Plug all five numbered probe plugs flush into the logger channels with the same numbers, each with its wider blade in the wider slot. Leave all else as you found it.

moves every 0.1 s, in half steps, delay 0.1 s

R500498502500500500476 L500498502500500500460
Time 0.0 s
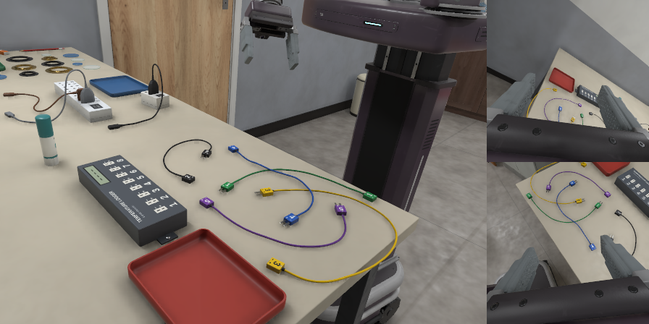C529 R515542444510573432404488473094e523434498 L576506374426529439433462564094e616422420

R500496500498498502500 L498500502506500502460
R498492500496494506500 L496502502514498505465
R494488494493486516500 L484510499530492507500
R491484486491478524500 L466518496549486512500
R487482479489476528500 L454526494559480515500e456482506
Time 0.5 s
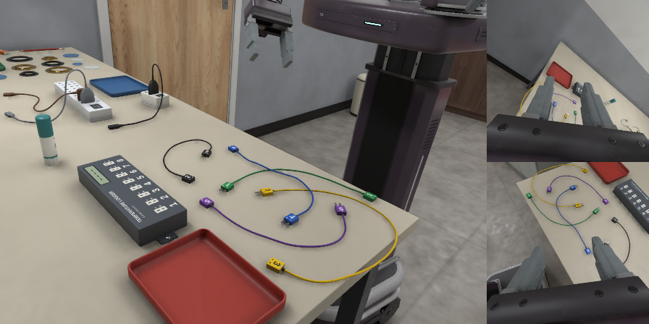C529 R514540443509571430408478466070e524434499 L574508374427537442432449553042e614420420

R481484475489474529500 L448530492561474515500e452486506
R481486473489474529500 L446530491559468513500e450490504
R481488473487476529500 L446532489558464511500
R479488471487478529500 L446532489554460511500
R479488471489478529500 L446532491552454508500
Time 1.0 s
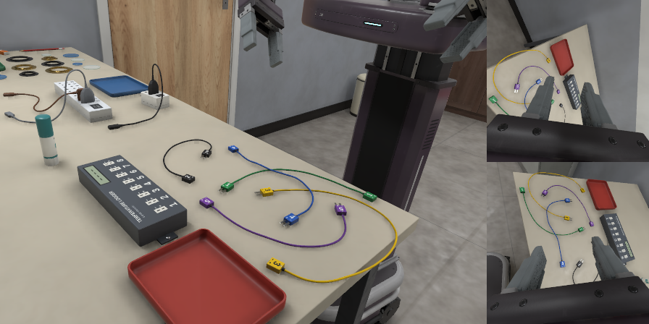C529 R509537435507565425429450450070e525436499 L559517371437560450433426495042e601417420

R479488471489478531500 L448532492550452508500
R479490471489478531500 L450532492548450508500
R479492469491478532500 L450532492548446506500
R479492469491480532500 L450532492546446506500
R479492471489480531500 L452532492542444506500
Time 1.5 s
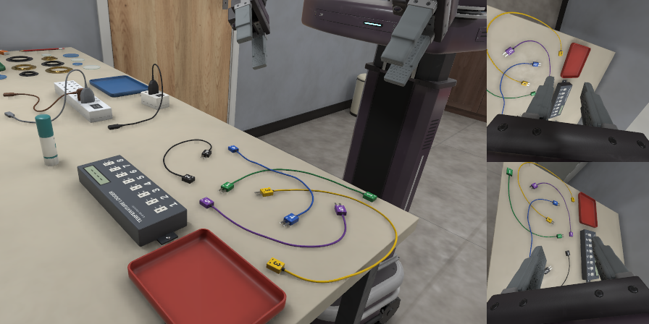C529 R503535426504560420460428444070e524439497 L544527368456579457457439433042e587418417

R481490471488480533500 L454532494540442504500
R483492473491482532500 L460528496534448502500
R487494479493486526500 L470522497526458501500
R489494483493488522500 L474518499522464501500
R487494481493488524500 L472520499524460499500
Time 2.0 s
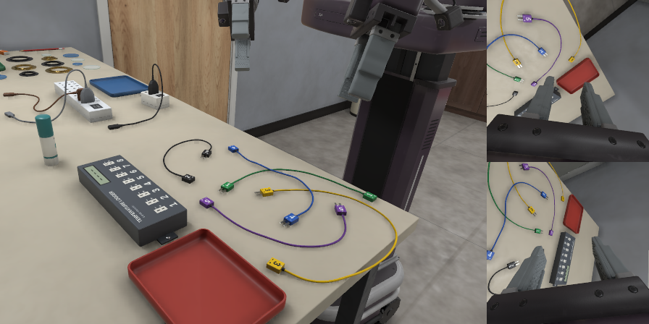C529 R498533418502554416492416446070e522444495 L533536366473591469498467406042e575424413

R483494475491484530500 L464528496528446497500
R481492473490482534500 L458534496532438498500
R483494475490484536500 L458536496532436496500
R487494481492486534500 L464536498530440495500
R491494488493488530500 L472534501526448495500
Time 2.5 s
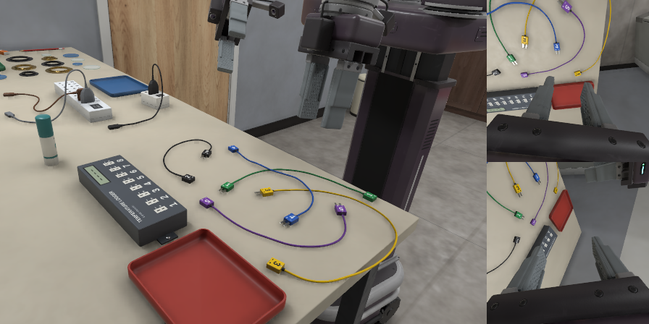C529 R493532411500548412525415454070e521449493 L522545365490599486549493413042e563435406

R494496492493490522500 L480532501516464497500
R498496496495494514500 L486528501506486498500
R500498502498498508500 L492520502502498500500
hold
hold
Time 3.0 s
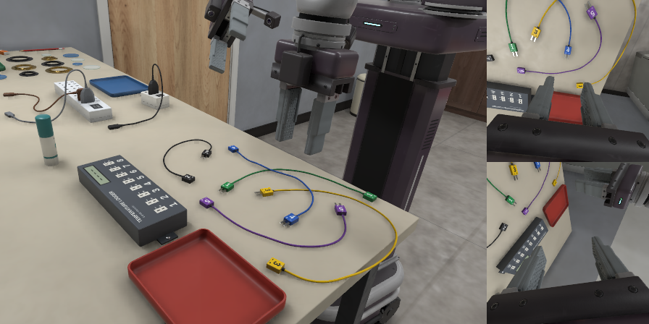C529 R492532409499544410541419459070e521452493 L518553364495600496566500425042e557447401

R500498502500500500500
R500498502
hold
hold
R502496504 L502496502
hold
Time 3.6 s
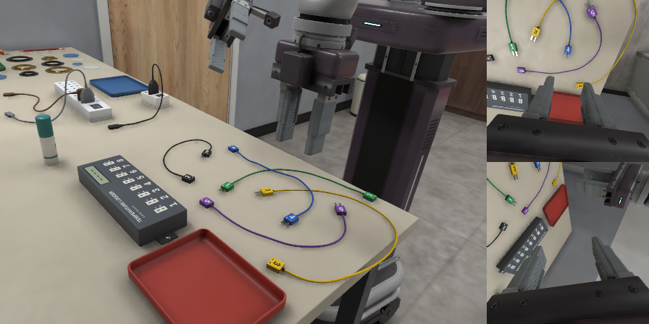C529 R492531409499544410541419459070e521452493 L518552364495600496566500425042e557447401

R502496504 L502496504
hold
hold
R502500502
R502508502e498510498 L500506502e498510500
R502520502e498524500 L502522502e498526500
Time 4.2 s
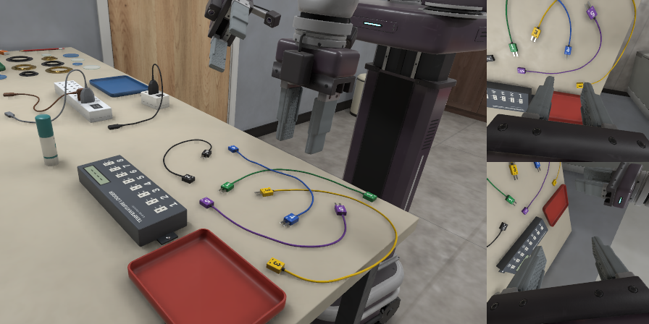C529 R492531409499544410541419459070e521451493 L518552365495600496566500425042e557446401

R500534502e498538500 L502536502e498540500
R500546502e496548498 L500546502e498548498
R500552502e496552496 L500550502e496550498
R502546502e498548498 L502546502e498546498
R502536502e500540500 L502538502e500542500
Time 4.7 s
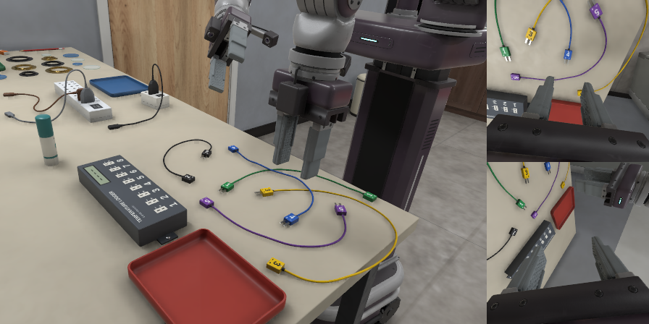C529 R492542409499544410541419459070e521462493 L518563365495600496566500425042e556457401

R502536504e500540500 L502536502e500542500
R502540504e498542500 L502538502e500542500
R500536502e498540500 L500536502e500540500
R500526500e502532502 L500526502e502534502
Re502518502
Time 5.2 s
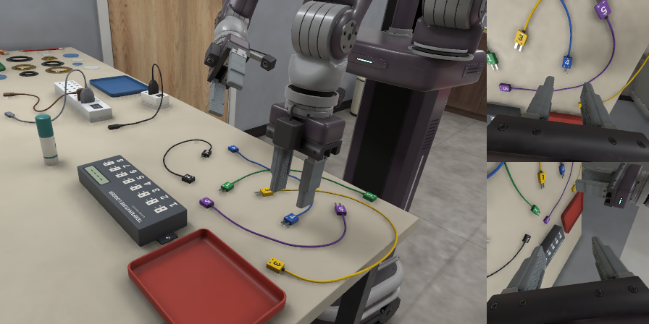C529 R492554409499544410541419459070e521473493 L518575365495600496566500425042e556468401

L502500502
R502498504
hold
hold
L500514506498498500492
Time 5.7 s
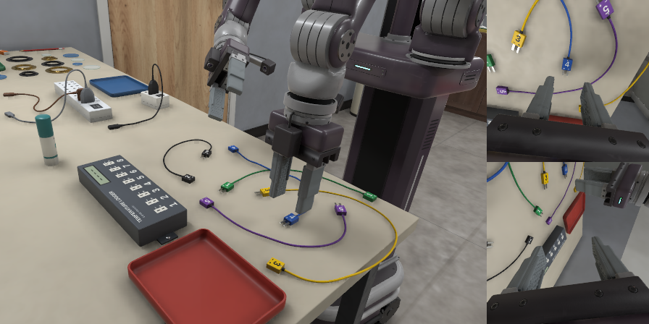C529 R492555409499544410541419459070e521475493 L518576365495600496566500425042e557470401

L500530510
L502532510500498500500
L502526508
L500514506
hold
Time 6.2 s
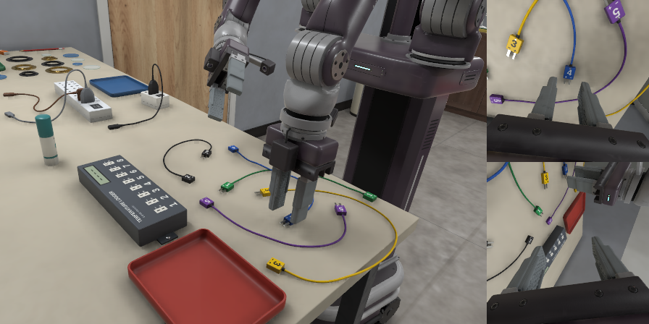C529 R492555409499544410541419459070e521475493 L518583366495600495567500426034e555474401

hold
hold
L504500502500494500493
L504502504500486500500
L504504506500486500500
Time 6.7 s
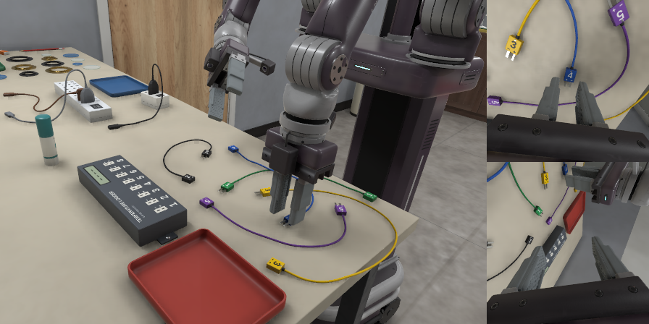C529 R492555409499544410541419459070e521475493 L518584366495600495570500428027e555475401

L502506504
L502508502
L502508502
L500506502
L500506502
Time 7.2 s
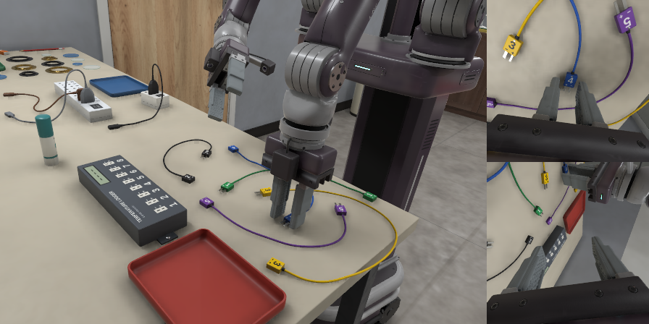C529 R492555409499544410541419459070e521475493 L518586367496600495573500432027e554476400

L500506502
L502506500
L502504500
L500498502
hold
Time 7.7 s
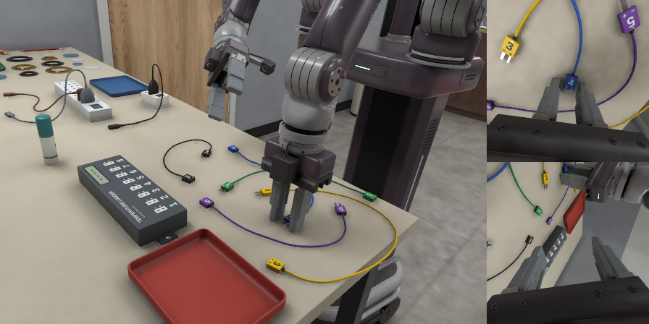C529 R492555409499544410541419459070e521475493 L518588367495600495573500432027e554477400

hold
hold
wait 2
L502498500500500500473
hold
hold
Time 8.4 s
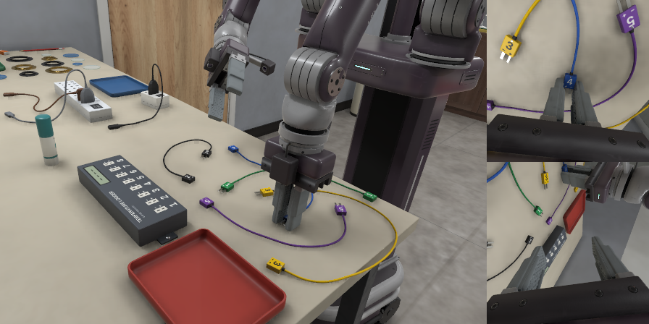C529 R492555409499544410541419459070e521475493 L518588367496600495573500432015e554477400

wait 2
L500486504
R502498502498500500500 L496468506500500502500
R502500502494500502500 L481444519504502508500
R504504502492500502500 L462424534509506514500
R506508500490502500500 L446422548515508523500
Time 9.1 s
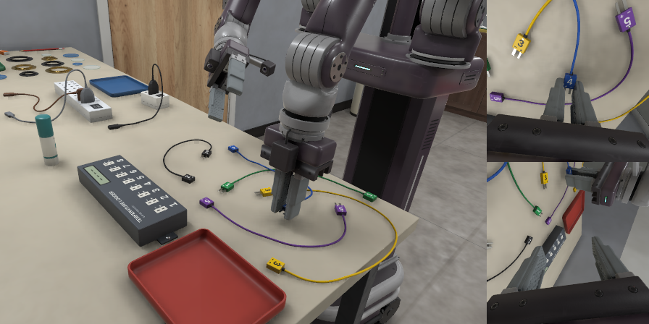C529 R492555409498543410542418461070e521476493 L516581368493600496572503431015e555472402

R504508500490502502500 L433430555519508527500
R504508498492500502500 L427440559521510531500
R504508496490500502500 L425446561520512535500
R506510496492502502500 L431454555518510535500
R504506494494502500500 L440462549516508533500
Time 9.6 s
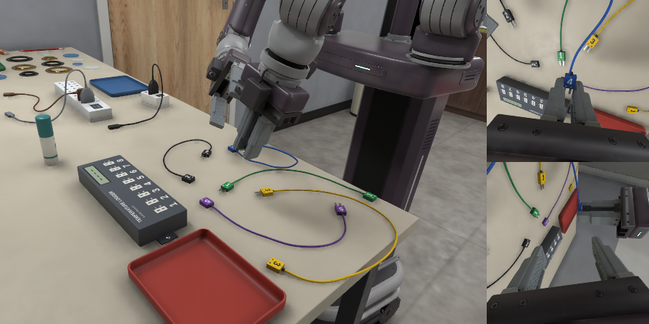C529 R493558408497534406543415468070e521482492 L499563383469594513562531428015e557463408

R502502494494500500500e502520500 L456474536513506525500e500500502
R502502496e504518504 L477486521507504516500e498502498
L492494510504502510500e500504496
Le500504498
hold
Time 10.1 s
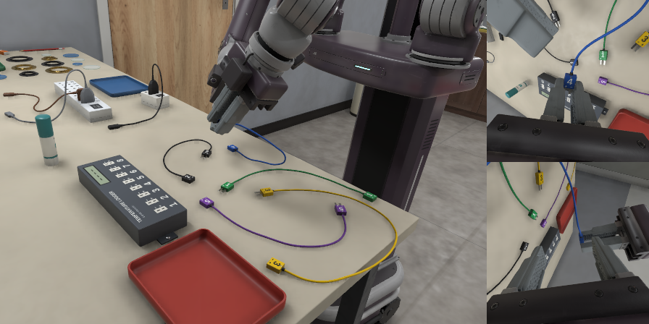C529 R493560407497531405542414471070e522486492 L489558391452585524551549429015e557463409

hold
L500498502
hold
R502498496
R503500488
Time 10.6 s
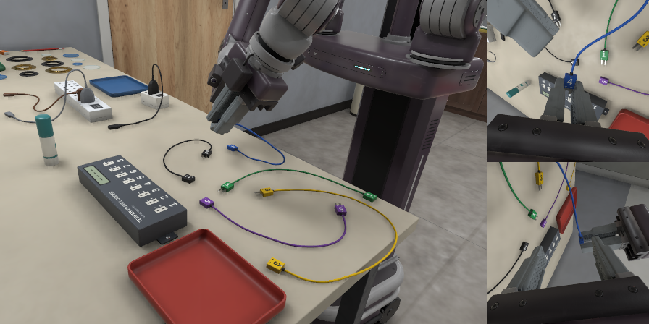C529 R493560407497531405543414471070e522486492 L489557391452584524551549429015e557463409

R503502472498500500500
R506504454496498500500
R510502450496498500500
R512494457496498502500
R511488471496498502500
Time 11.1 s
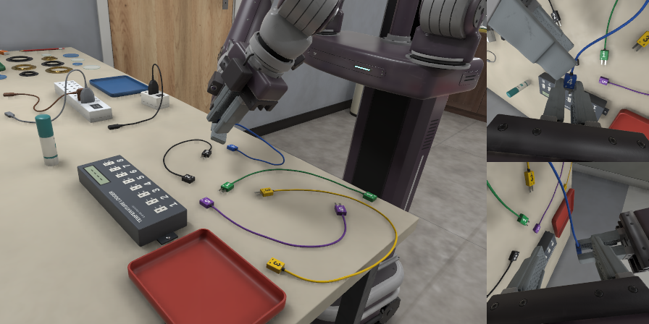C529 R494561397498529404543414473070e522490487 L489558391452584524551549429015e557463409

R509490484496500500500
R504492492
hold
hold
R500498502500500500460
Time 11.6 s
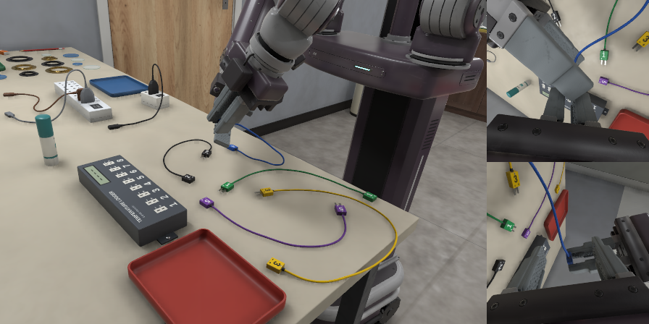C529 R496559392499527404543413475070e523491484 L489557391452584524551549429015e557463409

R500498502500500500460
R502498502500500500460
R502498504500500500466
hold
hold
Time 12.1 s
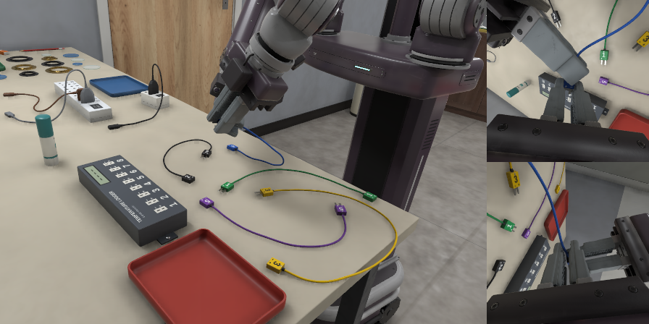C529 R496559392499527404543413475008e523491485 L489558391452584524551549429015e557463409

hold
hold
L502498502502500500523
hold
hold
hold
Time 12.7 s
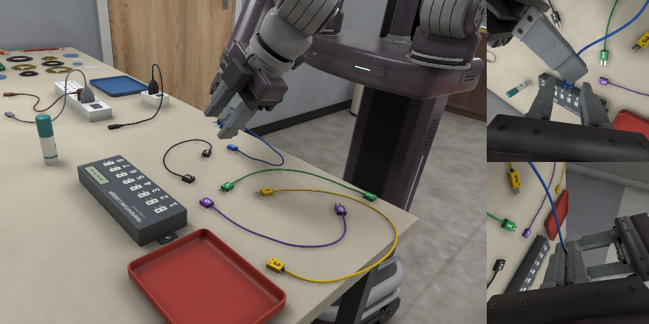C529 R496559392499527404543413475007e523491485 L489558391452584524551549429038e557463409

L502494500
L510482498
L520468493496502500500
L539456486488504499500
R502498502500500498500 L555454481478508497500
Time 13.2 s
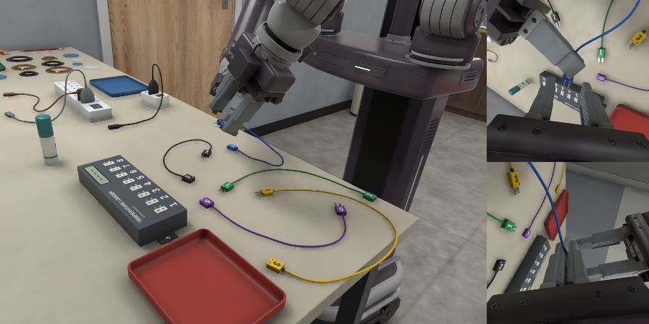C529 R496559392499527404543413475007e523491485 L492553390452585523550548428038e559460410

R500498502502502490500 L555472481460514492500
R496498500509506478500 L549494482447520487500
R492500498516510463500 L545502484443526483500
R486498493518516451500 L545504484447528481500
R480498491519520447500 L541504486455526484500
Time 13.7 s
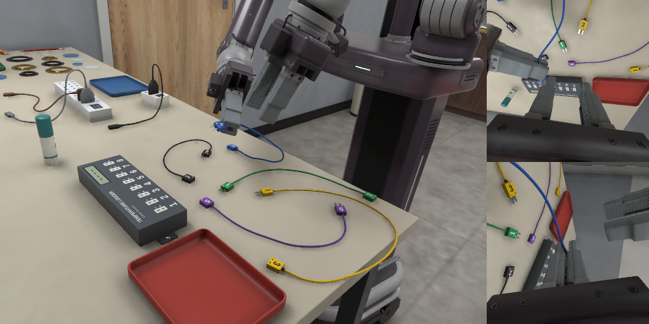C529 R495559391500534406521408466007e522488484 L506549384461592492537508408038e568449418

R478496489520524449500 L537504490463524484500
R476496489520528449500 L530504493469522485500
R475494487516532451500 L526502493475522487500
R471496485514536453500 L526502493477522487500
R471496485514540455500 L528504493477524485500
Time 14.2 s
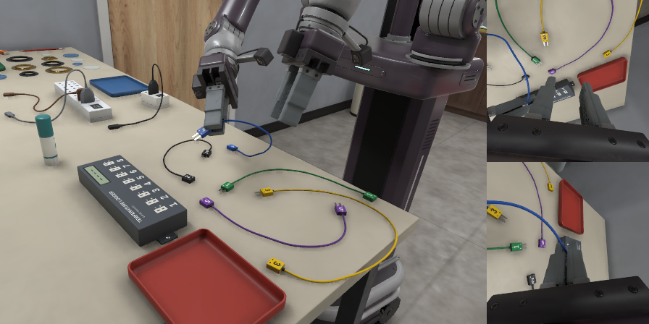C529 R488559387498550413465418454007e518482479 L514550380468590472514475404038e570446423

R469494485512544457500 L532504494477528483500
R467494484508548458500 L538504494475534481500
R465496484506552460500 L542508492475542479500
R463496482502554462500 L546510492475550477500
R461496480498558464500 L548512494479556477500
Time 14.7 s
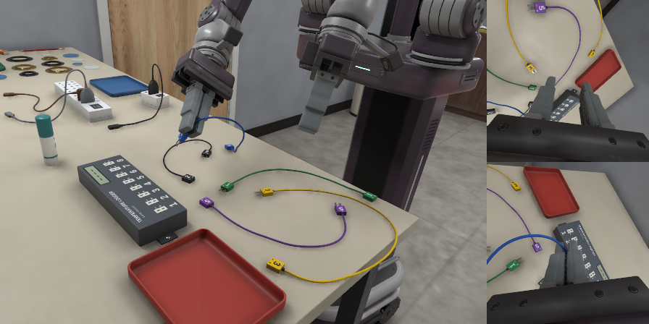C529 R478558382485561422419447474007e517480473 L525553378471587461477454414038e576449427

R461498482496562466500 L548512496483558479500
R463498482491562470500 L544512498489560485500
R465500484487560473500 L540512500494562490500
R465502486485558477500 L538512502498562494500
R465504484483558479500 L534512502500562500500
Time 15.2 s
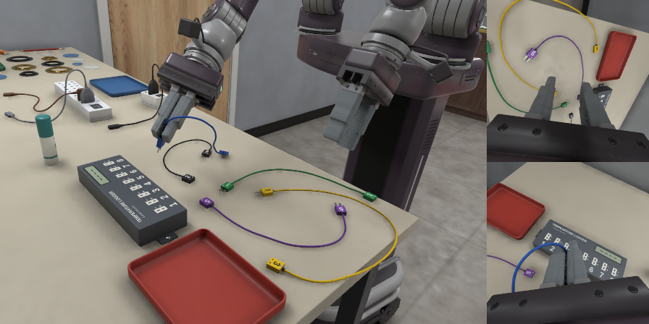C529 R467559377462563432408475529007e518484468 L536556376462587469429451449038e584450425

R465508486479560481500 L528510503504564506500
R469514487477558483500 L524508507506560510500
R471522489479548487500e507580480 L518506507507552512500
R476530491484534493500 L510502506507544512500
R484528495e499546486 L506500506506530510500
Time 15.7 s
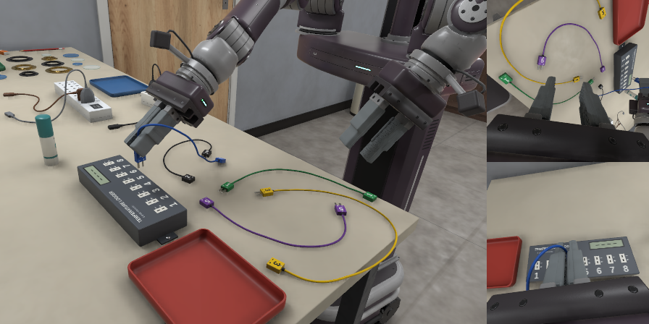C529 R458564373441560446431498572007e522505464 L543559377446584500416446492038e589452413

R494522500496504500500e496522492 L502498506502516508500
R500510504e498510496
hold
hold
hold
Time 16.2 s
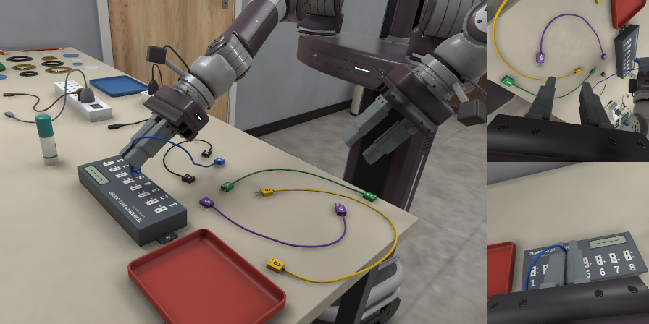C529 R457568372439559447434500575007e522512462 L543559377442581507418442501038e591455409

hold
R500498502
hold
hold
R502506502500498502500
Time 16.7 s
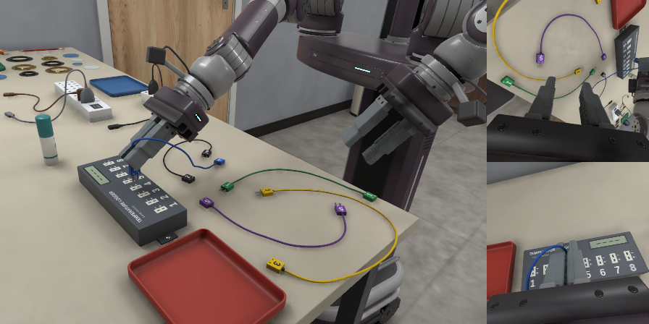C529 R457568372439559447434500575007e521512462 L543559377442581507418442500038e591455409

R500514500500496502500
R500512500
R500508502
R502504502
R502504504
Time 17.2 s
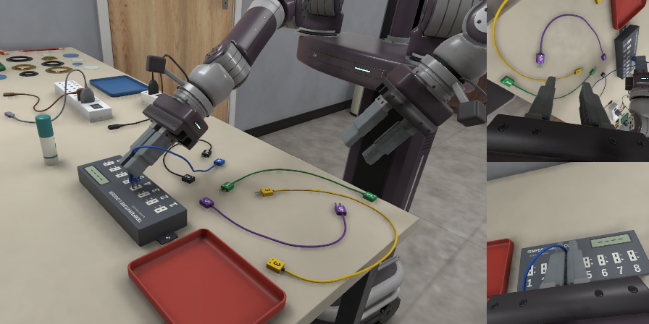C529 R457571372440559446433500574007e521515462 L543559377442581507418442500038e591455409

R502504504
R500508504 L498498502
R500510504 L498498502
R500514504
hold
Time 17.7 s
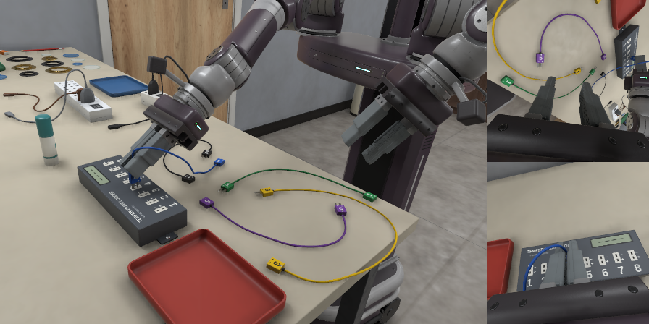C529 R457571372440558445433500574007e521516462 L543559377442581507418442500038e591455409

hold
R498508506
R498504508
R500502508
R504502508
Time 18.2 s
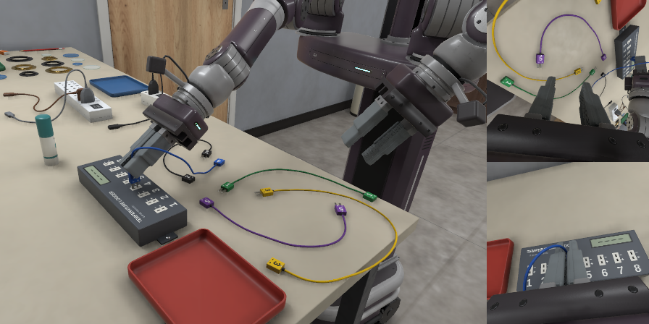C529 R457571372440558445433500574007e521515462 L543559377442581507418442500038e591455409

R506502504
R506500500
R504500498
R502500496
R498500498
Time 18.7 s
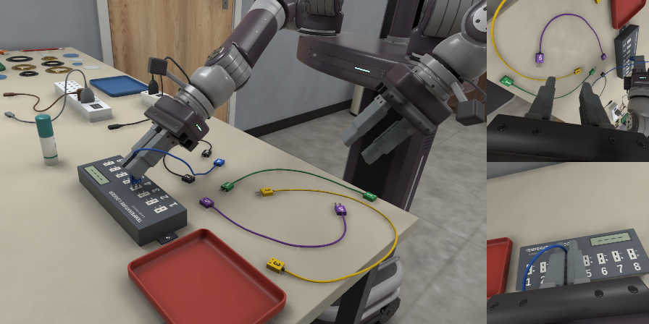C529 R457572372439559446433499574007e521515462 L543559377442582507418442500038e591455409

R496500500
R496500502
R496502504
R498504502
R500504502500500500500
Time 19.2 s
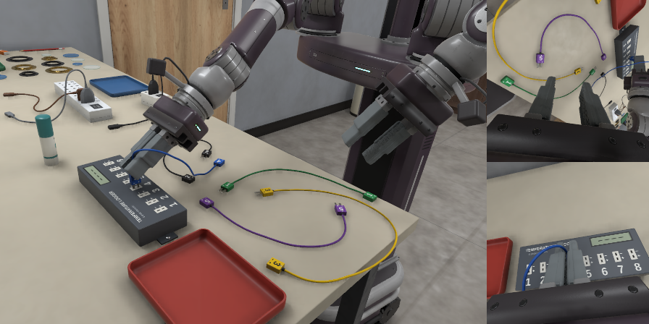C529 R457572372440559446433500574007e521515462 L543559377442581507418442500038e591455409

R500504500
hold
R500502502
hold
hold
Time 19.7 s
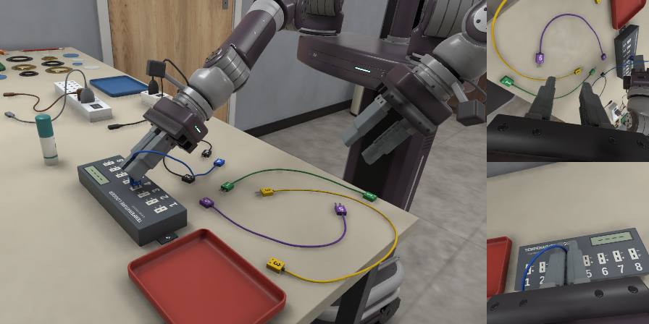C529 R457573372440559446433500574007e521516462 L543559377442581507418442500038e591455409

R500506502
R500512502
R500516502
R500520502
R500522502
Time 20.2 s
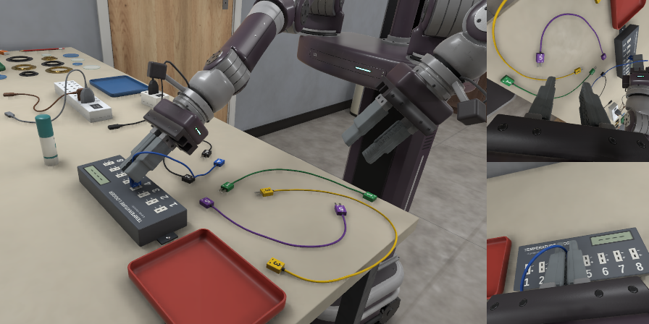C529 R457573372440558446433500574007e521517462 L543559378442581507418442500038e591455409

R500524502
hold
hold
R500526502
R500528502e496506496
R500530502e496504496
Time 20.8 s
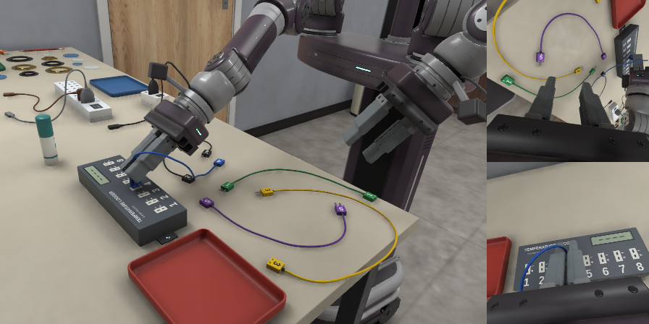C529 R457573372439557445433499574007e521518462 L543559378442581507418442500038e591455409

R500532502e496506496
hold
hold
R500532506
hold
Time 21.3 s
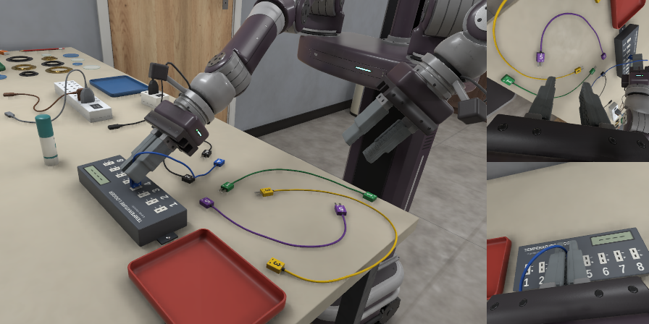C529 R457573372439557445433500574007e521517461 L544559378442581507418442500038e591455409

R500526508
hold
hold
R502512504
R502506502
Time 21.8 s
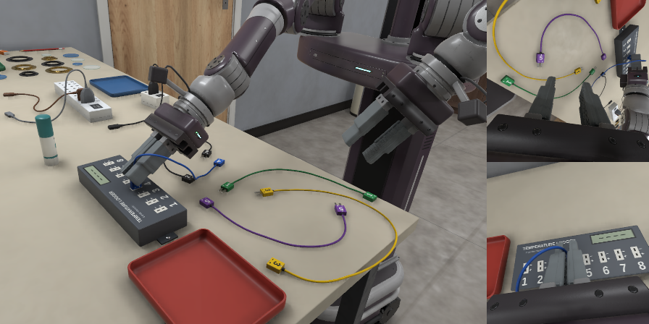C529 R457575372439557445433500574007e521518462 L543559377442581507418442500038e591455409

R502500502
R500494502
hold
R500496502
hold
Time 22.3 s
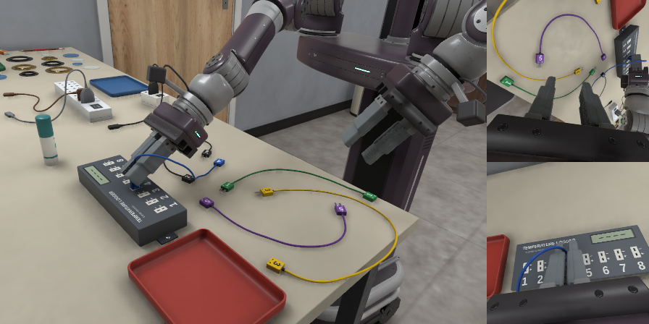C529 R457575372440559446433500574007e521516461 L543559377442581507418442500038e591455409

hold
hold
R500498502
hold
hold
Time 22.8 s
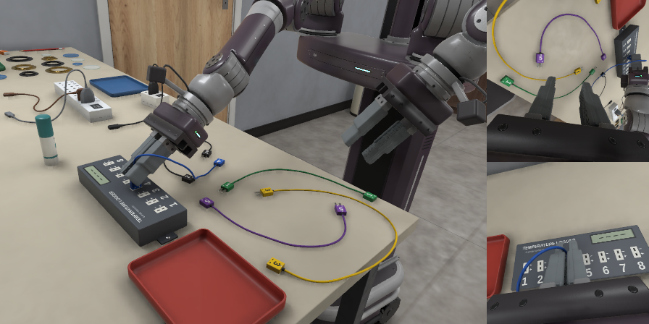C529 R457575372440559446433500574007e521516461 L543559377442581507418442500038e591455409

hold
R500498502500500500510 L502498502500500500496
R500498502500500500508
hold
hold
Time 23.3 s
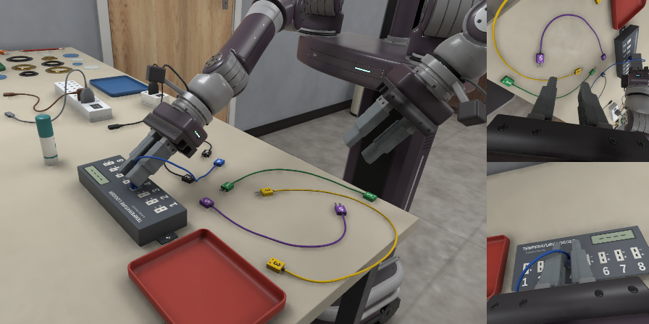C529 R457575372440559446433500574015e520516461 L543559377442581507418442500034e591455409

R504494506 L500498504498500498500
R508490510 L502500502490496492500
R517482517498500498500 L502502498481490485500
R531470529496498494500 L504504494467484472500
R538464538489492487500 L506508492458478464500
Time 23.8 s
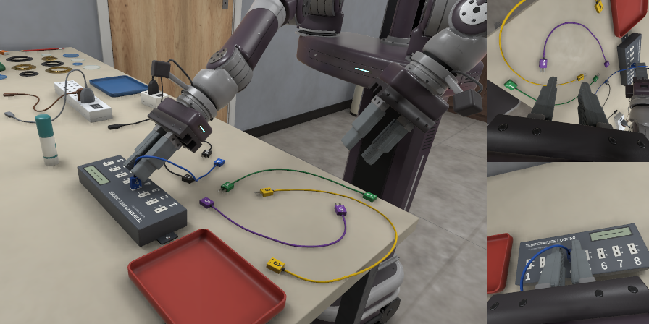C529 R459572374441559445432501574015e522513463 L543560376450586495414450502034e590453413

R534470538477484473500 L508508494456476460500
R530478533470480463500 L508512496460474458500
R529482529468478458500 L504520498464472454500
R527482531466478456500 L504528504478478455500
R526478537464480456500 L501538514504488464500
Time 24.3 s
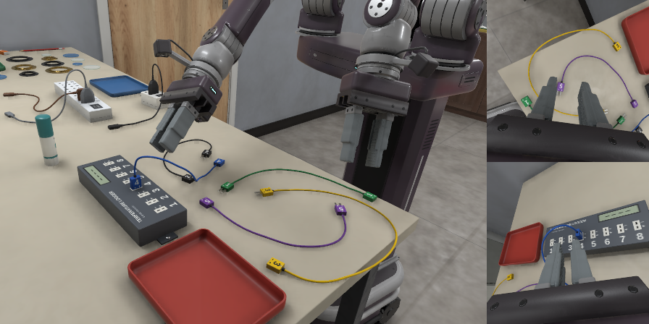C529 R468565383468555423428538557015e521499476 L545565375491589455401486492034e578452423

R530472545464482458500 L499544520525498475500
R532470554464486458500 L497538518533506490500
R531468562464490462500 L495528514532510500500
R529466571465498474500 L495520512528512503500
R523466575472510491500 L498518510524512505500
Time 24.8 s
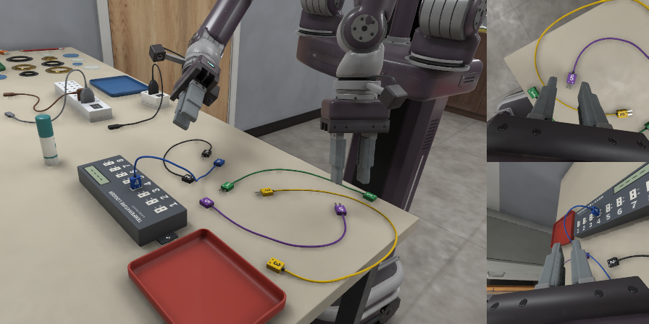C529 R476557397494531405443577529015e515493487 L544575379505597477400504494034e563455412

R515470571483520511500 L500518510522510505500
R509480557493524528500e539472528 L498518510522510505500e499508484
R504488538500524532500e530476509 L498520508522512505500e501522472
R499494522503520526500e520484501 L496522506518510505500e501514480
R498498510503512518500e510492494 L498526506510506502500e495522482
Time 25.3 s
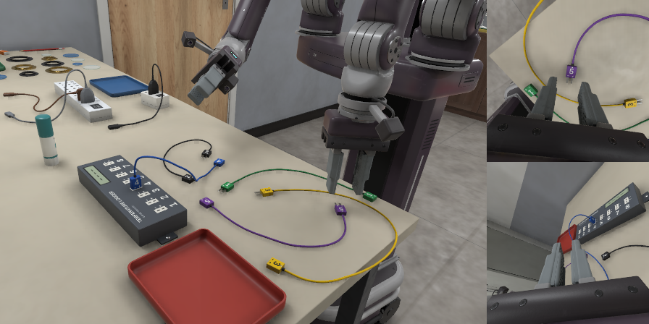C529 R479552412471520406437570534015e523486497 L543580381501600497400501505034e564459404

R500500506503506512500e504496494 L500522504e493518488
Le494510496
L502500502
hold
hold
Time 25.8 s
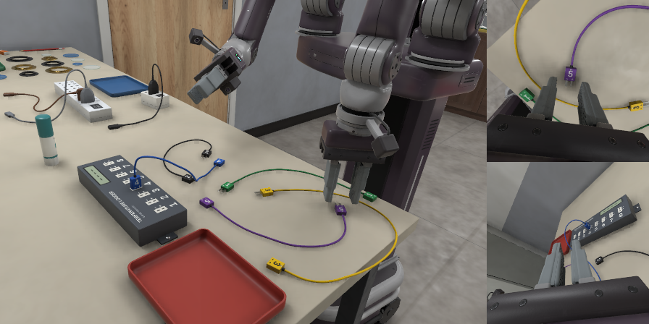C529 R479552413466519408433564538015e525485496 L543584381500600500400500507034e562463401

L500498502
L500498502500500500493
L500502502500494500500
L498506502500488500500
L498508502500490500500
L500508500
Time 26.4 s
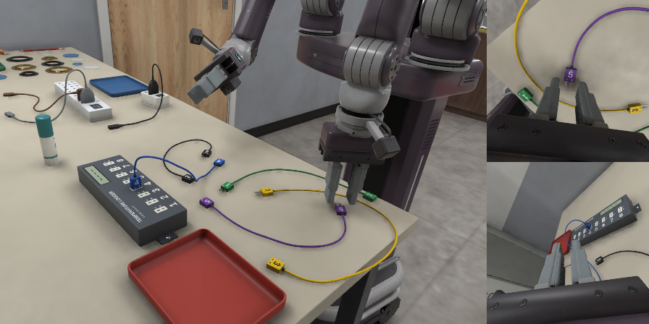C529 R479552413466519408433564538015e525485496 L543585381500600500400500502027e562464401

L500508500
L500508502
L500506502
L502506502
L502508502
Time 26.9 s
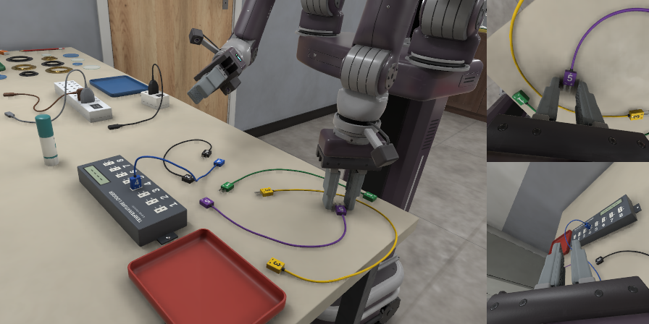C529 R479552413466519408433564538015e525485496 L543588381500600500400500500027e561466400

L500498502
hold
hold
L502498502
hold
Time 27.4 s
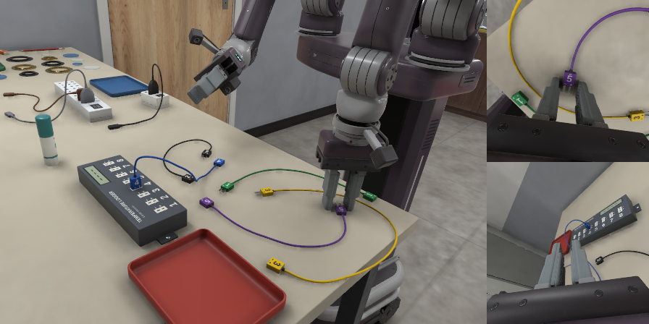C529 R479552413466519408433564538015e525485496 L543588381500600500400500500027e561466400

hold
R502498502500500500540 L502498502500500500473
R502498502500500500540
R500498502500500500540
R500498502500500500522
hold
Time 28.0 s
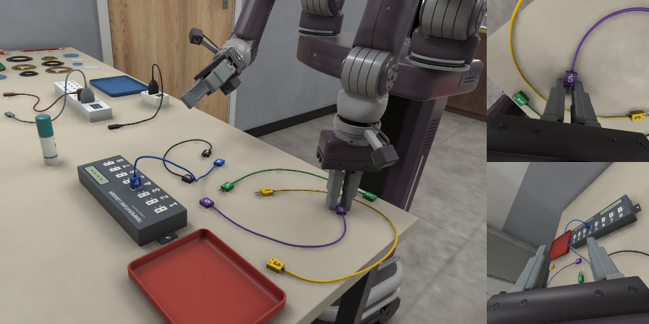C529 R479552413466519408433564538069e525485496 L543588381500600500400500500015e561466400

hold
hold
L498488502
L494474502498498500500
R500498502502498500500 L484462505504482504500
R500498502504496500500 L468454508510456510500
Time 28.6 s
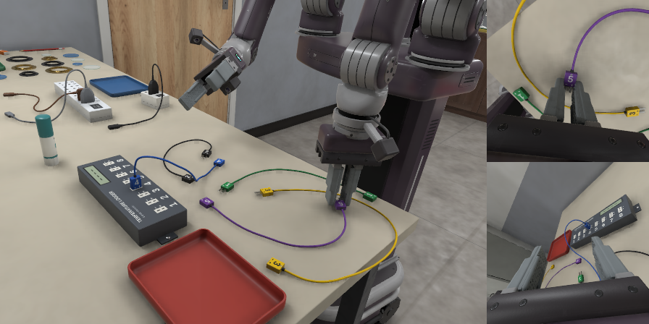C529 R479552413466520408433564538070e525485496 L542584381500600500400500498015e561464401

R498498502506496500500 L457458512515440513500
R496498502506496500500 L457466512519434513500
R498498500504494500500 L457472510522432511500
R498498500504494500500 L456474508522432509500
R496498500504496500500 L457476510524432509500
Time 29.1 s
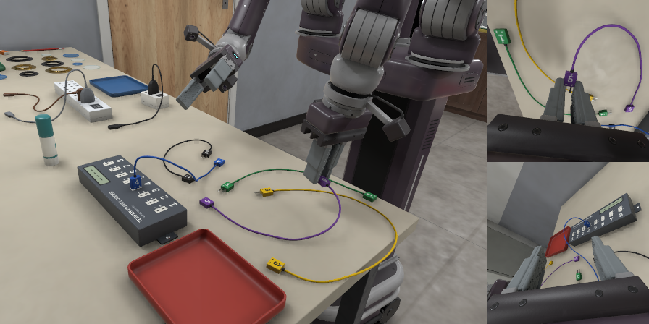C529 R478552413470524408431562538070e524483496 L530575384486598512419496442015e564460403

R496498500504496500500 L457478510524432507500
R498496500502496500500 L457480510526432505500
R498496500502496502500 L457482510528434505500
R496496500502496502500 L460482508530434503500
R496496500502496500500 L460482508530434501500
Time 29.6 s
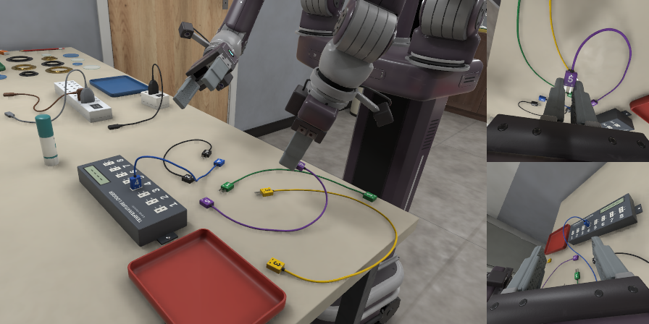C529 R477552412474526407429560537070e522482496 L518570386471593522470513405015e563460403

R496496500502494500500 L460482508530436501500
R498496500502494502500 L459484510532436502500
R498498500502494502500 L459484510534436500500
R496496498502494500500 L460484508534438500500
R496496498502496500500 L460486506536440500500
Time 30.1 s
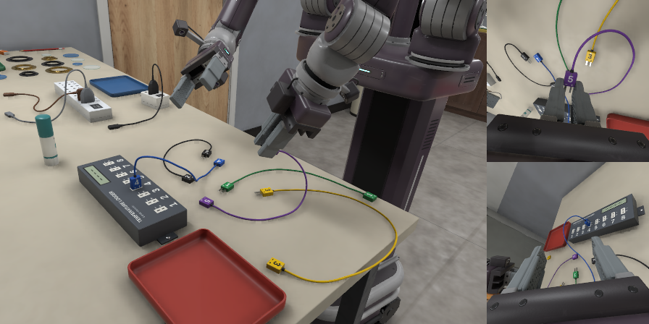C529 R475551411479528406427559535070e520482496 L507566389457586527529541414015e562461403

R496496500500496502500 L462486508538440498500
R498496498500494502500 L462486506538440498500
R498496498500494502500 L462486506540440498500
R496498498500494502500 L464488506542440498500
R496498498500494502500 L464488506542442498500
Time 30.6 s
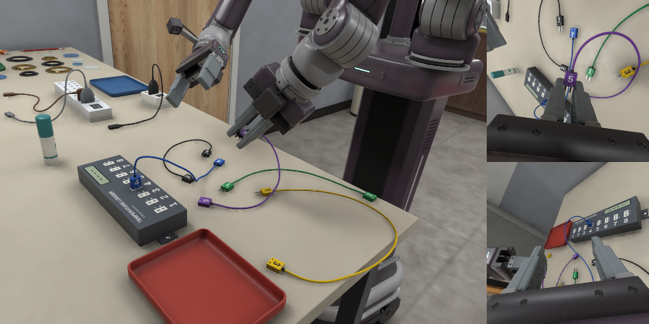C529 R474551410483529406425558531070e518482496 L496562390444578529569563464015e560463403

R498496498500494502500 L464488506542444500500
R498496498500494502500 L466488506544446500500
R498496498500494502500 L468488506546446500500
R498498496500494502500 L468488504546446500500
R498498496500494502500 L468490504548448500500
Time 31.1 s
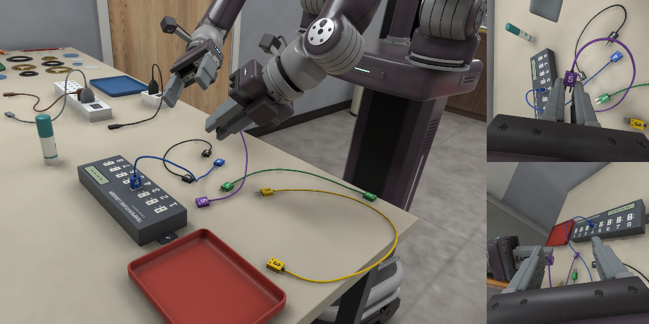C529 R473550409488528405422556527070e516483495 L486560392431567527572562531015e557465404

R498496494498494502500 L472490505550448500500
R498498494498494502500 L478492503548452502500
R500500496498494502500 L484492503542460502500
R500498496 L490494504532470502500
R500498498500498500500 L494496502522480503500
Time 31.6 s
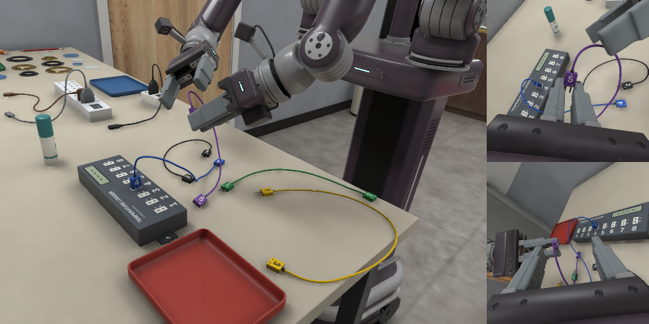C529 R473551407493527404419555521070e513485494 L479558393421557521547535581015e555467404

R502498500500498500500 L498496502512490503500
hold
hold
hold
hold
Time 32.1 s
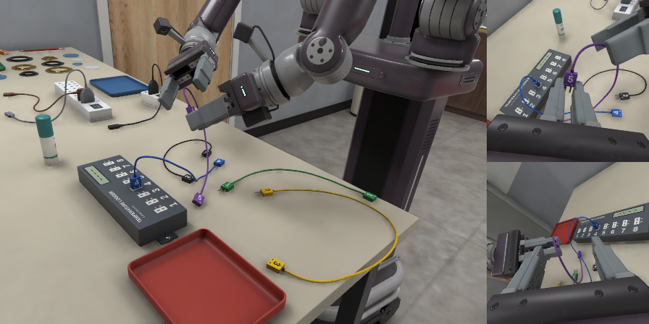C529 R473551406494527404419555521070e513486494 L479557393419555520541529586015e555468404

hold
L502498502
hold
hold
hold
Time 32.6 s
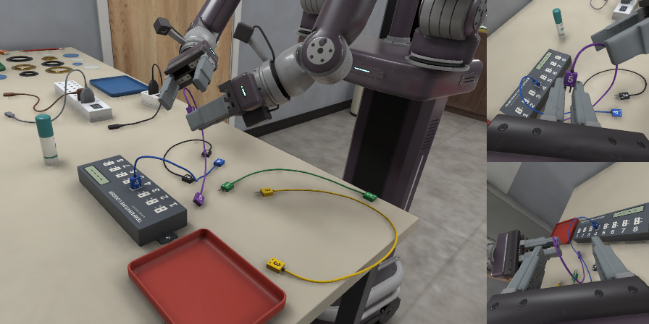C529 R473551406494527404419555521070e513486494 L479557393419555520541529586015e555468404

hold
hold
hold
hold
hold
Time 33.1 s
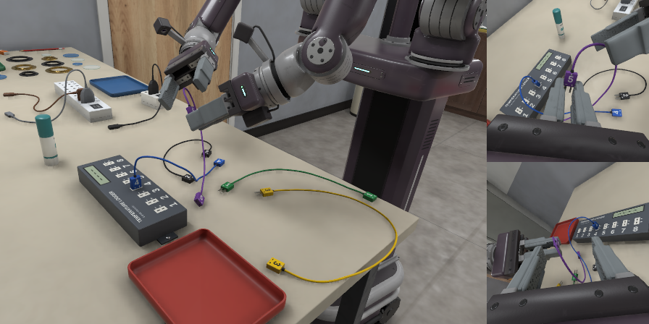C529 R473551406494527404419555521070e513486494 L479557393419555520541529586015e555468404

hold
hold
hold
hold
hold
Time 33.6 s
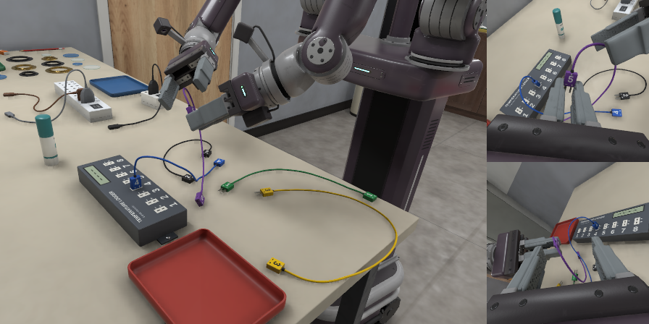C529 R473551406494527404419555521070e513486494 L479557393419555520541529586015e555468404

hold
hold
hold
hold
hold
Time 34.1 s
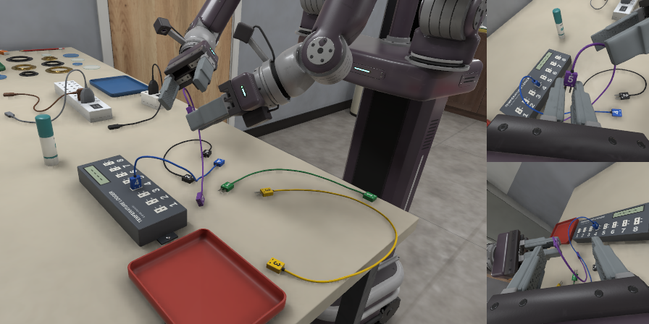C529 R473551406494527404419555521070e513486494 L479557393419555520541529586015e555468404

hold
hold
hold
hold
hold
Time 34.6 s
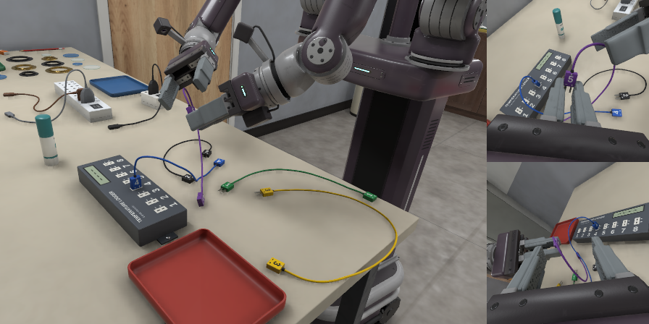C529 R473551406494527404419555521070e513486494 L479557393419555520541529586015e555468404

hold
hold
hold
hold
hold
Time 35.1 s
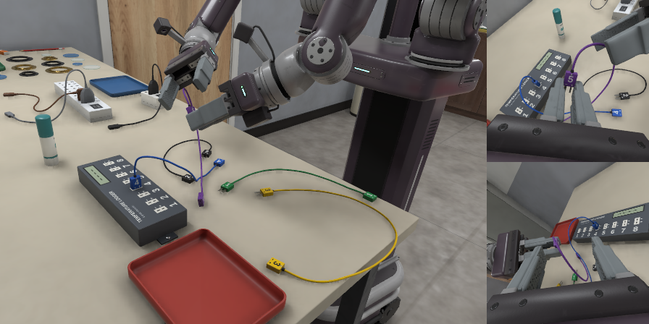C529 R473551406494527404419555521070e513486494 L479557393419555520541529586015e555468404

hold
hold
hold
hold
hold
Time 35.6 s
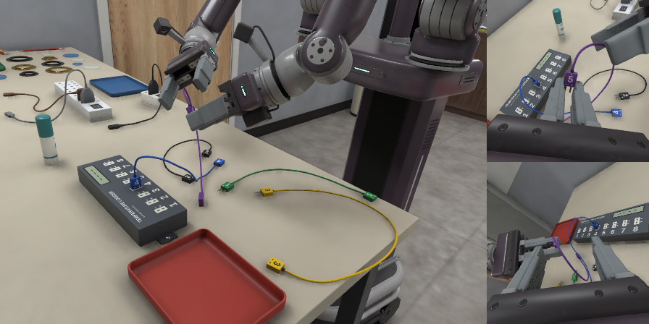C529 R473551406494527404419555521070e513486494 L479557393419555520541529586015e555468404

hold
hold
hold
hold
hold
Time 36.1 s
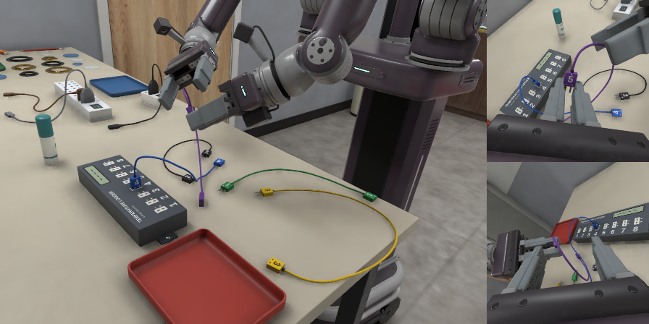C529 R473551406494527404419555521070e513486494 L479557393419555520541529586015e555468404

R502500492
R503502482
R506504464500502500500 L502498500
R508504450
R514500453500504500500
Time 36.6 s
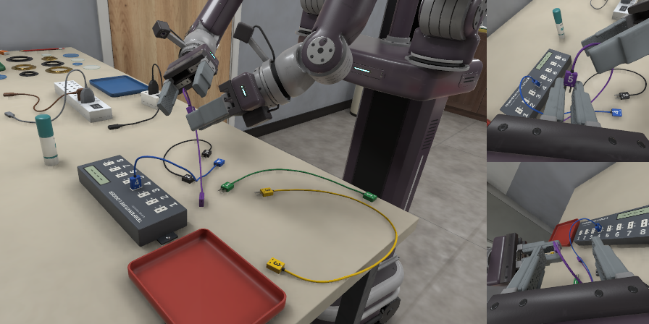C529 R473552400494527404420555521070e513488491 L479557393419555520541529586015e555468404

R520496461500504498500
R517492475
R513492487500502500500
hold
hold
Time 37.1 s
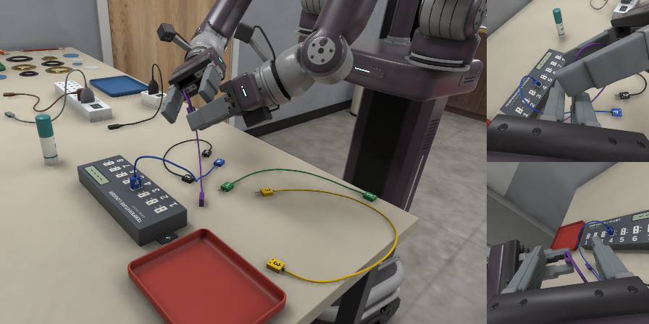C529 R477551392492528404420556523070e516489486 L479557392419555520541529586015e555468404

hold
R502498502498500500460
R502498502498500500460
R500498502500500500460
R500496502500500500471
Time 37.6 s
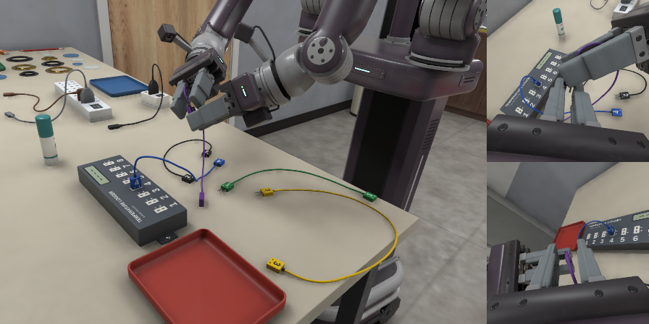C529 R477551392492527404421556523030e516489486 L479557392419555520541529586015e555468404

hold
hold
hold
hold
hold
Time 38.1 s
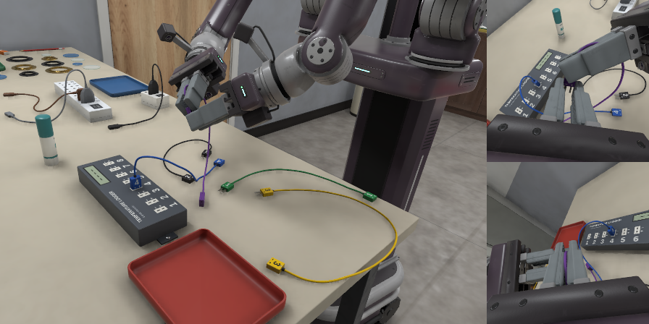C529 R477551392492527404420556522007e516489486 L479558393419555521542529586015e555468404

L502498502498498500523
hold
R502498502 L502496502500500500500
hold
L508494500
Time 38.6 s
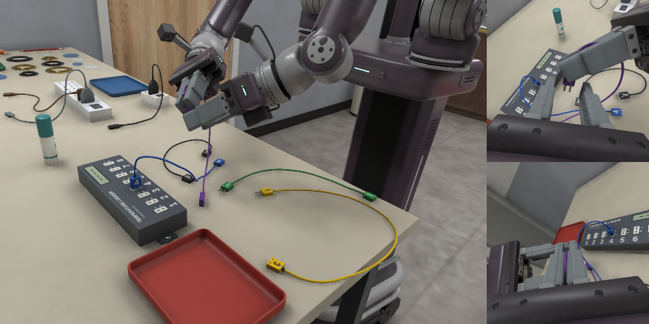C529 R477551392492527404421556523007e516489486 L479557392419555520541529586038e555467405

L520486499
L542474492494502500500
L569466481484508501500
R498498498504504502500 L575474477468520500500
R488500491510508502500 L563492477452530500500
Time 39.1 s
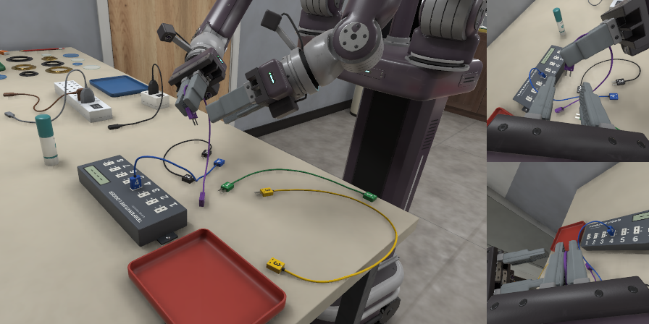C529 R476551392491527404421556523007e516489486 L490552389419556519545537581038e562462404

R471504481520514507500 L553504476442536501500
R449514468533522514500 L547510478440538499500
R440518461541530520500 L541514480440538497500
R440522465543532526500 L539514480442540497500
R447524471543530528500 L537514482442542495500
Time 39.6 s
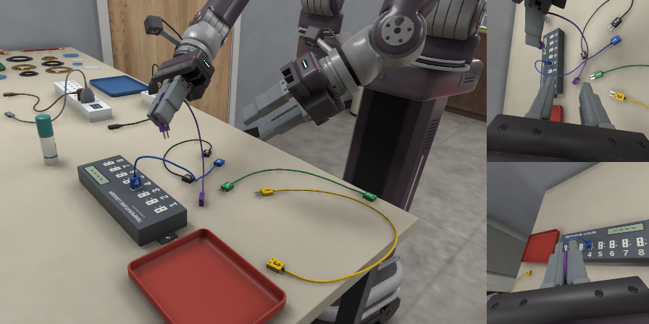C529 R465555383470549418422537551007e516488479 L504554382424564512564570531038e569458402

R453526478539530526500 L535514484442542495500
R461534482533526524500 L529512485448540496500
R469544485525520519500 L523510489454536494500
R480546491515514513500 L516506493462528494500
R490536498 L508504498476520497500
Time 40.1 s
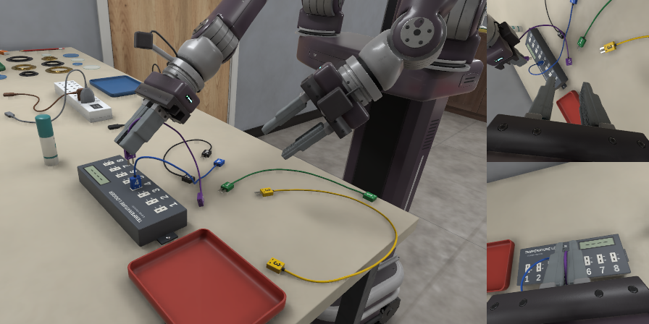C529 R454566377444563446432502573007e517499464 L512558377429571506566569470038e573457401

R498520502 L504500502488510497500
L502498504
R502500502
L500498502500500500500
hold
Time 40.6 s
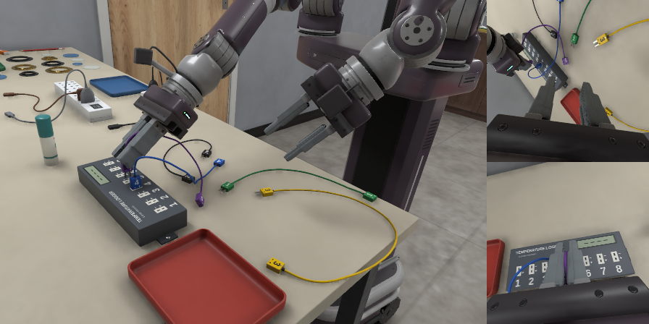C529 R453570377442563448433500574007e517506463 L512558377431572505565565460038e573457402

hold
L502498504
hold
hold
hold
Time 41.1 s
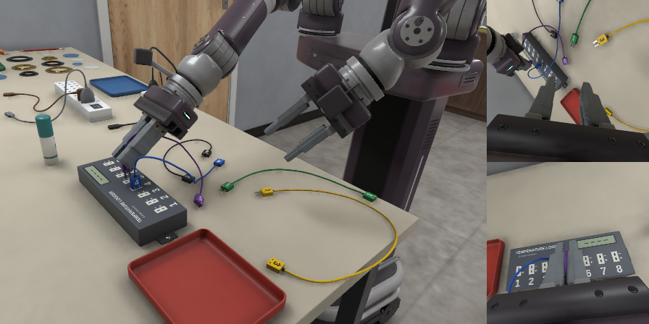C529 R453570377442563448433500574007e517506463 L512558377431572505565565460038e573457402

hold
hold
hold
hold
hold
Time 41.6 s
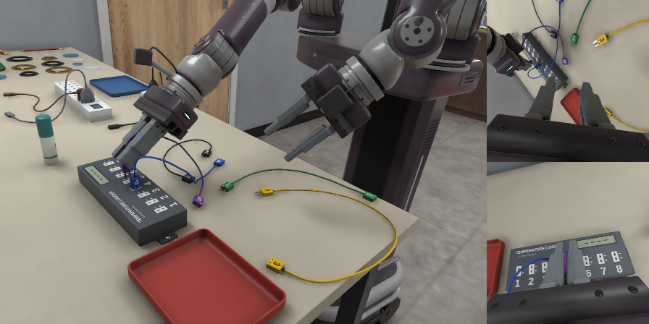C529 R453570377442563448433500574007e517506463 L512558377431572505565565460038e573457402

R502502504
R502504504
R502506504
R502504504
R502504502
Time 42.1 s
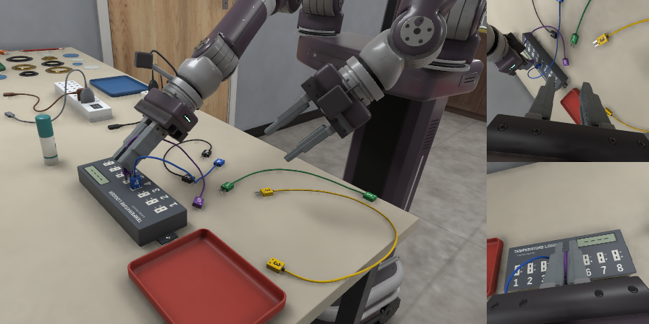C529 R453572377442563448433500574007e517507463 L512558377431572505565565460038e573457402

R502504502
R500504504
R502506504 L500498502
R502508504
R502510502
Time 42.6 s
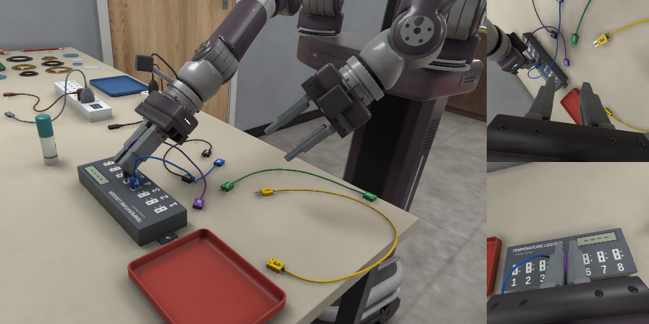C529 R453573377442562448433500574007e517508463 L512558377431572505565565460038e573457402

R502506502500500500500
hold
hold
R502508504
R502512504
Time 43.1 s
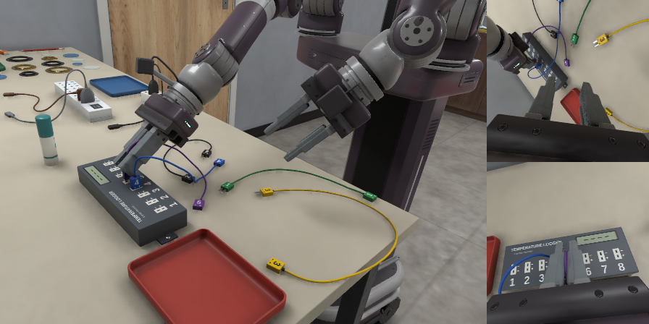C529 R453574377442562448433500574007e518509463 L512558377431572505565565460038e573457402

R502516504
R504520506
R504522506
R504516506
R504516506
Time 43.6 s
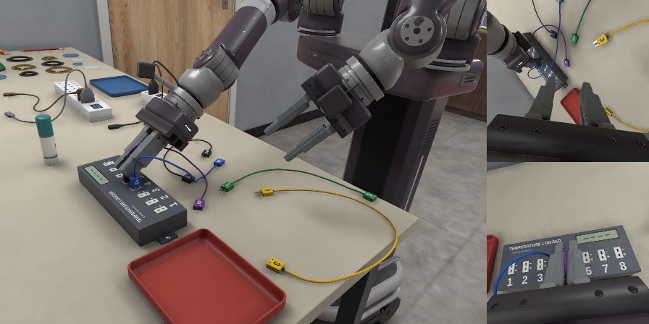C529 R453575377441561447433500574007e518512463 L512558377431572505565565460038e573457402

hold
hold
R502510504
R502504502
R502498502
R502494502
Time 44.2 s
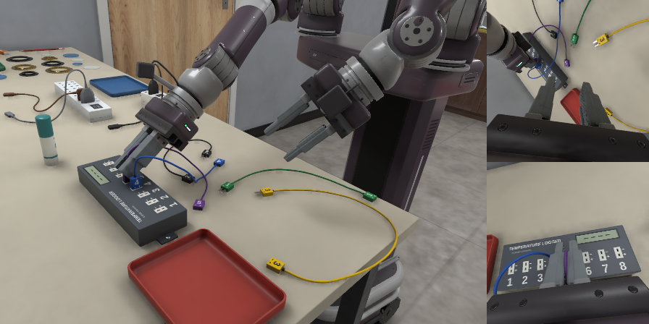C529 R453575377442562448433500574007e518511463 L512558377431572505565565460038e573457402

hold
R502496502
hold
hold
R502496502500500500510 L500498502500500500496
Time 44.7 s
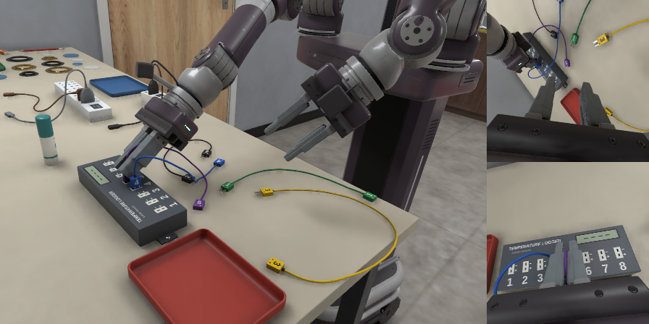C529 R453575377442563448433500574007e517511462 L512558377431572505565565460038e573457402

R502496502500500500507
R502498504
hold
R502496504 L502498504498502500500
R506490508 L502500504496506494500
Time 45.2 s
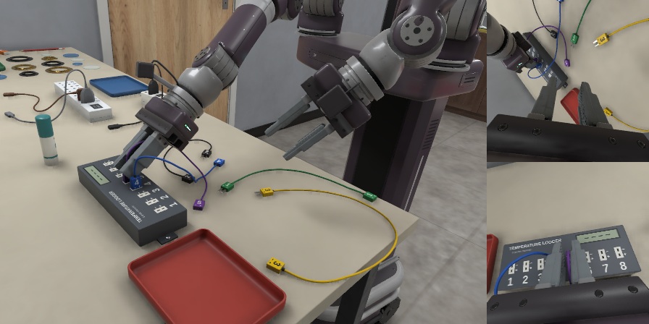C529 R453575377442563448433500574014e518510462 L512558377431572505565565460034e573457402

R513484515498500500500 L500504506493512486500
R529470527494498496500 L497512514485524475500
R542458540488494489500 L497520520480534467500
R548458544475488479500 L495522522478538465500
R550466544463484468500 L495524522478538465500
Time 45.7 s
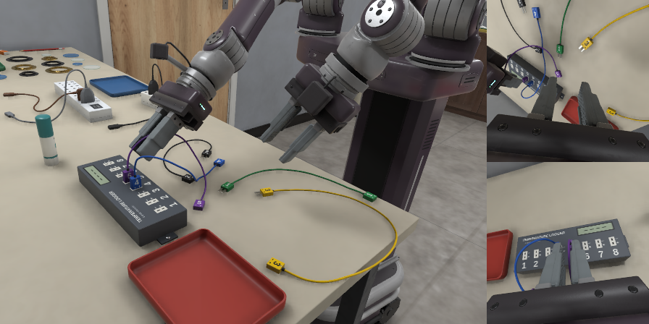C529 R460567383447561441431509571014e521502469 L512562379449585508565545439034e569456404

R550472544458482460500 L493528520480536467500
R552472544456480456500 L493532520481536469500
R554472547456478456500 L495538522482536467500
R554472551458478454500e484480543 L495544520482536467500e471516513
R548472548462480456500e479480529 L493550518483532471500e473520511
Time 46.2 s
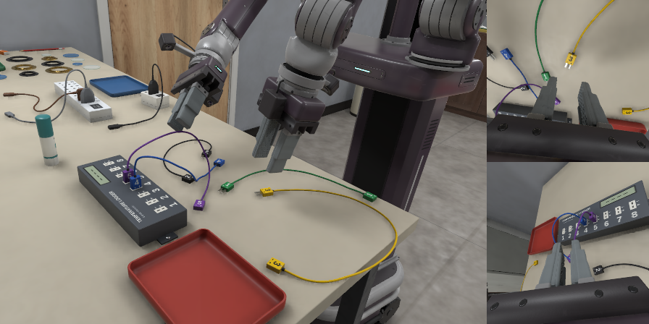C529 R475559395480544412433560545014e523496489 L510572385479598503547513413034e557460409

R542474542468484462500e481492521 L495556516487526475500
R529482529477488471500 L498546508493514486500
R517492517487490481500 L500530504
R510496508 L502514502
R504496504498496498500
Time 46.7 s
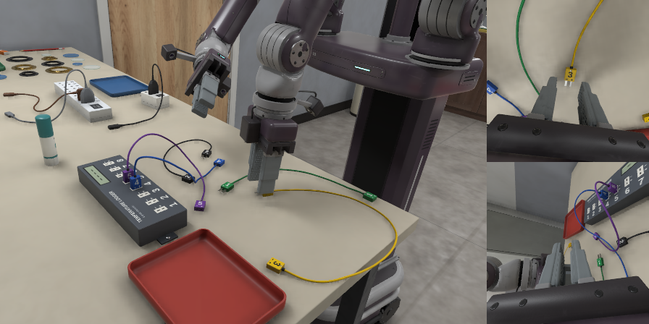C529 R483555403500526403449583522014e519493495 L509584387494600497534500406034e547470411

L502498502
hold
L502500502500500500493
L502502500500496500500
R502498502 L500506498500490500500
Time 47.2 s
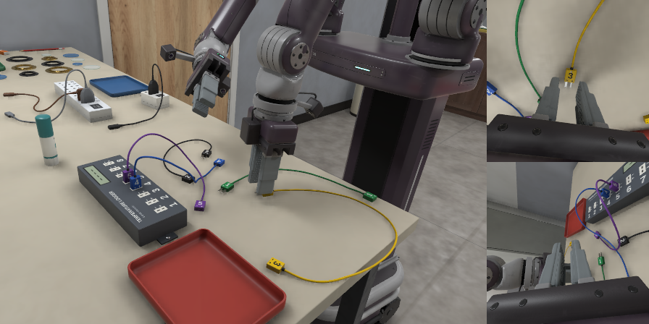C529 R483555403501526403449583521014e519494495 L509584387493600497534500406027e547470411

L498508498500490500500
L500508500500494500500
L502508500
L502508500
L500506502
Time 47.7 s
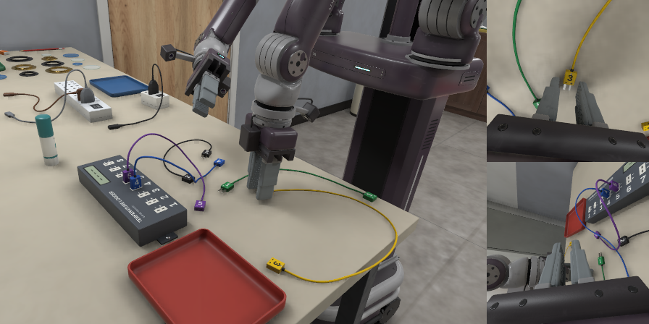C529 R483555403501526403449583521014e519494495 L509587387494600497540500408027e546473410

L500506502
L502508502
L502498502
hold
L500498500
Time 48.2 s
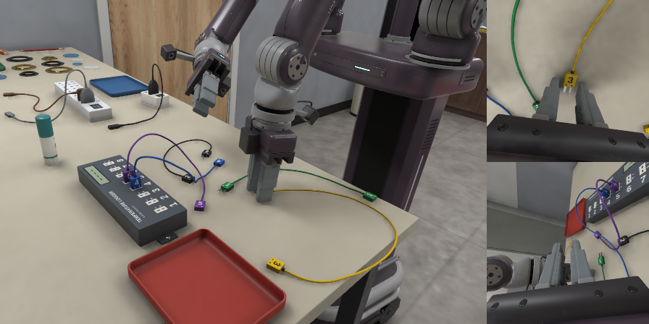C529 R483555403501526403449583521014e519494495 L508588387494600497540500408027e546474410

hold
hold
hold
R502498502500500500540 L502498502500500500473
R502498502500500500540
R502498502500500500539
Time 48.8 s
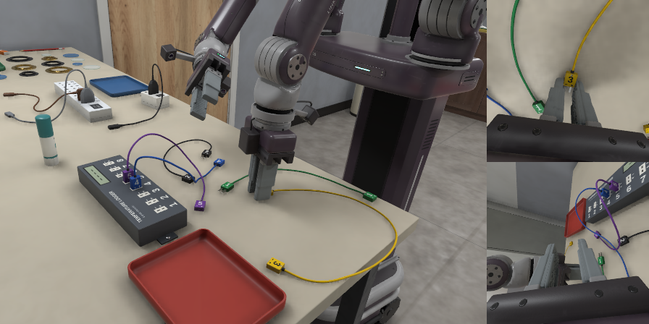C529 R483555403501526403449583522047e519494495 L508588387494600497540500408016e546474410

hold
hold
R500498502500500502500 L500486502
L500468502500498502500
R502496506500500506500 L494452506506478506500
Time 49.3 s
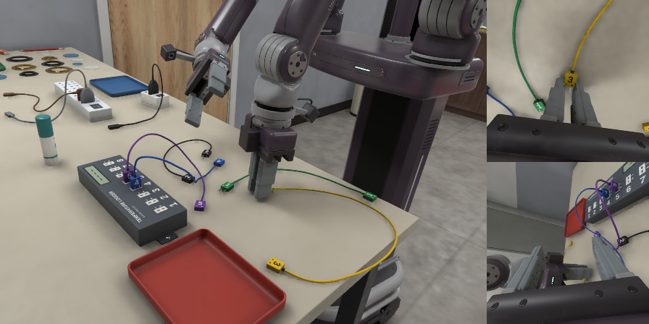C529 R483555403501526403448583522071e519494495 L508586387493600497540500408015e546473410

R504494510500500510500 L485440513515452515500
R501492512502502510500e502486504 L479442517523438519500e516476501
R501492514502502510500e502484502 L477452517525432519500
R501494514500500510500e500486504 L477462515529432517500e510488498
R501494514500500510500e500490506 L477466515531432517500
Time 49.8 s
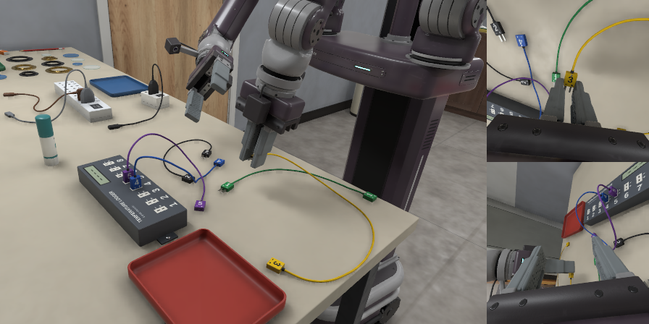C529 R483554406498527404442578523071e520491496 L503572390479597507578521441015e552463411

R503494514502500510500e504488504 L477468515533432518500
R503492514502500510500e504486504 L477470515535432516500
R501494512502502508500e502488504 L477474515537432514500
R501494512502502508500e500488502 L477476515539434512500e504500496
R503494512502500510500e502490502 L479476513541436512500
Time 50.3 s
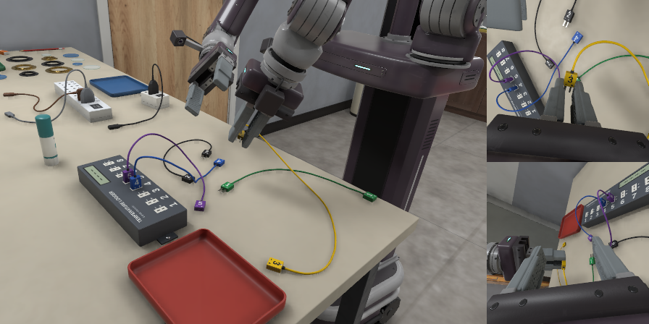C529 R483552409495528404435572524071e521487498 L497564394458589518591541510015e556460410

R502494510500500510500e502492502 L479478513543436512500
R502494510500500508500e500492500 L479478511545440512500
R502494508502500510500e502490500 L481482511548442510500
R500496504502500510500e500492498 L486486509546446508500
R500498502502500508500 L488486507542454508500
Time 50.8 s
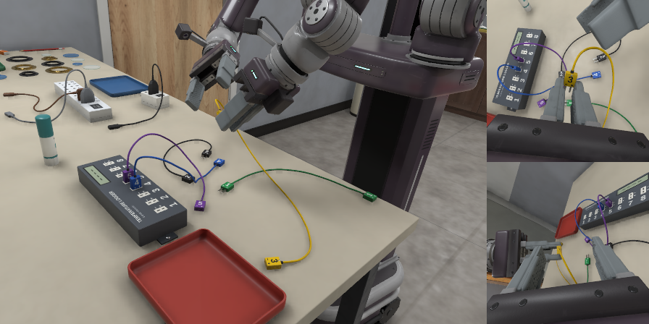C529 R483551411492528404429565525071e522484499 L491559397439575524562528573015e558459409

R502498500 L492490506532466507500
R502498498500500504500 L498494504520480505500
L500496502510490502500
hold
hold
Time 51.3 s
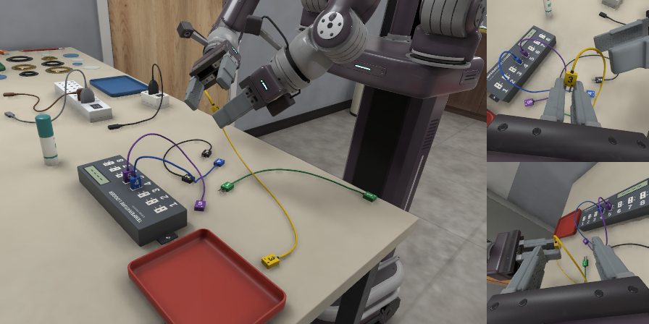C529 R483551411491528405426562526071e522484498 L490558398430568524542512590015e559460408

hold
R500500494
R501502482
R504504464500502500500
R508506452500504500500
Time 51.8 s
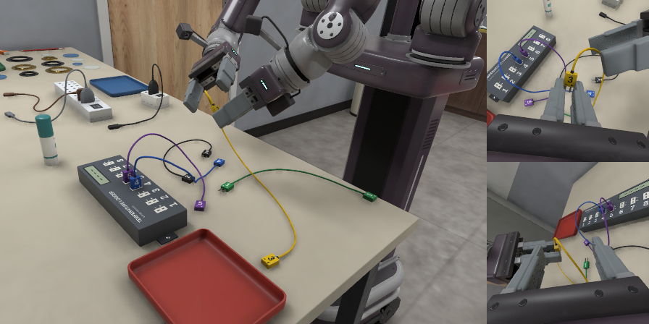C529 R483552408491528405426562526071e522484497 L490558398430568524542512590015e559460408

R512500453498504500500
R516494459
R515492473500502500500
R511494486500502500500
R506494496
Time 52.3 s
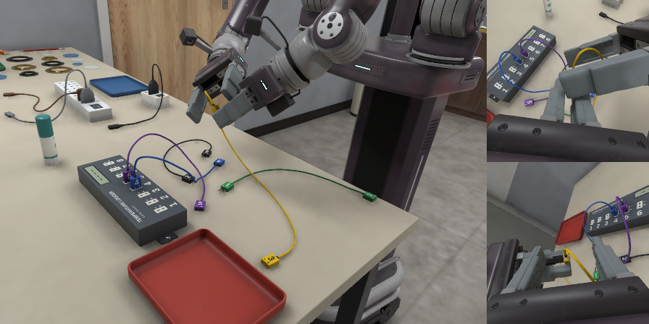C529 R486552396488528405427563527071e523487491 L490558398430568524542512590015e559460408

hold
hold
R500498502500500500460
R500498502500500500460
R502498502500500500460
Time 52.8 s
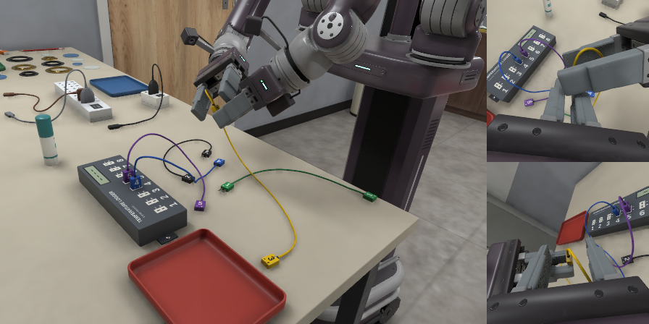C529 R486552396488528405427563527038e524487490 L490558398430568524542512590015e559460408

R502498502498500500470
hold
hold
hold
hold
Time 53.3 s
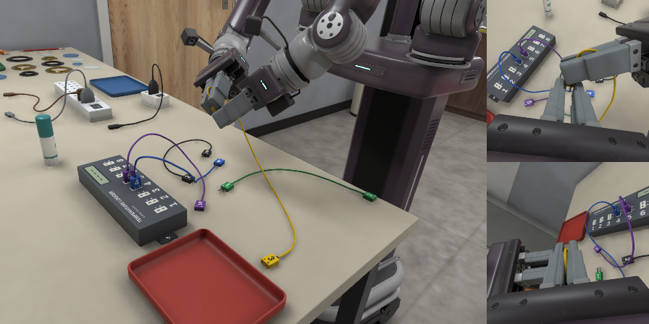C529 R486552396488527404427563527007e524488490 L490558398431568524543512590015e559460408

L502498502500500502523
hold
L502498502500498500500
hold
L506494500
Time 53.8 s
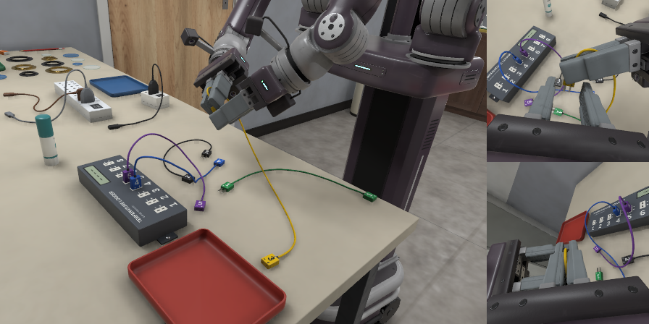C529 R486552396488527404427563527007e524488490 L490558398430567524542512590038e559460408

L514484497
L531472489498502500500
L553460478492502498500
R496492498502502498500 L562466469480506495500
R488480489502502496500 L558486461462512490500
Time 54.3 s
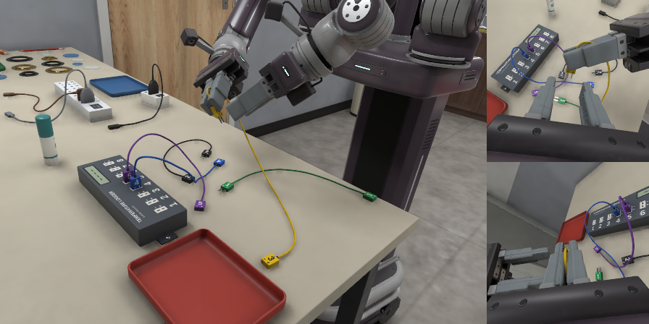C529 R486552396488527404427563527007e524488490 L498551394431569521543516589038e565455408

R477466473504504494500 L552502456453518486500
R462448452510510494500 L548510456449522482500
R453440438518514501500 L546512454449522480500
R451446434526516511500 L546512456451524478500
R451456436529520521500 L546512458453526474500
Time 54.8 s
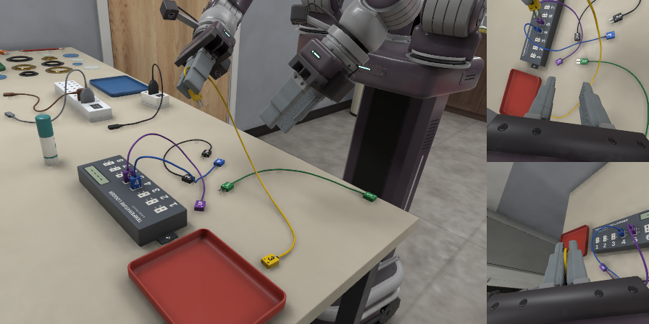C529 R477540384482537409431561539007e522482485 L512553381443582499562544565038e572449411

R455470442533522532500 L544514458453526470500
R460486452532522538500 L542514458455528468500
R464498460530522539500 L542514460457530468500
R468520466530522541500 L540514462460530466500
R471548473530522543500 L540512466462530462500
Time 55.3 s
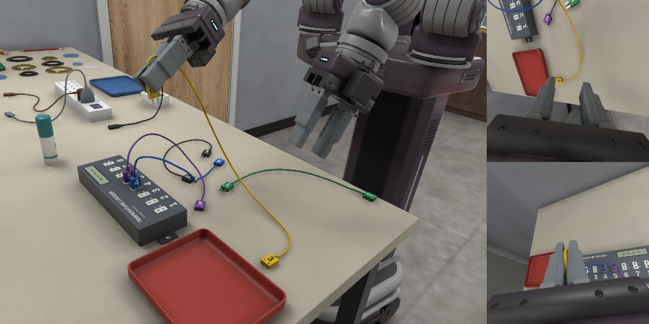C529 R465537369452552429428523566007e522479469 L523557368462589475586544525038e573448412

R477574481520516535500 L536512468464530462500
R488596491509508518500 L531512469466528462500
R496600502 L529510475470526463500
R502592510 L525506481474524465500
R505572512 L517502487479520471500
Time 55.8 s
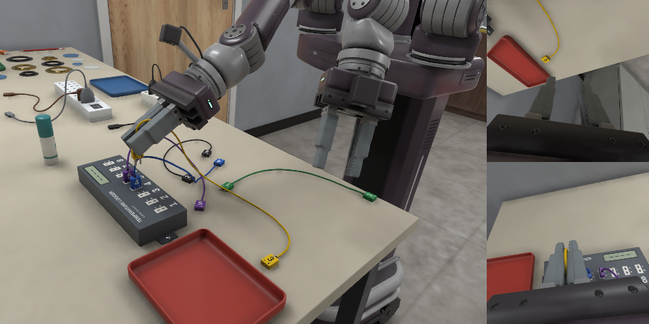C529 R460560366436551442433500574007e524504459 L532560359482587454598514489038e568450411

R506548510 L508500494487512479500
R504526508 L506500500495506488500
R502510506
hold
L500498502498500500500
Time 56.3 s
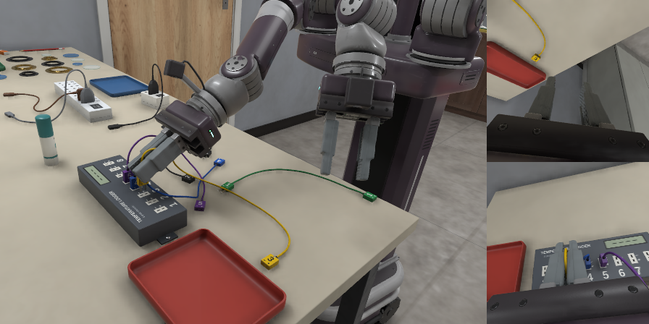C529 R461570367436550442433500574007e524514460 L533560357489585449598500480038e565451411

hold
hold
hold
R500502504
R500506506
R500506504
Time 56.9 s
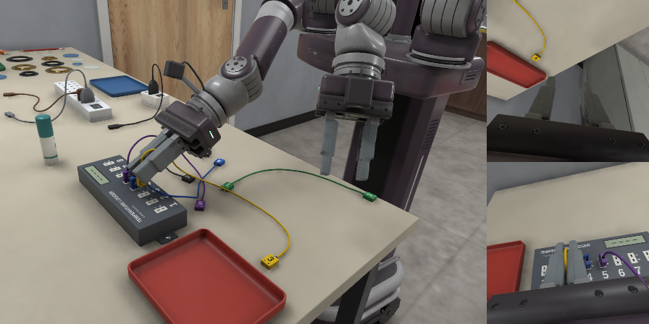C529 R461571367436550442433500574007e524515460 L533560357489585448598500480038e565451411

R500504504
R502504504
R502504504
R500504504
R500504504
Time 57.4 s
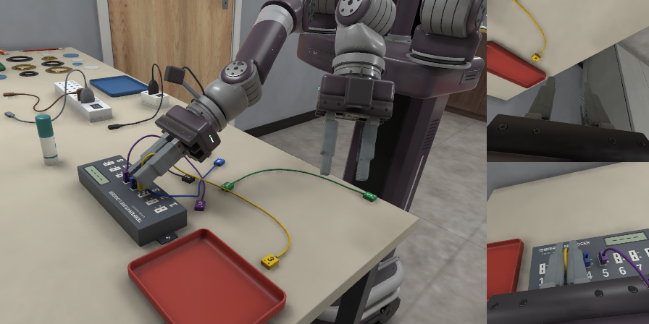C529 R461572367436550442433500574007e524516460 L533560357489585448598500480038e565451411

R500508504
R500510504
hold
hold
hold
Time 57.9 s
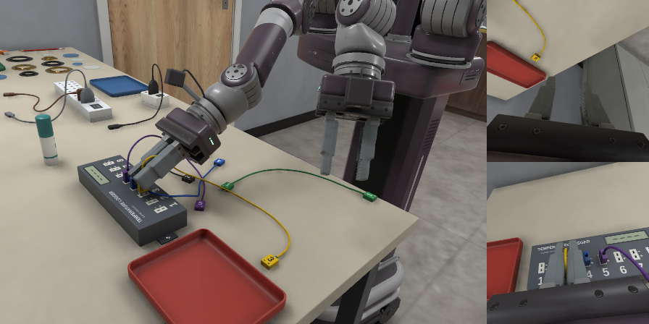C529 R461573367436550442433500574007e524518460 L533560357489585448598500480038e565451411

hold
R502506504
R502512504
R502516506
R502518506500500498500
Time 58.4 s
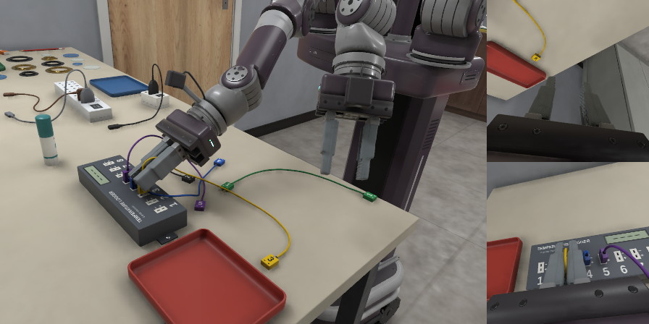C529 R461574367436549442433500574007e524519460 L533560358489585448598500480038e565451411

R502520506 L500500502
R502520506
hold
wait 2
R502510504
R502504504
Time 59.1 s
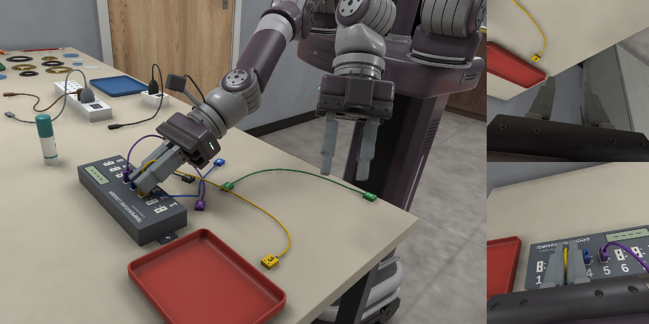C529 R461575367436549441433500574007e524521460 L533560358489585448598500480038e565451411

R502498504
R502494504
hold
R502496504
hold
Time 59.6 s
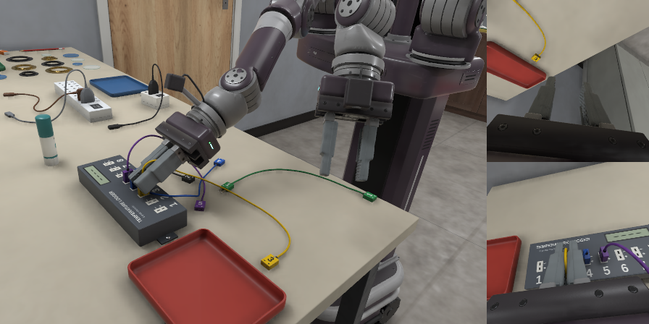C529 R461575367436550442433500574007e524519460 L533560357489585448598500480038e565451411

hold
R502498504500500500510 L500498502500500500508
R502498504500500500507
R498496504
hold
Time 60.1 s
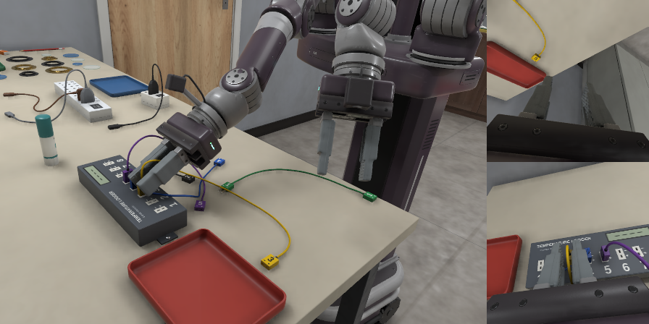C529 R461575367436550442433500574014e524519460 L533560357489585448598500480046e565451411

R500496506 L500498504500500502500
R506492510 L498498506506500508500
R513484517 L490498510511498517500
R533474532502500498500 L469496517525494529500
R550464544504498496500 L451492526536492540500
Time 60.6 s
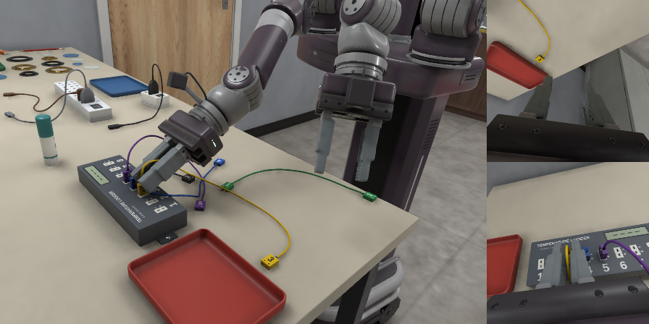C529 R463574369436550442433500574014e525517461 L532560358484586452598507481046e566451411

R562468549510494492500 L445490529536490538500
R568480549517490489500 L447492530537488532500
R574494550521486483500 L445492527539484528500
R586512552525480479500 L441490529543478526500
R584532548523478479500 L441488529545476524500
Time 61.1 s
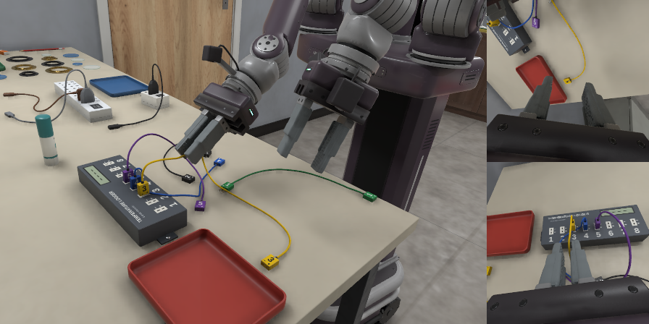C529 R480568381445561443427499568014e532496469 L517559366461590480592540501046e568451407

R564554537517484483500 L451488526541474520500
R541562524511490488500 L463490520533476514500
R519548513504494494500 L477494513524484509500
R506526506 L490496508514492507500
hold
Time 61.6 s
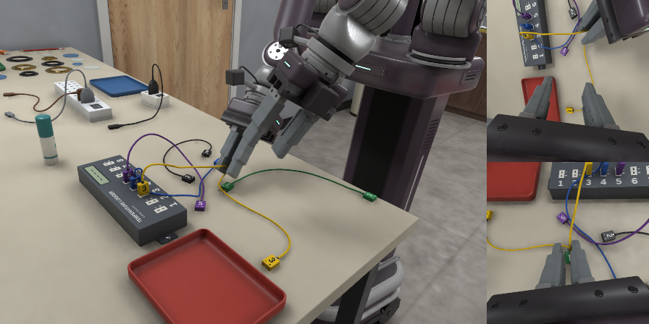C529 R494580388461574445419500558014e534492470 L506557371450587501581546536046e566455405

hold
hold
R502498502
hold
hold
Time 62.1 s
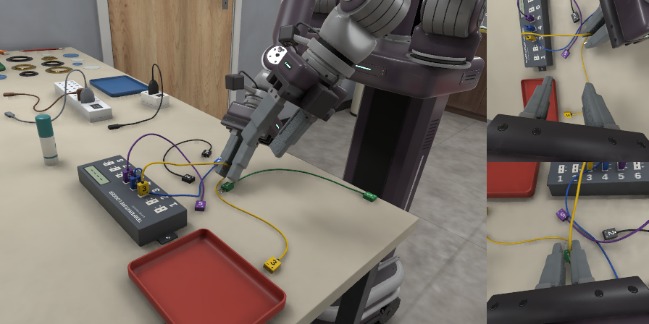C529 R495582389462574445418500558014e534493470 L505557372449586502580546538046e566455404

hold
hold
hold
hold
hold
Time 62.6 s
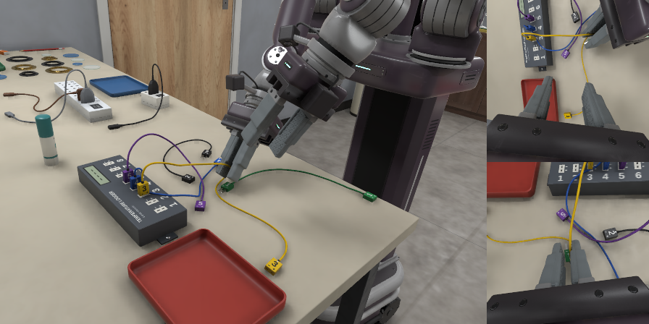C529 R495582388462574445418500558014e534493470 L505557372449586502580547538046e566455404

hold
hold
hold
hold
hold
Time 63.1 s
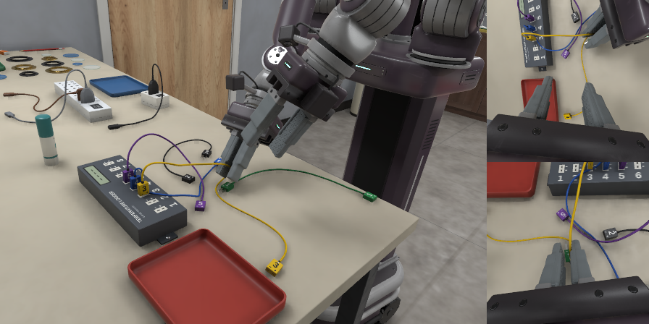C529 R495582388462574445418500558014e534493470 L505557372449586502580547538046e566455404

hold
R500498504500500500516
hold
R500498502
hold
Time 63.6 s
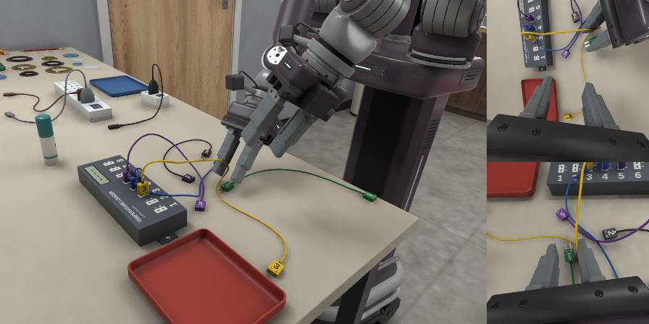C529 R495582389462574445418500558030e534493470 L505557372449586502580547538046e566455404

hold
hold
R508486510500500500492 L502498502502494500524
R513474521500498500500 L502498502506488502500
R521462529504482504500 L506494504514478507500
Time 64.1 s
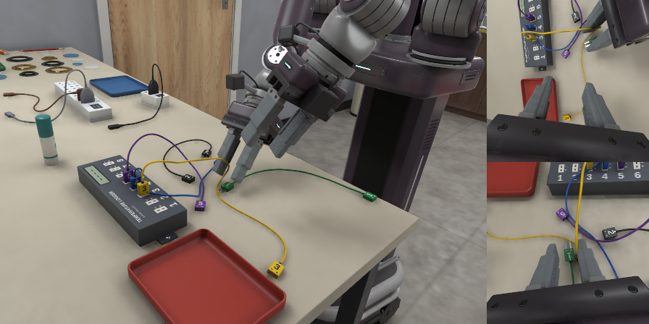C529 R495581389462575446418500558029e535492471 L505557371449586502579546540061e566455404

R525458531510464506500 L508494504520470509500
R521470523512458509500 L512494505522468509500
R513486513511454513500 L512492505522468507500
R508494506511448515500 L514492505524468507500
R506496504513444517500 L516492505524468509500
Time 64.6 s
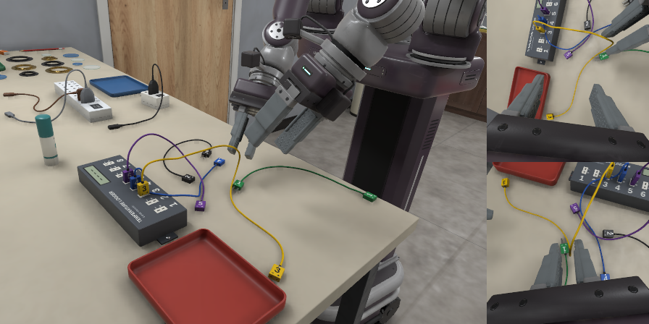C529 R500573395473576441405490530022e534482477 L508556372443582502562541567070e569454403

R508498504513440523500 L516492505524468509500
R508502504511436527500 L516492505524468509500
R504502502511436527500 L516490505524468509500
R502502502513436529500 L516492507524468509500
R502504502513436529500 L516492505524468509500
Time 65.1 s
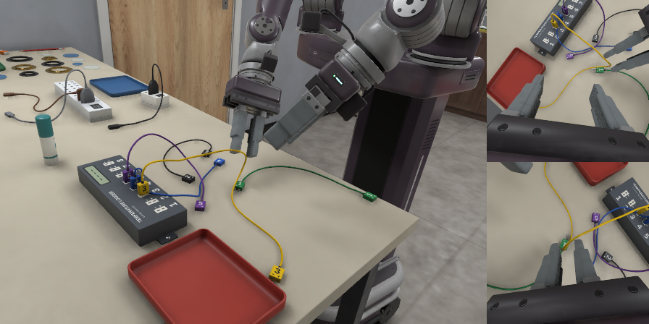C529 R502573395491580440410468471022e529480476 L512554373436577502534526590070e573452402

R502506502513438529500 L516490505524470511500
R502508502513438529500 L516492505526470511500
R502508502513438529500 L518492505526470509500
R500508502513438529500 L516490505526470511500
R500510504515438529500 L516490505524470511500
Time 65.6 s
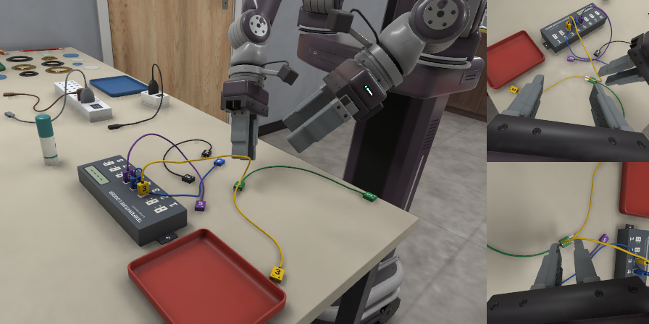C529 R502575395502586450456456422022e525482472 L516552373429570500503504600070e576451402

R500510504515438529500e499522486 L516492505526472511500
R500510504517438527500 L516492505525472513500
R498512504521438527500 L516490503525472513500
R496514504521438525500 L514490503525472513500
R498516506523438523500 L514492503527472513500
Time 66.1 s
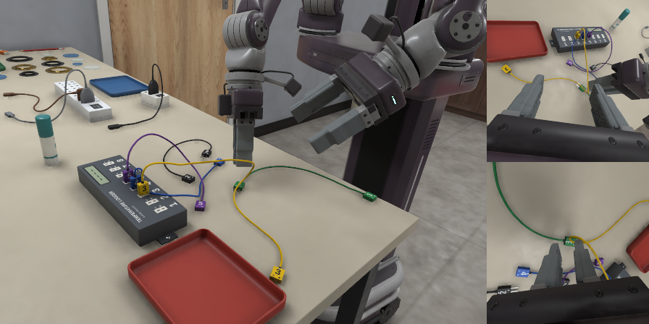C529 R502579395503594467521467408022e525487467 L521550373422563495476478595070e580451401

R498516506525438521500 L512494505527472513500
R498516506525444519500 L510494504523476513500
R498516506521454515500e505530472 L506494502519480513500e502504492
R500512506516468511500e503520480 L504494502514486509500
R500508506510482506500e505514488 L502496502508492504500
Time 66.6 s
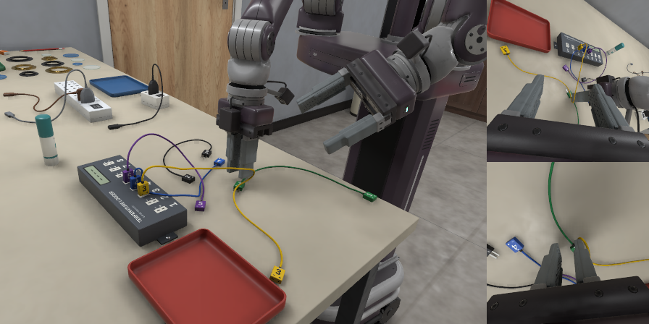C529 R501584396498599490571495430022e526496460 L524549373417555489459453578070e582452399

R500502504504492502500e502508494
hold
L500500504500500500500
R502498502
hold
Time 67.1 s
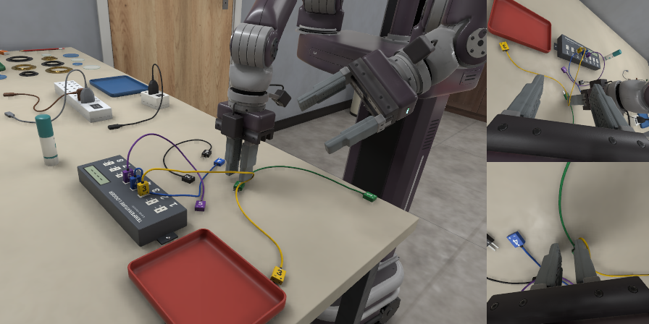C529 R500585397496600495577500437022e526498458 L524548373416554488457449574070e582452399

hold
hold
hold
hold
hold
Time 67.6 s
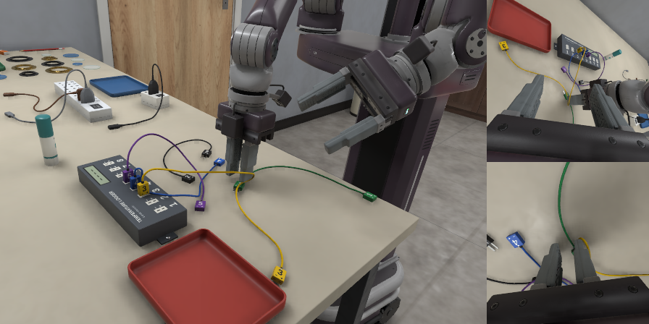C529 R501585397496600494577500437022e526498458 L524549373416554488457449574070e582452399

hold
hold
hold
hold
hold
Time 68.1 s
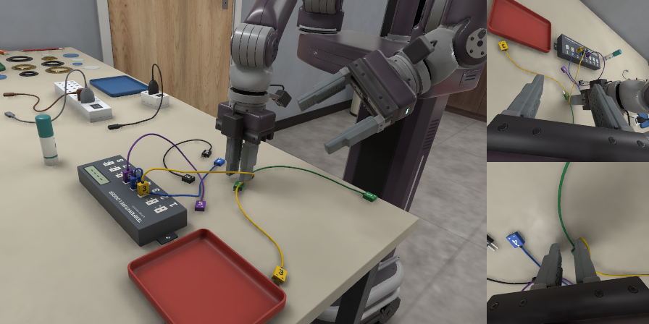C529 R501585397496600494577500437022e526498458 L524549373416554488457449574070e582452399

hold
hold
hold
hold
hold
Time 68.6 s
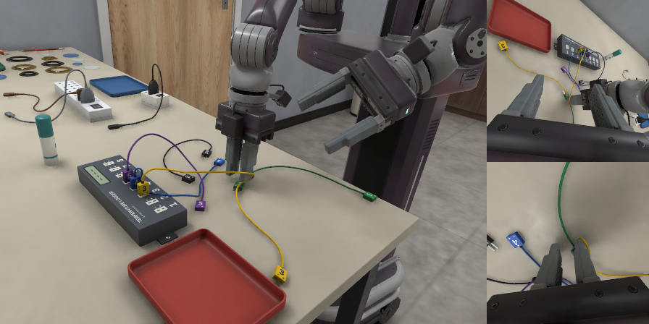C529 R501585397496600494577500437022e526498458 L524549373416554488457449574070e582452399

hold
hold
hold
hold
hold
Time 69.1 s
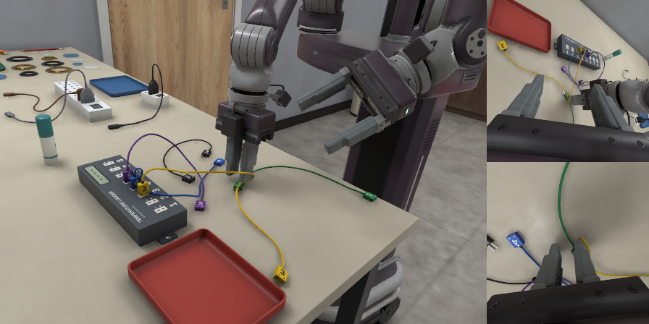C529 R501585397496600494577500437022e526498458 L524549373416554488457449574070e582452399

hold
hold
hold
hold
hold
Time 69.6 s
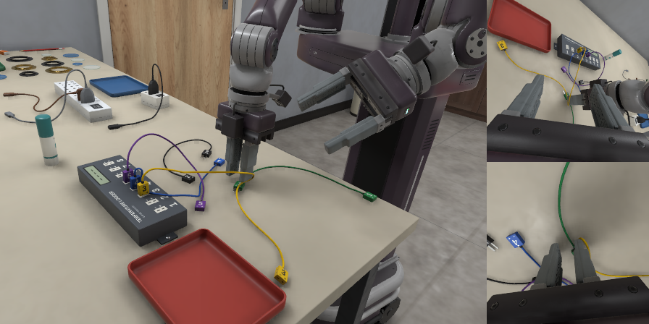C529 R501585397496600494577500437022e526498458 L524549373416554488457449574070e582452399

hold
hold
hold
hold
hold
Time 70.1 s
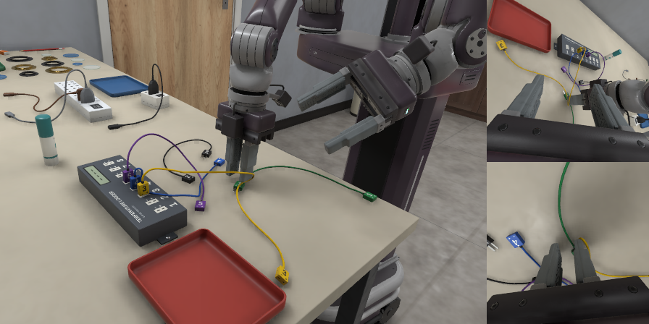C529 R501585397496600494577500437022e526498458 L524549373416554488457449574070e582452399

hold
hold
hold
hold
hold
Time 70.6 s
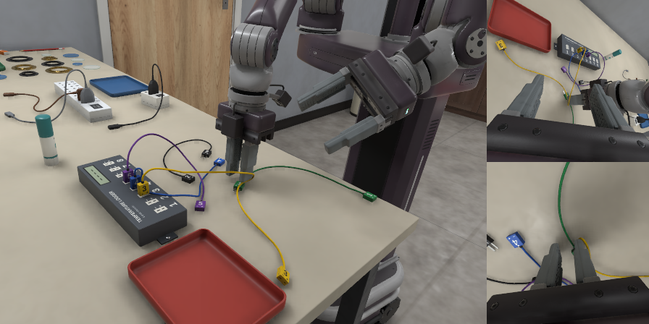C529 R501585397496600494577500437022e526498458 L524549373416554488457449574070e582452399

hold
hold
hold
hold
hold
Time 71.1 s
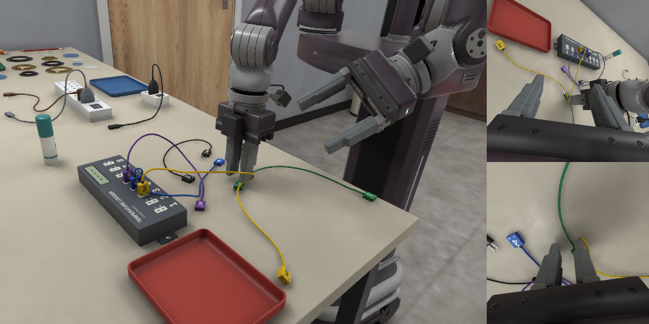C529 R501585397496600494577500437022e526498458 L524549373416554488457449574070e582452399

hold
hold
hold
hold
hold
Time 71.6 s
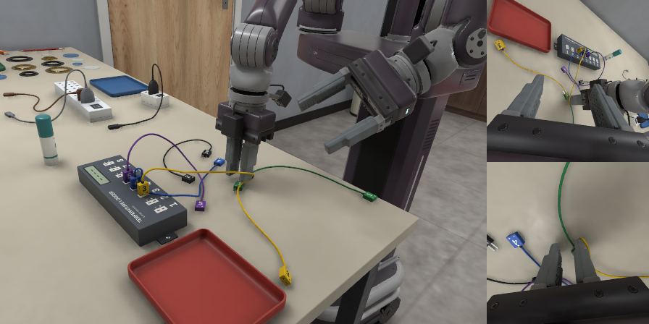C529 R501585397496600494577500437022e526498458 L524549373416554488457449574070e582452399

hold
R500488508498496500496
R503480514496490500500
R521488529498486500500e506452508 L502496502e502502498
R534500540502484498500
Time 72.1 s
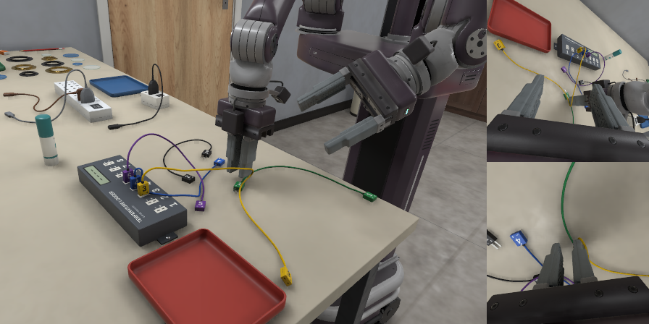C529 R501583398496600493580499439018e526494459 L524549373416554488457449574070e582452399

R529510531504488498500
R515514517506494500500
R506510508
hold
hold
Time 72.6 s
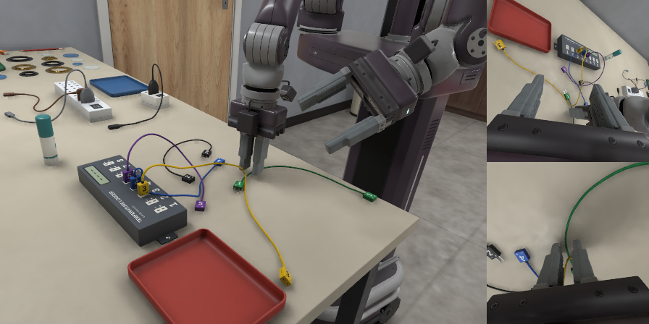C529 R507586404497600496585500447018e528489460 L524548373416554488457449574070e582452399

hold
hold
hold
hold
hold
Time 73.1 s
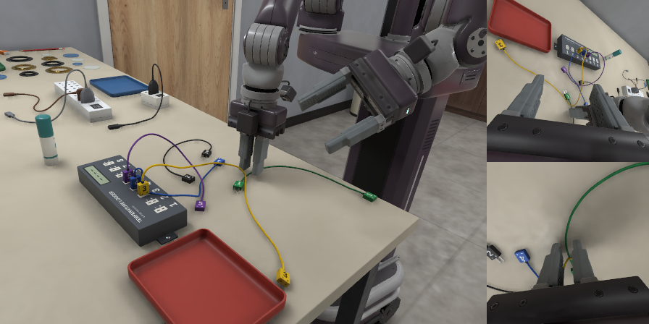C529 R506586404497600496585500447018e528489460 L524548373416554488457449574070e582452399

hold
hold
hold
hold
hold
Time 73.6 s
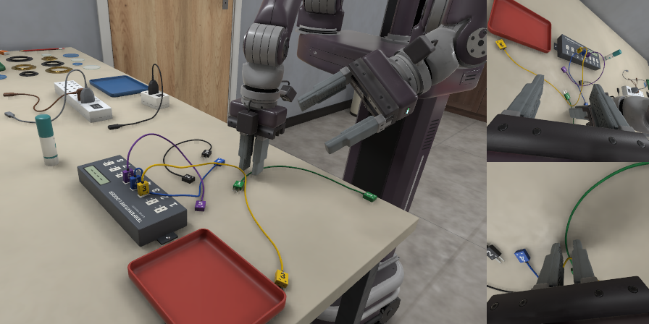C529 R506586404497600496585500447018e528489460 L524548373416554488457449574070e582452399

hold
hold
hold
hold
hold
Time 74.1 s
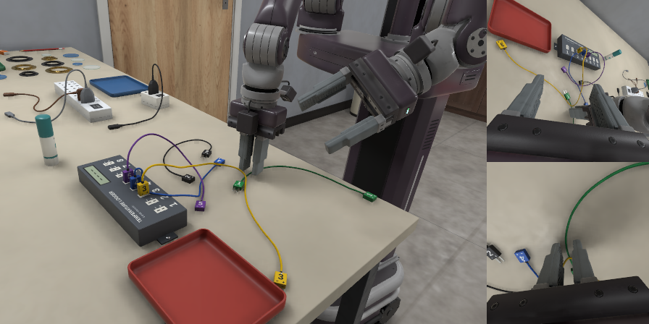C529 R506586404497600496585500447018e528489460 L524548373416554488457449574070e582452399

hold
hold
hold
R502500502
R502504502
R500508502
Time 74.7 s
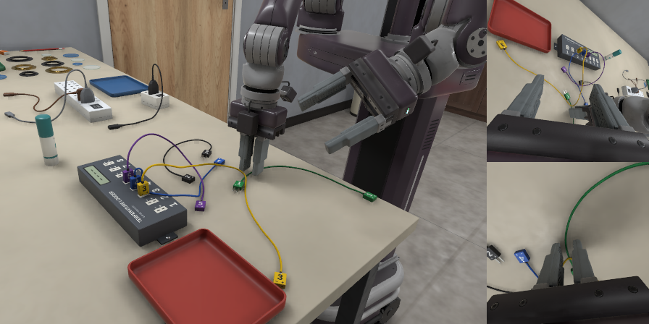C529 R507586404497600496585500447018e528489460 L524548373416554488457449574070e582452399

R500508504
R500506504
R500506504
R502508502
R500498502
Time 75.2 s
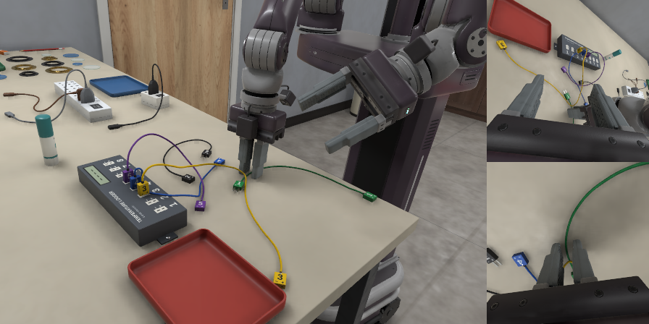C529 R506588404497600495585500447018e528491460 L524548373416554488457449574070e582452399

hold
hold
hold
hold
hold
R502498502500500500482
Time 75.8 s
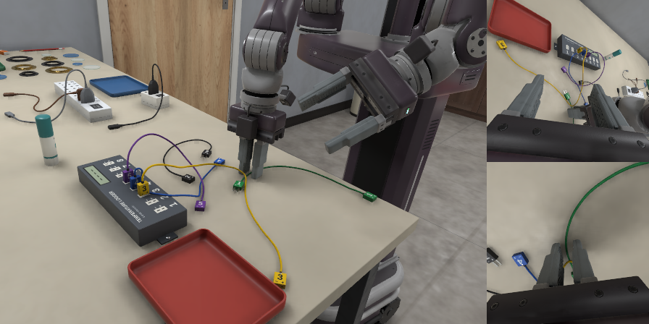C529 R506588404497600496585500447018e528491460 L524548373416554488457449574070e582452399

hold
hold
hold
R500498504
R500498510
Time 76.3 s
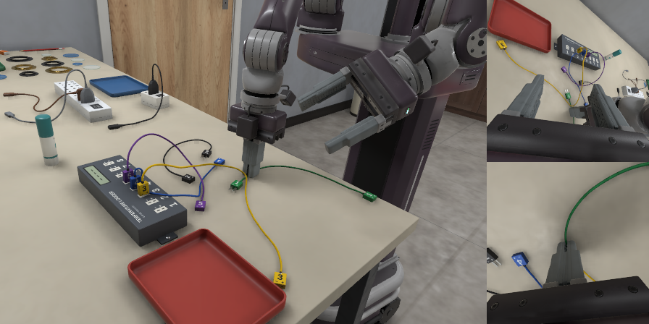C529 R507588404497600496585500447002e528491460 L524548373416554488457449574070e582452399

R499496520500504500500
R502494536500508500500
R506494548500510500500
R509496555500510500500
R516498553500512500500
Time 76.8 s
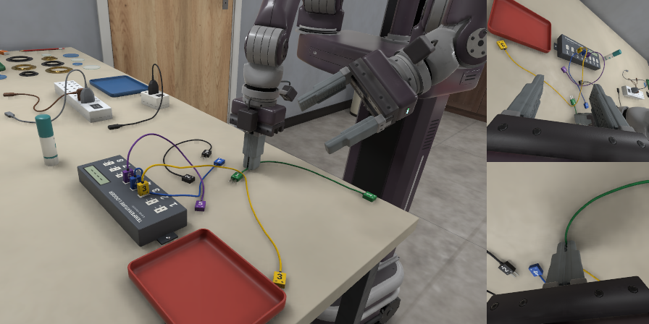C529 R507587412497600495581500442002e528485463 L524548373416554488457449574070e582452399

R518498547500510500500
R516500539502508498500
R513500527
R509500516500502500500
hold
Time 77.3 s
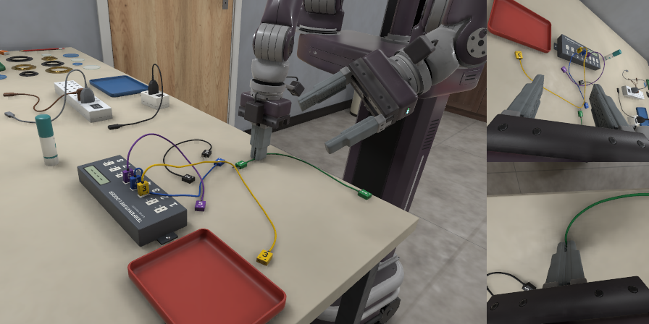C529 R511587422497600496577500436002e530478467 L524548373416554488457449574070e582452399

R502498504
hold
hold
R500498502
hold
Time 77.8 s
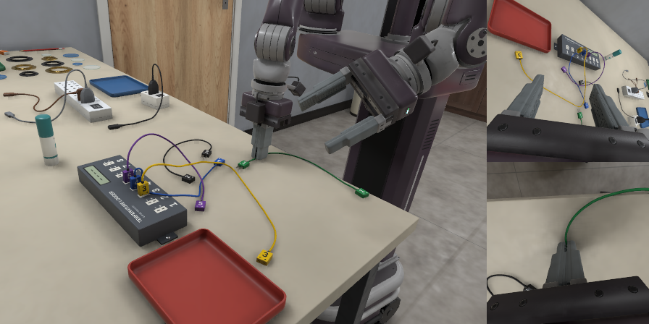C529 R512588423497600496576500436002e530478467 L524548373416554488457449574070e582452399

hold
R500498502500500500529
hold
hold
hold
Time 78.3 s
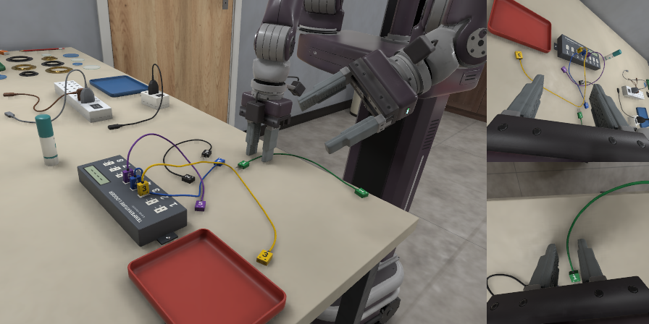C529 R512588423497600496576500436031e530478467 L524548373416554488457449574070e582452399

R500498500
R494498494
R487496483
R476496465498498502500
R466498452
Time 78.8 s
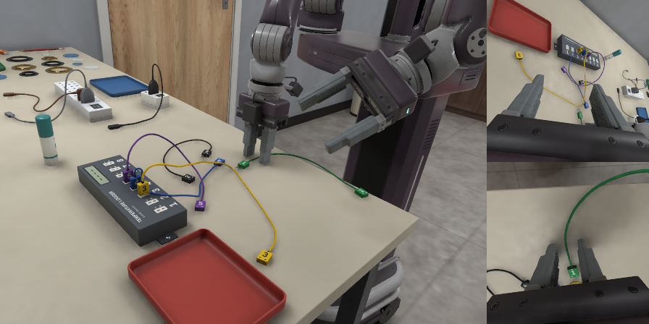C529 R509587420497600496577500436031e529479467 L524548373416554488457449574070e582452399

R466500454498498502500
R472500461
R481498473
R489498485
hold
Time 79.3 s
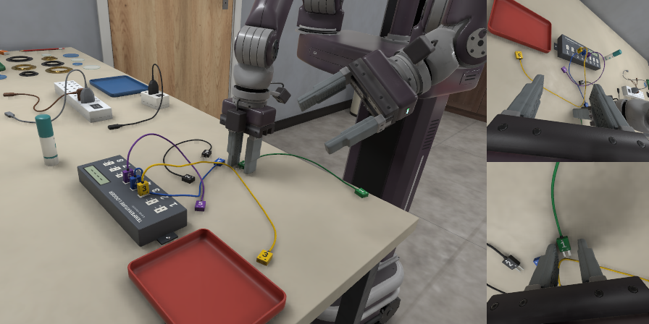C529 R502587409496600495578500437031e526487462 L524548373416554488457449574070e582452399

hold
hold
R500498502500498500469
hold
hold
hold
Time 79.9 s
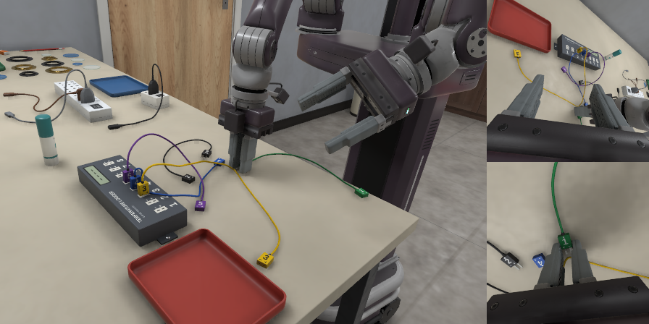C529 R501588408496600495578500437015e526488462 L524548373416554488457449574070e582452399

R500492502
R500478502 L498498506502502500500
R498460500496510498500 L494496510504504500500
R492444498490534492500 L485496517508504500500
R486440497485554483500 L479496523510504500500
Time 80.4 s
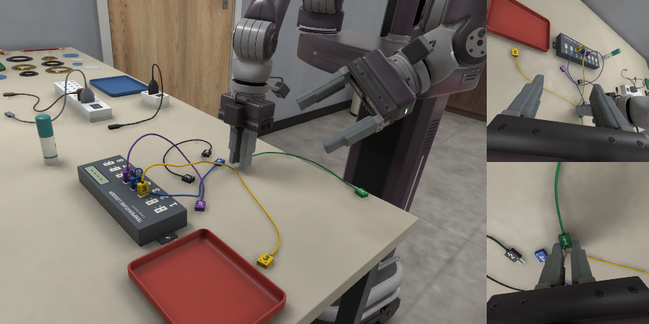C529 R501583408496600494576499435015e526485463 L523548374416554490458448574070e582452399

R486448497483562479500 L475494525508506500500
R486456495483564477500 L475494525508506498500
R486464495485566473500 L477496525508506498500
R486468495487564471500 L477496525508506500500
R486470493487562469500 L475496523508504500500
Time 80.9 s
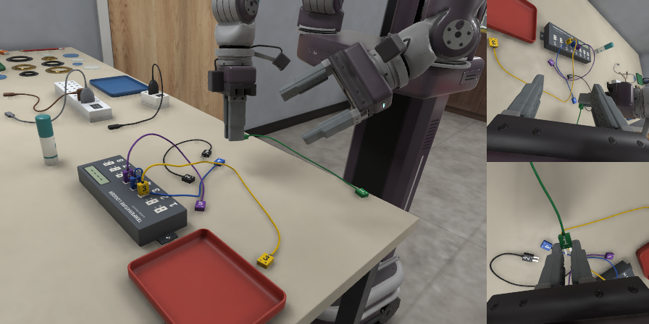C529 R497570406507597478525477406015e521476470 L517548380417555499461442571070e578451401

R486472495488562467500 L475496523508504500500
R486474495490562465500 L475498523508506500500
R486476495492560464500 L475498525508506500500
R486478495492558460500 L475498523508504500500
R488480495494556458500 L473498523506504498500
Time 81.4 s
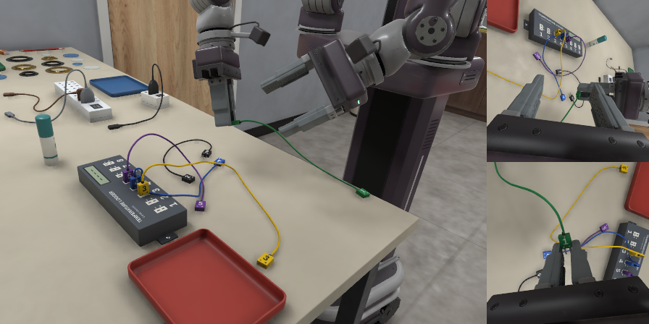C529 R493563404519590460459471414015e516473475 L509548386417555508464436568070e574452403

R490482496496554456500 L473500521506504498500
R490482498496552458500 L475502519508504500500
R492486498498546460500 L479502517506504500500
R496490498500536466500 L483502513504504500500
R498492500499524476500 L488502507504502500500
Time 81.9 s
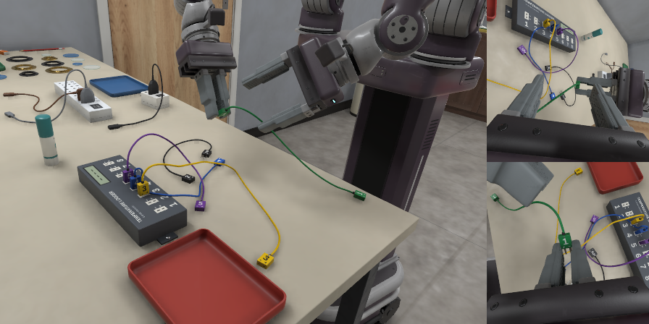C529 R490558402529578445415495448015e510474478 L502548391418555515466432565070e569454404

R500496502499512486500 L494502506
hold
hold
hold
hold
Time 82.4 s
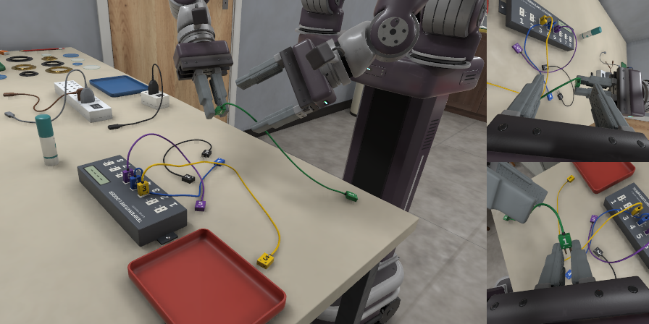C529 R490558402532574441409506459015e509475479 L500549392418555516466431564070e568455404

hold
hold
L500498502
L494502504
L484508505
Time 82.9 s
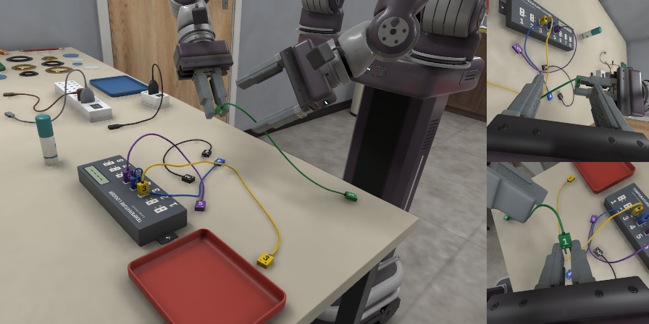C529 R490557402532574441409506458015e509475479 L500549392418555516466431564070e568455404

L469514513502498500500
L459518520504496500500
L459514522502494502500
L465508524502494502500
R502496502 L475500521502496502500
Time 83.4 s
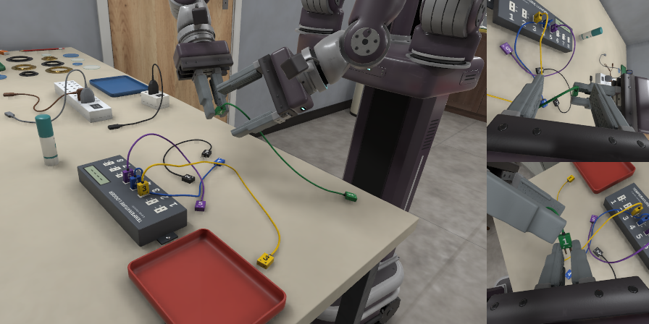C529 R490558402532574441409506458015e509475479 L492553396417554515465429562070e561459406

L487496513502498500500
L496496508502498500500
hold
hold
hold
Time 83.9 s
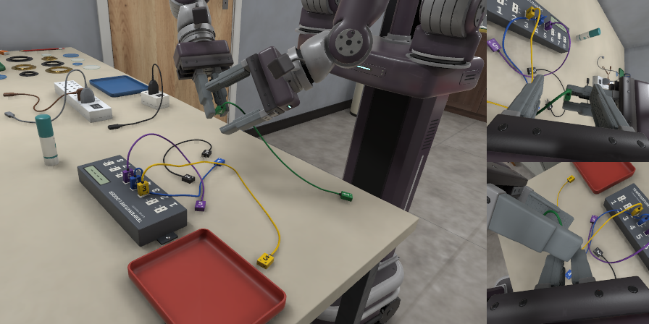C529 R490557402532574441409506458015e509475479 L488553399417554514464428559070e558459408

hold
hold
L500498502498500500460
L500498502498500500460
L502498502500500500460
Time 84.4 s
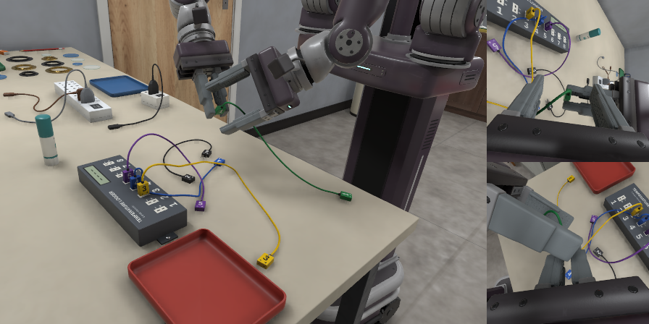C529 R490557402532574441409506458015e509475479 L488553399417554514464428560059e558459408

L502498502500500500470
hold
hold
L502498502500500500500
hold
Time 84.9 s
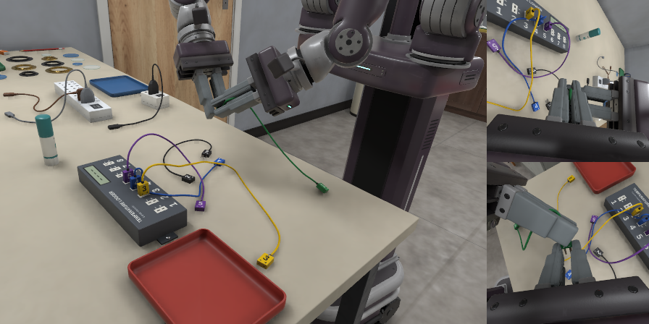C529 R490557402532574441409506458015e509475479 L488553399417554514464428560007e558459408

hold
hold
hold
hold
hold
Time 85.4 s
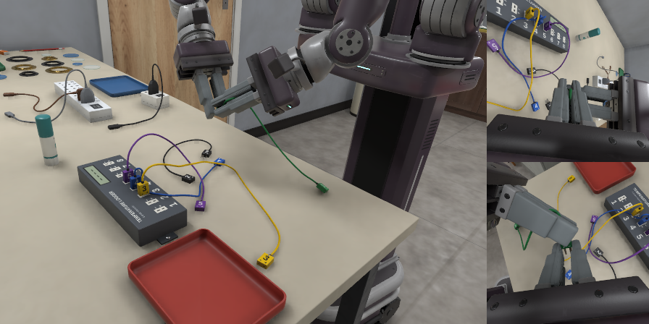C529 R490557402532574441409506458015e509475479 L488553399417553515464428560007e558459408

hold
hold
hold
hold
R500498502500502500523
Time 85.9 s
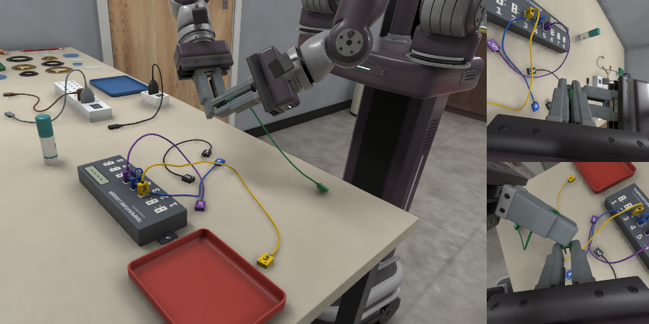C529 R490557402532574441409506458015e509475479 L488553399417553515464428560007e558459408

hold
hold
L500498502
R498492508
R493478518
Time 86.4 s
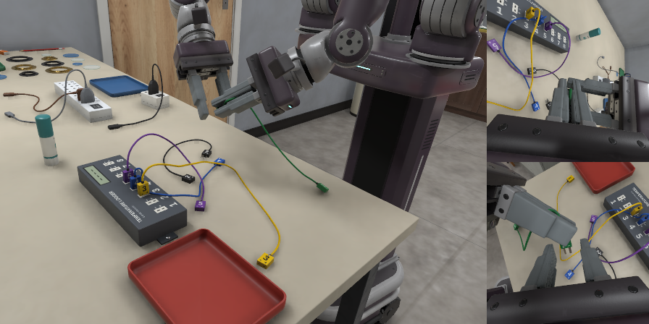C529 R490557402532574441409506459038e509475479 L488553399417554514464428560007e558459408

R485466531496494506500
R476458547493484518500
R474466547489474531500 L500498500498500496500
R480486533484462543500 L500500496492504490500
R485502523484456549500 L497504486485508477500
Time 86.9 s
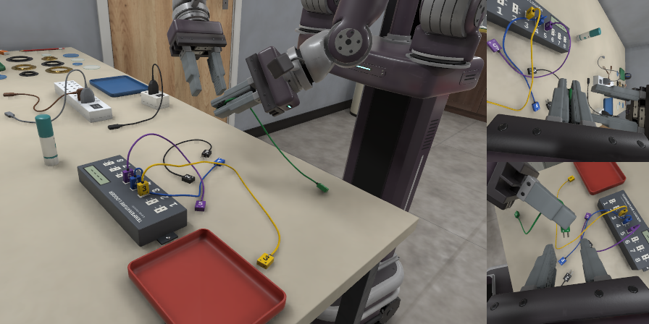C529 R485549411528575440414491449038e509467486 L488553399418555514463429560007e558459408

R487510517486454551500 L489506469474510463500
R487512517485454553500 L482506453466510458500
R489510518487454553500 L477506441462506464500
R491512516489454554500 L469506428457500474500
R491514514492454552500 L464506420455496482500
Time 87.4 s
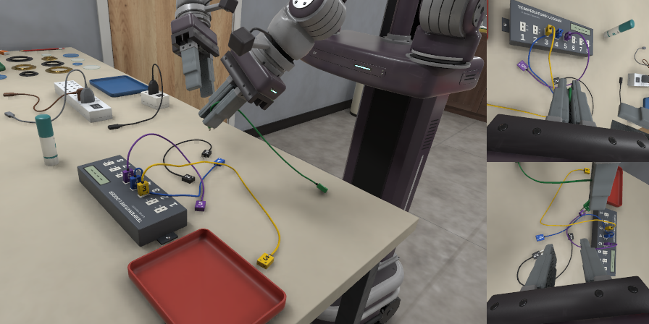C529 R480552416516577439459449425038e512466489 L484556389438579503453460578007e556457412

R491514512494452552500 L462508422456490490500
R491512512493452554500 L463510428462484498500
R491512512495452554500 L471512443470482503500
R491512512499452554500 L478510459478484503500
R494512510500456552500 L480520465482486505500
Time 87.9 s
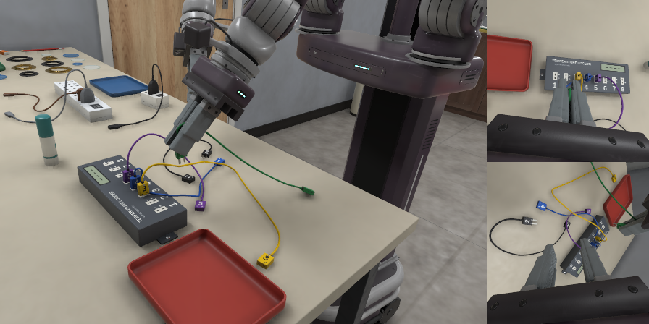C529 R478556419504578438525439425038e515467492 L474559369446578469442493581007e548466413

R496510508500460546500 L480538459482484507500
R498506506502468536500 L484544465486486507500
R498502504503480524500 L491536484
R500498502501490512500 L498522498498498500500
R502498502500496504500
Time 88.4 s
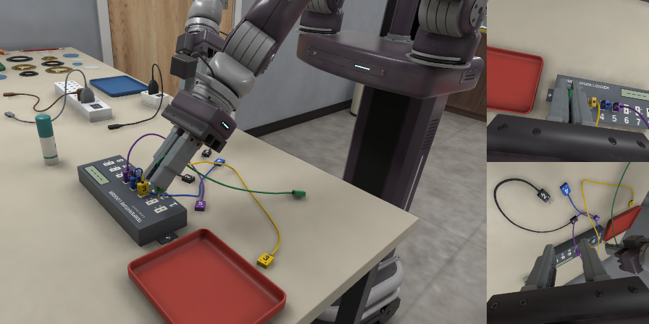C529 R476559420494579439569459440038e518470494 L468568359447571453433500575007e542478411

hold
L504500502
hold
L502500502
R502498502
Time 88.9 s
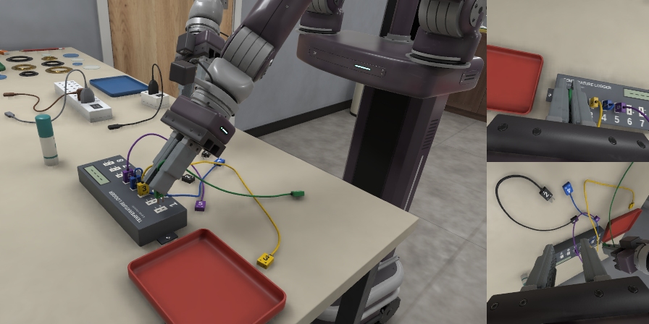C529 R476559420494579439571460441038e518470494 L468569360448571453433500574007e541479411

hold
hold
hold
hold
hold
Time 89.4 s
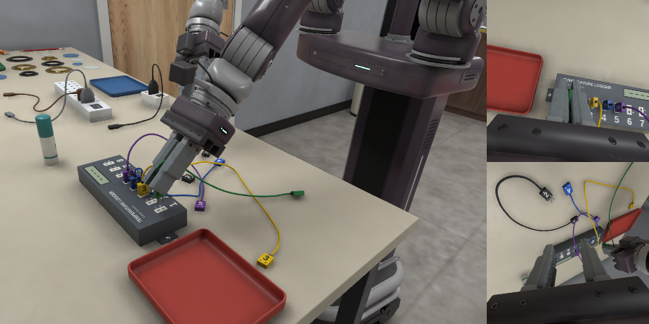C529 R476559420494579439570460441038e518470494 L468570360448571453433500574007e541479411

hold
hold
hold
hold
hold
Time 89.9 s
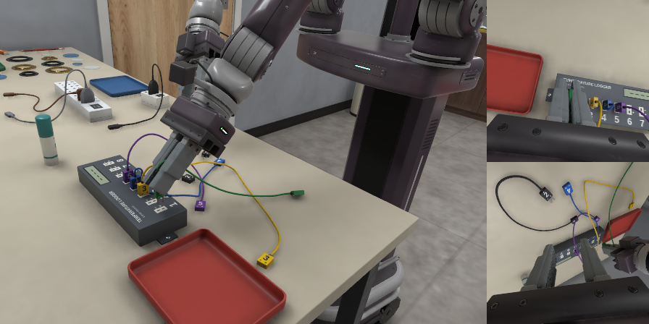C529 R476559420494579439570460441038e518470494 L468570360448571453433500574007e541479411

hold
hold
hold
hold
hold
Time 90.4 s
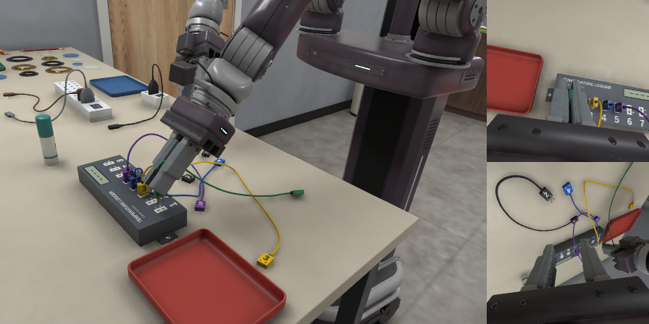C529 R476559420494579439570460441038e518470494 L468570360448571453433500574007e541479411

hold
hold
L502504502
L502510504500502500500
L502510504
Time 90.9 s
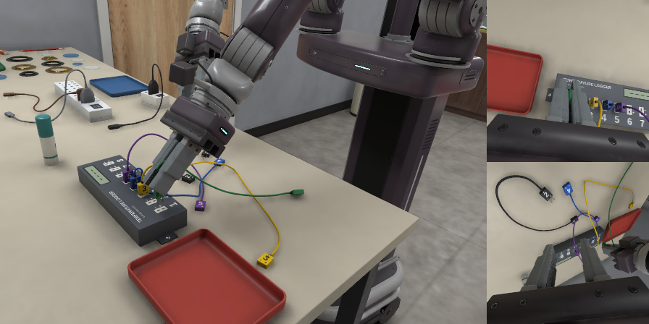C529 R476559420494579439570460441038e518470494 L468570360448571453433500574007e541480411

L502508502
L502504502
L504502502
L504504502
L502504502
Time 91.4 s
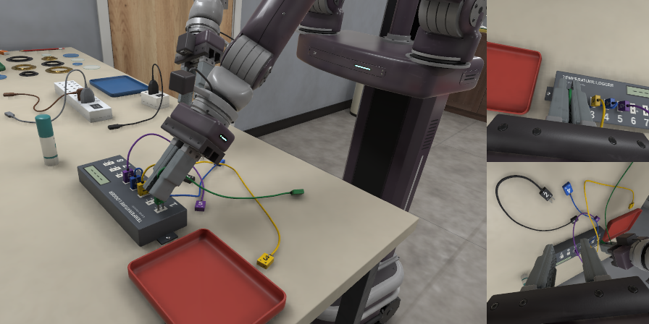C529 R476559420494579439570460441038e518470494 L468573360447571453434500575007e540481411

L502506502
L504508502
hold
hold
L504508502
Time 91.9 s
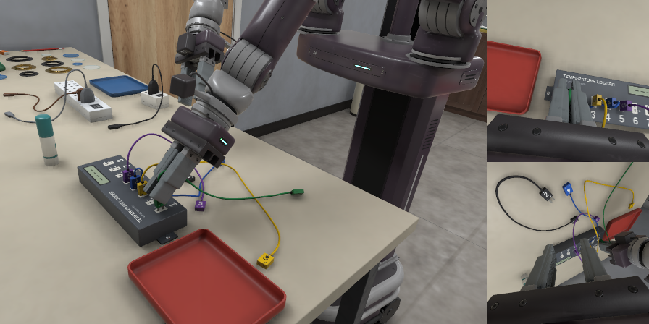C529 R476559420494579439570460441038e518470494 L468574360447571453434500575007e540482411

L504512502
L504514504
L506518504
L506520504
L506518504
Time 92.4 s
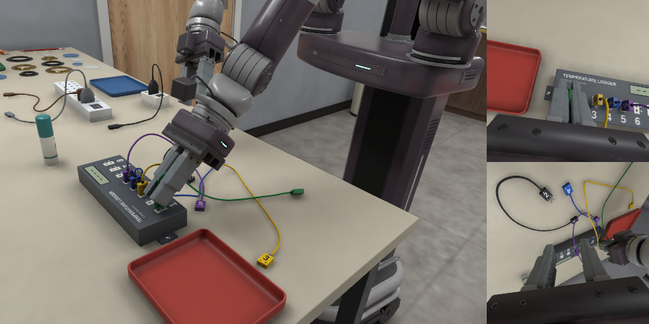C529 R476559421494579439570460441038e518470494 L468575360447570453434500575007e540484410

L506514504
hold
hold
L504510502
L502504502
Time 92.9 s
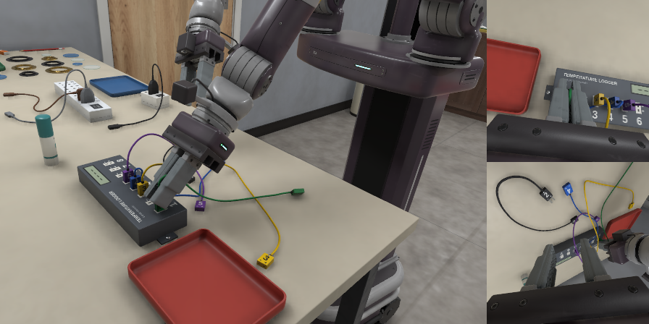C529 R476559421494579439570460441038e518470494 L468576360447570453434500575007e540484410

L502498502
L502494502
hold
L502496504
hold
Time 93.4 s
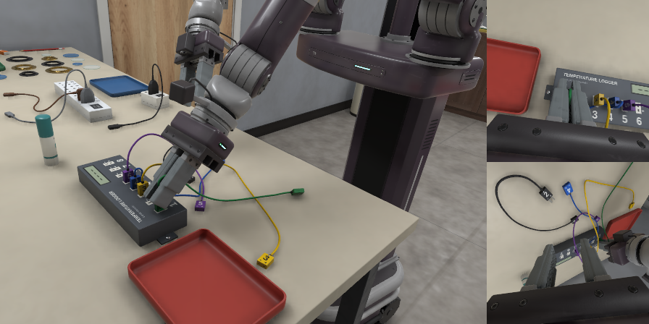C529 R476559420494579439570460441038e518470494 L468576360448571453434500575007e540484410

hold
R502498502500500500496 L502496502500500502510
L502496502500500502508
hold
hold
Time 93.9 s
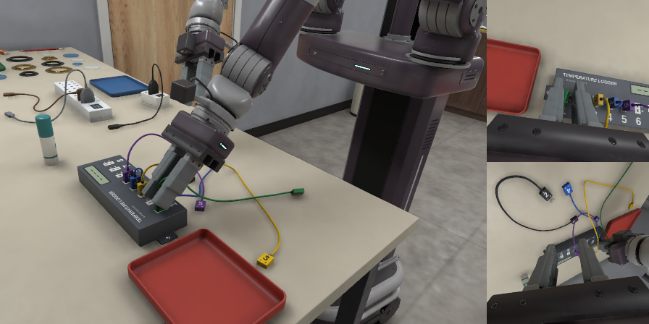C529 R476559420494579439570460441034e519470494 L468575360447571453434500575015e540483410

L504498502
R502500502504496502500 L510488510
R504504502510490504500 L519474519498502498500
R508510500518482509500 L538460534492508496500
R512518499524476511500 L558452549482516495500
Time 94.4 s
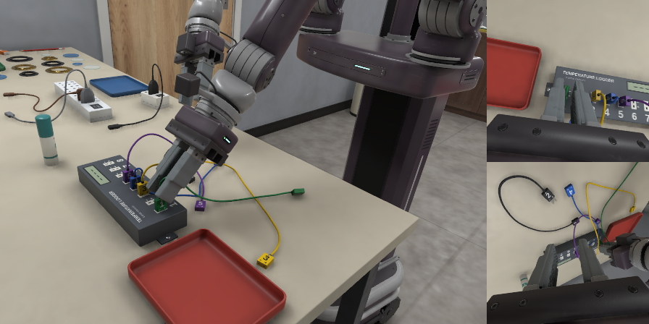C529 R476559421495581442573463443034e518469493 L470573362447571453434501575015e541480412

R516522497528476511500 L567458555472526493500
R516526497529476511500 L569470559465534488500
R516530497530476509500 L567478559461536486500
R518536497532476507500 L565484559459538486500
R516542497534476508500 L565488557457538486500
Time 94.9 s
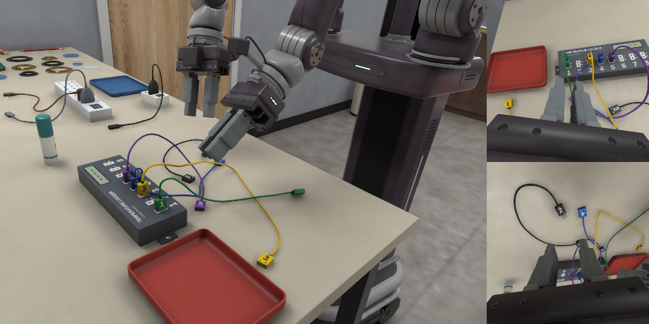C529 R480566419498593464588484455034e516471483 L488563377439561449456528586015e548464419

R516550499536476508500 L563490555457538486500
R514552501530482505500 L556492551461538488500
R510550500520488503500 L544494540466534490500
R506538500510494502500 L527496525474524495500
R502524500 L511498515482516497500
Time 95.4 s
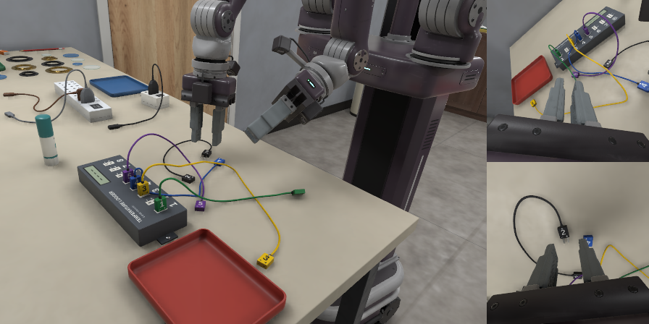C529 R484580419498600492595499470034e516483471 L504560390427549452491562578015e550463420

R502510502500500500500
L502498502
hold
hold
R500498500500500500493
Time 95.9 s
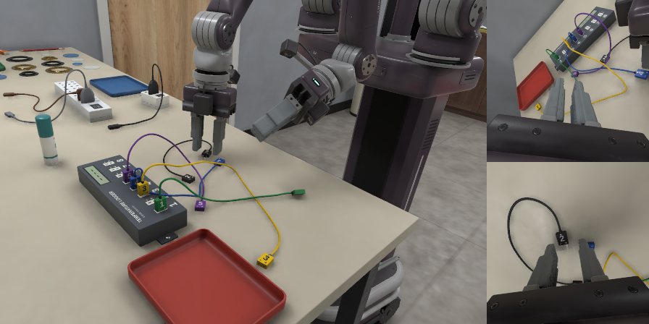C529 R484584419498600494596500471034e516486470 L505560392425546453497568573015e550465419

R498500500
R496504502498502500500
R494504502498504500500
R494504502500504500500
R496506502
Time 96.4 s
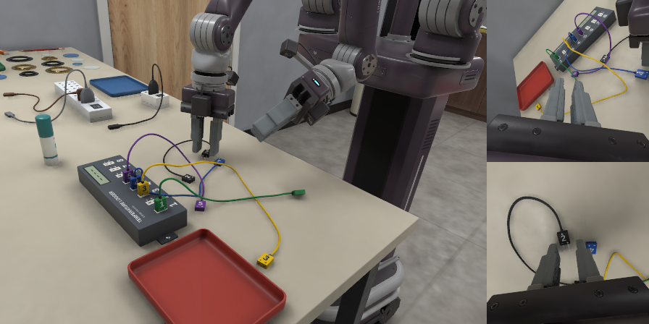C529 R483585418498600493595500470027e515487470 L505560392425546453497568573015e550465419

R498506502 L502498502
R500506502
R502508502
R502508502
R502508502
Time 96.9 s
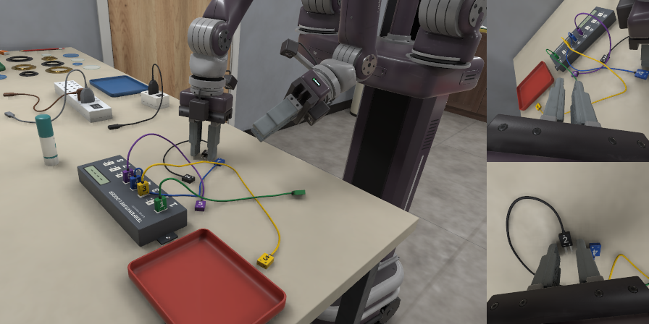C529 R482587418498600493595500469027e515489469 L506560392425546453497568573015e550465419

R500506502
R500498502
hold
hold
hold
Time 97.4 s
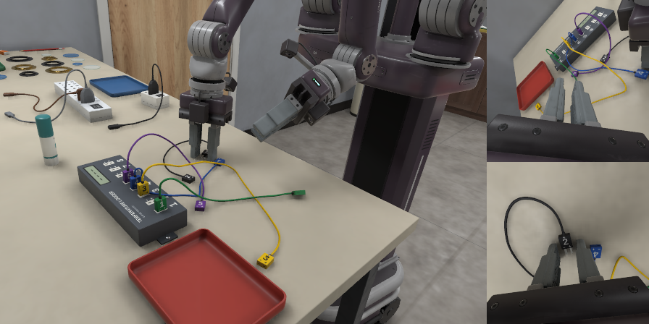C529 R482588418498600493595500469027e515490469 L506560392425546453497568573015e550465419

R502498502
hold
R502498502500500500473 L502498502500500500540
L502498502500500500540
L500498502500500500540
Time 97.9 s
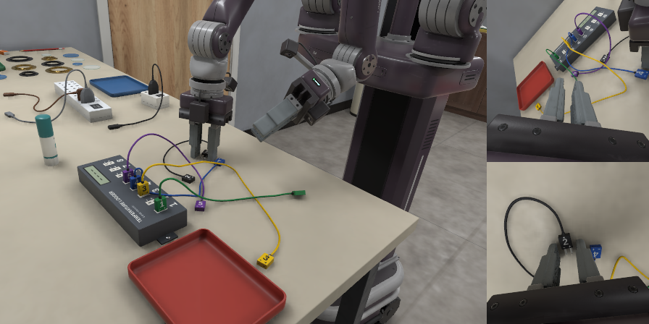C529 R482588418498600493595500469023e515490469 L506560392425546453497568573027e550465419

L500498502500500500515
hold
R500490500 L502496504494506502500
R500478500 L500496508484514501500
R504458496496504498500 L501494518470524503500
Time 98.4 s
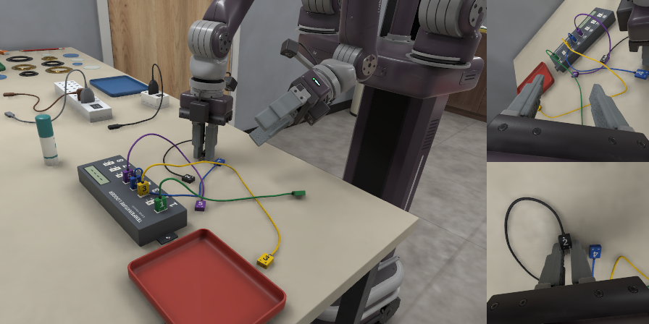C529 R482587418498600493595500469015e515489469 L506560392424545454498569572070e550465418

R506440492494506496500 L503490528456534502500
R509432486490508492500 L504490536448536500500
R511434480487510485500 L502490540446536499500
R513438475483512481500 L502492542446532495500
R515442471479514479500 L502494542444530493500
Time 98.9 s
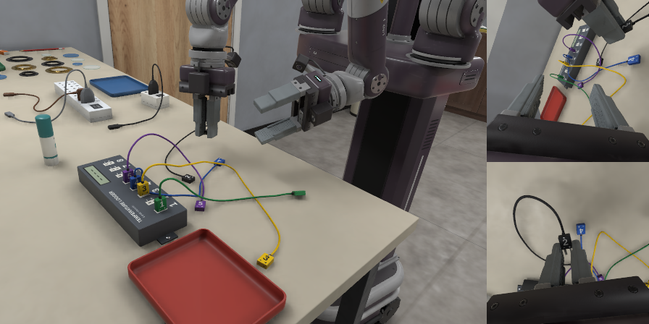C529 R484572415503599486592492463015e516480472 L506558399411528464514592537070e548475414

R515446469479516477500 L500496542444528489500
R515450471479516475500 L496496538445524487500
R515458473479516477500 L493498532449522486500
R513468477481514479500 L489500526457518484500
R509480484487510483500 L489502516469512489500
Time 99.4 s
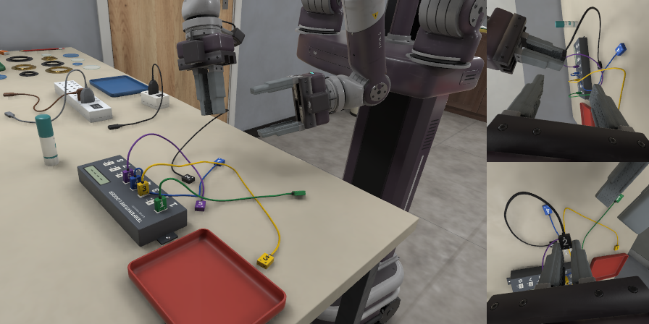C529 R488558406519592465582466454015e514475476 L506557409406520474526595481070e546480416

R504490494491506488500 L492502506482508493500
R502496498 L496500502492504496500
hold
hold
hold
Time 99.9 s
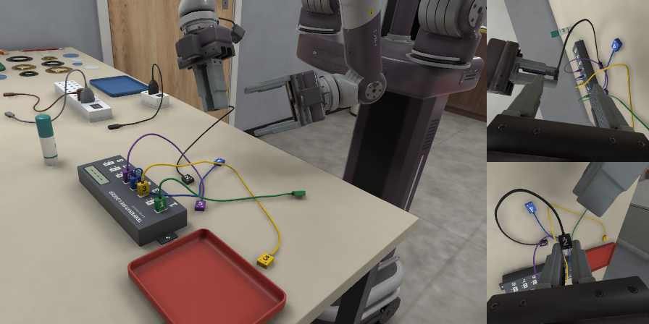C529 R489555404525587458576455453015e513475477 L504558411405522477530588463070e546479418

hold
hold
hold
hold
hold
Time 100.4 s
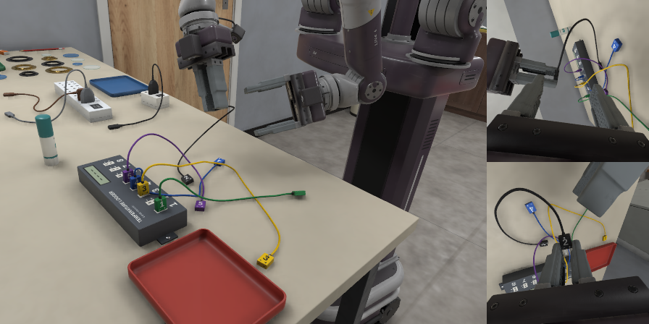C529 R489555404525587458576455453015e513475477 L504558411405522477530588464070e546479418

hold
hold
hold
hold
L492500500
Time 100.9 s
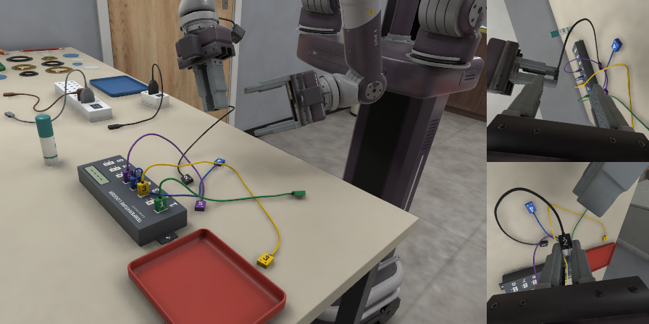C529 R489555404525587458576455453015e513475477 L504558411405522477530588464070e546479418

L482500497
L466500496498500502500
L454500498
L454496502498502504500
L460492504
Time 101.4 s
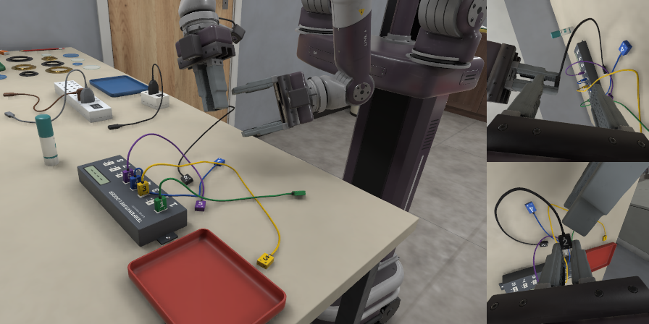C529 R489556404525587458576455453015e513475477 L496559410405521477529588463070e544479420

L474490505500500502500
L486490505500500502500
L496494504
L500496502
hold
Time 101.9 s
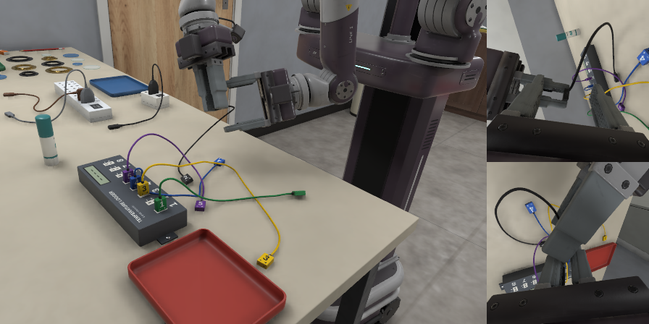C529 R489555404525587458576455453015e513475477 L489557411404519477526589462070e542478423

hold
L502498502500500500460
L502498502500500500460
L502500502498500500460
L502500502498500500470
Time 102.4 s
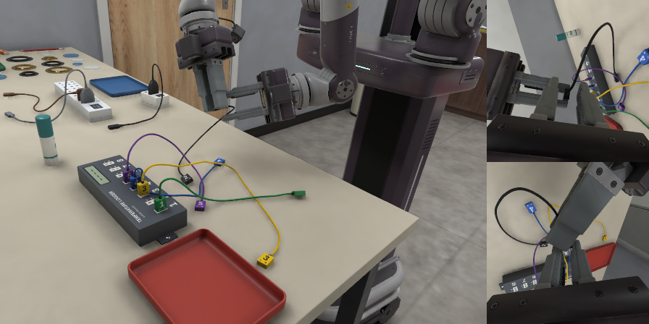C529 R489555404525587458576455453015e513475477 L489557411404519477527589462019e542478423

L500498502
hold
hold
hold
R502498502500500500523
hold
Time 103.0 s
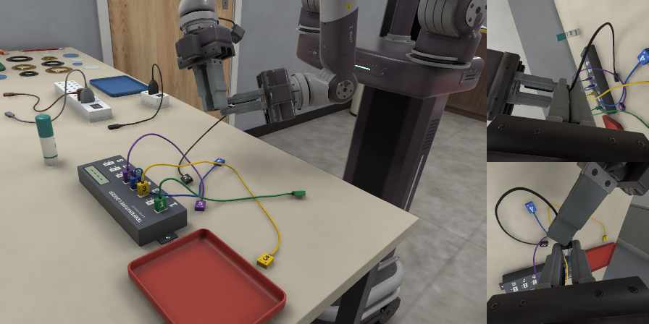C529 R489555404525587458576455453015e513475477 L489557411404519477527588461007e542478423

hold
hold
R500490506
R495478512
R487462527
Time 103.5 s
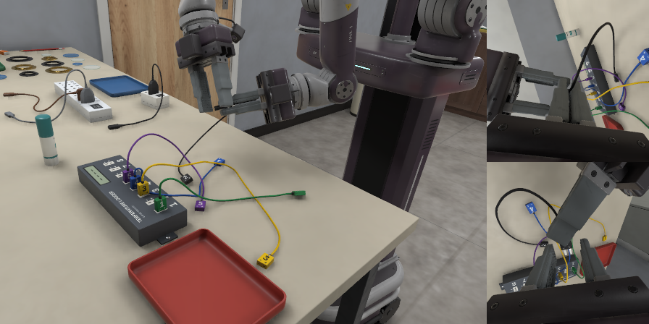C529 R489555404525587458576455453038e513474477 L489557411404519477527588462007e542478423

R478448549
R471454573 L502498500504498500500
R464476590502496500500 L502498498512492499500
R461494598 L496496490524480495500
R463504600502496498500 L491492476540468494500
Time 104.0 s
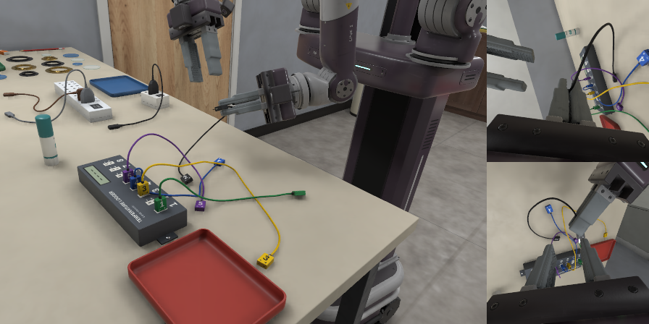C529 R482545419525587458576455453038e511465487 L489557411405520476528590466007e542477424

R463510602 L490488465550458496500
R463514602 L488486461554454501500
R465514600 L486484459554454505500
R465514598 L484482457552454506500
R466518594502502500500 L482482453552452510500
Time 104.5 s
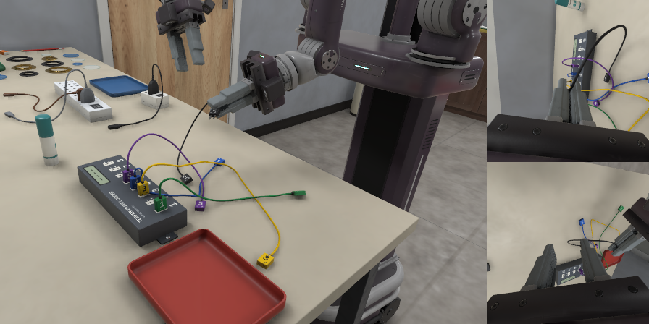C529 R472548447527587458577454455038e505459500 L485555402419538456532592521007e545465430

R470518585 L482484453551452514500
R479512565502502500500 L482486455549452518500
R488508543 L480486453549454520500
R493504524500502502500e486492507 L480488453549454522500e504496492
L480490453547454524500
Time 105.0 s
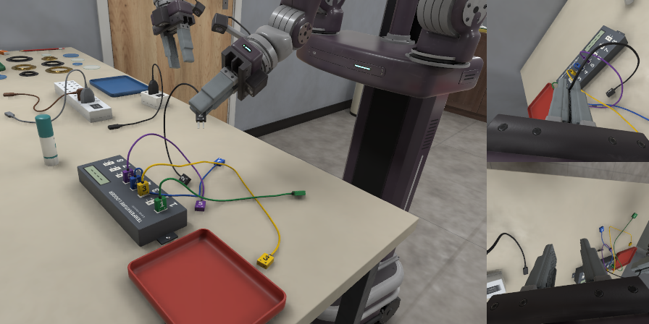C529 R464552467526587458576454453038e500458510 L479551389435553446499571571007e548459430

L478494453547456524500
L476498453547456526500
L476502453547458526500
L476508453545460524500
L474522453539466520500
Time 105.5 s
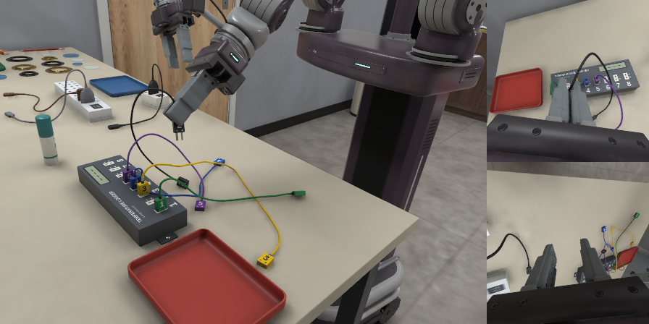C529 R464552468525587457576455453038e499456510 L472551376445565448453527584007e547462424

L472540453529474517500
L478556461518484511500
L485568475506494504500
L492560490
L500540498
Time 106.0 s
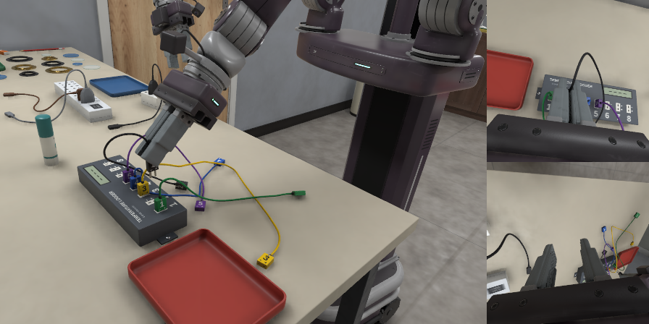C529 R464552468525587457576455453038e499456510 L464564365447571454434500575007e541476415

L504522502
hold
L504502500500500500500
hold
hold
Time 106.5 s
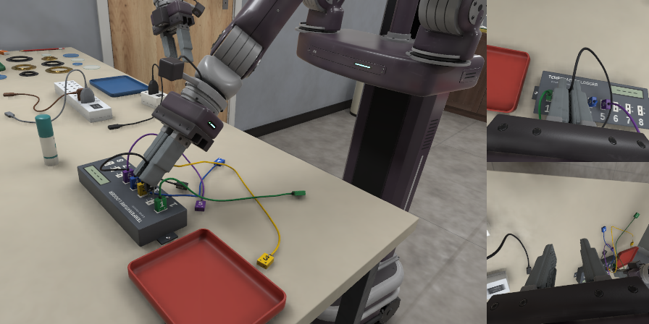C529 R464552468525587457576455453038e499456510 L464570365447571453434500575007e540481414

hold
hold
R504500500 L504498500
hold
R502498500 L504498500
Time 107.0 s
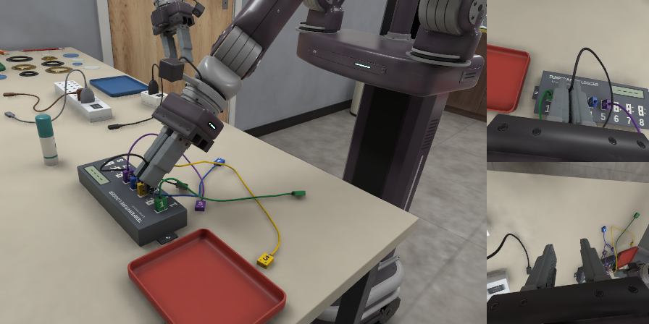C529 R464552468525587457576455453038e499456510 L464570365447571453434500575007e540481414

hold
R502498500
hold
hold
hold
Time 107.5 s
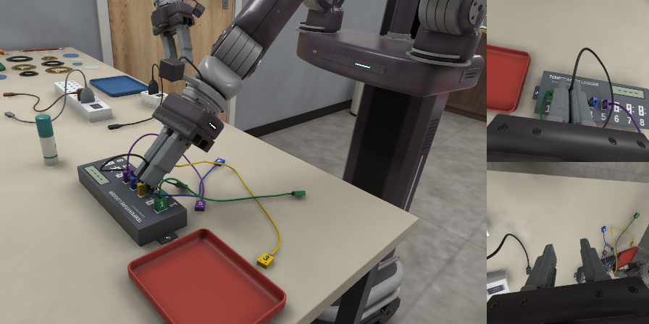C529 R464552468525587457576455453038e499456510 L464570365447571453434500575007e540481414

hold
hold
hold
hold
hold
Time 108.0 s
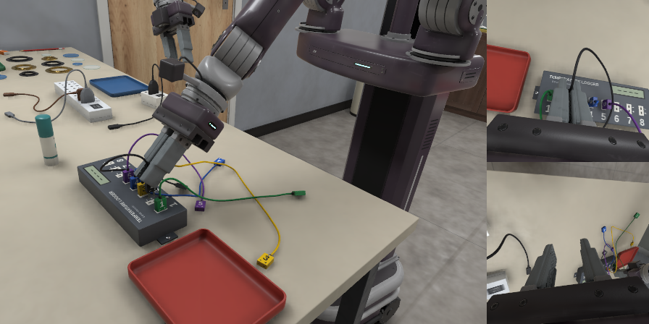C529 R464552468525587457576455453038e499456510 L464570365447571453434500575007e540481414

hold
hold
hold
hold
hold
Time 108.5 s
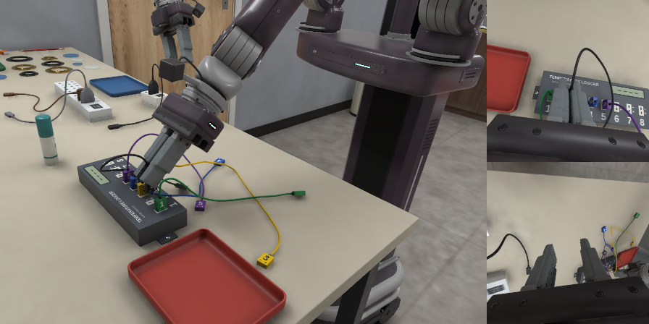C529 R464552468525587457576455453038e499456510 L464570365447571453434500575007e540481414

hold
L504502502
L504508502
L502508502
L502504500
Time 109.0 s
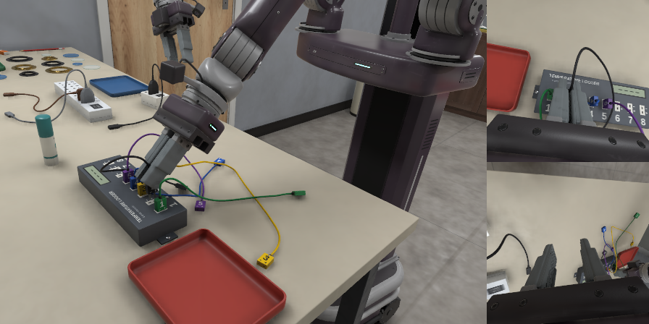C529 R464552468525587457576455453038e499456510 L464571365447571453434500575007e540482414

L504504500
L504504500
L502504500
L504506502
L504506502
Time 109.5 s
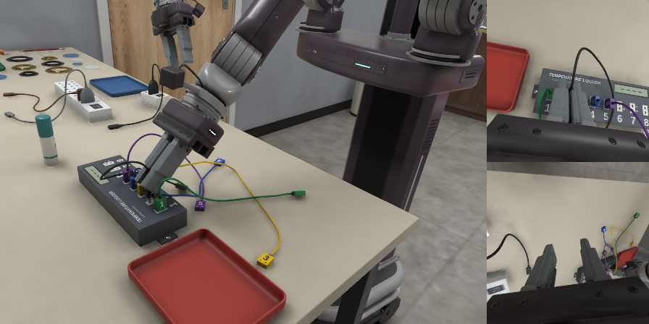C529 R464552468525587457576455453038e499456510 L464573365447571453434500575007e539483414

L504508500
hold
hold
hold
L504508502
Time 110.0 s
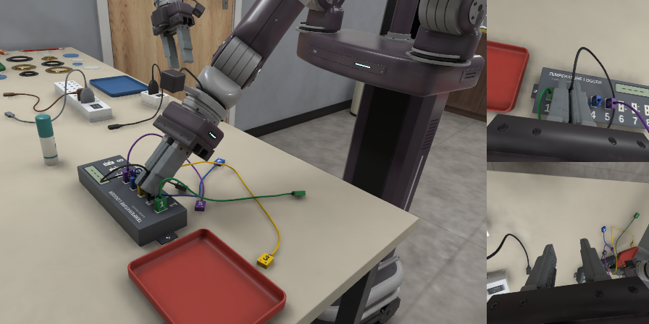C529 R464552468525587457576455453038e499456510 L464574365447571453434500575007e539484414

L506514502
L506518502
L506520502
L506520502
L506518502
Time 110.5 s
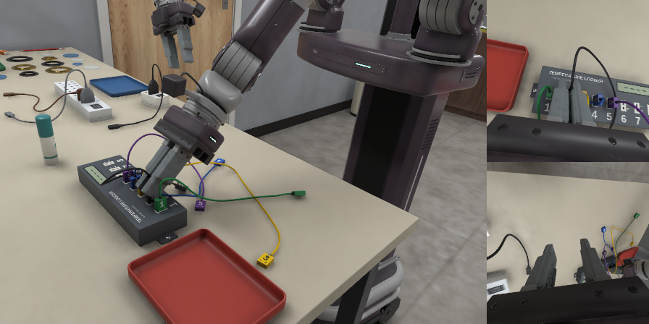C529 R464552468525587457576455453038e498457510 L464575365446570453434500575007e539486414

hold
hold
L506512502
L504504502
L504500500
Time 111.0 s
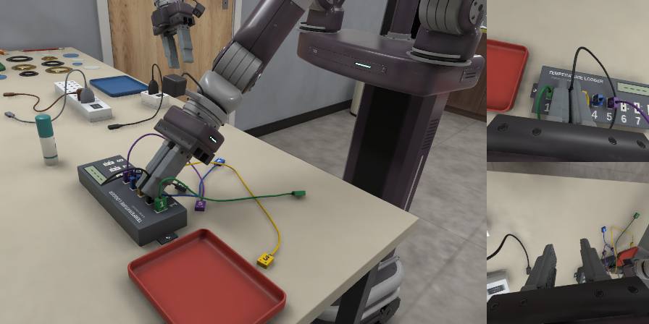C529 R464552468525587457576455453038e498457510 L464575365446570453434500575007e539486414

L504494502
L504496502
hold
L504498502
hold
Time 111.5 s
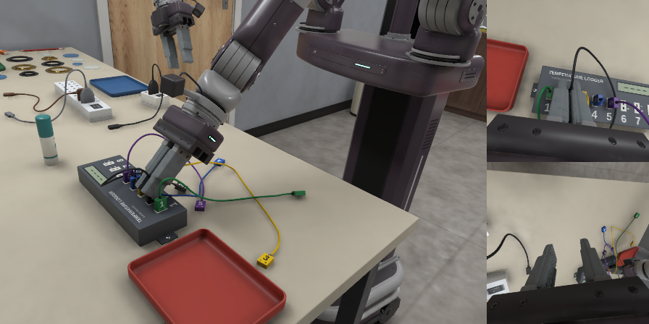C529 R464552468525587457576455453038e499456510 L464575365447571453434500575007e539485414

hold
L504498502500502500510
L504498502500502500508
hold
hold
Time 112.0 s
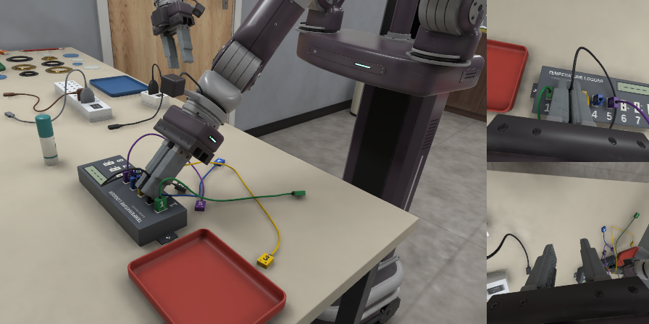C529 R464552468525587457576455453038e499456510 L464575365447571453434500575007e539486414

hold
hold
L508492504
L516482511
L521474519512498501500
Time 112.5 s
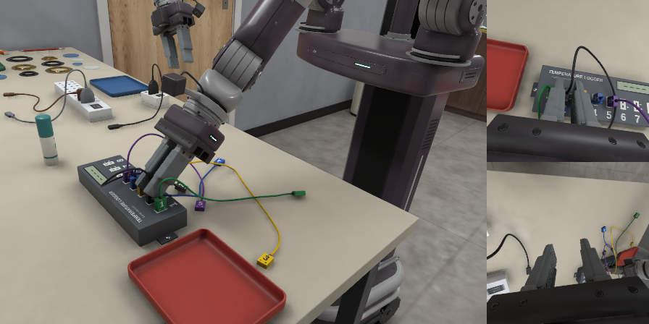C529 R464552468525587457576455453038e499456510 L465574365447571454434500575015e540485414

L529468529530498503500
L530470533548498508500
L531478531560498511500
L533482532563500513500
L536480536565500515500
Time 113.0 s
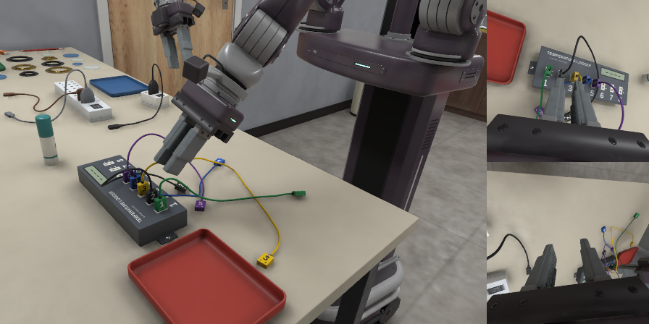C529 R464552468525587457576455453038e499456510 L471567372444579477434473570015e548475412

L542474536553502517500
L552470536529508519500
L551472530499512518500
L539480518473512511500
L530488509456512504500
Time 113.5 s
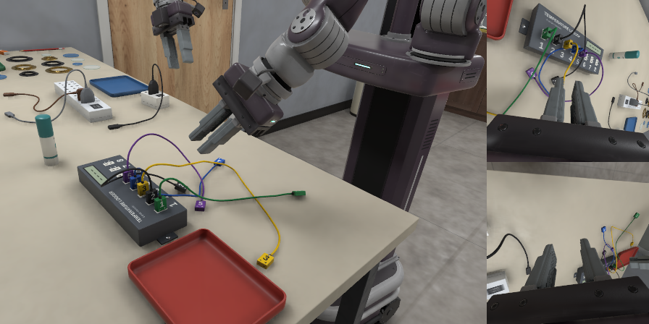C529 R464552468525587457576455453038e498456510 L483561381432573506443443559015e560470409

L522492505450512502500
Re498500500 L518492501450512500500e538520554
L514494501452510498500
L510494500456508498500
Re500498500 L508496500460508498500e530536539
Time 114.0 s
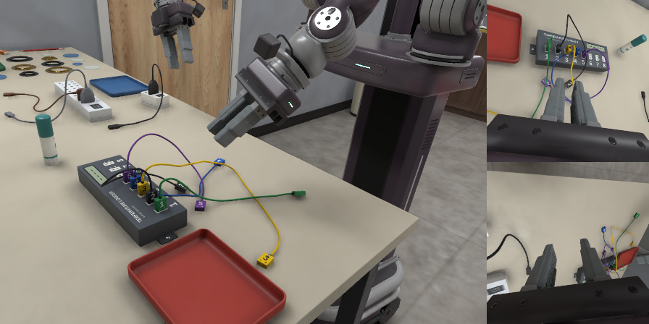C529 R464552468525587457576455453038e498456510 L489559382430568481453474584015e571472422

L506498500468508498500e515520523
L504498500478506499500e502506510
L504498498486502499500
L502498498490500500500
hold
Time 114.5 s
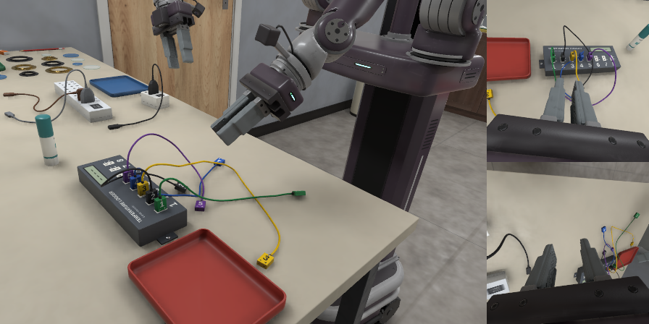C529 R464552468525587457576455453038e498456510 L490558381429562468457498590015e576477429

hold
hold
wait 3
L502498502500502500500
hold
hold
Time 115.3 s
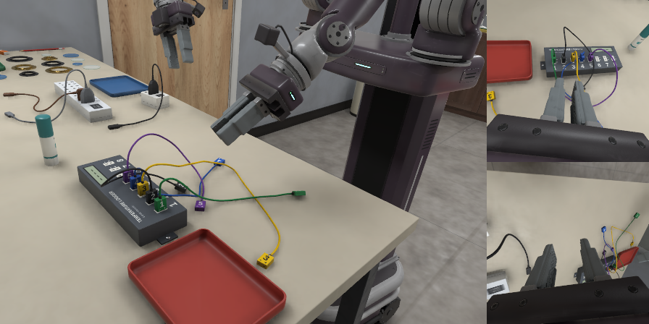C529 R464552468525587457576455453038e498456510 L490558381428561467458500591015e575477429

hold
L500498500500500500540
L500498500500500500540
L502498500500500500531
hold
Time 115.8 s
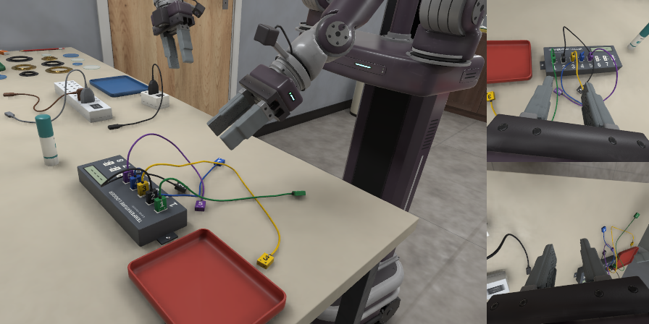C529 R464552468525587457576455453038e498456510 L490558381428562467458500591055e575477429

hold
hold
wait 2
L502498502504496502460
Re500502500 L500498502510494502460e486484489
L498500502522490503475
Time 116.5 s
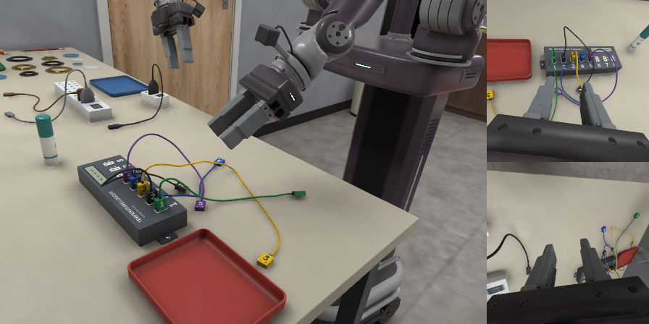C529 R464552468525587457576455453038e498456510 L490558381429562467456497590025e575477429

L494504500532484503500
L490506498534480504500
L486506497534480502500
L480510493528480497500
L472516489518482491500
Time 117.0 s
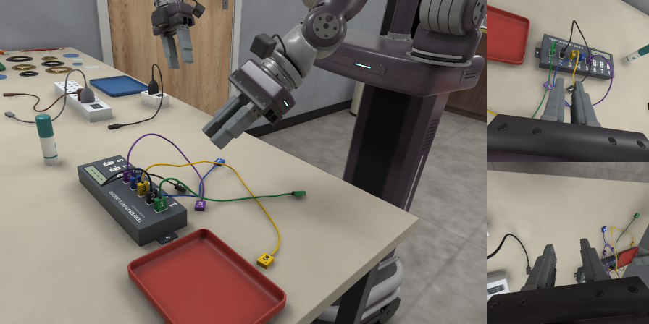C529 R464552468525587457576455453038e498456510 L486560381433570475443472577015e566469422

L469520485501486486500
L471520483483492483500
L477518485475498485500
L483516485471502487500
L483524483472502489500
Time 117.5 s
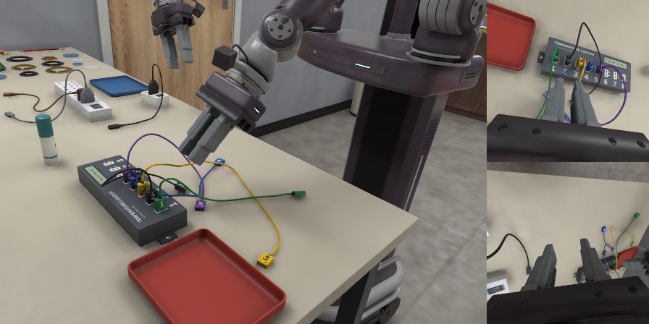C529 R464552468525587457576455453038e498456510 L478566376445575464433486573015e558478422

L483534481476502493500
L487544481486502495500
L493548486
L498536490498500502500
L502520494
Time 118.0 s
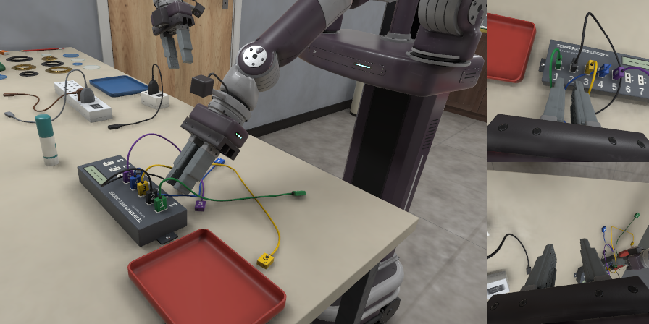C529 R464552468525587457576455453038e498456510 L474578372449573455434500575015e556496424

L504508498
hold
hold
hold
L502498502500500500485
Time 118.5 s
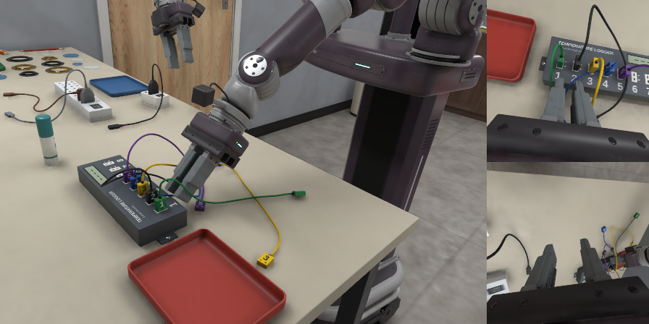C529 R464552468525587457576455453038e498456510 L474580371448572454434500575015e556500423

hold
hold
hold
L500496506
L495496516
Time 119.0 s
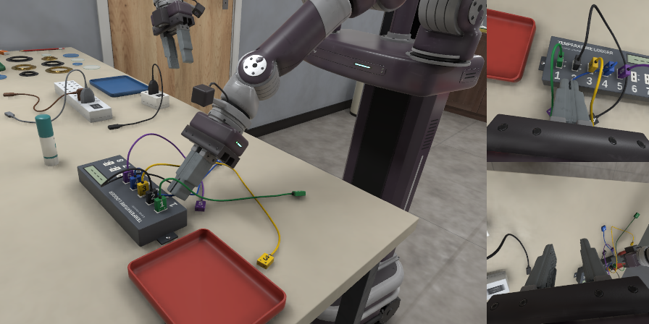C529 R464552468525587457576455453038e498456510 L474580371448572454434500575002e556500424

L489496529
L486494539
L488492541
L492492538
Re498502500 L498496532e497492514
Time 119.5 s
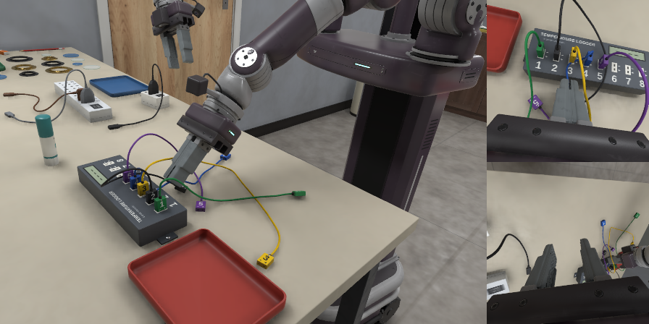C529 R464552468525587457576455453038e498456510 L471579381448572454434500575001e556500428

L505496526e500490510
L509496520e504492508
Re496502498 L509498514e502492506
L508498508e502496504
Le502500502
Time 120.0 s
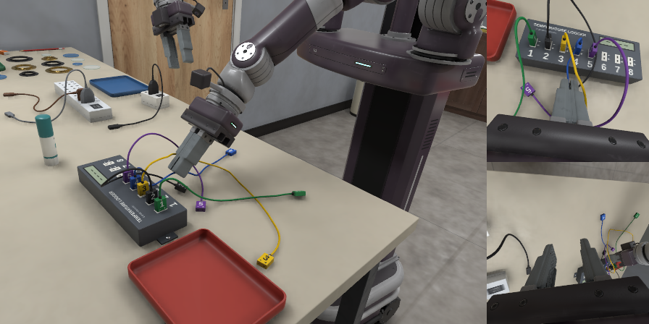C529 R464552468525587457576455453038e498456510 L472578386448572454434500575001e556498431

L502498502
hold
hold
L502498500500500500513
hold
hold
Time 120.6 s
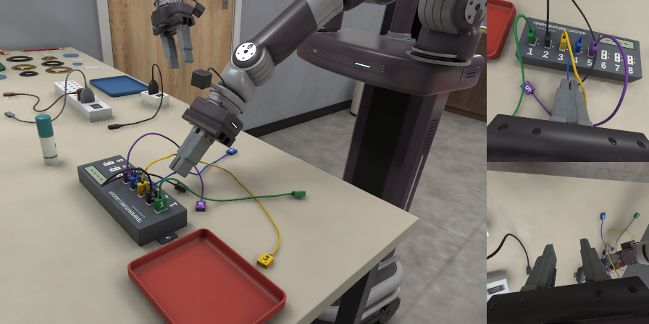C529 R464552468525587457576455453038e498456510 L472578387448572454434500575001e557498432

hold
L502496500
L502488500
L500478496
L495468480498500502500
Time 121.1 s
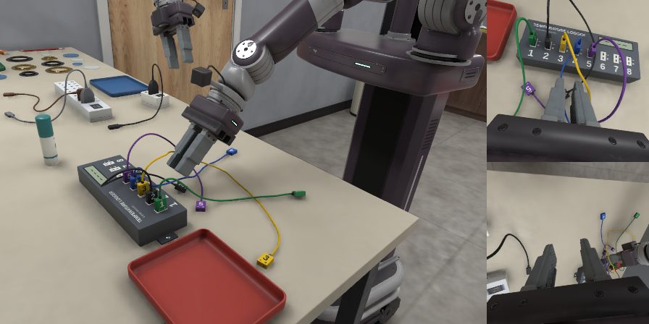C529 R464552468525587457576455453038e498456510 L472577386448572454434500575014e557497432

L490466463
L484484457
L482502459
L485506471498500502500
L491500484
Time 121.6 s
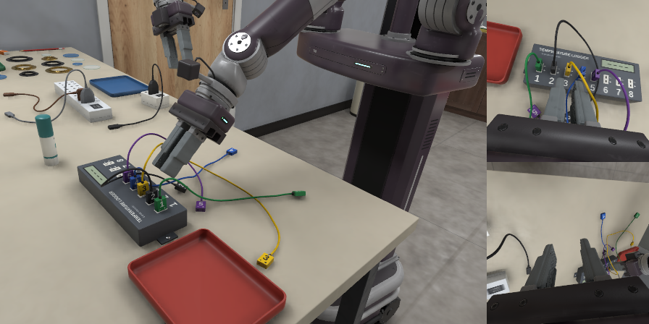C529 R464552468525587457576455453038e498456510 L468573377447571454434500575014e553494426

hold
L502498500
hold
hold
L494500494
L487502485
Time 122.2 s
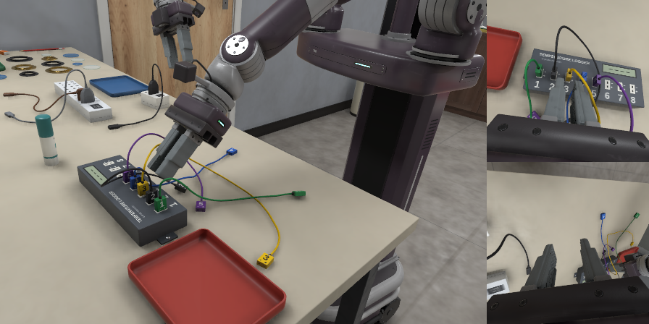C529 R464552468525587457576455453038e498456510 L467573375447570453434500575014e552496425

L481504481
L481504481
L483504483
L487504487
L490502492
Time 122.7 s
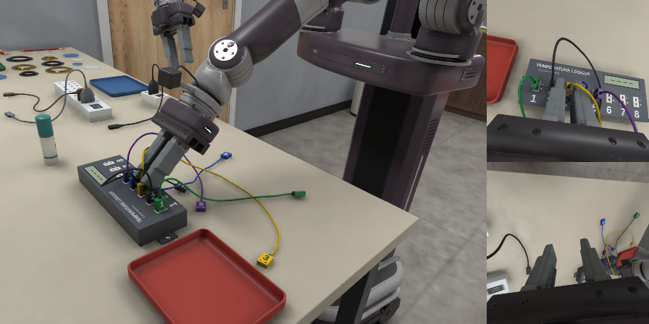C529 R464552468525587457576455453038e498456510 L462575371447571453434500575014e546498422

L496500496
L498500498
hold
L502498500
hold
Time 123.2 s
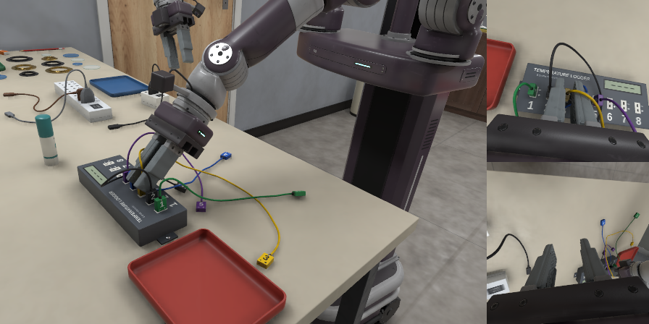C529 R464552468525587457576455453038e498456510 L460575369447571453434500575014e545499421

L502498500500500500486
hold
hold
hold
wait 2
L502504502
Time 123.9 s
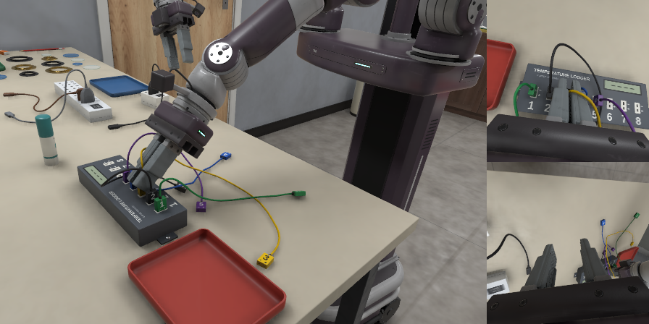C529 R464552468525587457576455453038e498456510 L460575369447571453434500575007e545499421

L504510502
L504516502
L504518502
L504518502
hold
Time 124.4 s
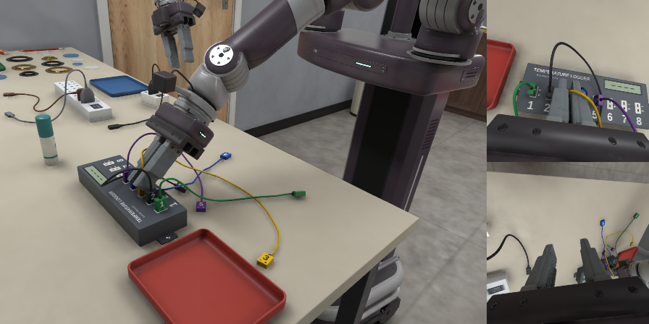C529 R464552468525587457576455453038e498456510 L460575370446569452434500575007e545501421

hold
hold
L504512502
L502504500
L502498502
L502494502
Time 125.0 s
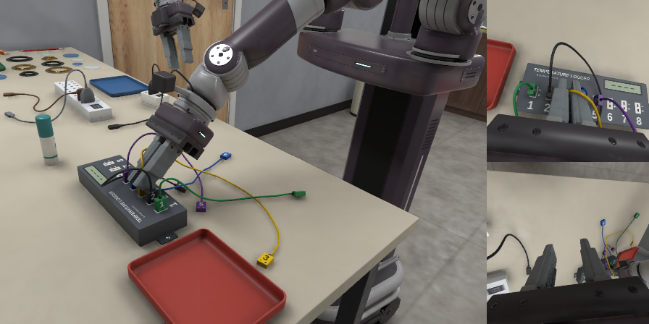C529 R464552468525587457576455453038e498456510 L460575369447570453434500575007e545500421

hold
L502496502
hold
hold
hold
hold
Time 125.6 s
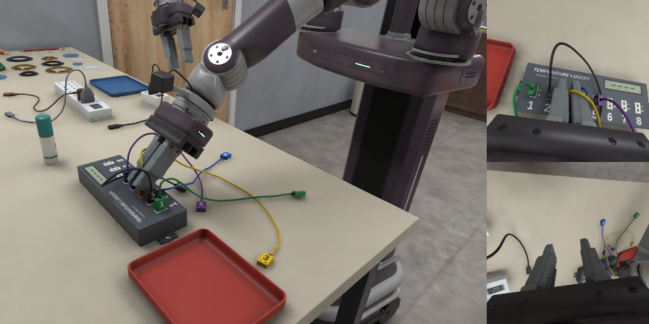C529 R464552468525587457576455453038e498456510 L460575369447571453434500575007e545499421

L502496502500500500510
L502496502500500500508
hold
hold
L506494504
L514484511
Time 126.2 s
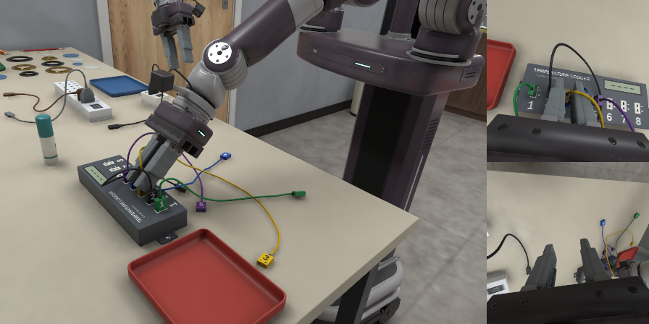C529 R464552468525587457576455453038e498456510 L460575369447571453434500575015e545499421

L527468523502508502500
L542448538504520506500
L554446539504526510500
L557460531504528510500
L559472523501526512500
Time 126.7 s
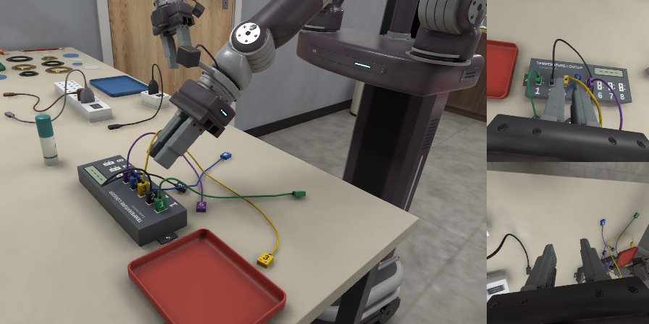C529 R464552468525587457576455453038e498456510 L468566376439569461443496582015e556487424

L565476521497522514500
Re500504498 L563478519493518514500e561482513
Re500504500 L551482512491510512500e534470506
Re502502500 L540488506490502510500e518474503
Re502502500 L532490503488498507500e512480505
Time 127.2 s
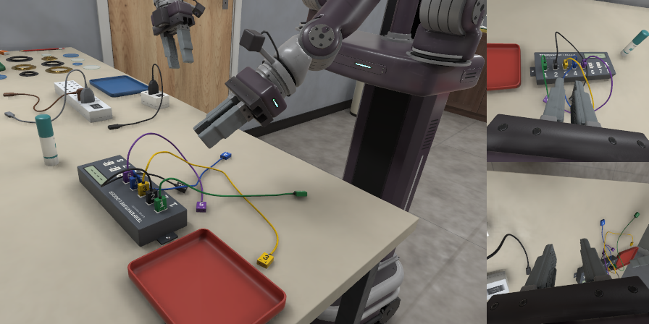C529 R464552468525587457576455453038e498457510 L484559381424559471460494591015e573481427

L524492501488496505500e508488504
L514494499492496504500e502496504
Re498502500 L506498498494498504500e498498500
L504500500
L502498500500498500500
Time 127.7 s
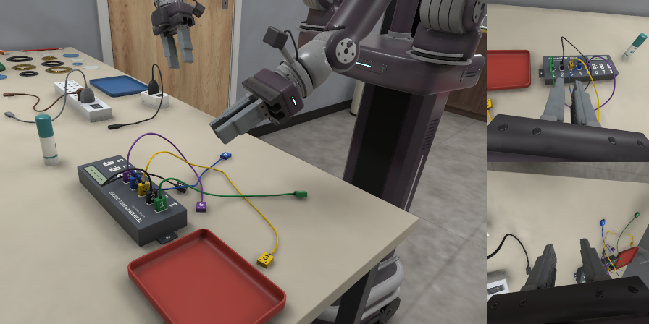C529 R464552468525587457576455453038e498457510 L489557381422551464458500591015e575478428

hold
L502498502
hold
L502498500500500500540
L502498500500500500540
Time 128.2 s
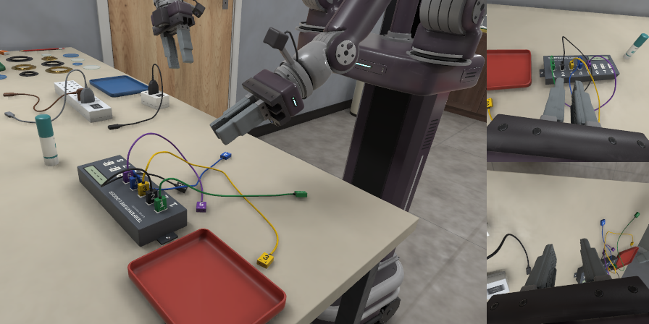C529 R464552468525587457576455453038e499457510 L489558381422551463457500590015e575478428

L502498500500500500525
hold
hold
hold
hold
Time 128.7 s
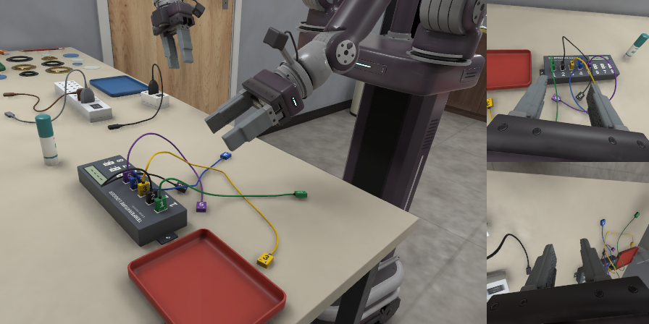C529 R464552468525587457576455453038e499457510 L489557381423552463457500590061e575478428

hold
hold
hold
hold
hold
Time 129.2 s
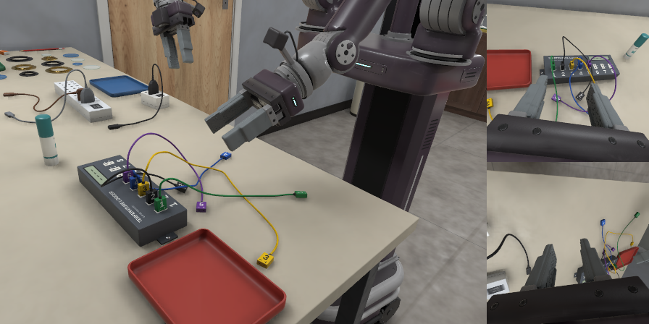C529 R464552468525587457576455453038e499457510 L489557381423552463457500590061e575478428

hold
hold
hold
hold
hold
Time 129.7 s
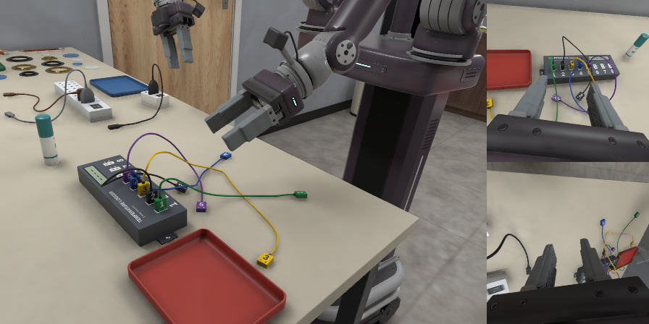C529 R464552468525587457576455453038e499457510 L489557381423552463457500590061e575478428

hold
hold
hold
hold
hold
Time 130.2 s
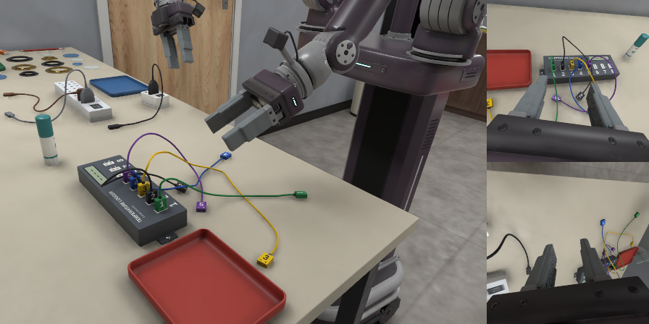C529 R464552468525587457576455453038e499457510 L489557381423552463457500590061e575478428

done
